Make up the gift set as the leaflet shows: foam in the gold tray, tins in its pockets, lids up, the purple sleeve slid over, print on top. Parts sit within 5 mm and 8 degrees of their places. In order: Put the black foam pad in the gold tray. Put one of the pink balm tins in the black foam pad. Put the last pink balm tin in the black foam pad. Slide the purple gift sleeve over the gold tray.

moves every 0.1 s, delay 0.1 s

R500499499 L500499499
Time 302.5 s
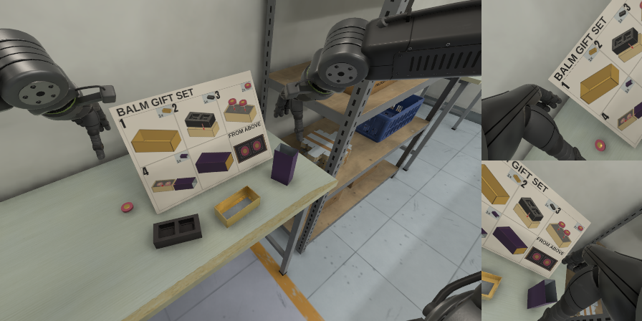C543 R528572358500600500466500594081t513490603i518589604m503590605r489590602l476588586e597512293 L430572343500600500534500406081t513510603i518411604m503410605r489410602l476412586e394525259

R500497499 L500497499
R500490499e499491501 L500490499e500492501
R500481498e499482501 L500481498e500483501
R500472498e499474501 L500472498e500475500
R500468498e499472500 L500468498e501472500
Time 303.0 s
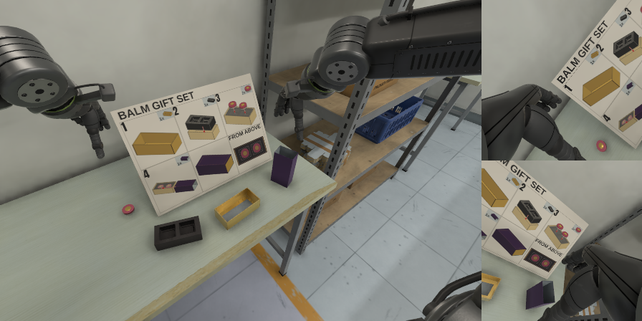C543 R528572357500600500466500594081t513490603i518589604m503590605r489590602l476588586e597512293 L430571343500600500534500406081t513510603i518411604m503410605r489410602l476412586e394525258

R500469499e498472501 L500469499e501473501
R499471499e498473501 L500472499e501474501
R499475499e498474502 L499475499e500475501
R500481499e499476503 L499481499e500477501
R500489498
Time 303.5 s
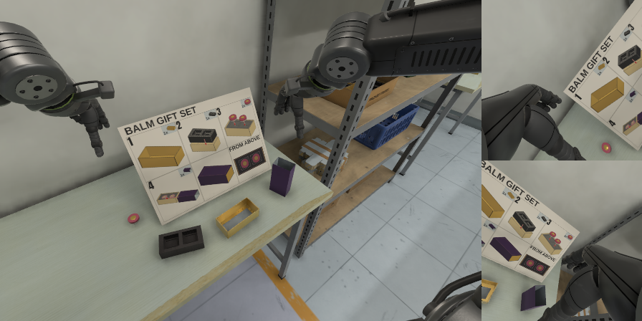C543 R528571358500600500466500594081t513490603i518589604m503590605r489590602l476588586e597513293 L430571343500600500534500406081t513510603i518411604m503410605r489410602l476412586e394525258

hold
hold
hold
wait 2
R501499499
R506499501500502501500
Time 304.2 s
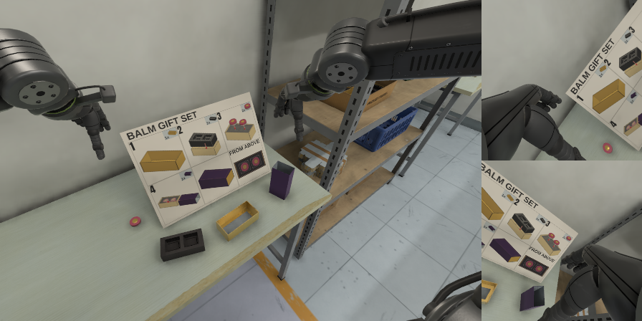C543 R528572357500600500466500594081t513490603i518589604m503590605r489590602l476588586e597512293 L430572343500600500534500406081t513510603i518411604m503410605r489410602l476412586e394525259

R516499503500506502500
R527500505500510504500e514507490
R538502505500514505500e520511485
R546505505500517507500e525517482
R551510504499519510500e530526480
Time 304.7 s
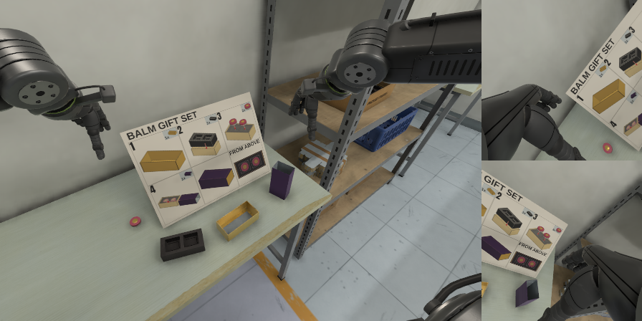C543 R540573360493600500481499598081t513490603i518589604m503590605r489590602l476588586e604517288 L430572343500600500534500406081t513510603i518411604m503410605r489410602l476412586e394525259

R552518502497521512500e532534480
R547528499495521514500e531543482
R536538496493521516500e528551486
R520547493491518518500e522560493
R499554491490515519500e515565501
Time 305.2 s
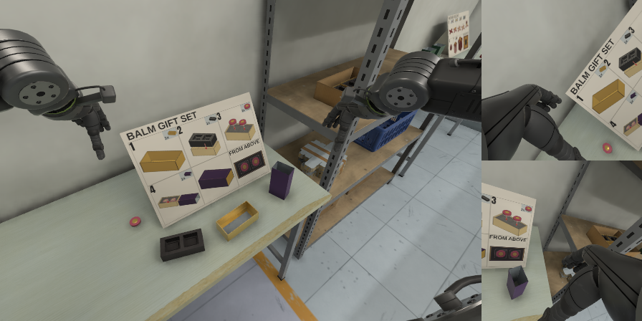C543 R557584360473596499509504600081t513490603i518589604m503590605r489590602l476588586e616532281 L430572343500600500534500406081t513510603i518411604m503410605r489410602l476412586e394525259

R475556490489510519500e505569513
R450554488488504518500e494573525
R428549486488498516500e482569535
R410539483490493513500e470556545
R398528478493488508500e458541554
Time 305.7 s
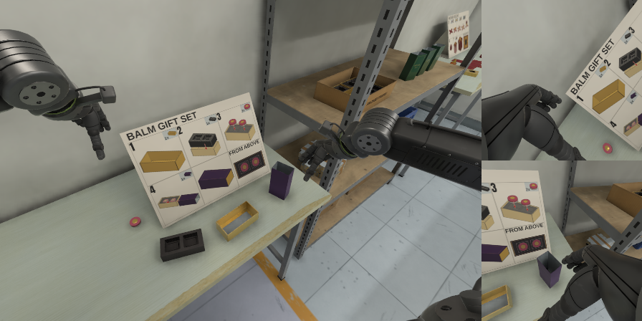C543 R535609355446583484513527596081t513490603i518589604m503590605r489590602l476588586e614566290 L430572343500600500534500406081t513510603i518411604m503410605r489410602l476412586e393525259

R395518473496485503500e451526557 L499499498
R399510468500483499500e443510558
R409505465504482495500e439495555
R422502465508482491500e438481550
R438501468511483488500e441471542
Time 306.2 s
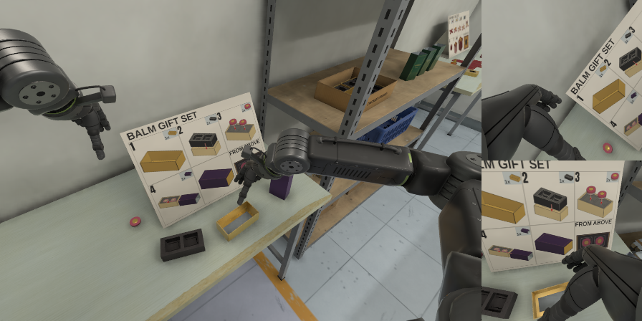C543 R494614342454584471490527596081t513490603i518589604m503590605r489590602l476588586e591570314 L430572343500600500534500406081t513510603i518411604m503410605r489410602l476412586e394524258

R453501474513485487500e443461534
R467501480515487486500e448458526
R478501487516490486500e452459518
R487500494515492487500e460460511
R494500499514494488500e467463507
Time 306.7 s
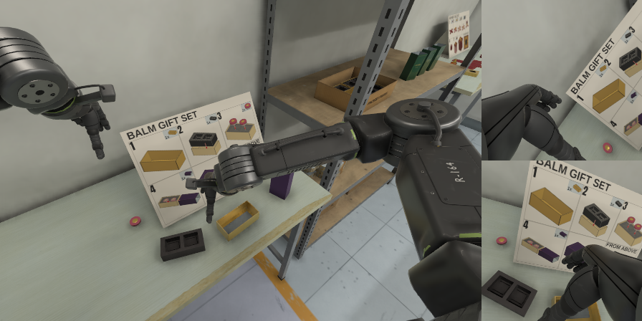C543 R480615334475595482476512596081t513490603i518589604m503590605r489590602l476588586e573556325 L430572343500600500534500406081t513510603i518411604m503410605r489410602l476412586e394524258

R499499502512495490500e473469503
R501498502509497492500e479476501
R501499502506498495500
hold
hold
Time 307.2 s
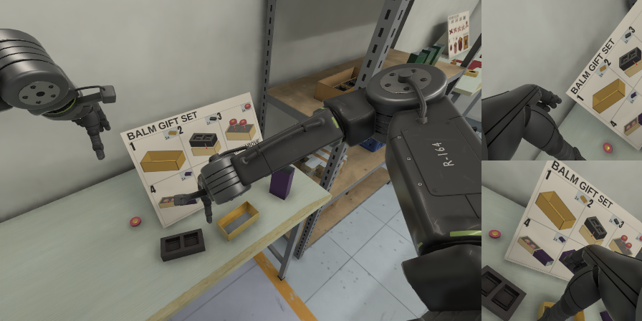C543 R480615336488599496471500596081t513490603i518589604m503590605r489590602l476588586e562543326 L430572343500600500534500406081t513510603i518411604m503410605r489410602l476412586e394524258

R501499499
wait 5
R501499498
hold
hold
hold
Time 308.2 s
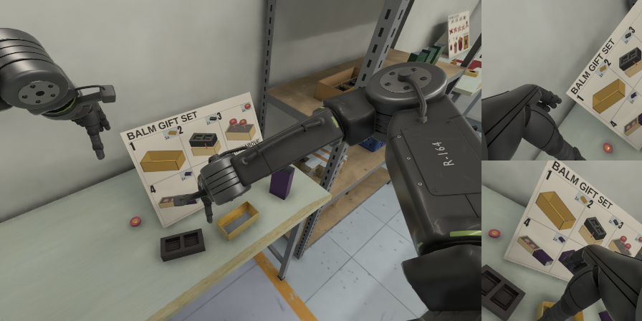C543 R480615336488599496471500596081t513490603i518589604m503590605r489590602l476588586e562543326 L430572343500600500534500406081t513510603i518411604m503410605r489410602l476412586e394524258

R488510494500501501500t500502501i500498501m500498500r500498500l500499501
R475521488500501502500t500506502i500497501r500495500l500496502e470515506
R466529484500501503500t500522504i500489503m500494501l500497502e459521506
R463531482500501503500t500503501i500496501m500496500r500497500
R463532482500501503500t500501499i500497500m500495500r500496500
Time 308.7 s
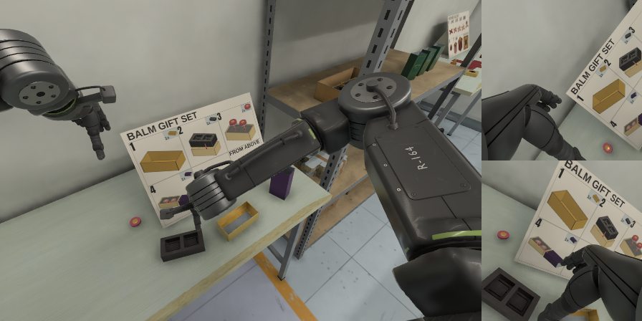C543 R470624331486599496472500596068t513503607i518581607m503585606r490585602l476585587e550550328 L430572343500600500534500406081t513510603i518411604m503410605r489410602l476412586e394524258

R466530483500501503500t500496499m500501500r500497500l500497501
R477521488t500513501i500495501m500497500
R489510493t500499499i500500499m500498499l500499500
R497503497t500509501i500495501m500496500l500501500
Rt501521498i500488500m500493500
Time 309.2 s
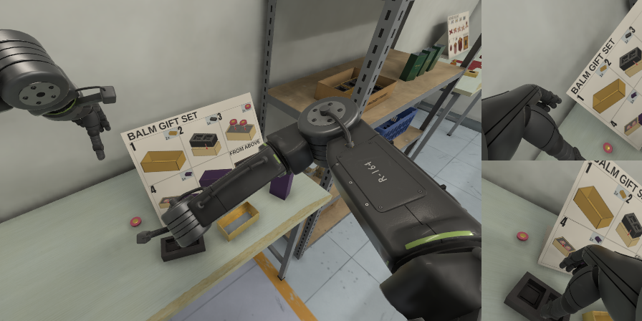C543 R460632327484599496473500596065t513503606i518579606m503581605r490582602l476583588e540558328 L430572343500600500534500406081t513510603i518411604m503410605r489410602l476412586e394524258

Rt500494499i500502499m500501500l501498501
Rm500502500l500499501
R502506499
R503520498e496511499
R504529497e497516499
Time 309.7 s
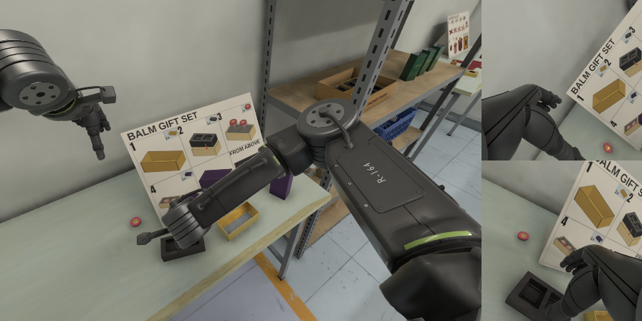C543 R461635327483598496473499596071t512498605i518581605m503581605r490582602l476581589e539559328 L430572343500600500534500406081t513510603i518411604m503410605r489410602l476412586e394524258

R503532497e495519498
R502528498
R502526499
R501520499
hold
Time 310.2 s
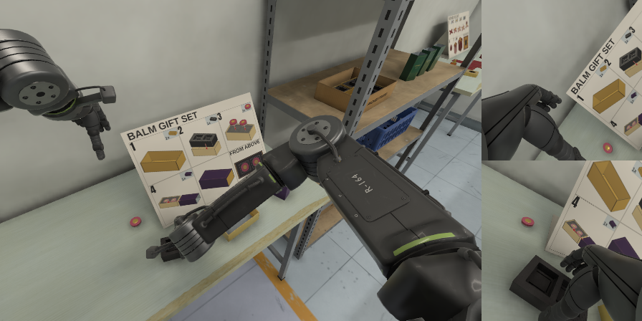C543 R461646327483599496473500596071t512497605i518581605m503581605r490582602l476581589e538566327 L430572343500600500534500406081t513510603i518411604m503410605r489410602l476412586e394524258

R501504499
hold
Rt500505500i500493500m500495500r500495500l500495502
Rt500510500i500488500m500489500r500489500l500490502
Rt500511500i500494500m500488500r500488500l500495502
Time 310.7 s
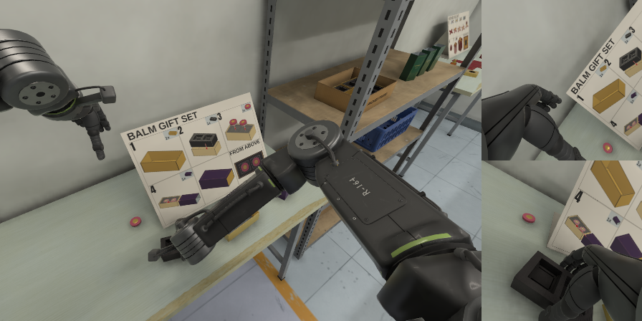C543 R461648327483599496473499596062t513502605i518575605m503577605r490577602l477576591e538568326 L430572343500600500534500406081t513510603i518411604m503410605r489410602l476412586e394524258

Rt500503500i500494500m500495500r500495500l500496500
Rt500503500m500497500r500497500l500499499
Rt500500499i500499500m500499500r500496500l500496499
Rr500494500l500496500
Rt500501500i500499500m500499500r500494500l500496500
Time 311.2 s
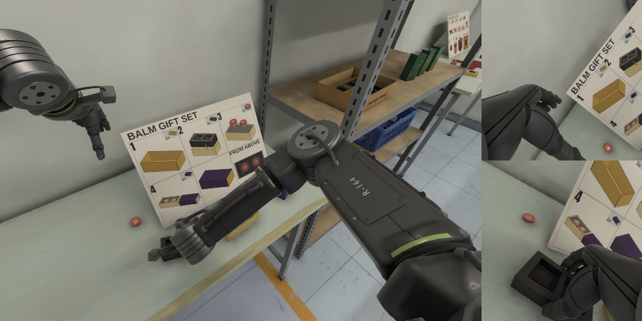C543 R461648327483599496473499596052t513506604i518571605m503570605r490568602l477569592e538568326 L430572343500600500534500406081t513510603i518411604m503410605r489410602l476412586e394524258

Rt500502500i500498500l500497500
Rm500498499r500497500
Rl500499500
Rt500502500m500499500r500498500l500499500
R501497499i500499500r500498500 L503502498501500499500t500499500r500501500l500501500
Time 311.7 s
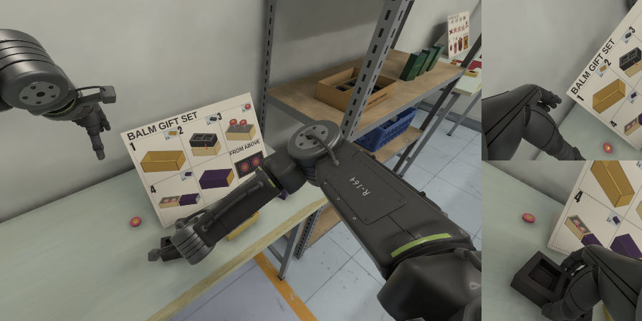C543 R461648327483599496473499596050t513506604i518569605m503568605r489565602l477566592e538568326 L430572343500600500534500406081t513510603i518411604m503410605r489410602l476412586e394524258

R502485500500499500500 L515517496503497495500i500501500m500501500
R505470502499497501500t500503500m500499500e511478504 L529535493506495490500i500502501m500502500r500502500l500501501
R516460507498492503500i500499500r500498500e532469506 L539547491508493486500
R528459513497485506500l500499500e553465505 L543552490509493484500t500499501m500502500r500502500l500501501
R542465519496479508500i500498500m500499500e572468499 L544553490510492483500
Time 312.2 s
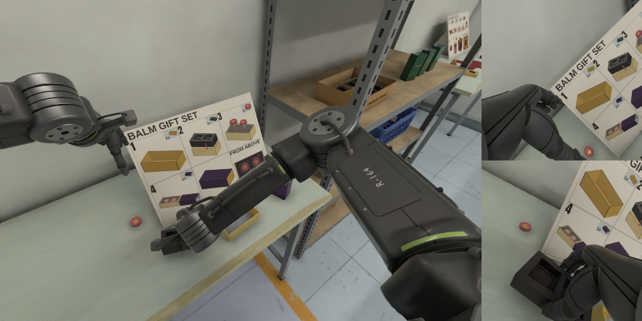C543 R466636329481598493465500594049t513507604i518569605m503568605r489564603l477565592e548558328 L442586341514599509541502409081t513509603i518413605m503412605r490412602l476413587e394531261

R552473524496476509500e582472491 L545553490510492483500t500498501i500502500m500502500r500502500l500501501
R562484528495473510500e586482482 L544553490509492483500r500501500
R564492529495473510500r500498500l500499500e577488477 L542550490509493484500i500501500
R547496522497481508500e553500481 L529535492506495488500
R524497512e532513487
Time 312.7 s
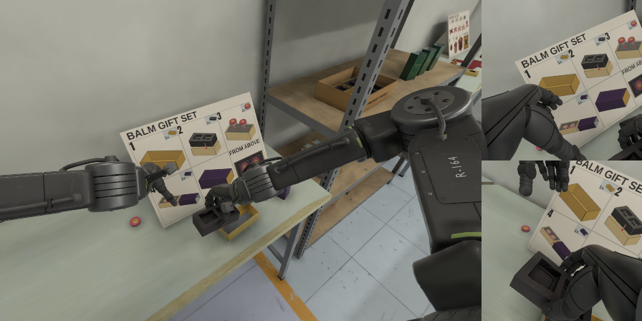C543 R488630339474594478434499575048t513507604i518568605m503567605r489563603l477564592e580551321 L460608338534591524551504414080t513507604i518415605m503414605r490414602l476415587e395547269

R507499504500497502500e520525491 Le501507502
Re515532492
Re514534491
Re512536490
Re511535489 L501499499
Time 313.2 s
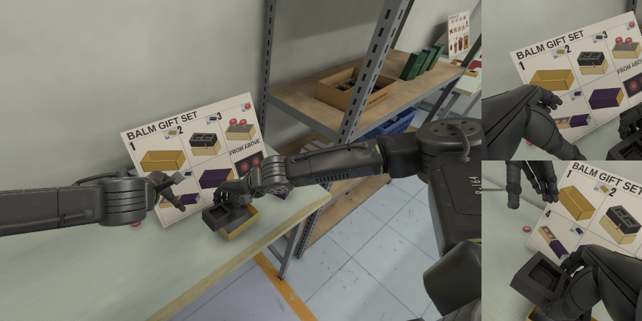C543 R490629341473593477432498573048t513507604i518568605m503567605r489563603l477563592e588564317 L461609338536590525552503415080t513507604i518415605m503414605r490414602l476415587e395549269

Re508534489
R504500500500499501500e508533487 L502503498501500499500t500499500i500501500r500501500l500501500
R519500508498492503500e515519485 L514518496504497495500m500501500
R534500515497486505500e520503485 L528536493507495490500t500498500i500502500m500502500r500502500
R531499515498488505500e516497489 L539548491508493486500t500494501i500504501l500500501
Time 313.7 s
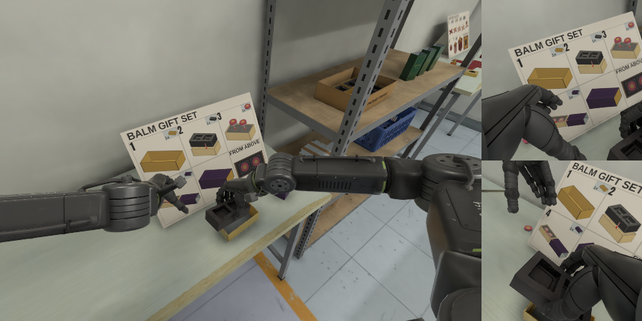C543 R496630343473592473426498568048t513507604i518568605m503567605r489563603l477563592e594574312 L466615337540587529554503416078t513506604i518416605m503415605r490415602l476416587e397555272

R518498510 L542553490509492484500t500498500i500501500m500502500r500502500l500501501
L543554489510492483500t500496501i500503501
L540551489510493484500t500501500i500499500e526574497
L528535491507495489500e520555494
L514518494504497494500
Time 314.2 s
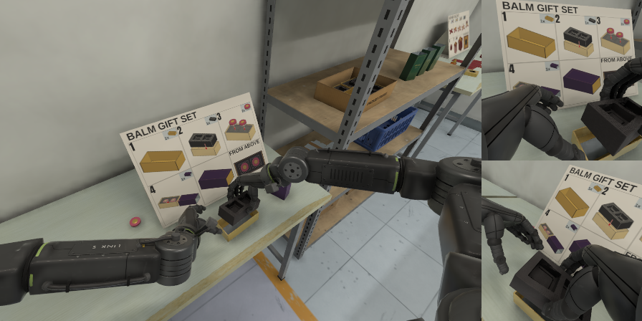C543 R500630345472591471423496564048t513507604i518568605m503567605r489563603l477563592e595573310 L483636334553572544563500422073t513503605i518418606m503417605r490417602l476417588e407583274

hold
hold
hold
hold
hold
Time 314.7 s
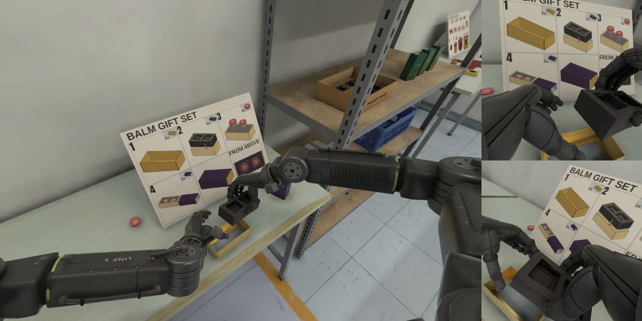C543 R500630345472591471423496564048t513507604i518568605m503567605r489563603l477563592e595574310 L484637333554571546564500423074t513503605i518417606m503417605r490417602l476417588e407586273

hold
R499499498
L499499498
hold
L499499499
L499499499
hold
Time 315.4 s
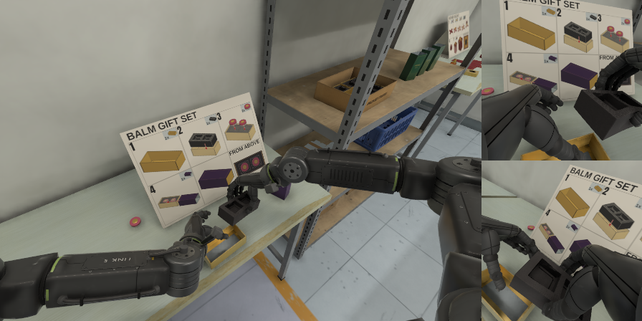C543 R500630345472591471423496563048t513507604i518568605m503567605r489563603l477563592e595574310 L484637333554571546564500423074t513503605i518417606m503417605r490417602l476417588e407586273

hold
R489499480502500500500 L489499480e486512482
R478499461504501500500 L479499462e473522463
R470499446505501500500 L471500448e465526448
R470498445505501501500 L470500447e467520447
R479499461 L479500462e478511462
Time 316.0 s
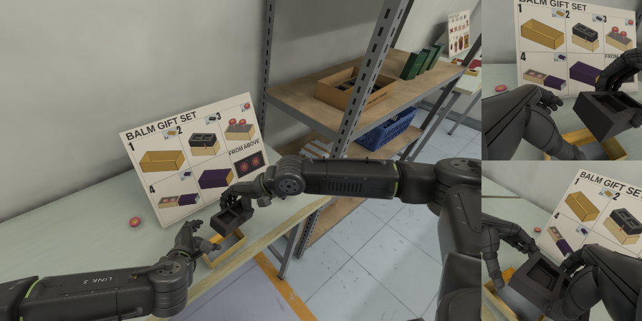C543 R493630333472593475423494564048t513507604i518568605m503567605r489563603l477563592e594576310 L477637321554571546564500423074t513503605i518417606m503417605r490417602l476417588e397593258

L490500481500501500500e489504480
hold
R500500499
R500499499
hold
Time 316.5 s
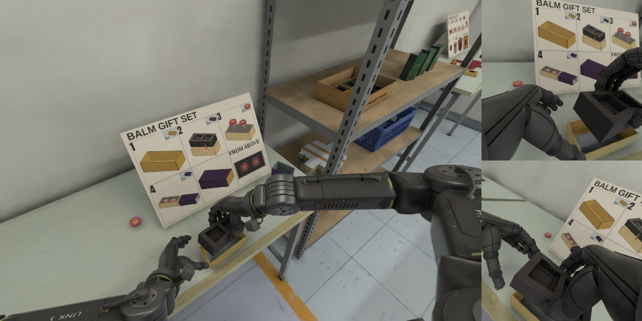C543 R489630326471593477424492564048t513507604i518568605m503567605r489563603l477563592e593578310 L473637314555571545563500423074t513503605i518417606m503417605r490417602l476417588e394594253

hold
hold
L501500498
hold
hold
hold
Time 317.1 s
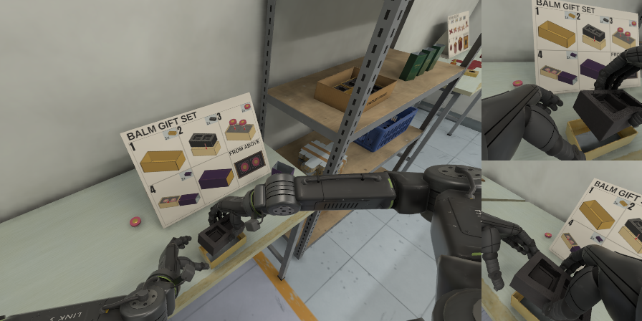C543 R489630326471593477424492564048t513507604i518568605m503567605r489563603l477563592e593578310 L473637314555571545563500423074t513503605i518417606m503417605r490417602l476417588e394594253

hold
L504508501t500499500m500501500e505510498
L508517503t500497500i500501500r500502500l500501501e511519496
L512521505t500501500i500499500
L512520506t500497500i500502500m500502500r500503500l500502501
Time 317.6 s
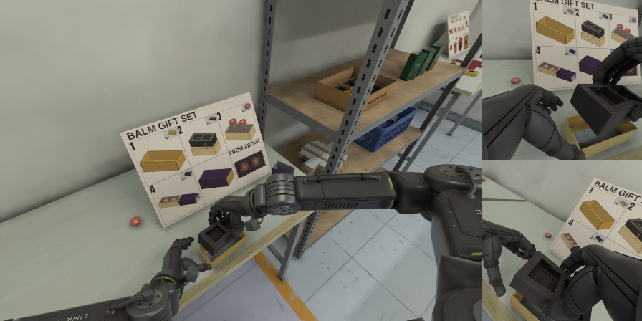C543 R489629326471593477424492564048t513507604i518568605m503567605r489563603l477563592e593578310 L476642315555571545563500423072t513502605i518418606m503418605r490418602l476418589e397599253

L512517507t500500499i500501499m500502500
L510515507t500499500i500499500m500501500
L507509505t500497500i500501500m500502500
Lt499500500i500502500m500501500
Lt500500499i500502500
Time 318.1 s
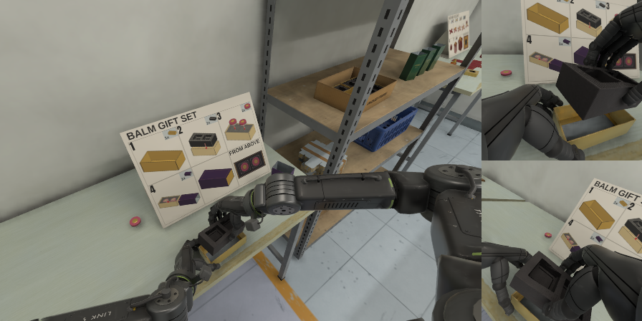C543 R489629326471593477424492564048t513507604i518568605m503567605r489563603l477563592e593578310 L480648318555571545563500423067t513500605i518420606m503420605r490420602l476419589e402603254

Lt500500499m500503500r500503500l500502501
Lt500493500i500505500m500508500r500509500l501508502
L500500499t500488500i500511500m500512500r500512500l501511502
Lt500494500i500511500m500510500r500505500l500508501
Lt501500500i500504500m500501500r500503500
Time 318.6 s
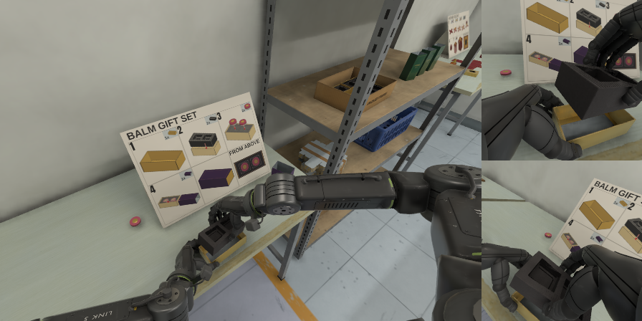C543 R489629326471593477424492564048t513507604i518568605m503567605r489563603l477563592e593578310 L480648318555571545563500423054t513495604i518428606m503429605r490429602l477429592e402603254

Lt500495500i500497500r500501500l500499500
hold
Lt500492500i500499500m500501500l500501500
Lt499495500i500501500m500503500
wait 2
R502502496499494501500
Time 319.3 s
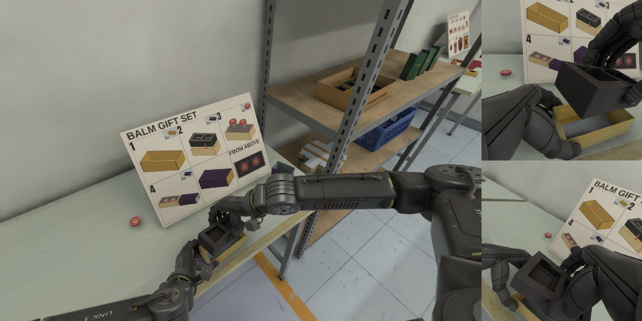C543 R489629326471593477424492564048t513507604i518568605m503567605r489563603l477563592e593578310 L480648318555571545563500423054t513493604i518426606m503427605r489429602l477431592e402603254

R503505493497488502500
R503506492496483503500
R502506492496482504500m500499500
R501506493495481504500
R501506494495482503500
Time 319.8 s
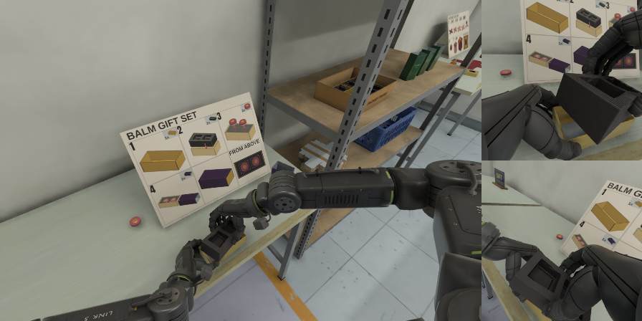C543 R490632323473590467413492548048t513507604i518568605m503567605r489563603l477563592e593575312 L480648318555571545563500423054t513493604i518426606m503427605r489429602l477431592e402603254

R500507496497488502500
R500508497
R499508499499500501500
R498506500500504500500
R497504502500509500500
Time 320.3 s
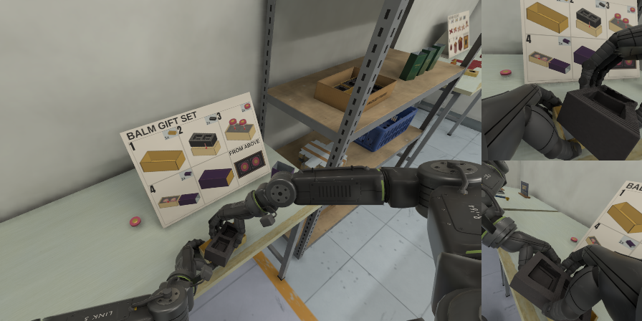C543 R491635322476588460407491537047t513507604i518568605m503567605r489563603l477563592e591577312 L480648318555571545563500423054t513493604i518426606m503427605r489429602l477431592e402603254

R496502502501514499500
R497501503500517500500
R496500503500518500500
R496500503500519500500
R496500503500519500500
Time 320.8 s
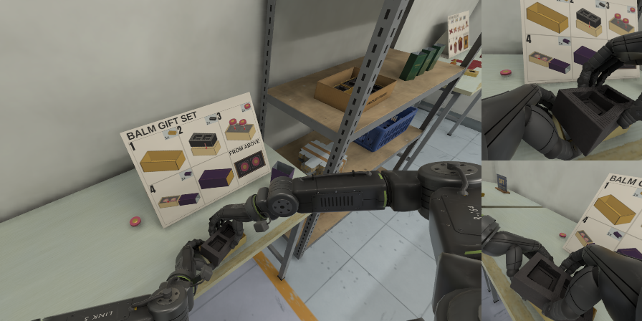C543 R489636324469589465416492554047t513507604i518568605m503567605r489563603l477563592e592577311 L480648318555571545563500423054t513493604i518426606m503427605r489429602l477431592e402603254

R497500504501519500500
R498501505501518500500
R500502504504513497500
R502504503507507493500
R503505502510502489500e493502504
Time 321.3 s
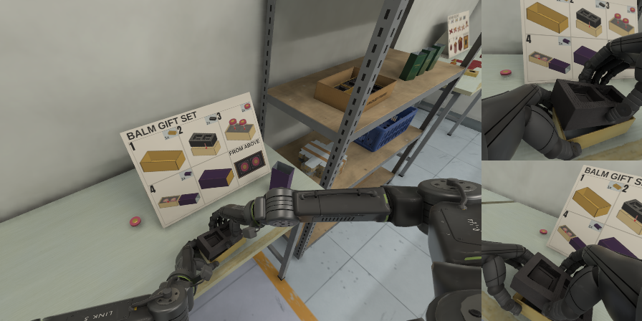C543 R488637327463590477434492575047t513507604i518568605m503567605r489563603l477563592e593585308 L480648318555571545563500423054t513493604i518426606m503427605r489429602l477431592e402603254

R504506502510500488500
R502506501510500488500
R499507498509500489500
R498507497509500490500t499503500
R498506497508500490500
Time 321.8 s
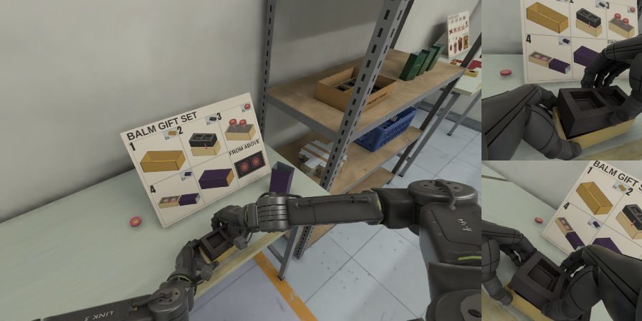C543 R489640328478597491433492574047t514507604i518568605m503567605r489563603l477563592e588587310 L480648318555571545563500423054t513493604i518426606m504427606r489429602l477431592e402603254

R498504498
hold
R500501499501500499500
hold
hold
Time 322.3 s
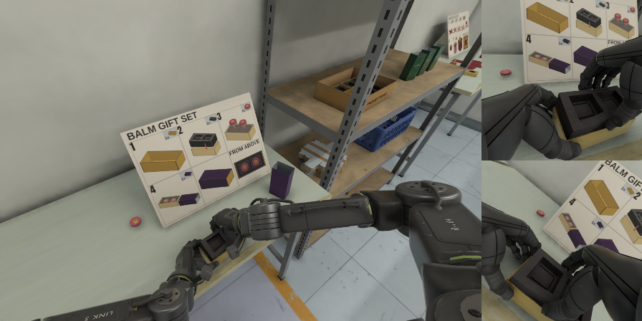C543 R489642327486599497433493574047t514507604i518567605m503567605r489563603l477563592e586588311 L480648318555571545563500423054t513493604i518426606m504427606r489429602l477431592e402603254

Lt498496500
Rt499502500i500501500m500501500r500501500l500501500
Rt499498500i500505500m500506500r500507500l500505500
Rt499493500i500510500m500511500r500514500l500512499
Rt499492500i500511500m500512500r500515500l501514499
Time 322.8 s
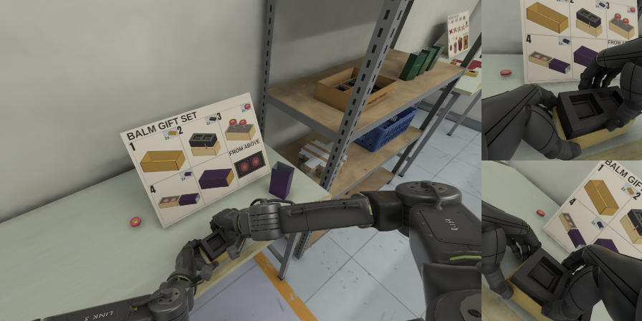C543 R489642327486599497433493574052t513506604i518570605m503570605r489567603l477566592e586588311 L480648318555571545563500423054t512493604i518426606m504427606r489429602l477431592e402603254

Rt499493500m500508500r500511499 Lt501495500
Rt500497500i500503500
Rl500503499
hold
hold
hold
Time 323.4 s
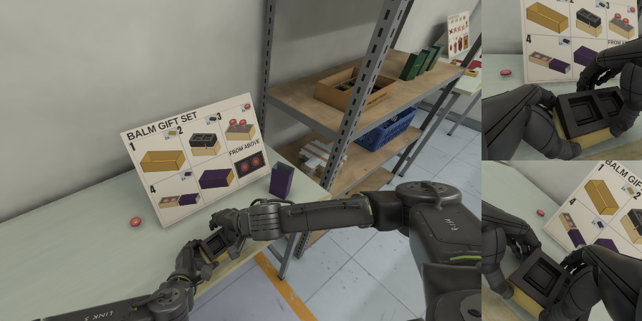C543 R489642327486599497433493574068t513499604i518580605m503580605r489580602l477581589e586588310 L480648318555571545563500423054t513493604i518426606m504427606r489429602l477431592e402603254

R500498498501500502500
R501498497502502506500
R502497496503504509500
R503497496504505511500
R502498496503504510500
hold
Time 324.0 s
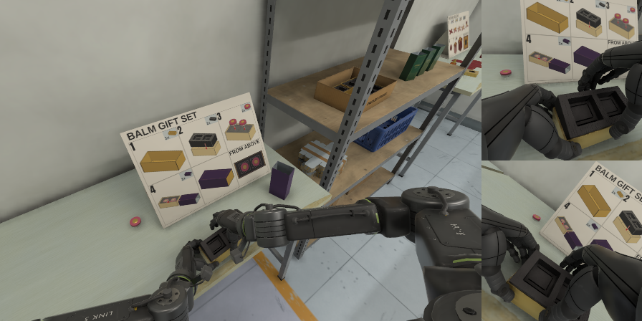C543 R490641327475597501437483576068t513499604i518579605m503580605r489580602l477581589e590591306 L480648318555571545563500423054t513493604i518426606m504427606r489429602l477431592e402603254

hold
hold
hold
hold
hold
R501500499
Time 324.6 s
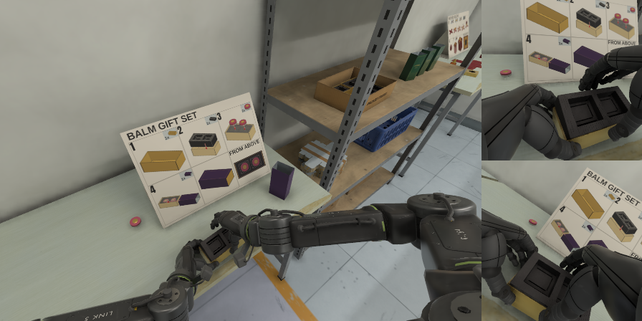C543 R490641326472596502439480577068t513499604i518579605m503580605r489580602l477581589e591591305 L480648318555571545563500423054t513493604i518426606m504427606r489429602l477431592e402603254

hold
hold
hold
R500500497505499503500
R500499495510498506500t500503500i500497500m500497500r500496500l500498501
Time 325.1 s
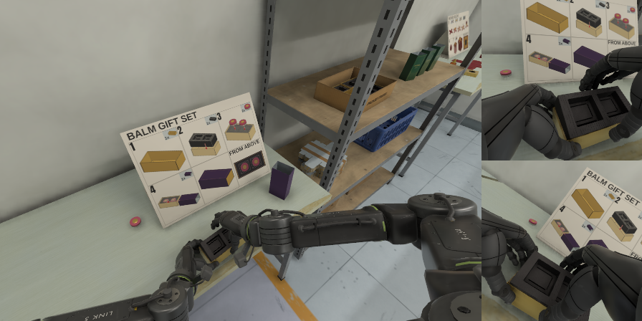C543 R490641326471596503439479576068t513499604i518579605m503580605r489580602l477581589e592591305 L480648318555571545563500423054t513493604i518426606m504427606r489429602l477431592e402603254

Rt500509500i500491500m500492500r500494500l500493502
R500499497505499503500t500502500i500499500m500499500r500494500l500495502
Rt500502500i500499500m500499500r500494500l500495501
Rt500504500i500496500m500496500l500496500
Ri500495500m500495500r500496500l500496500
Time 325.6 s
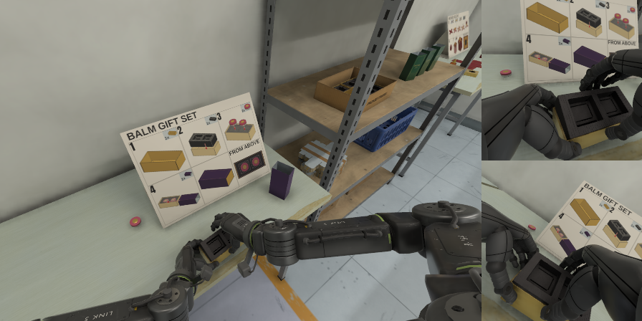C543 R490641326466594510439470573058t513504604i518574605m503575605r489572602l477573592e593593302 L480648318555571545563500423054t513493604i518426606m504427606r489429602l477431592e402603254

Rt500505500i500495500m500495500
Rt500502500i500499500m500500499r500495500l500497500
Rt500502500l500497500
Rt500502500m500501500r500496500l500497500
Rm500500501
hold
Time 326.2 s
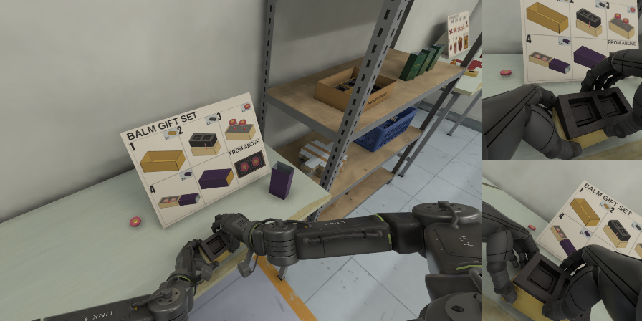C543 R490641326466594510439470573052t513507604i518571605m503572605r489568602l477568592e593593302 L480648318555571545563500423054t513493604i518426606m504427606r489429602l477431592e402603254

Rm500499500
hold
Ri500499500
R500496499
R500490499t500502500
R500485500498499499500r500498500l500499500
R499483500495498498500t500502500m500499500
R499484501490496496500
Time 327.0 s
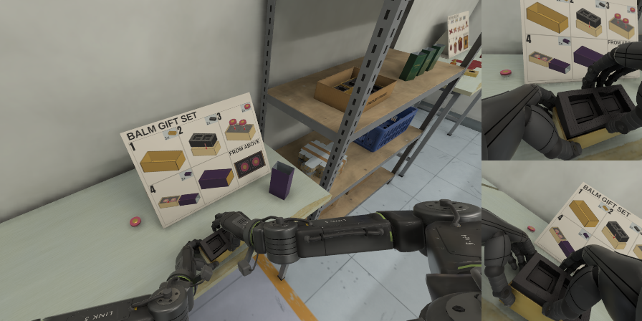C543 R490638326467594509438471573051t513507604i518570605m503571605r489567602l477567592e593591304 L480648318555571545563500423054t513493604i518426606m504427606r489429602l477431592e402603254

R500485501485495494500
R500486502482493493500t500502500i500499500e494471520
R500487503480493493500r500498500e492470520
R500487503480492493500
R499488502480493492500l500499500
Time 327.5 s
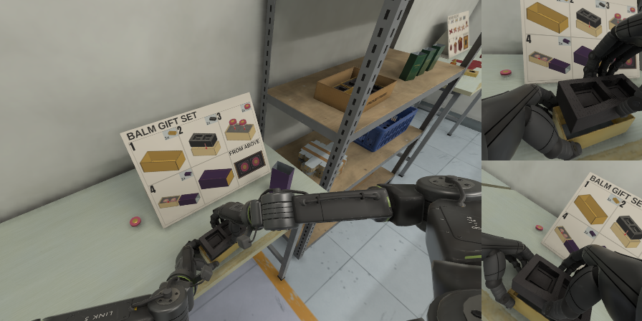C543 R490632326476596484430495571049t513508604i518569605m503570605r489566602l477567592e591579311 L480648318555571545563500423054t513493604i518426606m504427606r489429602l477431592e402603254

R499490501483494494500t499502500
R499493500m500499500
hold
R500498499499499499500t500502500i500499500
hold
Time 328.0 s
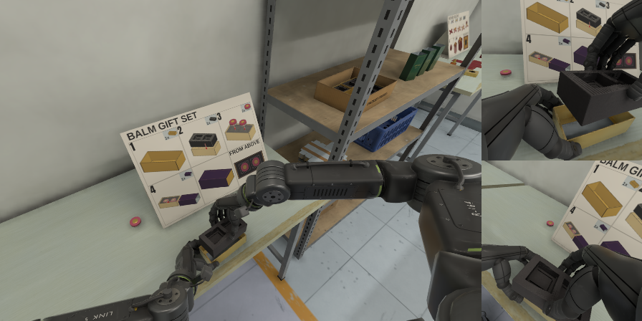C543 R490629326483592465426512566048t513509604i518569605m503570605r489565602l477566592e589576314 L480648318555571545563500423054t513493604i518426606m504427606r489429602l477431592e402603254

hold
Rt500502500r500498500
R500500499499500501500l500499500
R500500498497496503500
R501500498494493505500
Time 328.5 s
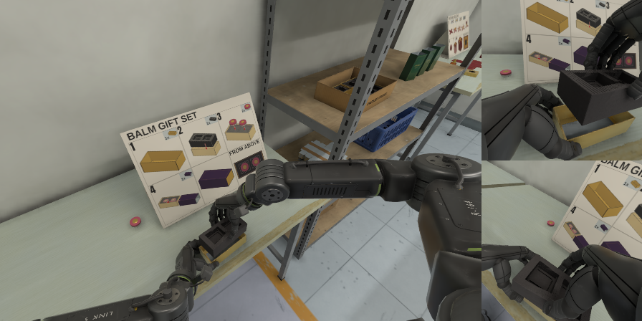C543 R490629326484592464425512565048t513509604i518569605m503570605r489565602l477566592e589576314 L480648318555571545563500423054t513493604i518426606m504427606r489429602l477431592e402603254

R501500498491490507500
R501501498490489507500
R500502498491487504500
R500503497492486501500
R499504496493485499500
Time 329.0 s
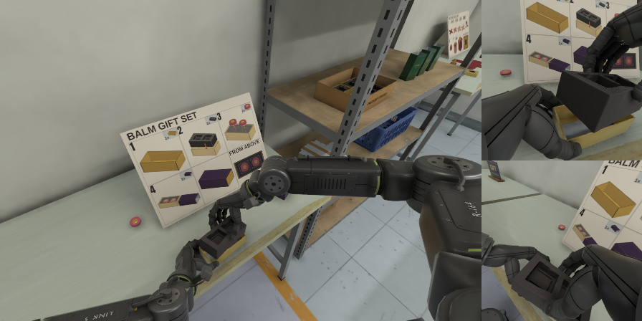C543 R490630325484585450415514551047t513509604i518569605m503570605r489565602l477565592e588577315 L480648318555571545563500423054t513493604i518426606m504427606r489429602l477431592e402603254

R499504496493484498500
R499505496493484498500
R499504496494485498500
R499504497496489498500
R500504498
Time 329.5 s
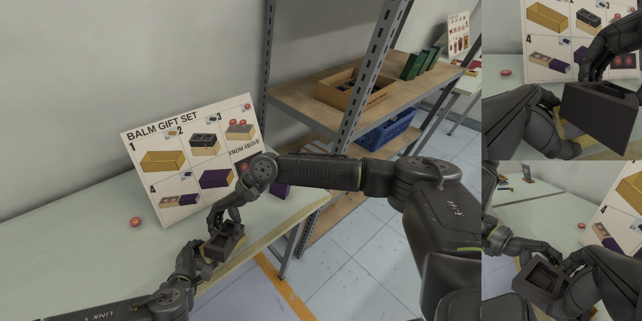C543 R491632324497580440407519530047t513509604i518569605m503570605r489565602l477565592e582579317 L480648318555571545563500423054t513493604i518426606m504427606r489429602l477431592e402603254

R500504498
R500504499500500500500
R499503500501501501500
R499503501501501502500
R501503500503504506500
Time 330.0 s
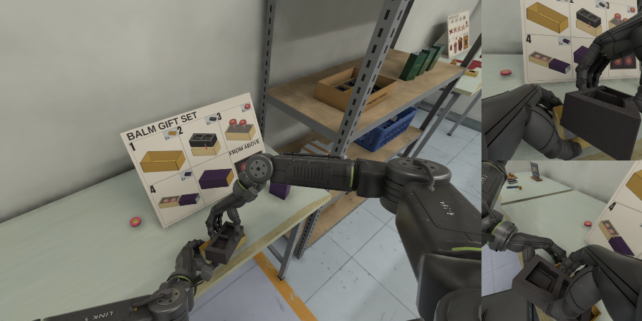C543 R490634323501579439405520525047t513509604i518569605m503570605r489565602l477565592e580581317 L480648318555571545563500423054t513493604i518426606m504427606r489429602l477431592e402603254

R502503499504508509500
R502502500504513508500
R500501501502516505500e515497493
R498501502501518503500
R497501503501519501500
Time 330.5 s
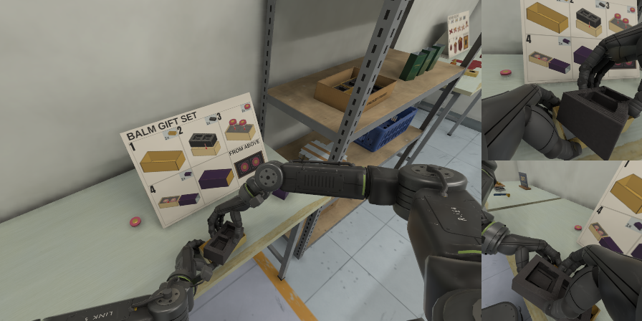C543 R490635324484581444409510541047t513509605i518569605m503570605r489564602l477565592e587581314 L480648318555571545563500423054t513493604i518426606m504427606r489429602l477431592e402603254

R497501503501519501500
R498500503501519501500
R498500503501519501500
R499501503501518500500
R500502502504513497500
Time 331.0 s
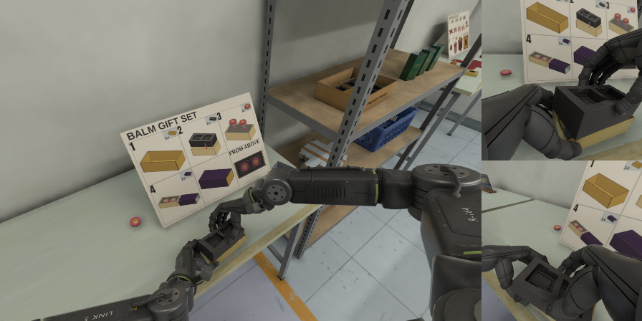C543 R489635327468582452425509565047t513509605i518569605m503570605r489564602l477565592e590579312 L480648318555571545563500423054t513493604i518426606m504427606r489429602l477431592e402603254

R501503502507507493500
R502505502509502490500
R503506501510500488500
R501506499510500489500
R499505498510500489500
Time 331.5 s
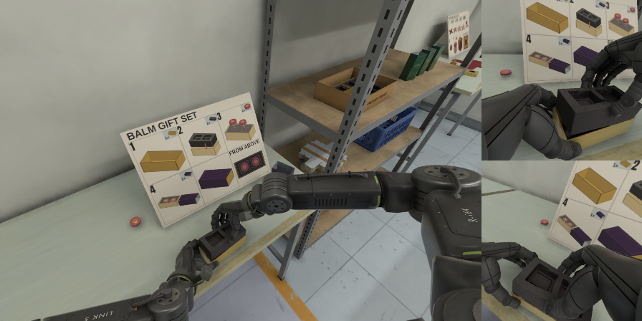C543 R490638328474590464431509572047t513509605i518569605m503570605r489564602l477565592e589580313 L480648318555571545563500423054t513493604i518426606m504427606r489429602l477431592e402603254

R497505498509500490500 L500499499
R497505497508500490500
hold
R499501498503500496500
hold
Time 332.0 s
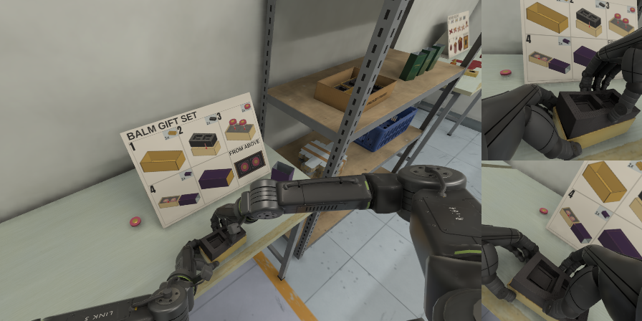C543 R489640328487596474433510573047t513509605i518569605m503570605r489564602l477565592e585582314 L480648318555571545563500423054t513493604i518426606m504427606r489430602l477431592e402603254

hold
hold
Lt500496500m500502500
Rt499499500i500502500m500502500r500503500l500503501 Lt500499500m500501500
Rt499495500i500506500m500505500r500509500l500509500 L499499499t500501500i500499500m500499500r500499500
Rt499492500i500508500m500508500r500513500l500510499 Lt500502500i500498500m500499500r500498500l500498500
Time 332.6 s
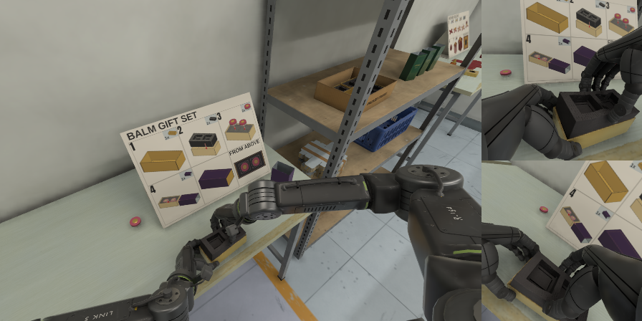C543 R489640328488596475433510573051t513508605i518571605m503571605r489568602l477569592e585582314 L480648318555571545563500423055t513494604i518426606m504427606r489430602l477431592e402603254

Rt500493500i500507500l500510498 Lt500502500i500497500m500498500r500497500l500497500
Lt500502500m500497500r500497500l500497500
Lt500502500i500499500l500498500
Lt500502500i500501500r500496500l501496500
Lt500504500i500499500m500498500r500495500l501495499
L499498498t499505500i500497500m500497500r500494500l501495499
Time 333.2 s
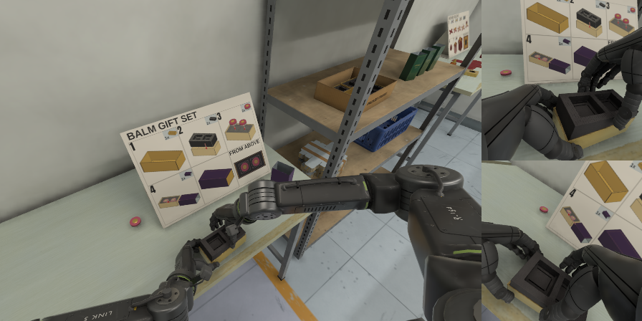C543 R489640328488596475433510573064t513501605i518577605m503578605r489578602l477579590e585582314 L480648318555571545563500423060t513497605i518424606m503424606r489426602l477426592e402603254

L497495496t499503500r500497500l500496498
L489482490t500504500i500495500m500496500r500496500l499495498
R499497499t500498500i500503500m500503500r500503500l500502499 L481469483499501501500t500503500e476480491
R499488499e500492503 L475460479496505506500t500503500m500497500r500497500e470467493
R500479498t500498500i500503500m500503500l500502499 L473458479493511512500l500498499e468456497
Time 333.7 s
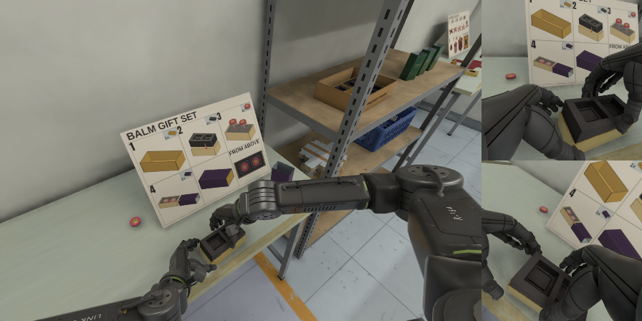C543 R489640328488596475433510573067t513500605i518579606m503579605r489579602l477580590e585581315 L475641314554572544563500422072t513503605i518418606m503419606r489418602l477418589e395597251

R500479498500498500500 L472456479488518520500
R501485499500496501500t500498500i500501500m500501500r501502500l500502499 L473456479485521525500
R500490499501491501500t500499500m500501500 L481467483487517520500
R500494499502486502500t500498500i500501500m500502500r500502500
R500495499503480502500i500501500
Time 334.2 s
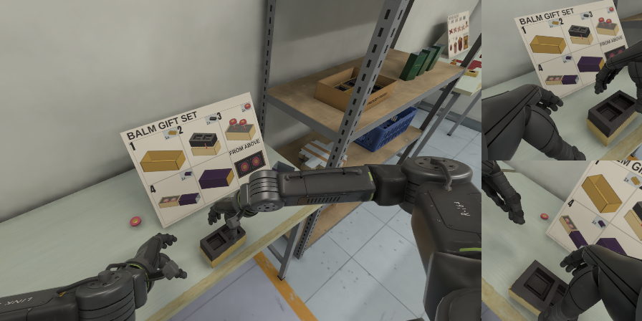C543 R489633328488596475428509569072t513497604i518581605m503581605r490582602l477582589e586577316 L464625306540590520543501410074t512504605i518418606m503418606r489417602l477418589e385577252

R500496499503475502500t500498500i500502500m500502500r500502500l500501500
R501497498503469503500
R501497498504464503500t500498500i500502500m500502500r500502500l500502499
R501498498505459504500
R500498498505457504500i500502500m500502500r500502500
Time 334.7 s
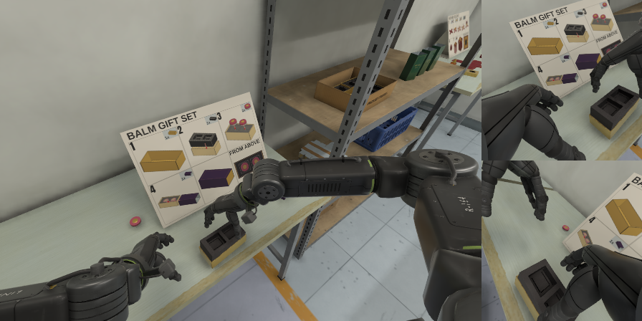C543 R490632327496597476405504532078t513494604i518584605m503584605r490584602l477584588e585574317 L464624305538591518542500409074t512504605i518418606m503418606r489417602l477418589e385577252

R500499498505459505500i500501500
R500499497504463504500t500499500i500501500m500502500r500502500l500502499
R500500497504466504500m500501500
R500500497504468503500t500499500i500501500m500501500e482503507
R501500497504468503500t500499500m500501500
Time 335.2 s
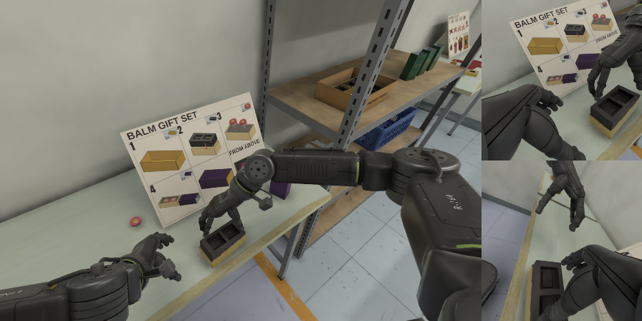C543 R490632327502598482402498480081t513493604i518586605m503586605r489587602l477585587e581576319 L464624305538591518542500409074t512504605i518418606m503418606r489417602l477418589e385577252

R501499498504469503500t500499500i500501500r500501500l500501499
R501499498503469503500m500501500
R501501498503471502500t500499500
R500507498503479501500
R500513498
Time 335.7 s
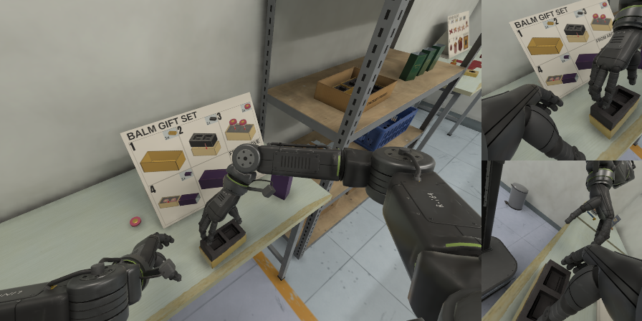C543 R491632326504599489425496434081t513491604i518587605m503587605r489588602l477584588e571578322 L464624305538591518542500409074t512504605i518418606m503418606r489417602l477418589e385577252

R499516497
R499515497
R498513498500500500500
R498512498
R499511498e496503500
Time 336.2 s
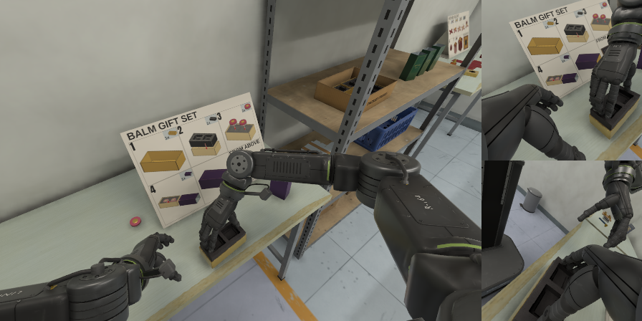C543 R490639326505599490429497430081t512491604i518587605m503588605r489588602l477584588e569581321 L464624305538591518542500409074t512504605i518418606m503418606r489417602l477418589e385577252

R500511499e497502500
R501511499
R501511499
hold
R500501499
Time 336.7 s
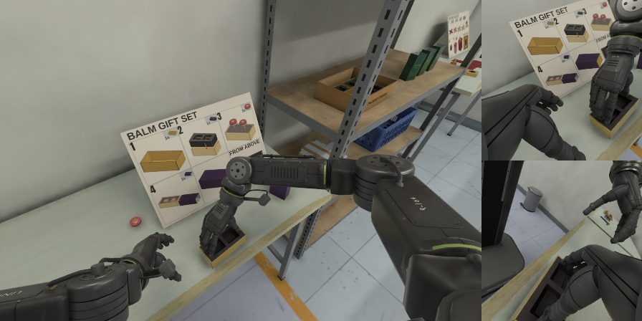C543 R490643326505599490429497430081t512491604i518587605m503588605r489588602l477584588e568582321 L464624305538591518542500409074t512504605i518418606m503418606r489417602l477418589e385577252

R500488499
R500474499
R500464499
R501463499
R501474499
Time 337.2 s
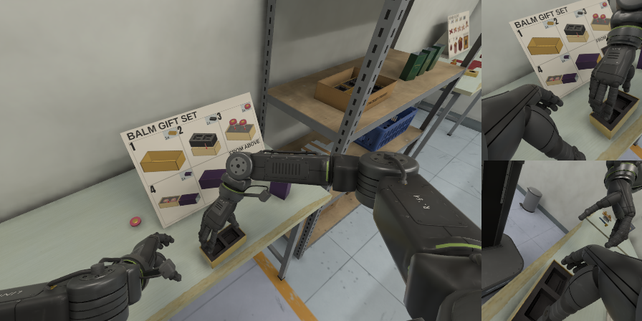C543 R490635326505599491429497430081t512491604i518587605m503588605r489588602l477584588e570578322 L464624305538591518542500409074t512504605i518418606m503418606r489417602l477418589e385577252

R500486499
R500495499
hold
hold
hold
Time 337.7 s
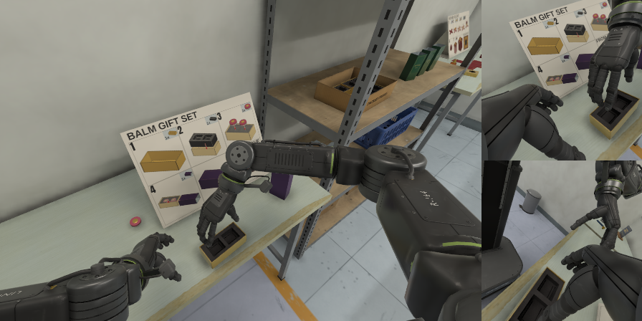C543 R490631326505599490429497430081t512491604i518587605m503588605r489588602l477584588e571577322 L464624305538591518542500409074t512504605i518418606m503418606r489417602l477418589e385577252

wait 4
L501499499i500499500m500501500
Lt500501500i498498500m500513497r500506500l500501500
Lt500504499i497496499m500532487r500529494l501516504
Lt500505499i496495498m501542468r502546475l505540495
Lt500505499m502530463r502541461l505547472
Li498497499m501515474r502521460l503531457
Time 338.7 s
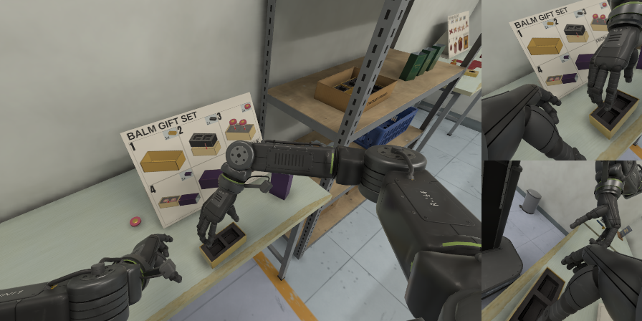C543 R490631326505599490429497430081t512491604i518587605m503588605r489588602l477584588e571577322 L464624305538591518542500409060t512509604i514412604m504460577r491462580l481459585e385577252

hold
Lm500501494r500500490
Ll501500498
R504498503498507500500 L492501505500501501500t501497501i500503501l501500498
R512496510495519499500e518496495 L479503514500504503500t500495502i500505502m500500497r500500498l501500498
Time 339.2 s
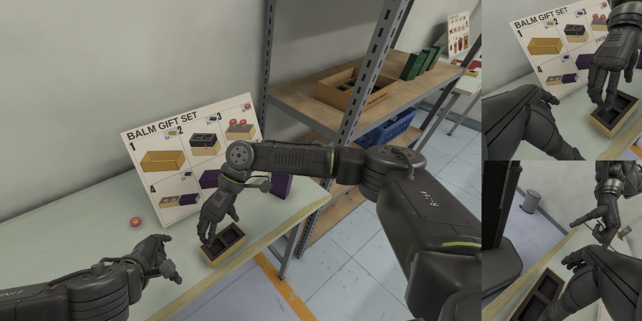C543 R490630326505599490427497431081t512491604i518587605m503588605r489588602l477584588e571577322 L464624306538591517541500409060t513510603i513411604m505463563r491467556l482468552e385577252

R519495517493529499500e528493492 L468505523499507506500t500497501i500504501m500501500r500499500l500499499
R522494520491535499500 L463507528499509508500
R523494521491537499500 L461508532499511509500t500496500i500504500m500500501r500500501e492480493
R524494521490537498500 L459510536499513511500t500499501i500499500e496480500
R524494521490537498500 L459510538499514512500t500496501i500501500m500500498r500500498l500500498
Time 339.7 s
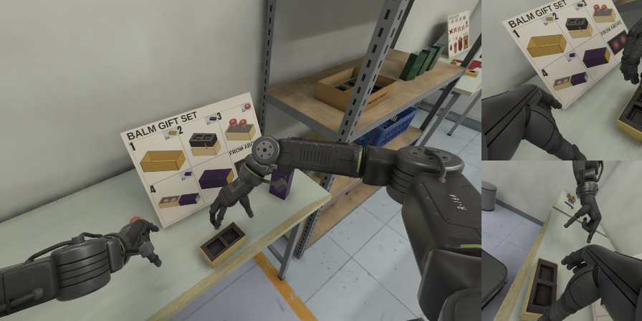C543 R499628334498597476403492475081t512491604i518587605m503587605r489588602l477584588e585574317 L448628318529595511528502404049t513504605i513421607m505464562r491466556l482467551e381569248

R524494521490537498500 L461510536498514512500t500497500i500499499m501500500r500500499l500500499
R523493520491537498500 L462509535498514512500t500496500i500506499r500500501
R523493520491537499500 L462509536499515513500t500492499i500503499m500500501r500500501
R523493519491537499500 L463510537499515513500t500497500i500502500m500500499e510486521
R524494520490537499500 L465509535499514512500t500501500m499500500e512487523
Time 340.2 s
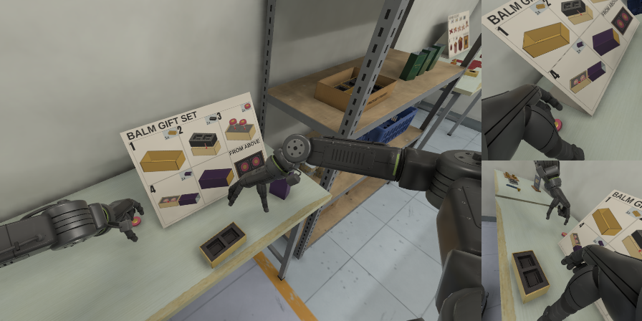C543 R508625343484593467405495532081t512491604i518587605m503587605r489588602l477584588e597570310 L430633334513599503505502400041t513497605i513424606m505464562r492466555l482467550e383563253

R520495516492530499500 L471508531499512511500t500498500i500504500e513488523
R512497509495518499500e508494494 L478506527499511510500t500496500i500505500m500500501
Re502495499 L485504521499508508500t500496500i499500500
Lt500497500i500503500m500500499r500500499
R500499499 Lt500501500i500500499m500499500r501500500
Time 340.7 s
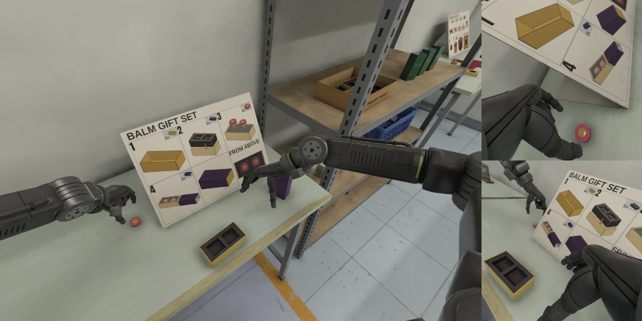C543 R513624347476591465417500556081t512491604i518587605m503587605r489588602l477584588e601568307 L421636345500600500490500401037t513495605i513426606m505464562r491466555l482467550e388559262

Lt500498499i500502499m500499500r500500501
Lt500498500i500503500m500500501r500500501
Lt500497500
L500500499i500503500
L500506499
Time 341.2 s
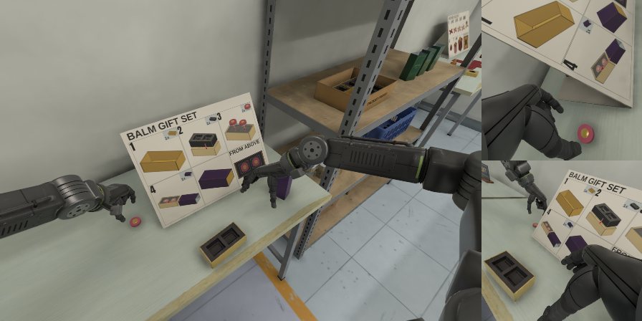C543 R513624347476591465417500556081t512491604i518587605m503587605r489588602l477584588e601567307 L421636346500600500490500401033t513492605i513431606m505463563r492466556l482467550e388559262

L501518499
L501527499t500495500i500506500m500500499r500500499
L501529499t500497500i500501500
L501527499i500504500
L500524498i500498500
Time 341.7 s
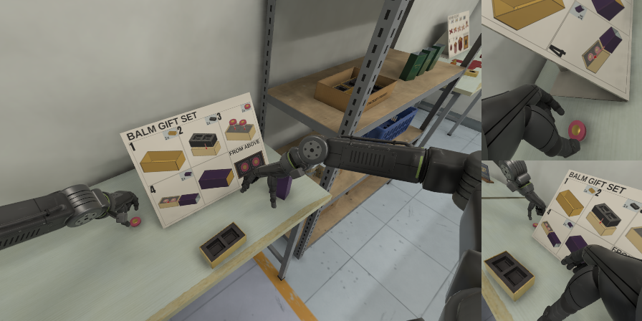C543 R513624347476591465417500556081t512491604i518587605m503587605r489588602l477584588e601567307 L421646346500600500490500401028t513489605i513434605m505463562r492466555l482467550e390565263

L501518498
L500510499
Lm500500501
hold
Lt500495500i500505500
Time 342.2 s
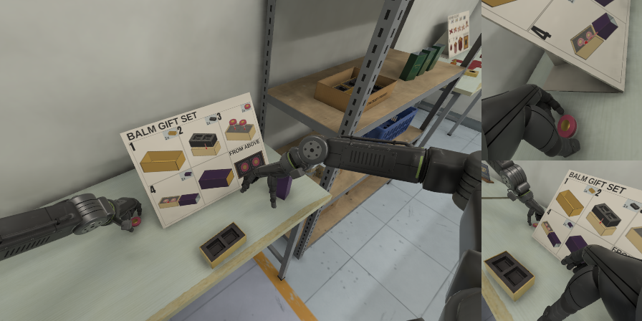C543 R513624347476591465417500556081t512491604i518587605m503587605r489588602l477584588e601567307 L421651346500600500490500401028t513489605i513433605m505463563r492466555l482467550e391568264

Lt500489500i500511500
Lt500496500i500503500m500500499
Lt500492499i500508499m500500498r500500499l501500499
Lt500499500i500502500m500500499r500500501l500500501
Lt500494499i500507499r500499500l501500500
Lt500490498i501510498m500500498r500500498l500500498
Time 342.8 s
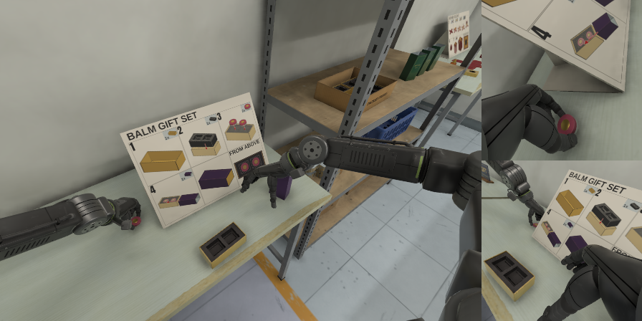C543 R513624347476591465417500556081t512491604i518587605m503587605r489588602l477584588e601567307 L421651346500600500490500401017t513481605i513441605m505463561r492466555l482467550e391568264

Lt501487497i502512497m500500497
hold
Lt501487497i501512497m500500497r500500498l501500498
Lr500500498
Lt501488497m500500497r500500498l501499498
hold
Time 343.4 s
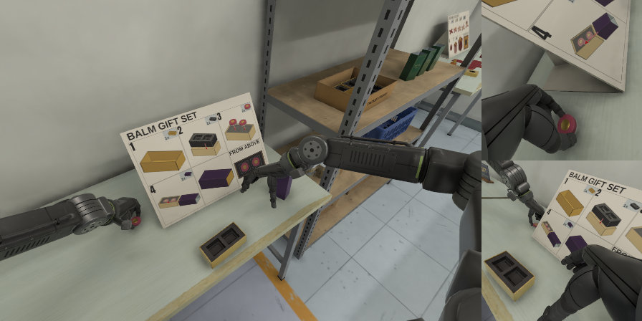C543 R513624347476591465417500556081t512491604i518587605m503587605r489588602l477584588e601567307 L421651346500600500490500401015t513480604i512442605m505463557r492466552l483467546e391568264

Lm500500498r500500498l500500498
L500498498m500500498r500500498l500500498
L502487495
L505475489
L516468474m500499499r500499499l500499499
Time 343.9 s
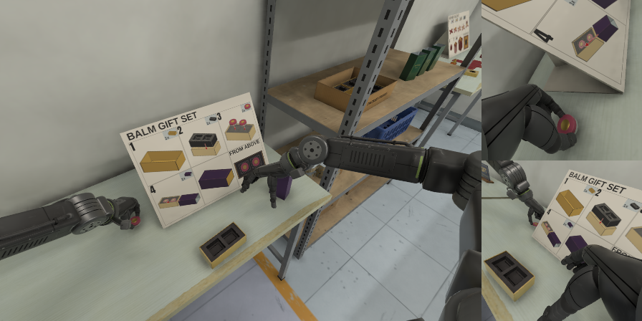C543 R513624347476591465417500556081t512491604i518587605m503587605r489588602l477584588e601567306 L422647345500600500490500401015t513480604i512442605m505463554r492467549l482466544e390566262

L527469458e482487477
L539470458e487489483
L548471468e497492497
L559477482r499499499l500499500e510496516
L568484491e522500531
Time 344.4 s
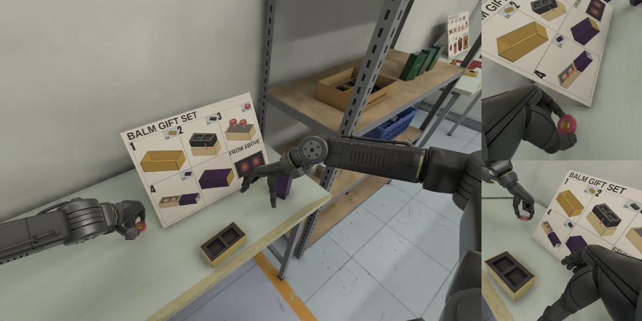C543 R513624348476591465417500556081t512491604i518587605m503587605r489588602l477584588e601567307 L438635331500600501490501400016t513480604i512442605m505462553r492465548l482465543e386562259

L576493496e533507541
L582500497e542513545
L583504498e549517545
L582505497e554517542
L579505498e559517538
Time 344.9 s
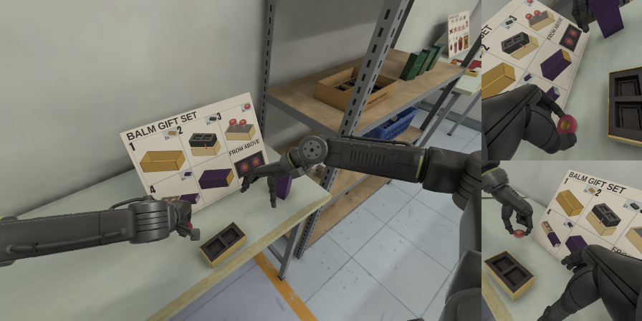C543 R513624347476591465417500556081t512491604i518587605m503587605r489588602l477584588e601567307 L472634330499600500490500401016t513480604i512442605m505462553r491465547l482464543e404567277

L576505497e559516532
L554503498501501499500
L529501498
hold
hold
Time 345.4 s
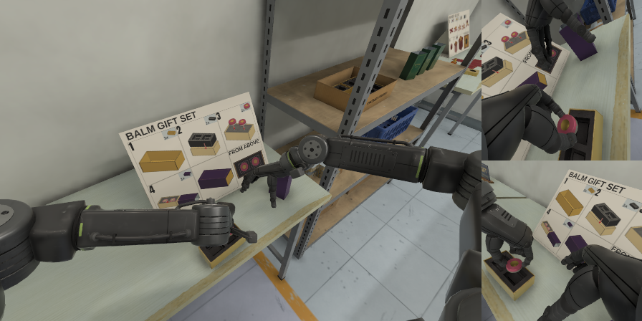C543 R513624347476591465417500556081t512491604i518587605m503587605r489588602l477584588e600567307 L493636330500600500489500401016t513480604i512442605m505462553r491465547l482464543e420571285

hold
L499500499
hold
hold
L498500499
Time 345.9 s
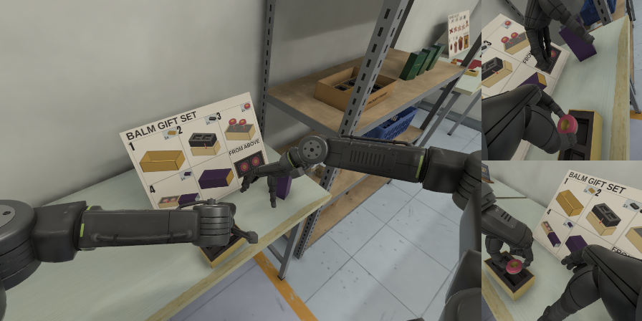C543 R513624347476591465417500556081t512491604i518587605m503587605r489588602l477584588e601567307 L493636330500600500489500401016t513480604i512442605m505462553r491465547l482464543e420572285

Lt499488497i502513497r500499499
hold
hold
L501508499
L502516499
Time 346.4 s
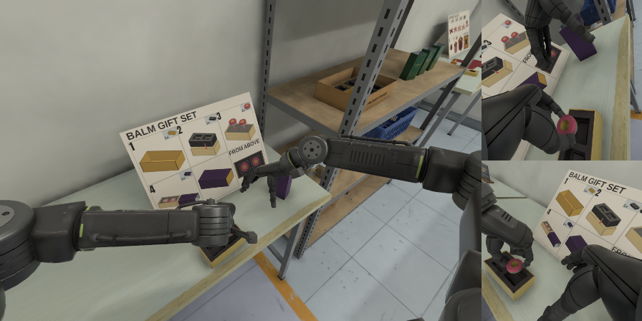C543 R513624347476591465417500556081t512491604i518587605m503587605r489588602l477584588e601567307 L493637330500600500489500401016t511480604i512442605m505462553r491464547l482464543e420572285

L502519499t502488497
L501516500
L500514499
L499511499t501491498i501509498
L499508499t500497500i501503500
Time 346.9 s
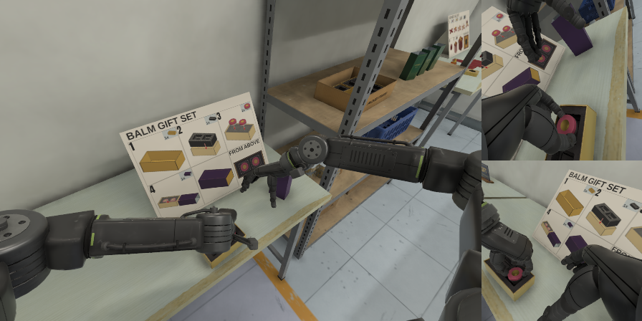C543 R513624347476591465417500556081t512491604i518587605m503587605r489588602l477584588e601567307 L494644330500600500489500401016t512480604i512442605m505462553r491464547l482464543e422577284

Lt499500500i500499500
Lt500501500i500499500
Lt500502500i500498500
Lt500503500i500498500
Lt500503500i500497500
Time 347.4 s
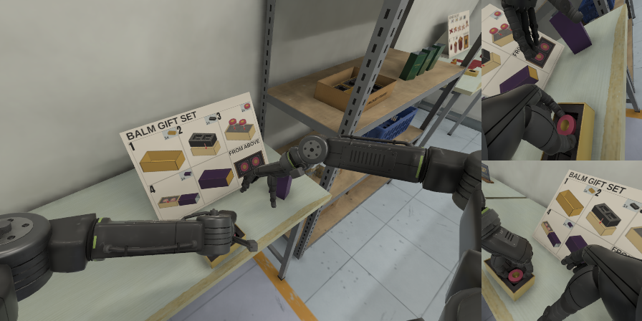C543 R513624347476591465417500556081t512491604i518587605m503587605r489588602l477584588e601567307 L494645330500600500489500401019t511482604i512440605m505462553r491464547l482464543e422578284

Lt500503500i500497500
Li500496500m500501504r500500501l500500502
Lt501503500m500500505r500502505l500502504
Lm500500505r500501504l501503504
Li500497500m500500505r500503504l501502504
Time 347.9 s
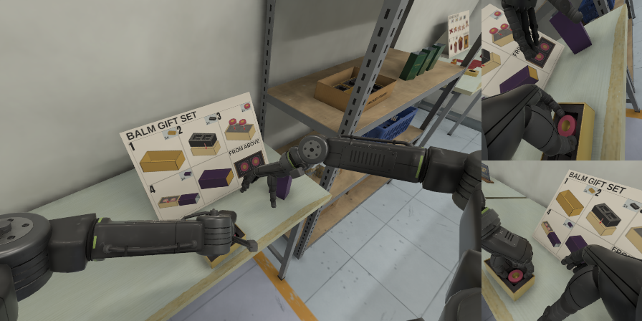C543 R513624347476591465417500556081t512491604i518587605m503587605r489588602l477584588e601567307 L494645330500600500489500401021t512484604i512437605m505463558r492466551l482466546e422578284

Lt501503500m500501504r500502503l500500502
Ll500500502
Li500497500m500500502r500500502
Lt501503501l500500501
Ll500500501
L500493498r500499501e501494502
L500482498e499487503
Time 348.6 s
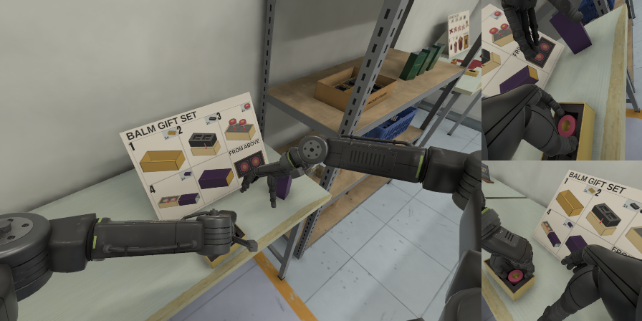C543 R513624347476591465417500556081t512491604i518587605m503587605r489588602l477584588e601567307 L494645330500600500489500401023t513485605i513436605m505463562r492467554l482467549e422577284

L500467499t501502500r500499501e496479504
L499455499e494473504
L499457499t500499500i500500501
L499472498t499498500i500502501
Li500503500
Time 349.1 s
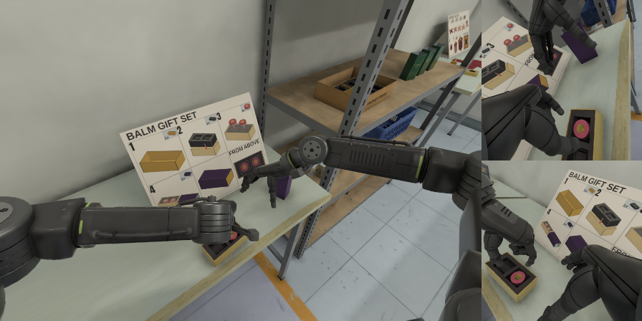C543 R513624347476591465417500556081t512491604i518587605m503587605r489588602l477584588e601567307 L494632330500600501489501401026t514487605i512434605m505463562r492466555l482467550e420569286

hold
hold
hold
L479483506500497497500i500499500
L459467513501493494500t500501500
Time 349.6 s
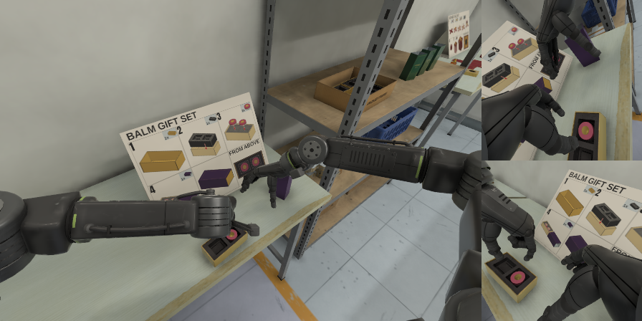C543 R513624347476591465417500556081t512491604i518587605m503587605r489588602l477584588e601567307 L492628331501600500490500401022t513485605i513437605m505463562r492466555l482467550e418567285

L444456519501491492500
L440454521501491492500t500502500i500498500e456477474
L439453524501490491500e460475473
L439453528502490491500
L439453529502490491500i500499500
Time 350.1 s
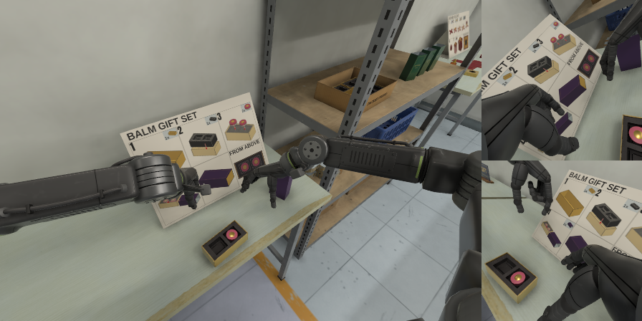C543 R513624347476591465417500556081t512491604i518587605m503587605r489588602l477584588e601567307 L468608341514599503504502400025t513487605i513435605m505463562r492466555l482467550e399557274

L439453530502490491500t500501500i500499500
L439454529501490491500
L440455529501490491500t500502500i500498500
L440455529502490491500i500499500e491487489
L440455530502490491500t500502500i500498500e496486494
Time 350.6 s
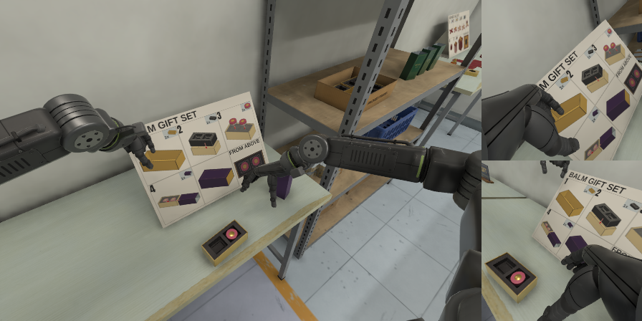C543 R513624347476591465417500556081t512491604i518587605m503587605r489588602l477584588e601567307 L442588355527596507519502402028t512488605i513433605m505463562r492466555l482467550e391551266

L437455531502489491500i500499500
L434456532502489491500i500499500
L435464531502489491500i500499500
L441475528502491492500
L461488518502494495500
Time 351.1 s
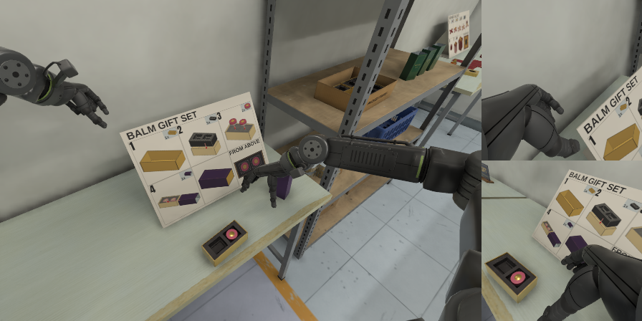C543 R513624347476591465417500556081t512491604i518587605m503587605r489588602l477584588e601567307 L415571369538591514534500406029t512489605i513432605m505463562r492466555l482467550e394547268

L480495508
hold
hold
hold
hold
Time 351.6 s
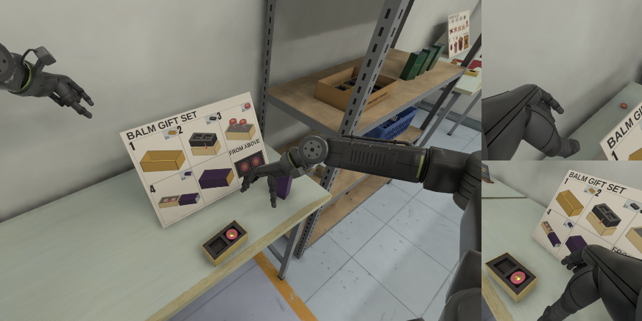C543 R513624347476591465417500556081t512491604i518587605m503587605r489588602l477584588e601567307 L410570372540590516537500407029t512489605i513431605m505463562r492466555l482467550e395547269

hold
L501500499
hold
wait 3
Ri499501500m500495500r500499500
Rt500499500i497501500m500476495r500483500l499497501
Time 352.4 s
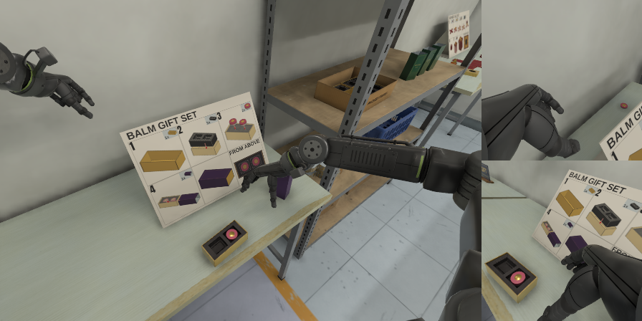C543 R513624347476591465417500556081t512491604i518587605m503587605r489588602l477584588e601567307 L410570372539590516537500407029t512489605i513431605m505463562r492466555l482467550e395547269

Ri496501499m501456479r501456486l502472503
Rt500498499i496501499m502457465r502449465l505451486
Rm501474464r502466457l505455464
Rr501488469l502477462
Rl500496476
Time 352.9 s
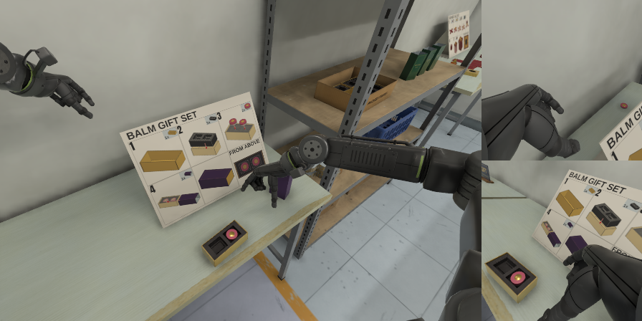C543 R513624347476591465417500556061t513490603i513589604m505537569r491534565l482532567e601567307 L410570372539590516537500407029t512489605i513431605m505463562r492466555l482467550e395547269

Rm500499496l500502492
Rr500500498l500501497
R500498499l500501498 L500498498
R500494499r500500498e498494501 L500493498e502492502
R500487499r500500498l501500499e498488501 L500487498e502486502
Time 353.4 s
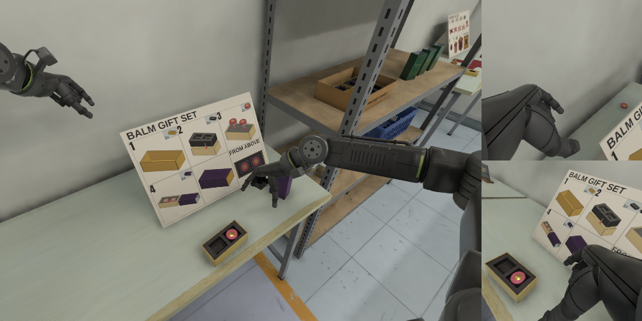C543 R513624347476591465417500556061t512489603i513589604m505536562r491534557l481533551e601567306 L410570372540590516537500407029t512489605i513431605m505463562r492466555l482467550e395547269

R500480498e499481501 L500479498e502479502
R500474498e499478501 L500473498e503477503
R500472499e499477501 L500472498e503475504
R500473499e499477501 L500473499e503476503
R500475499e499477501 L500475499e503477503
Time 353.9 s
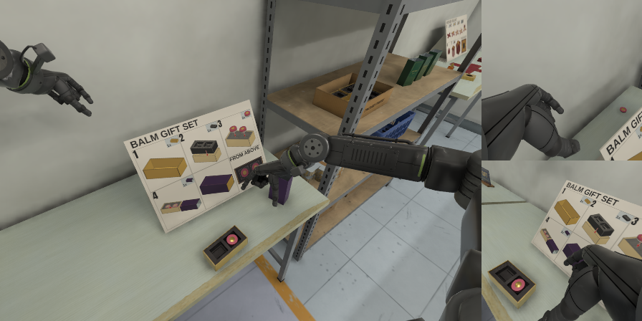C543 R513622347476591465417500556061t512489603i513589604m505536562r491534556l482533550e602567306 L410568372539590516537500407029t512489605i513431605m505463562r492466555l482467550e395546269

R499478499e498479501 L500478499e502479503
R499475499e498477501 L501476498e502477502
R499475498e498476501 L501476498e502477502
R500474498e499476501 L500474498e502476502
R500476498e499477501 L500475498e502477503
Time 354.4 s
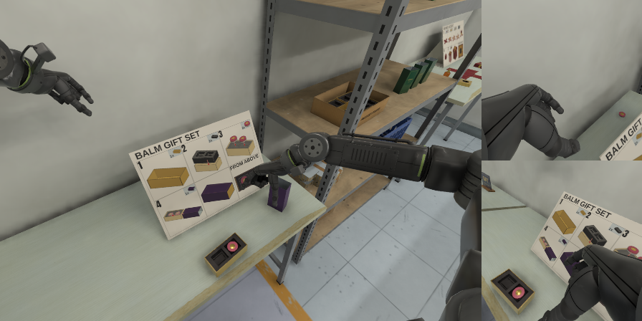C543 R513622347476591465417500556061t512489603i513589604m505536562r491534556l482533550e602567306 L410568372539590516537500407029t512489605i513431605m505463562r492466555l482467550e395546269

R500475499e499477501 L500475498e502476503
R500476499e498477501 L500477498e502477502
R500476499e498477501 L500477498e502477502
R500477499e498477501 L500477498e502478503
R500475499e498476501 L500475498e502476503
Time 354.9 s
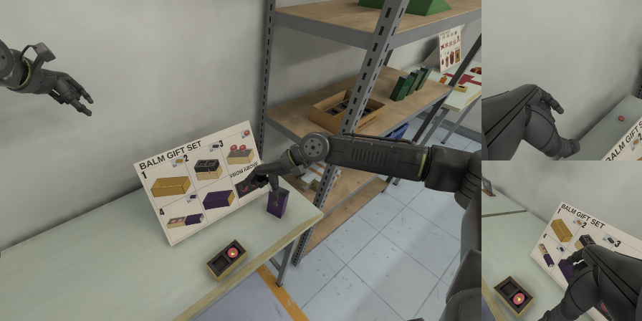C543 R513622347476591465417500556061t512489603i513589604m505536562r491534556l482533550e602567306 L410568372539590516537500407029t512489605i513431605m505463562r492466555l482467550e395546269

R500474498e498475501 L500473498e502474503
R500474498e498474501 L500474498e502474502
R499478498e498476502 L500478498e501476503
R499484499e497481502 L500484498e502482502
R499491499
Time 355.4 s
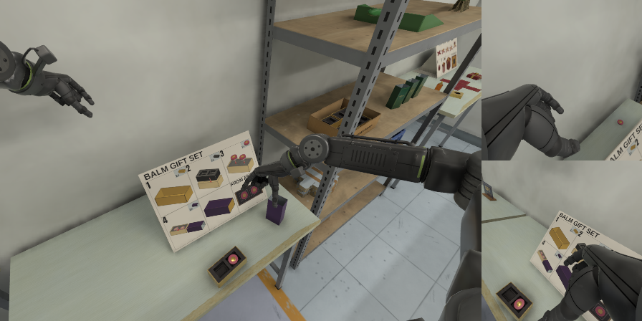C543 R513623347476591465417500556061t512489603i513589604m505536562r491534556l482533550e601568306 L410570372539590516537500407029t512489605i513431605m505463562r492466555l482467550e395548269

R500496499
hold
hold
hold
hold
R506502496498503499500t500506501i500495501 L497505485499499501500
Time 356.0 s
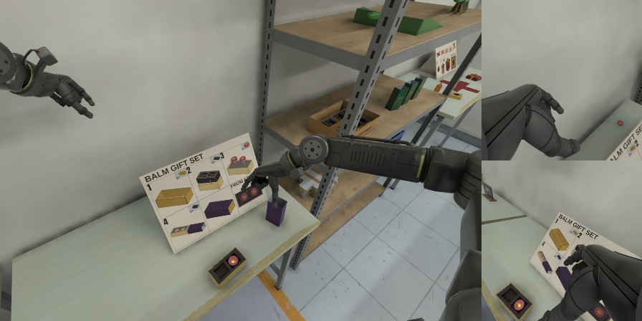C543 R513624347476591465417500556061t512489603i513589604m505536562r491534556l482533550e601567306 L410570372539590516537500407029t512489605i513431605m505463562r492466555l482467550e395547268

R513505493495505498500t500507502i500493502 L494511472499498502500
R517507491494507496500t500507502r500500499l500500499 L492515463498497503500
R518507489493508496500t500507501i500493501l500499500 L492516460
R522508489492509495500t500511500i500489500l500499500 L492517459498498503500
R526511488490511495500t500501500i500499500l501500500 L492518460498498503500
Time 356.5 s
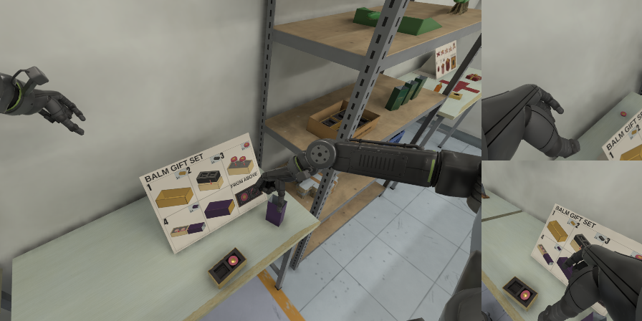C543 R520627344477588460424509564044t513501605i513577606m505536562r491534555l482532550e605566303 L407576358535592516540500408029t512489605i513431605m505463562r492466555l482467550e385549256

R528512487489512494500t500499500i500501500m500500499l500501499 L493518461498498503500
R530512485489513493500t500501500i500498500m500501500l500501500 L493517461498498502500
R533513483487515492500t500509500i500492500 L493517460498498502500
R539515480485517491500t500500499i500501500 L492517460498497503500e487502466
R550518473482523488500t500499500i500501500 L492518460498497503500
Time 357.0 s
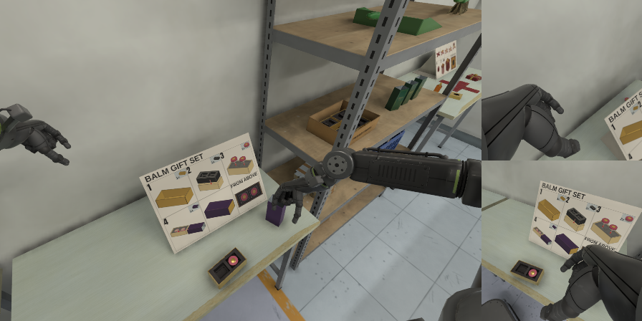C543 R534633337476582449441529575037t513506605i513573606m505537562r491534555l482533550e612564295 L404584342531594515544500410029t512489605i513431605m505463562r492466555l482467550e377552241

R560519467479528485500t500501500i500498500 L492518460498498503500
R567519461478531482500t500504500i500498499 L493517460498498502500
R568516459478533481500t500503500i500498500 L492517460497498502500
R568512457480533479500t500503500i500497500 L492517461497498503500
R567507456481534478500t500503500i500496500 L492518461498497503500
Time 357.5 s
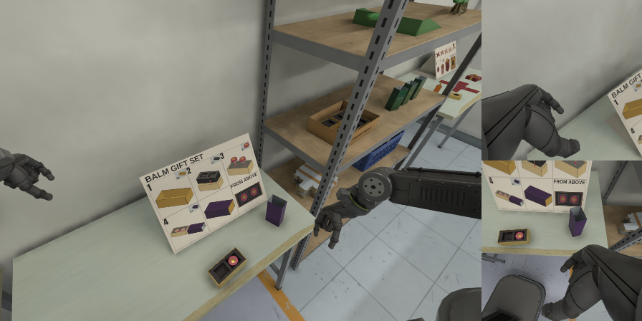C543 R561640321468571437489563577036t513506605i513572606m505537562r491534555l482533550e620558280 L400592325526596514547500412029t512489605i513431605m505463562r492466555l482467550e373554226

R566502455482534477500 L492518461498497503500
R564498454484534476500t500500499i500499500e510479460 L492516463
R563493453485533474500t500501500i500499500e508480458 L495511474498499502500
R562489453487533473500e505477459 L498506486
R560484454489533472500i500498500e502474460
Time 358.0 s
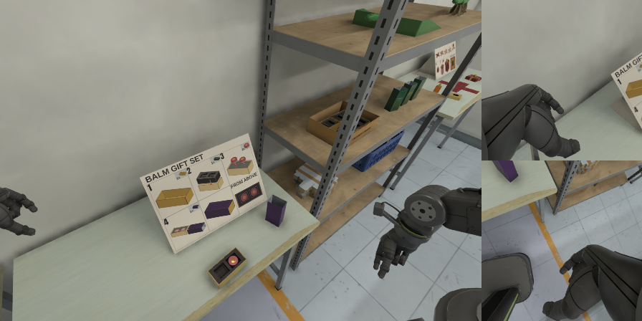C543 R587640304461569439543572554032t513509604i513569606m505537562r491534555l482533550e625551265 L397598313522597513549500413029t512489605i513431605m505463562r492466555l482467550e373556216

R559480454491533471500t500501500i499500500e497466467 L500500499500500500500
R557475454492532469500e491453479
R555469455494530468500i500501500e485443490
R552463456496529466500e478437499
R549459458498528465500e473438504
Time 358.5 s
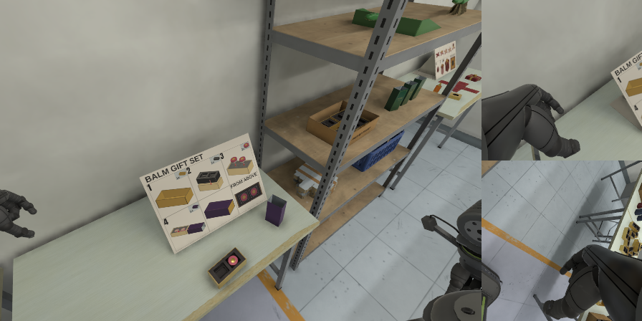C543 R612631285466579449588546513030t513510605i512569606m505537562r491534555l482533550e622534252 L397599312522597513550500413029t512489605i513431605m505463562r492466555l482467550e373556215

R547454460499526464500e469441507
R542453464500524466500e468448509
R529466476500516475500e477466508
R515482488500508487500e488484506
hold
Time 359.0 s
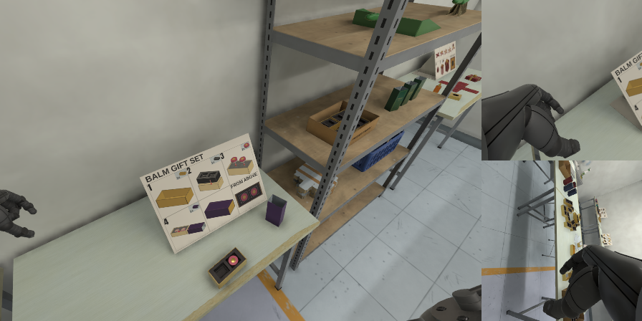C543 R631613270490590458598501479031t513510604i513569606m505537562r491534555l482533550e610509254 L397599312522597513550500413029t512489605i513431605m505463562r492466555l482467550e373556215

R502499498
hold
hold
hold
hold
B501499504
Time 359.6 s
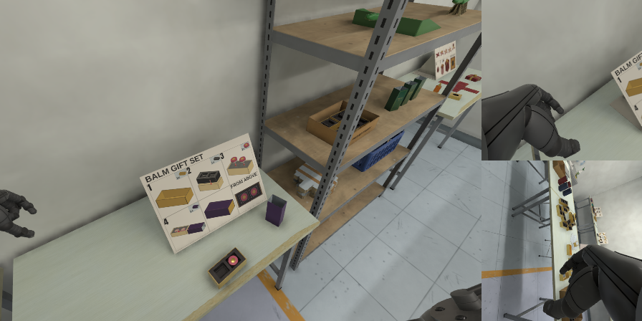C543 R631613270490590457598500479031t513510604i513569606m505537562r491534555l482533550e610509254 L397599312522597513550500413029t512489605i513431605m505463562r492466555l482467550e373556215

B502497511
B504495519
B506493526
B508490533
B510488541
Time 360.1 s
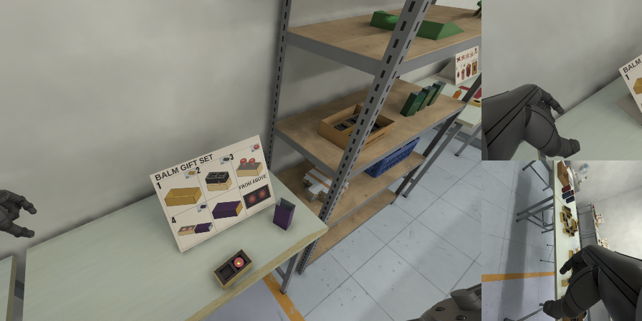C543 R631613270490590457598500479031t513510604i513569606m505537562r491534555l482533550e610509254 L397599313522597513550500413029t512489605i513431605m505463562r492466555l482467550e373556215

B511487548
B512486554
B514484559
B515482564
B516481569
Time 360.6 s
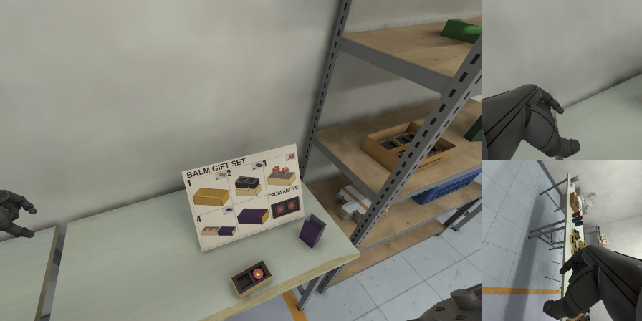C543 R631613270490590457598500479031t513510604i513569606m505537562r491534555l482533550e610509254 L397599313522597513550500413029t512489605i513431605m505463562r492466555l482467550e373556215

B518481573
B519480576
B519479579
B519479581
B519478581
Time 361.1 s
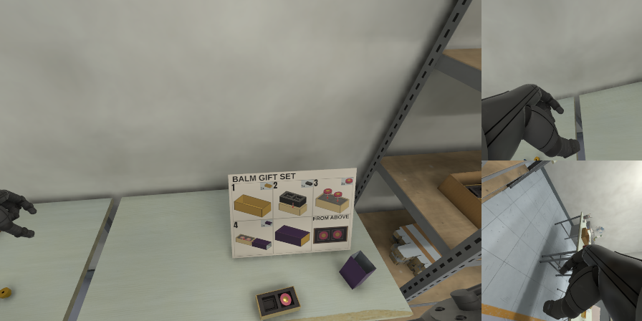C543 R631613270490590457598500479031t513510604i513569606m505537562r491534555l482533550e609509254 L397599312522597513550500413029t512489605i513431605m505463562r492466555l482467550e373556215

B520478581
B520478582
B519479581
B519479578
B518480575
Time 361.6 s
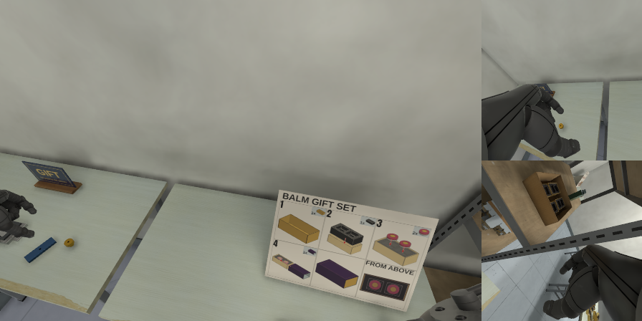C543 R631613270490590457598500479031t513510604i513569606m505537562r491534555l482533550e609509254 L397599312522597513550500413029t512489605i513431605m505463562r492466555l482467550e372556215

B517481573
B516482569
B515482564
B514484558
B513486553
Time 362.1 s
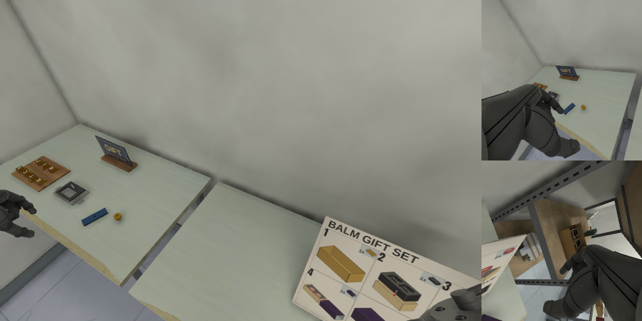C543 R631613270490590457598500479031t513510604i513569606m505537562r491534555l482533550e609509254 L397599312522597513550500413029t512489605i513431605m505463562r492466555l482467550e373556215

B511487547
B509489540
B507491532
B506493525
B504495518
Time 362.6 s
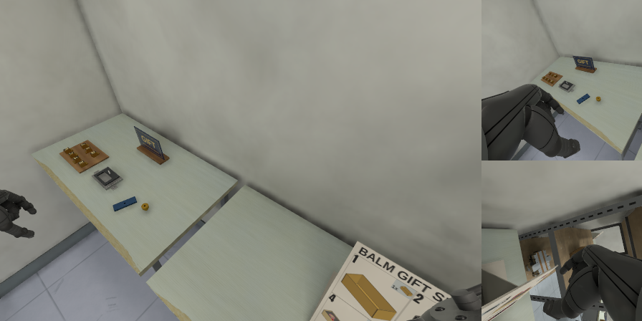C543 R631613270490590457598500479031t513510604i513569606m505537562r491534555l482533550e609509254 L397599312522597513550500413029t512489605i513431605m505463562r492466555l482467550e373556214

B502497510
hold
hold
R511502506505494500500
R522506514509488499500
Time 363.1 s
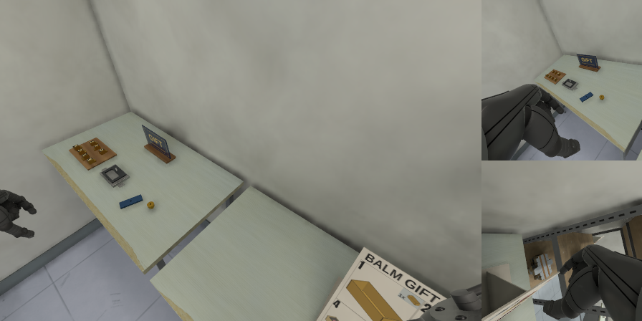C543 R632613270491590458598501480031t513510604i513569606m505537562r491534555l482533550e610509254 L397599312522597513550500413029t512489605i513431605m505463562r492466555l482467550e373556215

R530509520512483499500
R532511521512482499500
R529515519511485499500
R523522516509489499500
R514532512
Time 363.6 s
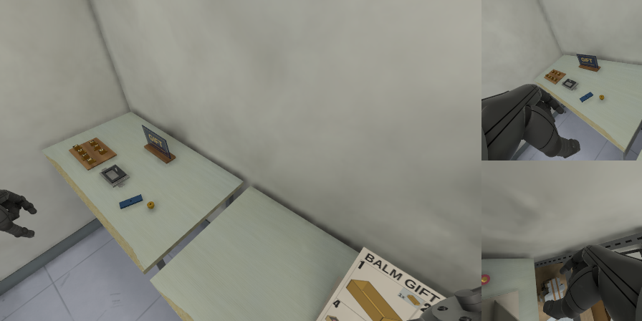C543 R644619279500596472600501503031t513510604i513569606m505537562r491534555l482533550e613513252 L397599312522597513549500413029t512489605i513431605m505463562r492466555l482467550e373556215

R506541508502499499500
R501548506499503499500
R499551505498505499500
R498550504497505499500
R498548502497505499500t500501500i500499500
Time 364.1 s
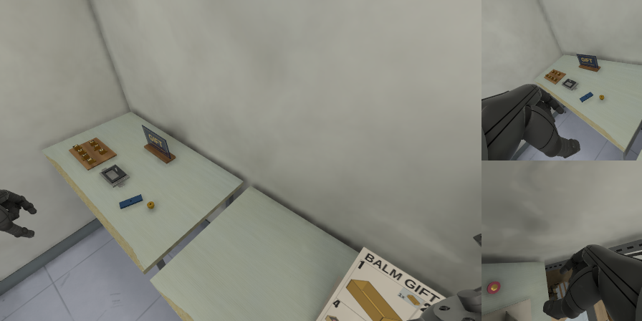C543 R646637282500596471600501501031t513510604i513569606m505537562r491534555l482533550e619526259 L397599312522597513549500413029t512489605i513431605m505463562r492466555l482467550e373556215

R499546501497505500500
R500546501498505500500
R501544501498504500500
R501543500498504500500
R502541500498504500500
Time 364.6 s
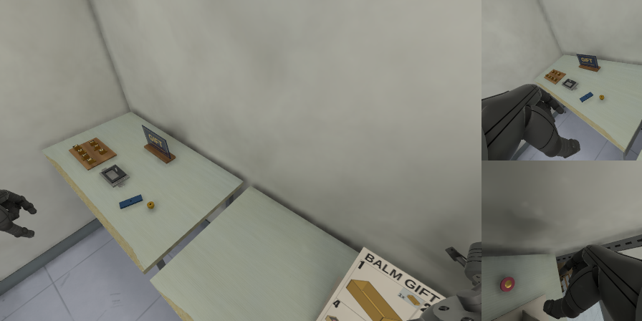C543 R646660283497594467600501493029t513511605i513568606m505537562r491534555l482533550e622548272 L397599312522597513550500413029t512489605i513431605m505463562r492466555l482467550e373556215

R502540500498504499500t500501500i500499500
R502540500499503499500
R502537500499503499500
R501526500499502500500
hold
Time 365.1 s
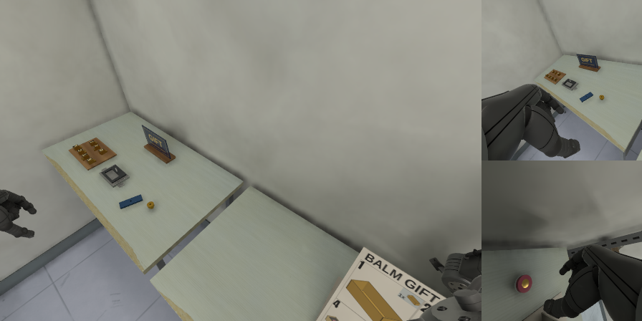C543 R646676284495593464599500487028t513511605i513567606m505537562r491534555l482533550e620564279 L397599312522597513550500413029t512489605i513431605m505463562r492466555l482467550e373556215

hold
hold
hold
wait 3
R500499500
hold
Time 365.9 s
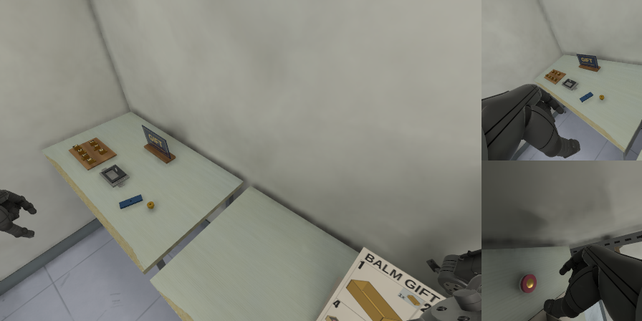C543 R646677284495593464599500487028t513511605i513567606m505537562r491534555l482533550e620564280 L397599312522597513550500413029t512489605i513431605m505463562r492466555l482467550e373556215

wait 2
R501509499499500500500
R502518500
R503524500498500500500
R504524500498500500500
R503524500
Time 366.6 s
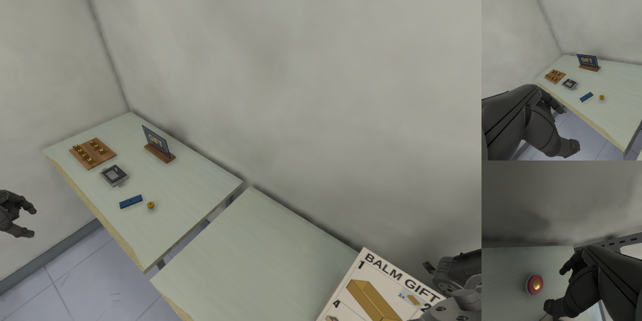C543 R647684284495592462599500487028t513511605i513567606m505537562r491534555l482533550e618572282 L397599312522597513550500413029t512489605i513431605m505463562r492466555l482467550e373556215

R501522500499500500500
R500520499
R500518499
R500512499
hold
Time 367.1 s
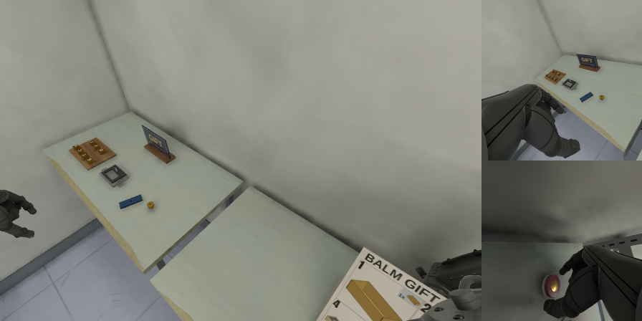C543 R648693284495592461599500487028t513511605i513567606m505537562r491534555l482533550e614581283 L397599312522597513550500413029t512489605i513431605m505463562r492466555l482467550e373556215

hold
Rt500503500i500497500
Rt500508500i500491500
Rt500503500i500495500
Rt500506499i500494499m500499499l500500499
Rt500501500i500497500m500499500l500499500
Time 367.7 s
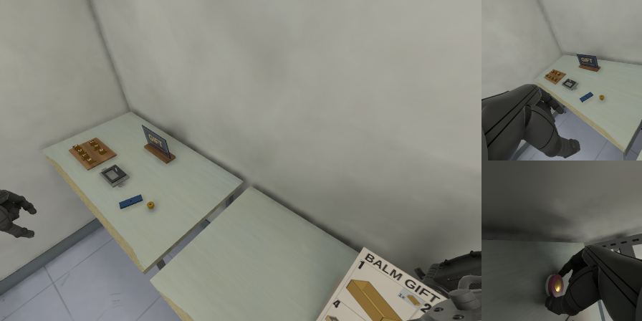C543 R648693284495592461599500487020t513516604i513561605m505537562r491534555l482533550e614581283 L397599312522597513550500413029t512489605i513431605m505463562r492466555l482467550e373556215

Rt500504500i500495500
Rt499500500i500499500m500500501
Rt500505499i500495499m500500499l501500499
R500500499t501510498i501491497m500500497r500500498l501500498
Rt501511498i501489497
Rt501512497i501488497m500500497r500500497l501500498
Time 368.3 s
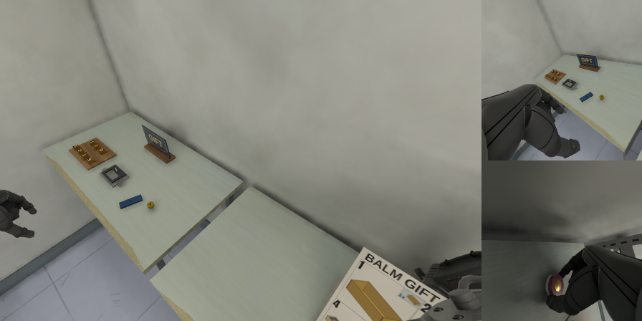C543 R648693284495592461599500487016t513518604i513558605m505536560r491534554l482532549e614582283 L397599312522597513550500413029t512489605i513431605m505463562r492466555l482467550e373556215

Ri501489498m500500497l501500498
Rr500500498
Rt501512498m500500497r500500498l500500498
hold
Rt501511498m500500497r500500498l500500498
hold
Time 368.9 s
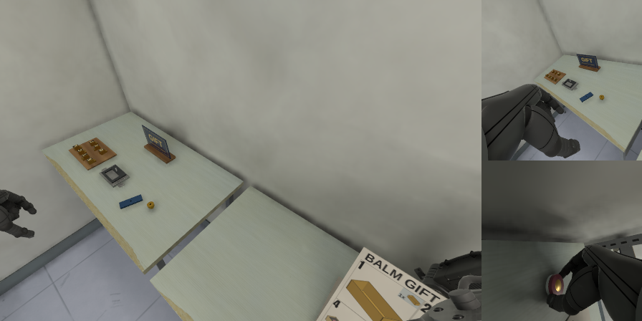C543 R648693284495592461599500487015t513519604i512558605m505536555r492533550l482533545e614581283 L397599312522597513550500413029t512489605i513431605m505463562r492466555l482467550e373556215

R499494499
R498483498501500500500m500501499r500501498l500501499
R498473498502500500500
R498468498
R497465498502500500500
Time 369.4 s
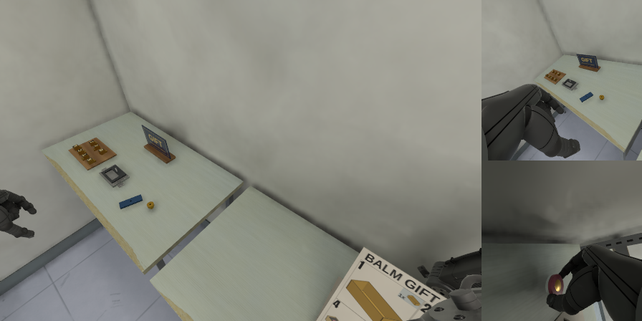C543 R647686284495593463599500487016t513519604i512558605m505537553r492534548l482534544e617573282 L397599312522597513550500413029t512489605i513431605m505463562r492466555l482467550e373556215

R497463498502499500500
R497460498502498500500
R497458498502497500500
R497455498502497500500
R496453498503497500500e506456479
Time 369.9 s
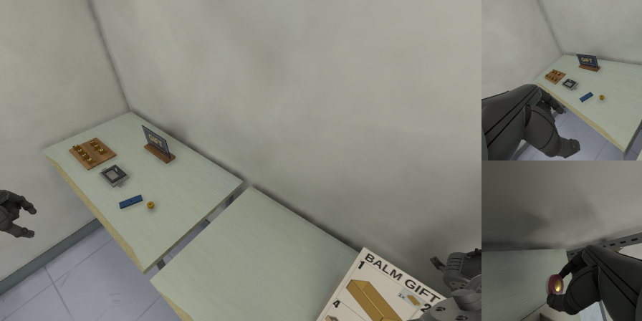C543 R646669284497594466600500490016t513519604i512558605m505537553r492534548l482534544e622556277 L397599312522597513550500413029t512489605i513431605m505463562r492466555l482467550e373556215

R497450497503496500500e504456476
R497448497502496500500e502455472
R497447497502495500500
R498446497502495501500
R498445497501495501500
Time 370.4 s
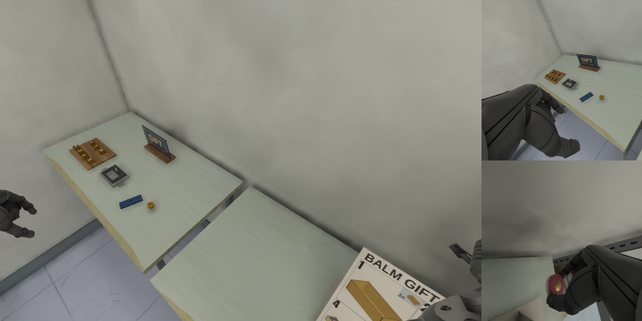C543 R645646283500595470600499497016t513519604i512558605m505537553r492534548l482534544e622536265 L397599312522597513550500413029t512489605i513431605m505463562r492466555l482467550e373556215

R499443497501496501500
R497443499500496500500
R493445502498496500500
R482454510496496501500
R468469520493496501500
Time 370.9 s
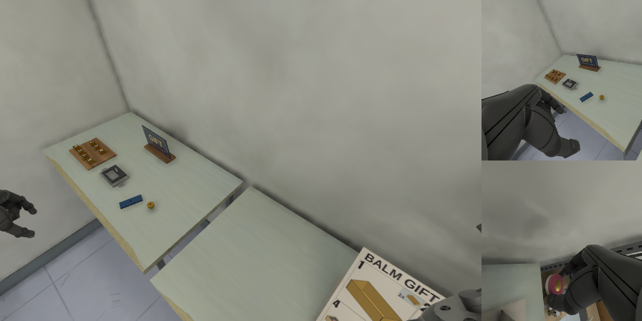C543 R642623285501595469600500503016t513519604i512558605m505537553r492534548l482534544e616518255 L397599313522597513550500413029t512489605i513431605m505463562r492466555l482467550e373556215

R455482532494491503500e494493519
R446491540499483506500e496497520
R441495544504477509500
R440496545508473511500
R440496545510471512500
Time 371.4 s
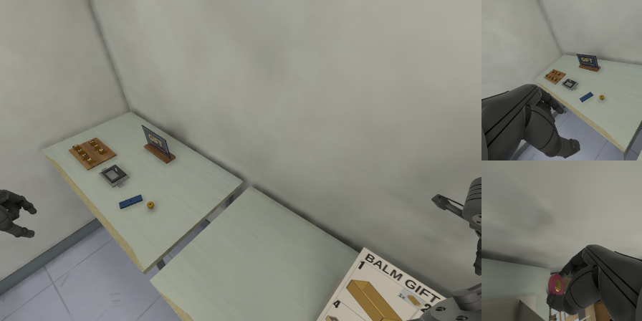C543 R620617301502595469596507528016t513519604i512558605m505537553r492534548l482534544e615517260 L397599312522597512550500413029t512489605i513431605m505463562r492466555l482467550e373556214

R440496545511470513500
R440496546511470513500
R440497547511470513500
R440497547511470513500
R440497547512470513500
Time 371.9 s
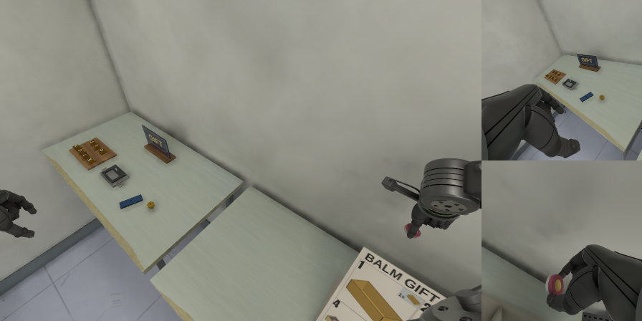C543 R597616320497598482575515565016t513519604i512558605m505537553r492534548l482534544e617523264 L397599312522597513550500413029t512489605i513431605m505463562r492466555l482467550e373556215

R440496547512470513500
R440496547512470513500
R440496546512470512500
R441497546512470512500
R441499544511470512500t500511498i502488497m500501500r500501499l500501499
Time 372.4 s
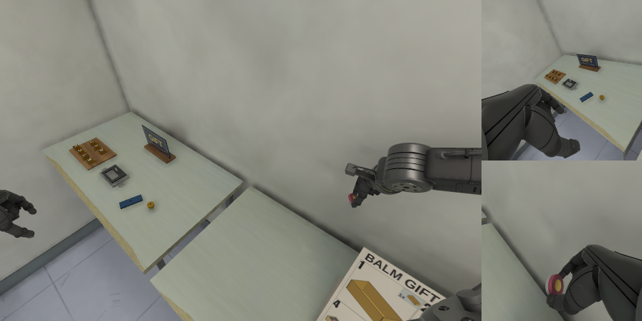C543 R568615343483598494532511594016t513519604i512558605m505537553r492534548l482534544e621541275 L397599312522597513550500413029t512489605i513431605m505463562r492466555l482467550e373556215

R440502538510470511500
R439507530509471508500
R438513519508471505500
R436521508507471502500r499501500l500501500
R435527498506471500500
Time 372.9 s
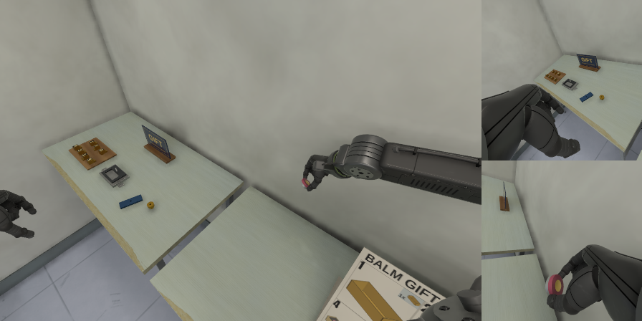C543 R544617354475597496492502600016t512519604i513558605m505538553r492535547l482535543e618561285 L397599312522597513550500413029t512489605i513431605m505463562r492466555l482467550e373556214

R434532490505471497500
R434535484504471496500
R433537481503471495500
R433537480503470494500e456542524
R433537479504470494500e452537523
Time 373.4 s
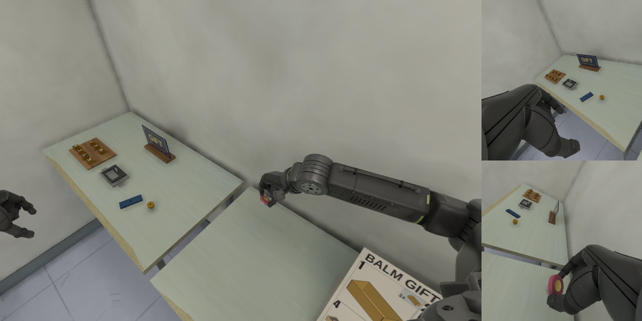C543 R514634349485598492446499584016t512519604i513558605m505538553r491536547l481535543e600589298 L397599312522597513550500413029t512489605i513431605m505463562r492466555l482467550e373556214

R434537479504471494500e449533522
R446530482503476495500
R467518488
hold
hold
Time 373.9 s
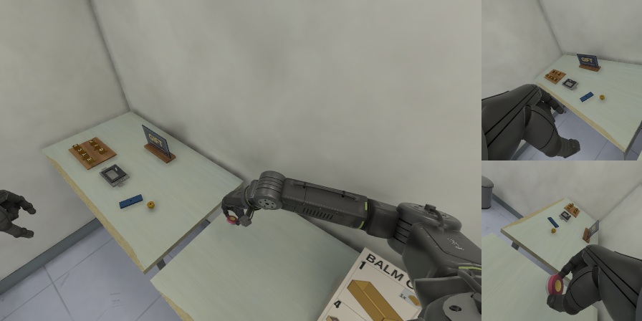C543 R495645343494600492424500565016t512519604i513558605m505538553r491536547l481535543e586598305 L397599312522597513550500413029t512489605i513431605m505463562r492466555l482467550e374556214

Rt502512497i501489497
hold
R497500498501499500500
R478502489503498498500
R457503478506497496500
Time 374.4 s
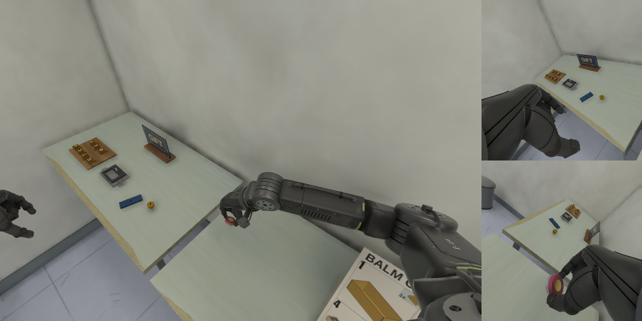C543 R492645342494600493423500564016t513519604i513558605m505538553r491536547l481535543e583599305 L397598312522597513550500413029t512489605i513431605m505463562r492466555l482467550e373556214

R442504469507496495500
R437504466508496495500
R436505466508496495500
R436505466509495495500
R437504466509495495500e433511497
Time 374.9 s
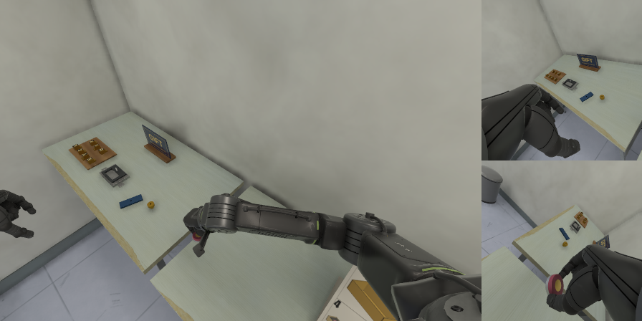C543 R466648329503600504419500559016t513519604i513558605m505538553r491536547l481535543e559609306 L397598312522597513550500413029t512489605i513431605m505463562r492466555l482467550e373556214

R437504466509495495500e432506494
R437504466509496495500e431502490
R437505465508495495500
R437505465508495495500
R441504467508495495500e433485486
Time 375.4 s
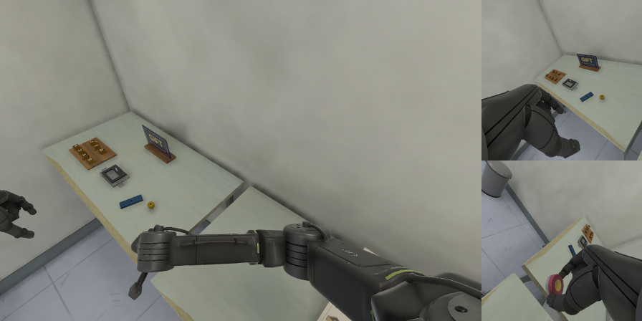C543 R438651315511598517415500553016t513519604i513558605m505538553r491536547l481535543e529611301 L397599312522597513550500413029t512489605i513431605m505463562r492466555l482467550e374556214

R460502477e453484492
R481500489e476489498
R496500497501500500500
hold
hold
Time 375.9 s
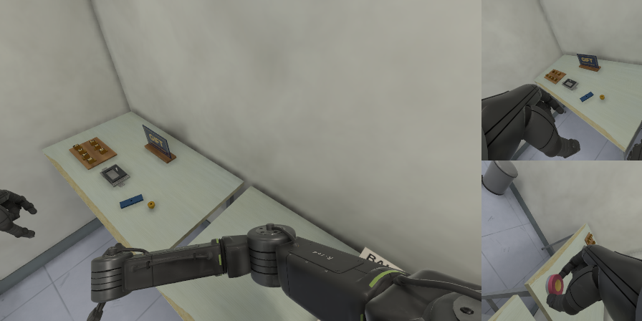C543 R428651310513597522414500551016t513519604i513558605m505538553r491536547l481535543e517607299 L398599312522597513550500413029t512489605i513431605m505463562r492466555l482467550e374556215

hold
hold
hold
R502500499
hold
hold
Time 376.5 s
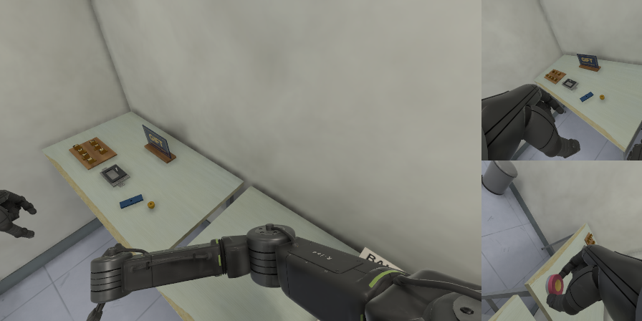C543 R428651310513597522414500551016t513519604i513558605m505538553r491536547l481535543e518607299 L398599312522597513550500413029t512489605i513431605m505463562r492466555l482467550e374556214

R501499499
hold
hold
hold
B498499498
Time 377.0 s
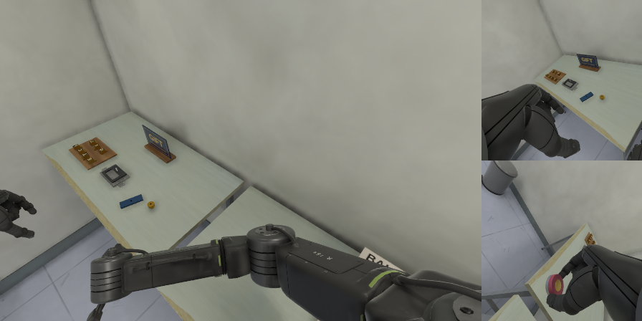C543 R428651310513597522414500551016t513519604i513558605m505538553r491536547l481535543e517607299 L398599312522597513550500413029t512489605i513431605m505463562r492466555l482467550e374556214

R502499499 B492498492
B482497482
B473495471
B464493462
B456492454
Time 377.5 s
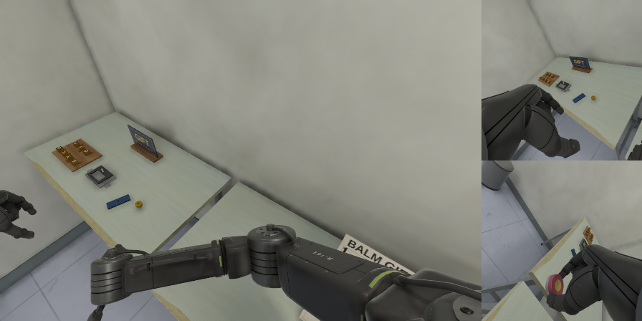C543 R428651309513597522414500551016t513519604i513558605m505538553r491536547l481535543e519607298 L398599311522597513550500413029t512489605i513431605m505463562r492466555l482467550e375556213

B449492447
B443491441
B439491436
Rt500511498i502488497 B436491432
B434490430
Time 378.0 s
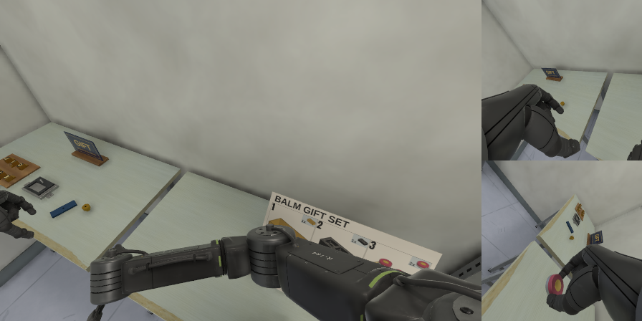C543 R428651309513597522414500551016t513519604i513558605m505538553r491536547l481535543e517607299 L398599312522597513549500413029t512489605i513431605m505463562r492466555l482467550e374556213

B433490430
B433491431
B435491433
B440491436
B445491441
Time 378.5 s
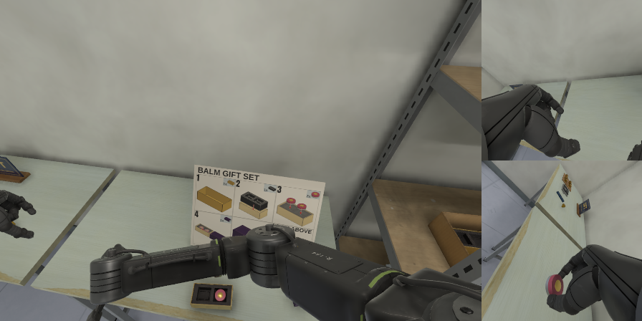C543 R427651310513597522414500551016t512519604i513558605m505538553r491536547l481535543e516607300 L397598312522597513550500413029t512489605i513431605m505463562r492466555l482467550e373556215

B450492448
B457493455
B465494463
B474495473
B483496482
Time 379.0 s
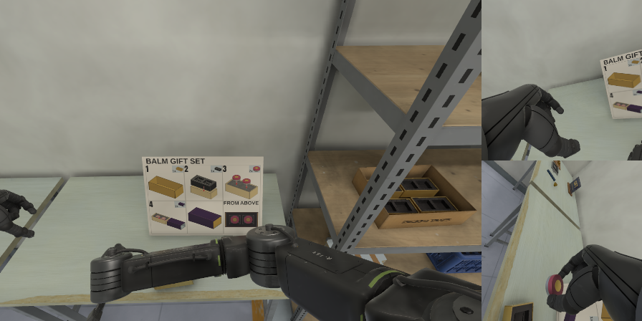C543 R427651310513597523414500551016t512519604i513558605m505538553r491536547l481535543e516607300 L397598313522597513550500413029t512489605i513431605m505463562r492466555l482467550e373556216

B492498492
Rt502512497i501489497
hold
hold
hold
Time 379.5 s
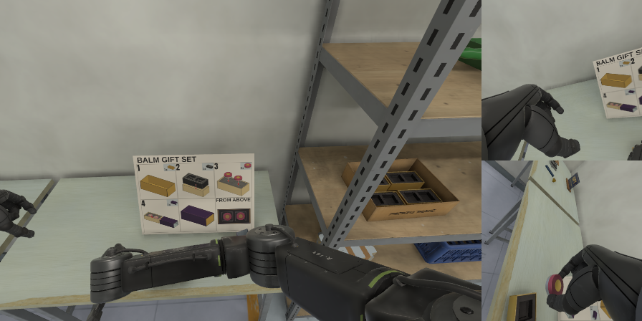C543 R428652310513597522414500551016t513519604i513558605m505538553r491536547l481535543e518607299 L398599312523597512550500413029t512489605i513431605m505463562r492466555l482467550e374556214

hold
hold
hold
hold
hold
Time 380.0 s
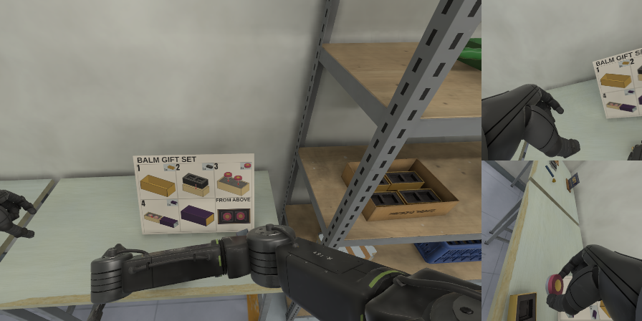C543 R428651310513597522414500551016t513519604i513558605m505538553r491536547l481535543e517607299 L398599312522597513550500413029t512489605i513431605m505463562r492466555l482467550e374556215

hold
hold
R507516506502501499500e500496504
R512534515504502497500e502498503
R516547521506503496500e502503498
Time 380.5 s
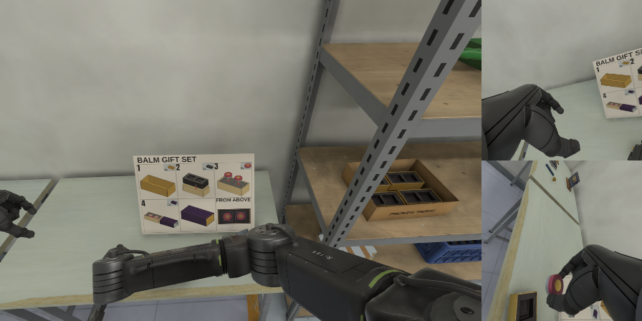C543 R429656312515596524415500552016t513519604i513558605m505538553r491536547l481535543e518607300 L398599312522597513550500413029t512489605i513431605m505463562r492466555l482467550e374556215

R517550523506503496500e501508493
R517551522507503497500e499512486
R517548520506503497500e497512483
R512533513505502498500e496508487
R507516506
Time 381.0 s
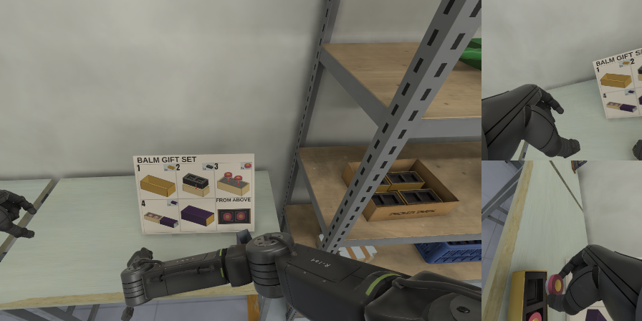C543 R435676321521593531417500556016t513519604i513558605m505538553r491536547l481535543e518610296 L398599312522597513550500413029t512489605i513431605m505463562r492466555l482467550e374556214

hold
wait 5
R502499500
hold
hold
hold
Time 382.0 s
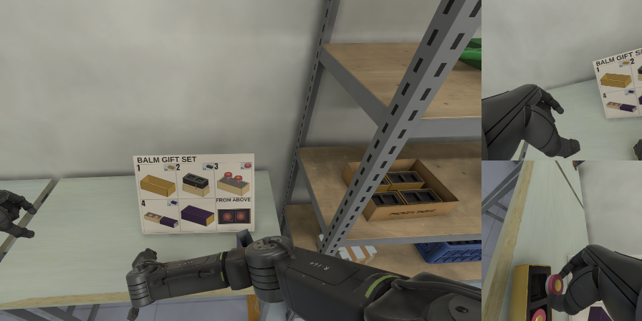C543 R436678322522592533417500556016t513519604i513558605m505538553r491536547l481535543e518611295 L398599312522597513550500413029t512489605i513431605m505463562r492466555l482467550e374556214

R502507500
R503515500500499500500
R503518500
R502516500
R501514499
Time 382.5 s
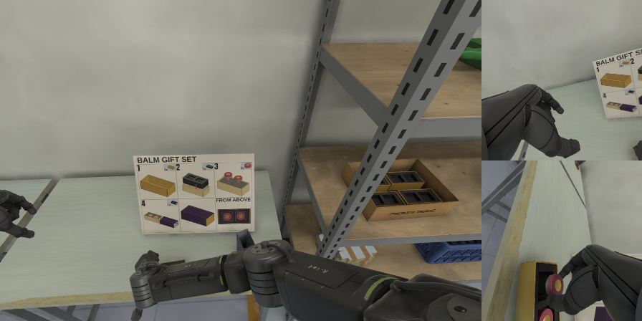C543 R437684322522592533417500555016t513519604i513558605m505538553r491536547l481535543e516612293 L398599312522597513550500413029t512489605i513431605m505463562r492466555l482467550e374556214

R501512499t500508499i501491498
R501508499t500503500i500497500
Rt500499500i500501500
Ri500501500
Rt500498500i500502500
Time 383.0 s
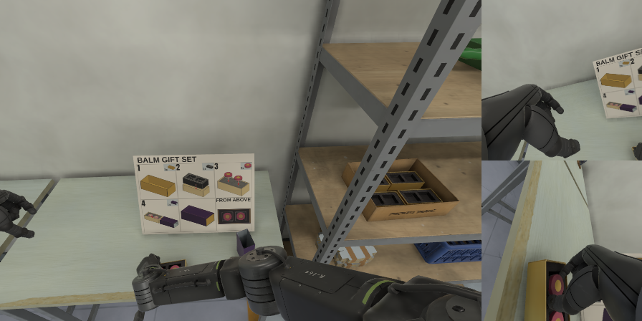C543 R436687322521592533417500555018t512518604i512559606m505538553r491536547l481535543e514612291 L398599312522597513550500413029t512489605i513431605m505463562r492466555l482467550e374556215

Rt500497500i500502500
Rt501497500i500503500
Rt501497500
Ri500504500m500499504r500500501l501498502
Ri500504500m500500505r500498505l501497503
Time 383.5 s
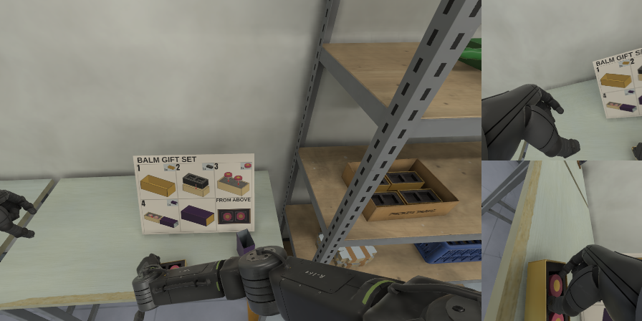C543 R436687322521592533417500555021t512516604i512561605m505538554r491536547l482535543e514612290 L398599312522597513550500413029t512489605i513431605m505463562r492466555l482467550e374556214

Rm500500505r500499504l500499503
Ri500504500m500500505l500499502
Rt501497501m500499504r500500502
Rm500499503l500500501
Ri500502500l501500501
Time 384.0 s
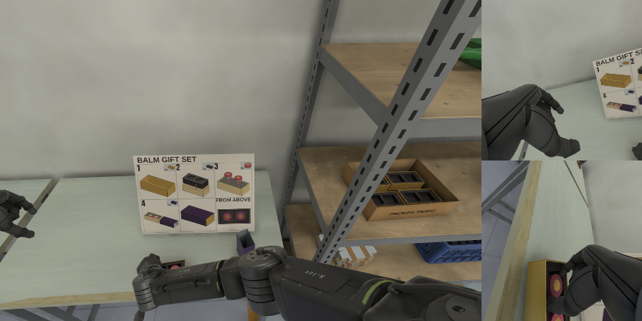C543 R437687322522592533417500555022t512515605i513564605m505537562r491534552l481533547e514612290 L398599312522597513550500413029t512489605i513431605m505463562r492466555l482467550e374556214

Rm500500501r500500502l501500501
Rl501500501
R501493500l500500501
R502482500r500500502l500500501
R502467500t501498500l500500501
R502454499t500500499i500499500l500500501
R502457499t500501499i500498500l500500501e511490520
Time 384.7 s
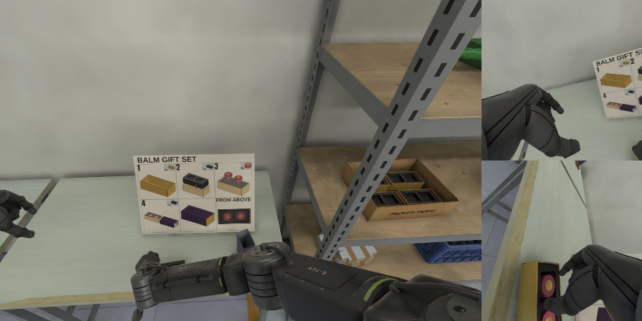C543 R437680322521592533417500555025t513513605i513566605m505537562r491534555l482533549e519611295 L398599312522597513549500413029t512489605i513431605m505463562r492466555l482467550e374556214

R501472499t499502500
R501488499l501500501
hold
hold
hold
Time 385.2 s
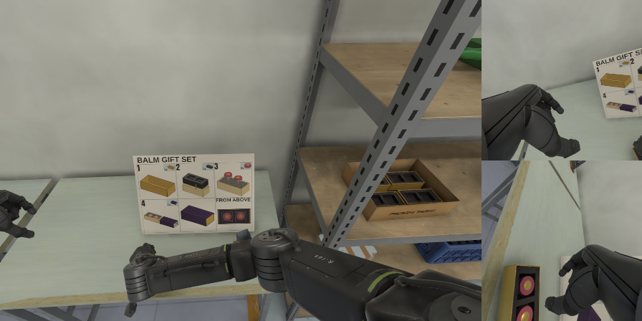C543 R437671322521592533417500555022t513515605i513564605m505537562r491534556l482533550e520609298 L398599312522597513550500413029t512489605i513431605m505463562r492466555l482467550e374556214

Lt500501500
Lt500503500i500497500m500500503r500500501
Lt500509501i502490501m499498518r500502510l501502505
Lt500515499i504485500m498481535r499493532l501500522
Lt500517498i505486499m498454538r497465545l498480538
Lt500513498i503489498m499455525r498443535l493450533
Lm500469509r499455516l493447515
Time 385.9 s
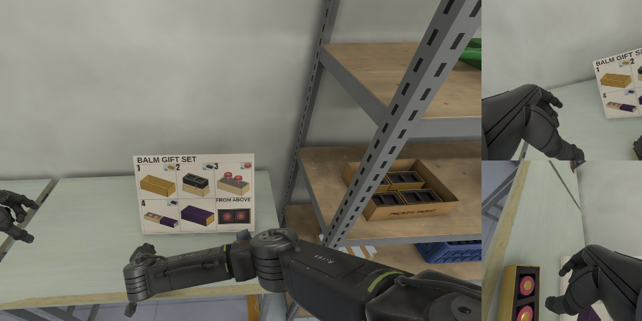C543 R437671322521592533417500555022t513515605i513564605m505537562r491534556l482533550e520609298 L398599312522597513550500413067t512505604i517416605m503436603r490450596l482461582e374556214

Lm500483500r500476501l496466499
Lr500490498l500487495
Lm500495499l501494497
Rt500497500i500503501m500500504r500499501
Rt500489501i501512501m499503518r500497510l500499503
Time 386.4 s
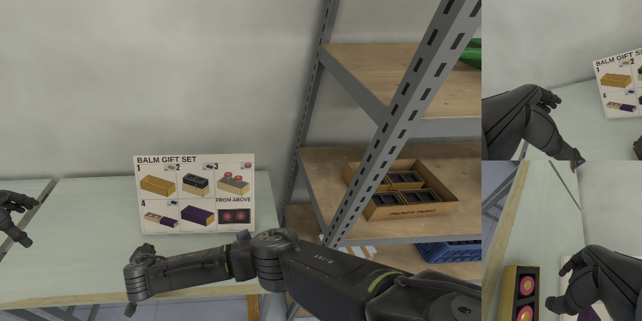C543 R437671322521592533417500555022t513515605i513564605m505537562r491534556l482533550e520609298 L398599312522597513550500413081t512511603i517411604m503410605r489410602l477414587e374556214

Rt500481500i502517501m498521536r499510534l500500522
Rt500478498i502518499m499541537r498535545l497520539
Rt500483497i502514497m499549524r498556534l493549534
Rt500491498i503508498m500531508r499543515l494551516
Rm500518501r500527500
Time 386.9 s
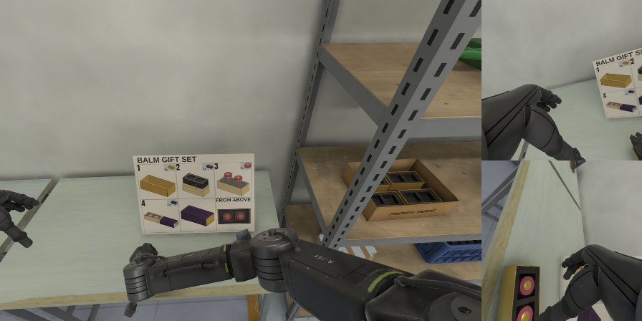C543 R437671322521592533417500555078t512492604i515586605m503579605r489573604l478563592e520609298 L398599312522597513550500413081t512511603i517411604m503411605r489410602l477412586e374556214

Rr500510498l500515494
Rl500507496
R502499499t500504502i500498501m500499500r500500499l500501500 L503500500t500499501i500502501m500502500r500502500l500501501
R512500488494506507500t500506502i500499501m500499500r500496500 L520512504499501500500t500497501i500504501m500501500
R526502474488515516500t500511502i500497501m500498500r500495500 L542528510497503499500t500499500i500502501m500501500
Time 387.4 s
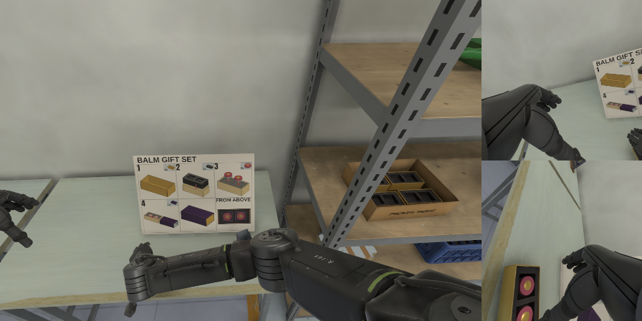C543 R437671322521592532417500555081t512491604i517588605m503589606r489588602l477585587e522610299 L398599312522597513549500413081t512510603i517412604m503411605r489411602l477413586e374556216

R538503464482522522500t500502501i500497501m500497500 L560540515495504498500t500498501m500502500r500501500
R544504460480525525500t500500499i500497500m500496499r500498500l500499500 L569545518494505498500r500501500
R545505458479526526500t500497499m500500499e561528476 L570546518495505498500i500501500r500501500l500501500e513519560
R544506457480526526500t500504500m500501500r500499500l500499501e561524470 L570546517495505498500t500499500m500501500r500501500e518521561
R543506456480526526500t501500500i501505499m500498500e560521464 L569545516496504499500r500501500e524524561
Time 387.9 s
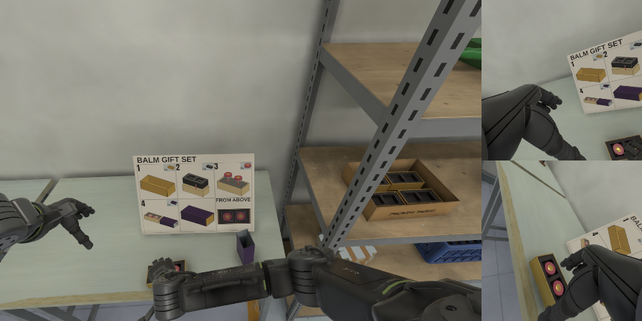C543 R450673307498600506437493578075t512496605i517582606m504585605r489584602l476583588e541620293 L420615318525597504544493411081t512508604i517414605m503413605r489413602l477414587e376562234

R542506456480525525500t500501500i501504499m500499500e559516459 L570544516496504500500t500499500i500501500m500501500r500501500l500502501e531528561
R532504467485518519500t500504501m500497500e544510468 L571541517497504501500m500501500r500501500l500501501e537530559
R519502481491510510500t500499500i500503499 L571538517498503502500t500499500m500502500r500501500e544531556
R507501493t500499500i500501499m500499500 L571536517500503503500m500501500r500501500l500501501e550529553
R502500498499501501500t500503500m500498500 L571535518501502504500t500499500i500501500m500502500r500502500e556528549
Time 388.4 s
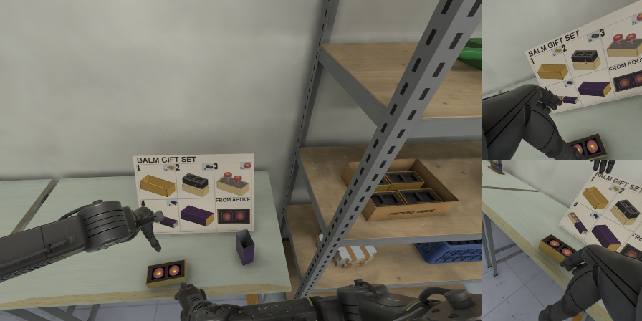C543 R463675291466593488466499594072t513499605i518583606m504584605r489583602l476583589e562627280 L450634326525597497539487409079t512506604i517415605m503415605r489414602l477416588e389574260

Rt500509501i500499500m500497500 L571532517502502506500m500501500l500501500e562526545
Rt500512501i500499500 L572530516502501507500t500498500i500501500m500502500r500502500e569517544
Rt500495499i500504498m500501500 L572527516503501508500m500501500e575512540
Ri500505498 L572527516504501509500i500501500m500501500r500501500l499499500e579512532
R500500499 L572526517504501509500m500501500r500501500l499498499e584522520
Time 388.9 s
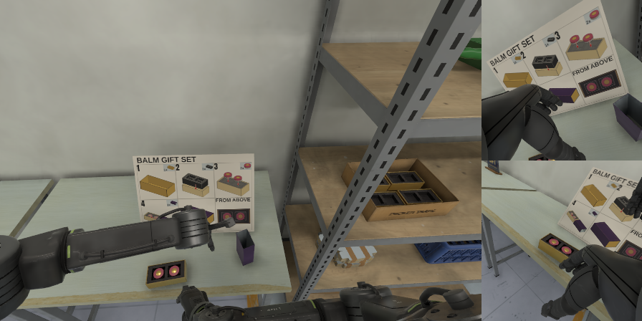C543 R464675290465593487466500594065t513503605i517579607m504582605r489583602l476583589e563627279 L484650334515599498537492408075t513504604i517417605m503417605r489417602l477419589e424584283

L571525517505501509500e586533504
L553518512503501507500e566530495
L528510505
hold
L499500499
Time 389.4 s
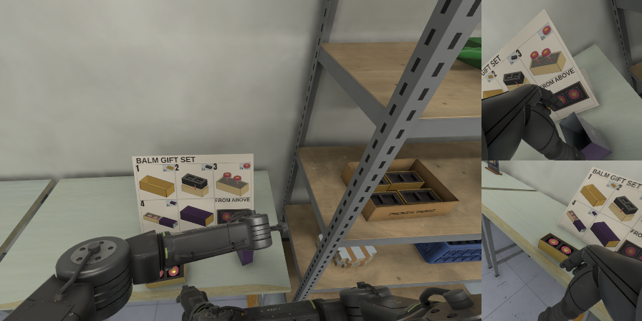C543 R463675290464593487466500594072t513497604i517580607m504583605r489583602l476583589e562627279 L506658339504600501536499407074t513504604i517417605m503418605r490417602l476417588e447594283

hold
hold
hold
hold
R499500499
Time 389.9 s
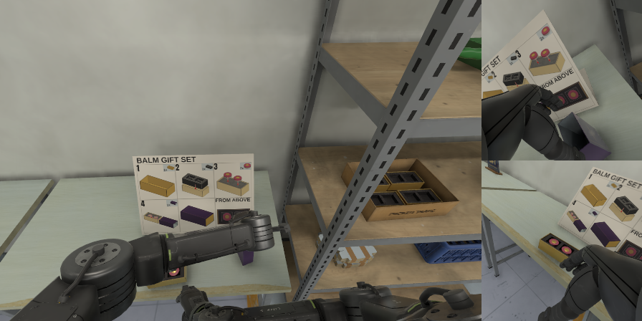C543 R463675290465593487466500594072t513497604i517580607m504583605r489583602l476583589e562627279 L506658340505600501536500407074t513504604i517417605m503418605r490417602l476417588e447594283

hold
hold
hold
hold
L497514500501498500500t500499500i501501500m500501500r500501500l500501501e504513492
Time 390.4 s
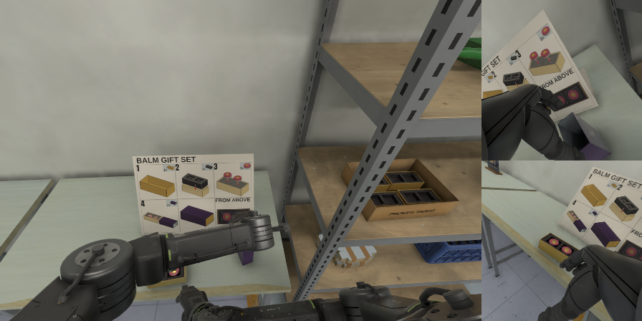C543 R463675291465593487466500594072t513497604i517580607m504583605r489583602l476583589e562627279 L506658340505600501536500407074t513504604i517417605m503418605r490417602l476417588e448594283

L495527500e508525485
L496534499500498500500e511529481
L497531498e512525483
L499520498e509516488
L500510498
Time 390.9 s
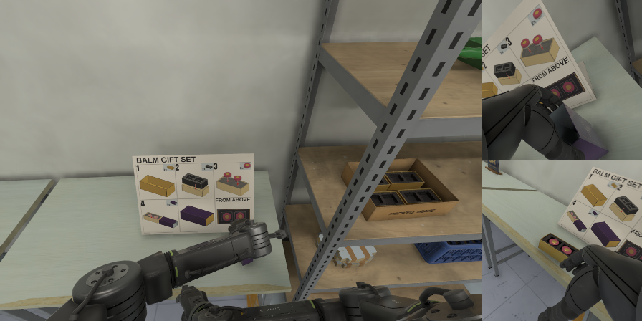C543 R463675291465593487466500594072t513497604i517580607m504583605r489583602l476583589e562627279 L505670340505600501538499408072t513503604i518419605m503419605r490418602l476418589e451603277

hold
Lt500496500i500503500m500503500r500503500l500502501
Lt500493500i500509500m500509500r500509500l501507503
Li500505500m500507500r500506500l501507502
Lt500494500i500505500m500505500r500505500l500504502e501503497
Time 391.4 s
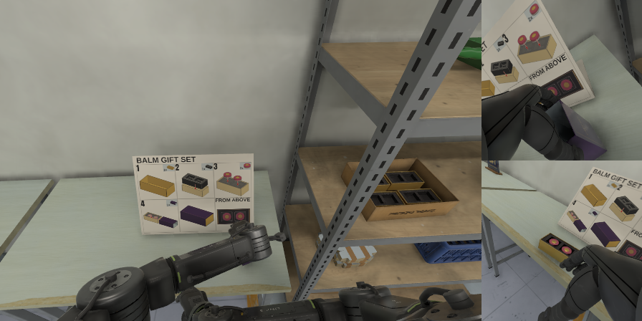C543 R463675291465593487466500594072t513497604i517580607m504583605r489583602l476583589e562627279 L505671340505600502538500408059t513497604i518425605m503425605r490425602l477424591e452604276

Lt500497500i500501500m500501500r500504500l500503500
Lt500494500i500503500m500501500r500506500l500504500
hold
Lt500494500i500503500m500502500r500501500l500503500
hold
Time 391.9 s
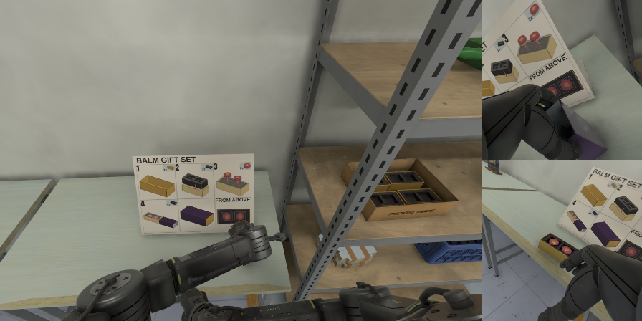C543 R463675291465593487466500594072t513497604i517580607m504583605r489583602l476583589e562627279 L505671340505600502538500408056t513495604i518426605m503426605r489427602l477430592e452605275

hold
L496487498501500499500t499495500
L490474497501501497500
L477467494502503494500
L462468490503506491500e436495495
L447475487504507488500e421495484
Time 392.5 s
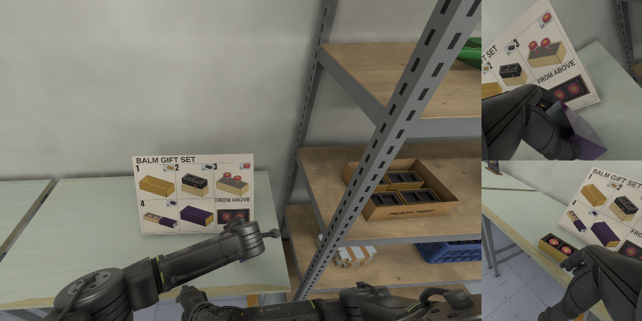C543 R463675291464593487466500594072t513497604i517580607m504583605r489583602l476583589e562627279 L501663339509600503537500407056t513495604i518426605m503426605r489427602l477430592e444604276

L437482484504508486500e416493473
L433487482504509485500e417490463
L431489482504509485500e422486456
L431491482504509486500e430483453
L431493482503507487500e439479453
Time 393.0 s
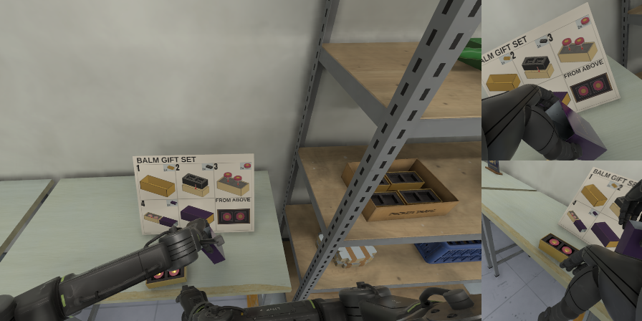C543 R463675291465593487466500594072t513497604i517580607m504583605r489583602l476583589e562627279 L475656333530595507524500403056t513495604i518426605m503426605r489427602l477430592e410601264

L432495482502505490500e448476455
L432497482502504493500e457474459
L433500483e465473463
R500500501 L433501483
R495501512500502500500 L433501483
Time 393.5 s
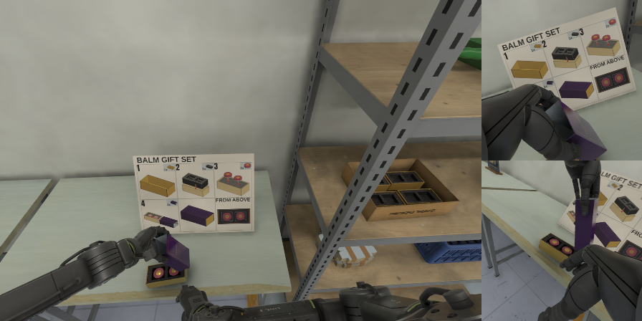C543 R463675291465593487466500594072t513497604i517580607m504583605r489583602l476583589e563627279 L443655325541591508517501402056t513495604i518426605m503426605r489427602l477430592e386589242

R489502525500504500500 L434502483
R485502534500505500500 L435502484
R484503537500505500500 L440505485
R484502537500505500500e478497514 L453511488
R484502537500506500500e477496515 L468519492
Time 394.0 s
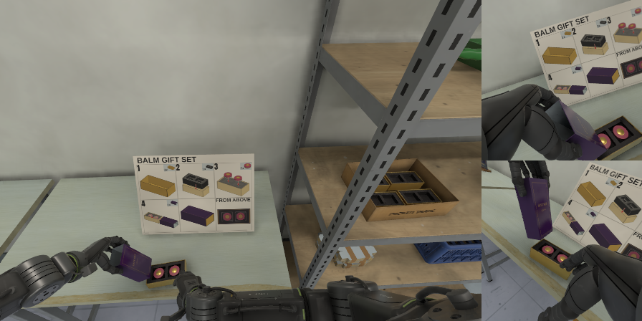C543 R458676303464593489472500596072t513497604i517580607m504583605r489583602l476583589e557626282 L418656319542591508517500402056t513495604i518426605m503426605r489427602l477430592e379580234

R484502537500506500500e476495514 L485525496
R484502538501506501500e475494512 L497529498
R484502538501506501500 L502528499
R485502535501505500500 L502525499
R490501524 L494518498
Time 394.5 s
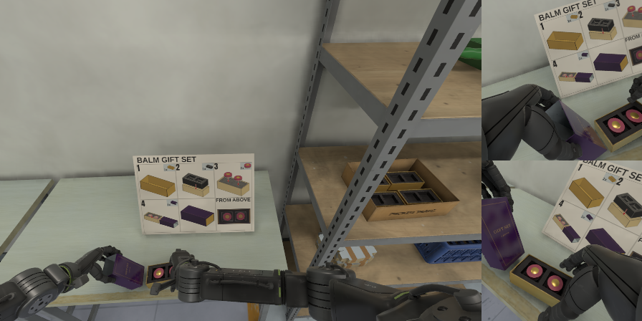C543 R449678321463593493481500598072t513497604i517580607m504583605r489583602l476583589e544623288 L412669318542591508518500402056t513495604i518426605m503426605r489427602l477430592e381582236

R496500512500502500500 L486512496
L481508495
L479508495
R501499499 L479510496
L479512496
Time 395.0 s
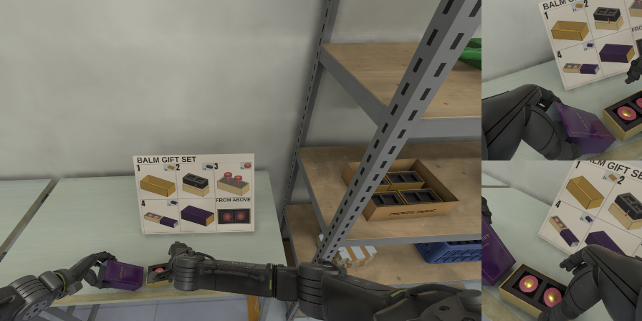C543 R448678324463593493482500598072t513497604i517580607m504583605r489583602l476583589e542623289 L404674316542590508518500402056t512495604i518426605m503426605r489427602l477430592e381578242

L481513496
L483515496e507506512
L484517496e508512509
L486518496e509516506
L488520497e511519506
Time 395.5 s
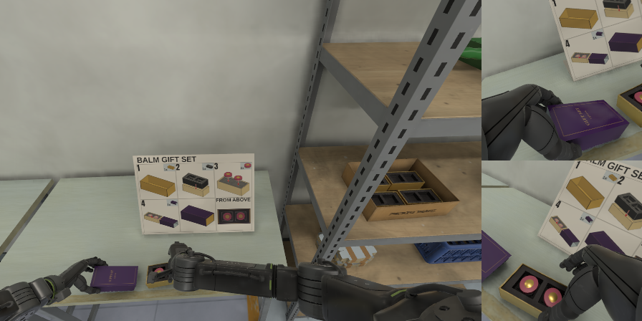C543 R448678324463593493483500598072t513497604i517580607m504583605r489583602l476583589e542623289 L396681315542590508517500402056t512495604i518426605m503426605r489427602l477430592e385581247

L489521497e512522505
L491522497e513524504
L493521498e514524503
L497514498
L499507498
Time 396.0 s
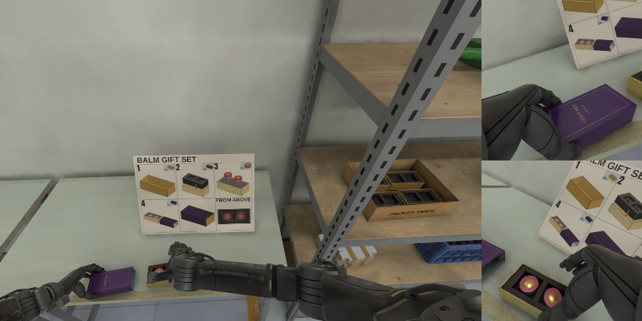C543 R448678324463593493482500598072t513497604i517580607m504583605r489583602l476583589e542623289 L392690314542590507517500402056t512495604i518426605m503426605r489427602l477430592e389589248

hold
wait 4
R501499500
hold
hold
R500509499i500502498m500499500r500499500
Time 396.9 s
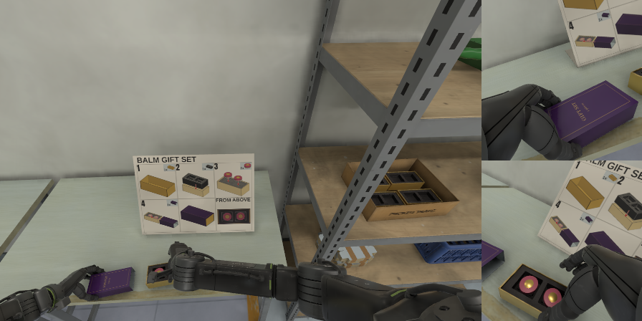C543 R448678324463593493482500598072t513497604i517580607m504583605r489583602l476583589e542623289 L391691314541591508518500402056t513495604i518426605m503426605r489427602l477430592e390591248

R498519499t500501500i500502498m500498500r500498500l500499500
R496525498i500503498
R495524498t500502500i500503498m500497500r500498500l500498501
R494522498i500504498m500498500r500498500
R495519498
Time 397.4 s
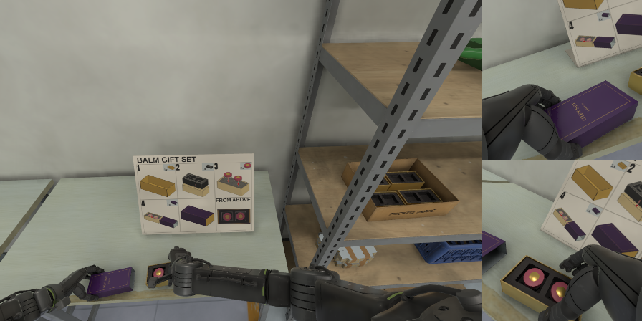C543 R446686324463593493482500598069t513498604i517579607m504580605r490581602l476582589e538624287 L391691314541591508518500402056t513495604i518426605m503426605r490427602l477430592e390591248

R497512498t500505501i500505499m500499501
Rt500501500i501506498
Ri501503498
Rt500501500i500498499m500498500r500497500l500498501
Rt500507500i500494499m500492499r500492500l500493502
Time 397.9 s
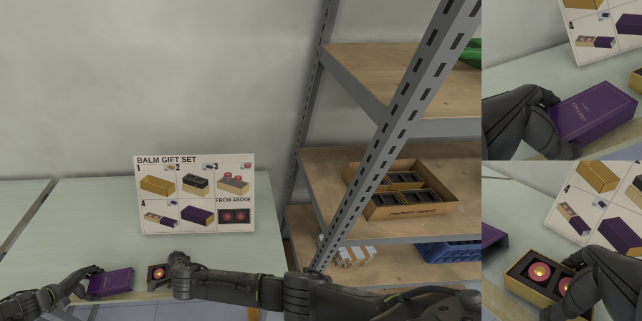C543 R445691323463593493482500598067t513500605i518580607m504579606r490579602l476580590e534624285 L391691314541591508518500402056t513495604i518426605m503426605r489427602l477430592e390591248

R500499500t500512500m500489499r500488500l500489502
Rm500490500r500494500l500492501
Rt500497500i500495499m499500500r500495500l500495500
Rt499500500i500502500m500499500r500499500l500501500
Rt500506500i500499500m500498500l500501500
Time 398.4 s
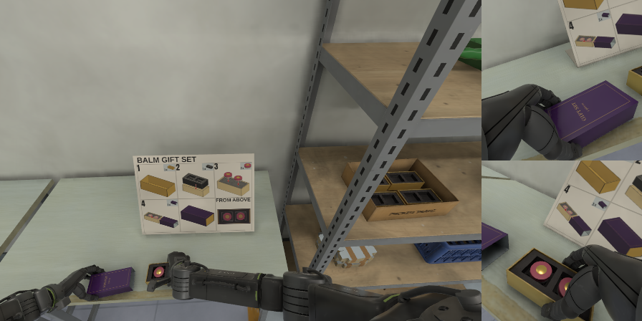C543 R445691324463593493482500598055t513505605i517573606m503572605r489570602l477569592e534624285 L391691314541591508518500402056t513495604i518426605m503426605r489427602l477430592e390591248

Ri500501500r500499500
Rr500499500
Rr500499500
hold
Rl500499500
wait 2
R503495499500500503500e506499504 L505499497500498498500
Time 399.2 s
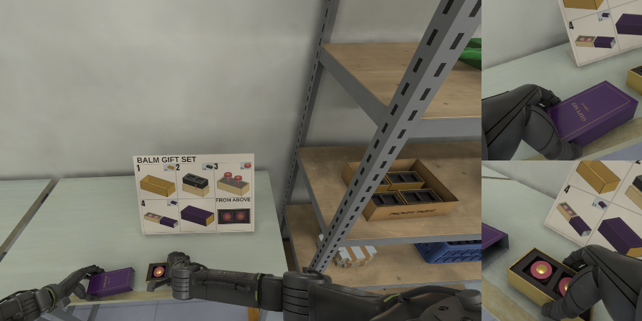C543 R445691324463593493482500598054t513507605i517574606m503572606r489571602l477570592e534624285 L391691314541591508518500402056t513495604i518426605m503426605r489427602l477430592e390591248

R504490500499500507500 L510498494501496496500
R505487500499500509500 L514497492501494495500
R504486500498500510500 L514496492501494495500
R503490499m500497499 L514495492501494495500
L514495492502494495500
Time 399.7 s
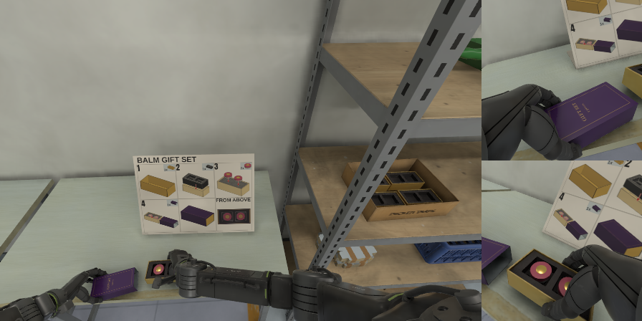C543 R445686324453588492482500598054t513507605i517574606m503572606r489571602l476570592e540624286 L396690311546588512525500403056t513495604i518426605m503426605r489427602l477430592e387591243

L515495492502493494500
R501499500500500501500 L514496492502494494500
L509497494501496496500
hold
L503498499
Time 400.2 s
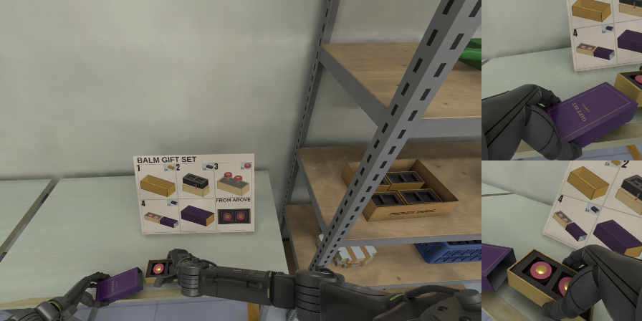C543 R446686324452587491482500598054t513507605i517574606m503572605r489571602l476570592e541624286 L400689309551584517532500405056t513495604i518426605m503426605r489427602l477430592e386592236

hold
R501499499
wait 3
L502498499
hold
hold
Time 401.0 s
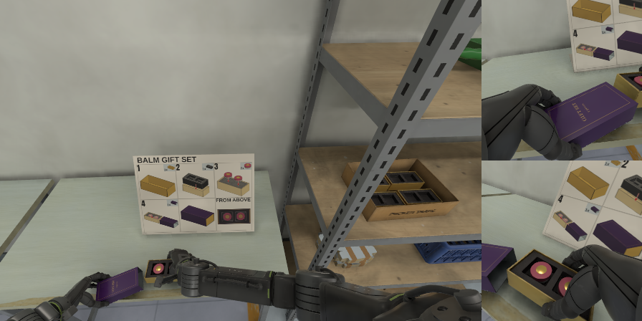C543 R445686324452587491482500598054t513507605i517574606m503572605r489571602l476570592e541624286 L401688309551584517532500405056t513495604i518426605m503426605r489427602l477430592e385592236

L502499499
hold
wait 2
R502499500501494505500 L505499502501500498500
R503499500502489508500 L508500504501501496500
R504499500502490508500 L509499504501501496500
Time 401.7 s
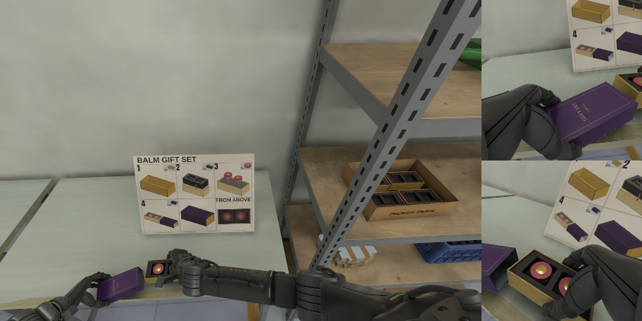C543 R446686324449585490477498597054t513507605i517574606m503572605r489571602l476570592e543624287 L402688310553583518532500405056t513495604i518426605m503426605r489427602l477430592e386593237

L509498503
L508498502
L507498501
L504496502
L502495503500500501500
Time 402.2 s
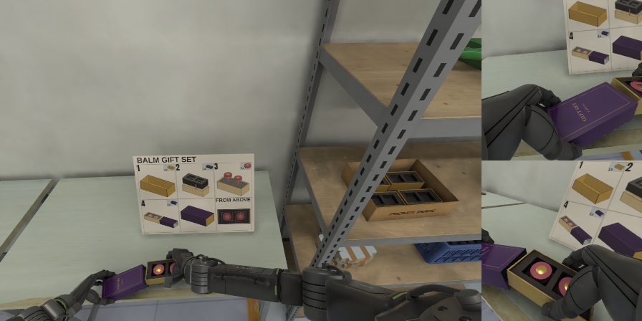C543 R446686324446583488472496596054t513507605i517574606m503572605r489571602l476570592e544624287 L405688311555582518531499405056t513495604i518426605m503426605r489427602l477430592e386593238

L501493503
L500493503500500502500
R501500499500500499500 L501493502499500504500
R501500499500500498500 L502492501499501507500
R500500499500500497500 L503492500498501509500
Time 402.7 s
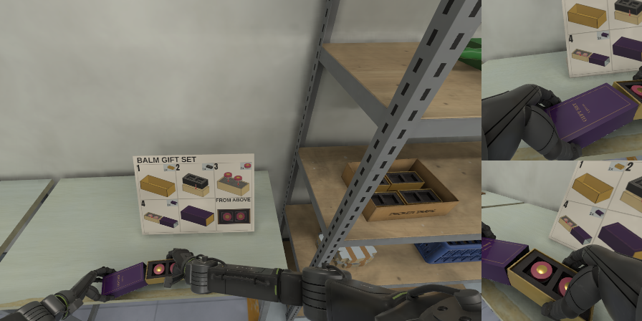C543 R446686324447584488472497596054t514507605i517574606m503572605r489571602l476570592e544624287 L404685312551584517531500405056t512495604i518426605m503426605r489427602l477430592e385592236

R500500499501500497500 L504492500498501509500t501495500i499503500r501501500
R500500499501500497500 L505492501498501509500
L504492501499501509500
R500500499500500498500 L504495503499503506500
R500500499500500498500 L503498505500506503500
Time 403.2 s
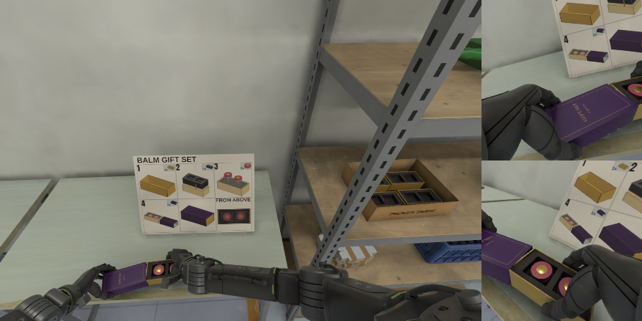C543 R445686324450586488472497596054t514507605i517574606m503572605r489571602l476570592e543624288 L405683313540591513529501404056t513495604i517427605m503426605r490427602l477430592e385595229

R500500500500500498500 L505501508500508500500
R501501500501500498500 L501501509500509500500e499472546
R501501500501500498500 L499501508499508501500e503472548
L496499508499508502500
R501499499500500499500 L499499505500506501500
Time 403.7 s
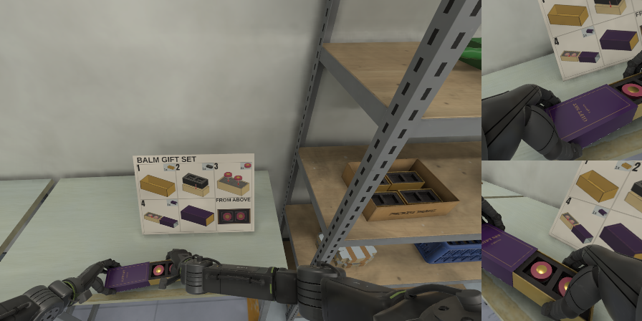C543 R445687323453588489472497596054t514507605i517575606m503572605r489571602l476570592e542623288 L406684316541591508518501402056t513495604i517427605m503427605r490427602l477430592e385587242

R501500499 L503500502500503500500
L506501500500501499500
L507502500
L506501500500500499500
hold
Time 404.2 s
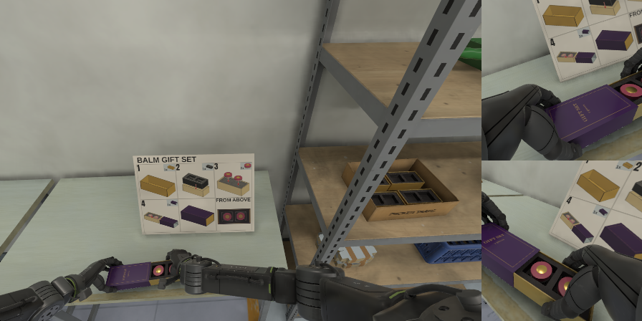C543 R445687324454588489472497596054t514507605i517575606m503572605r489571602l476570592e541623288 L407685317542591507514501401056t513495604i517427605m503427605r490427602l477430592e387585250

hold
hold
hold
R500500498501499499500t499507500i500498500 L506503498501499497500t501492500i500504500r499501500
R499502498501498498500m501496500 L511507497501499495500t501491500
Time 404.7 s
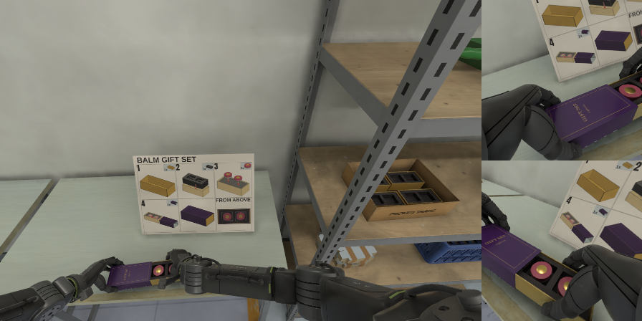C543 R445687323454588489472497596054t514507605i517575606m503572605r489571602l476570592e541623288 L408685317543590507514501401056t513495604i517427605m503427605r490427602l477430592e388585250

R499503498501498497500 L514509498501499495500t501490500i500505500m500503500
R499503499t499507500 L514508500
R499503499500500498500 L513506501501500498500
R499503499 L512506501
R499503499500500499500 L511506501500500498500
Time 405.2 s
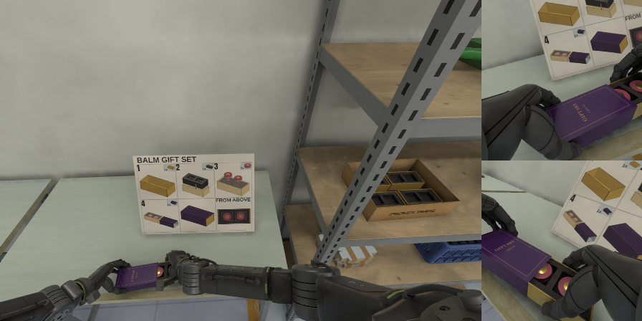C543 R444689323457590489471498596053t513507605i517574606m503572605r489571602l476570592e539623288 L413689317548587508515501401055t513494604i517427605m503427605r489427602l477430592e390589251

R499504499 L511506501
R500503499501500499500t499504500i500499500m500499500r500501500l500503500
R500501499t499497500i500503500m500503500r500505500l500507499
Rt499493500i500505500m500506500r500508500l500509498
Rt500492500m500507500r500507500l501505499
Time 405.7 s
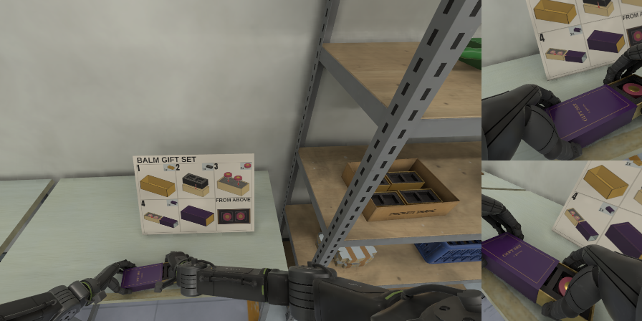C543 R444690323458590490471497596058t513505605i517577606m503575606r489575602l476576591e537623287 L415690318549587508515501401055t513494604i517427605m503427605r489427602l477430592e392591252

Rm500505500
Rm500502500l501501500
Rl500502499 Lt499491500i501505500
R503499500
R512500502499502499500t500501500
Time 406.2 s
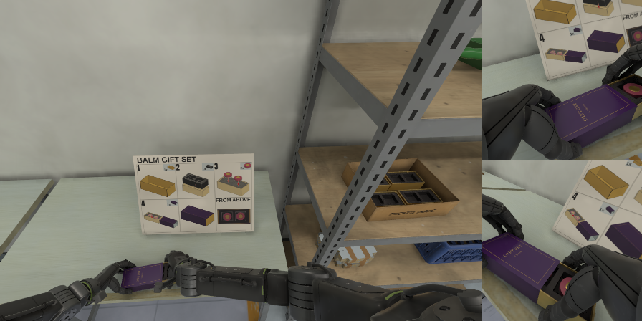C543 R444690323458590490471497596068t513499605i517579606m503579606r489579602l477578590e537623287 L415690318549587508515501401055t513494604i518427605m503427605r489427602l477430592e392591252

R522500503499504498500e516500504
R529500505500506497500e521501504
R532500505500507497500
R532500505500507497500
R529500505499506497500
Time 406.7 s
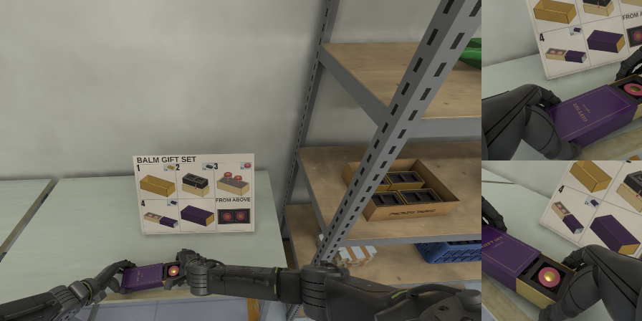C543 R455690325461592492479499598067t513500605i517579606m503579606r489579602l478578591e546624288 L415690318549587508515501401055t512494604i518427605m503427605r489427602l477430592e392591252

R520500503500504497500
hold
hold
R501499500500500500500i500498500m500498500r500497500l499497501
Rt500506500i500493500m500492500r500491500l499495501
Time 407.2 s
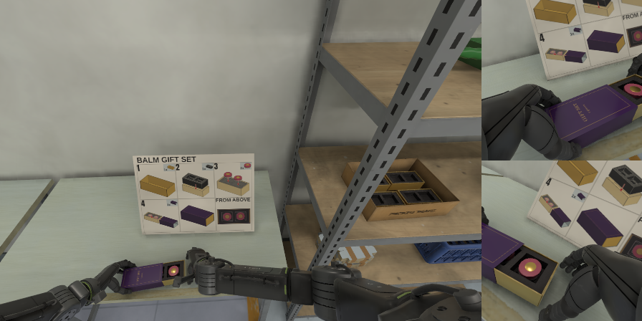C543 R460691326463593494482500598067t513500605i517579606m503579606r489579602l477577591e549624288 L415690318549587508515501401055t512494604i518427605m503427605r489427602l477430592e392591252

Rt500510500i500489500m500489500r500489500l499495501
Rm500490500r500495500l500498500
Rt499503500i500496500m500495500r500496500l500500499
R502500499t499502500i500498500m500498500l499502499
Rt500502500l499502498
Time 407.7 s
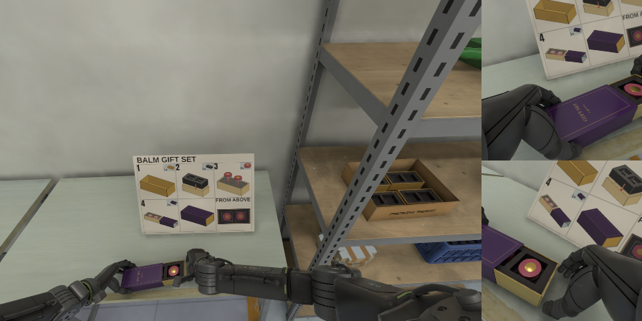C543 R460691326463593493482500598047t513509605i517568606m503568606r489569602l478568593e549624288 L415690318549587508515501401055t512494604i518427605m503427605r489427602l477430592e392591252

hold
Rt500499500l500501498
Rt500503499i500497499m500498499l500500499
Rt500501500i500499500m500499500
hold
Ri500501500m500501500
Ri500501500
hold
R502499500
L503499499
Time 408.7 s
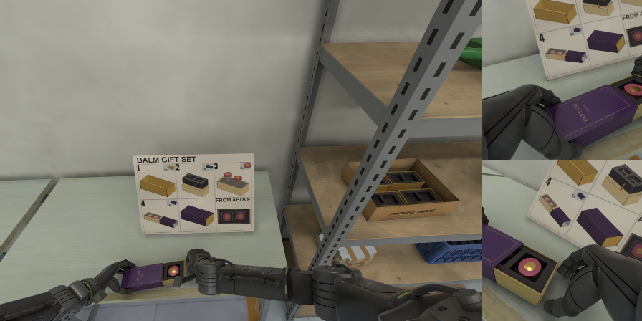C543 R460691326463593493482500598044t513511605i517567605m503567605r489568602l477569591e550624288 L415690318549587508515501401055t512494604i518427605m503427605r489427602l477430592e392591252

L511499501
L519499503t501491500
L526499503
L528500504
Rt501501499 L530500504
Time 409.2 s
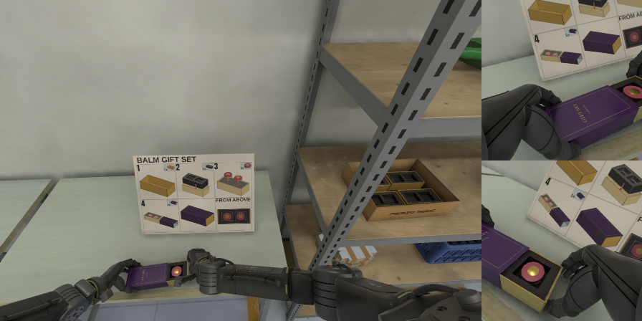C543 R460691326463593493482500598044t511511605i517568605m503567605r489568602l477569591e550624288 L420690319549587508515501401055t512494604i518427605m503427605r489427602l477430592e392593250

Rt503501499 L530499504
L526499503
L519499502
Rt502500500 L515499501
Rt503501501 L512499501t503491500i499504500
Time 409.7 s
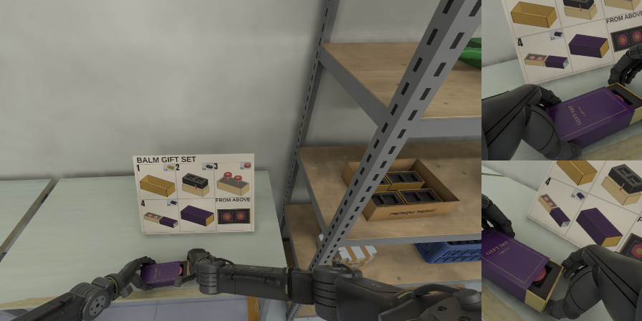C543 R460691326463593493482500598044t511511604i517568605m503567605r489568602l477569591e550624288 L431690321549587508515501401055t512494604i518427605m503427605r489427602l477430592e396605241

L508499501501499500500t501491500i499505500
Rt503501501
hold
hold
hold
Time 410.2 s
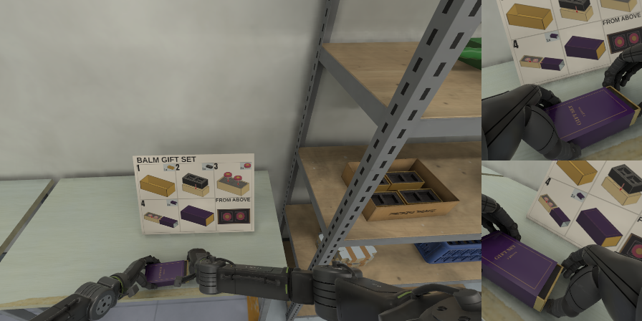C543 R460691326463593493482500598043t513512605i517568605m503567605r489568602l477569591e550624288 L434690321549587509515501401055t511494604i518427605m503427605r489427602l477430592e397607239

L504499500
L508499500
L510499501
L510499501
Rt502500499 L508499500
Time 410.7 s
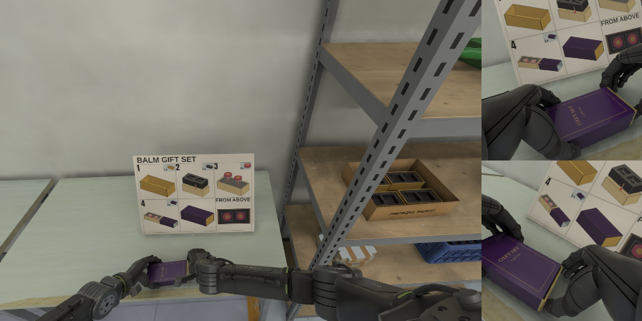C543 R460691326463593493482500598044t513511605i517568605m503567605r489568602l477569591e550624288 L436690322549587509515501401055t511494604i518428605m503427605r489426602l477430592e399609238

L505499500
hold
Ri501499500
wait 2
R502499499t502498501i500501500m500502500r500502500l500502500 Lt502492500i500503500m500502499r500501500l500499500
R504498500t502496501i500502500m500503500r500503500l500503500 Lt502499501i500498501m500497500r500496500l500494499
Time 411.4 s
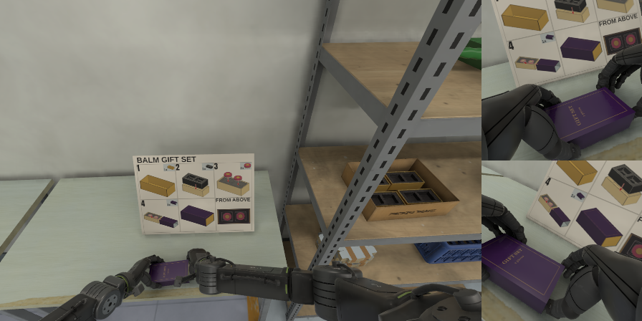C543 R460691326463593493482500598044t513511604i518568605m503567605r489568602l477569591e550624288 L437690322549587509515501401055t511495604i518428605m503427605r489426602l477430592e400610237

R506498500t501494501i500504500m500504500r500504500l500504500 Lt502507500i500492500m500492500r500492500l500491498
R506497500t501496500i499502500m500502500r500502500l500502500 Lt501509500i500491500m500491500r500491500l500490498
R506491500t499497500i499503500m500503500r500503500l500500501 L501498499t501509500i500492500
R506483500l500502500 L501496499t500505500i500496500
R505471499t498499500i500502500 L501486499l500498499
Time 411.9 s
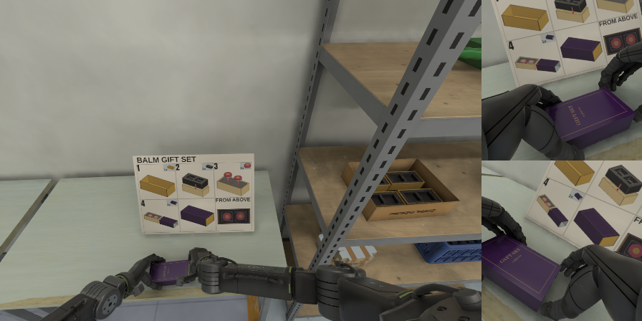C543 R462689327463593493482500598053t514506605i517571606m503571605r489572602l477573592e552624288 L437690322549587509515501401072t512503605i518418605m503418605r489417602l477419589e400610237

R505462497t499498500i500503500m500503500r500503500l500503499e516492511 L501474499m500499500l500498499
R506453491t499497500i500503500m500503500r500503500l500503499e518491512 L499463496
R507448486i500503500m500503500r500503500l500503499e518491510 L496458492t500501500i500499500m500498500r500498500l500497499
R507444482t500496500i500504500m500504500r500504500l500504499e517492508 L492454487
R507445482e513493508 L489451482t500502500i500498500m500498500r500497500l500497499
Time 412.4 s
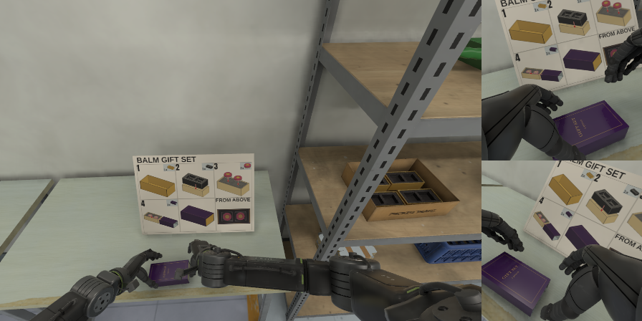C543 R464670324463593494482500598060t513503605i517576606m503576605r489576602l477578591e561620292 L436677320549587509516501401076t512505605i518416605m503416605r489416602l477417588e394607229

R505461487 L487448479
R503480493 L488450480
L492465486
L497482492
hold
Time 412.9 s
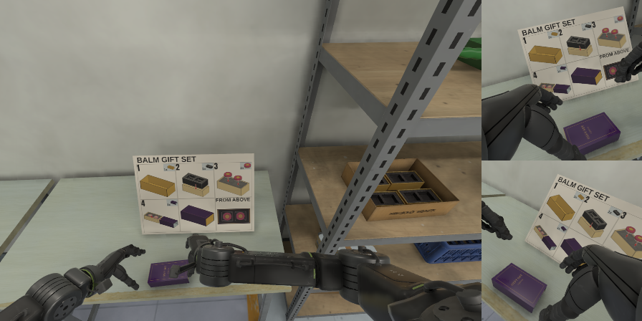C543 R466658320463593494482500598066t513500605i517578606m503578605r489579602l477580590e563619294 L431658314548587509516502401079t512507604i518415605m503415605r489414602l477416588e385597221

hold
hold
hold
hold
hold
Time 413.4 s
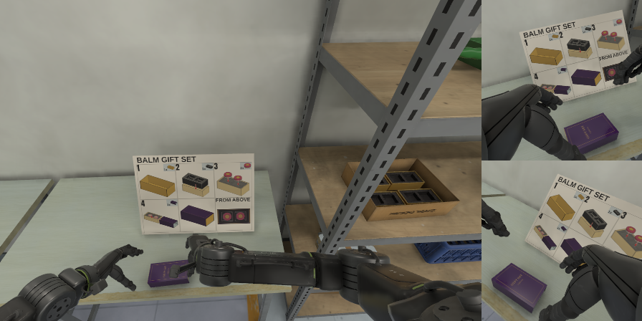C543 R466658320463593493482500598066t513500605i517578606m503578605r489579602l477580590e563619294 L431658313549587509515501401079t512507604i518415605m503415605r489414602l477416588e385597220

hold
hold
hold
hold
hold
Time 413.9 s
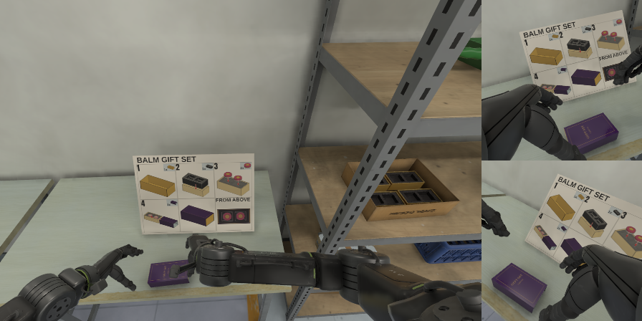C543 R466658320463593493482500598066t513500605i517578606m503578605r489579602l477580590e563619294 L431658313549587509515501401079t512507604i518415605m503415605r489414602l477416588e385597220

done
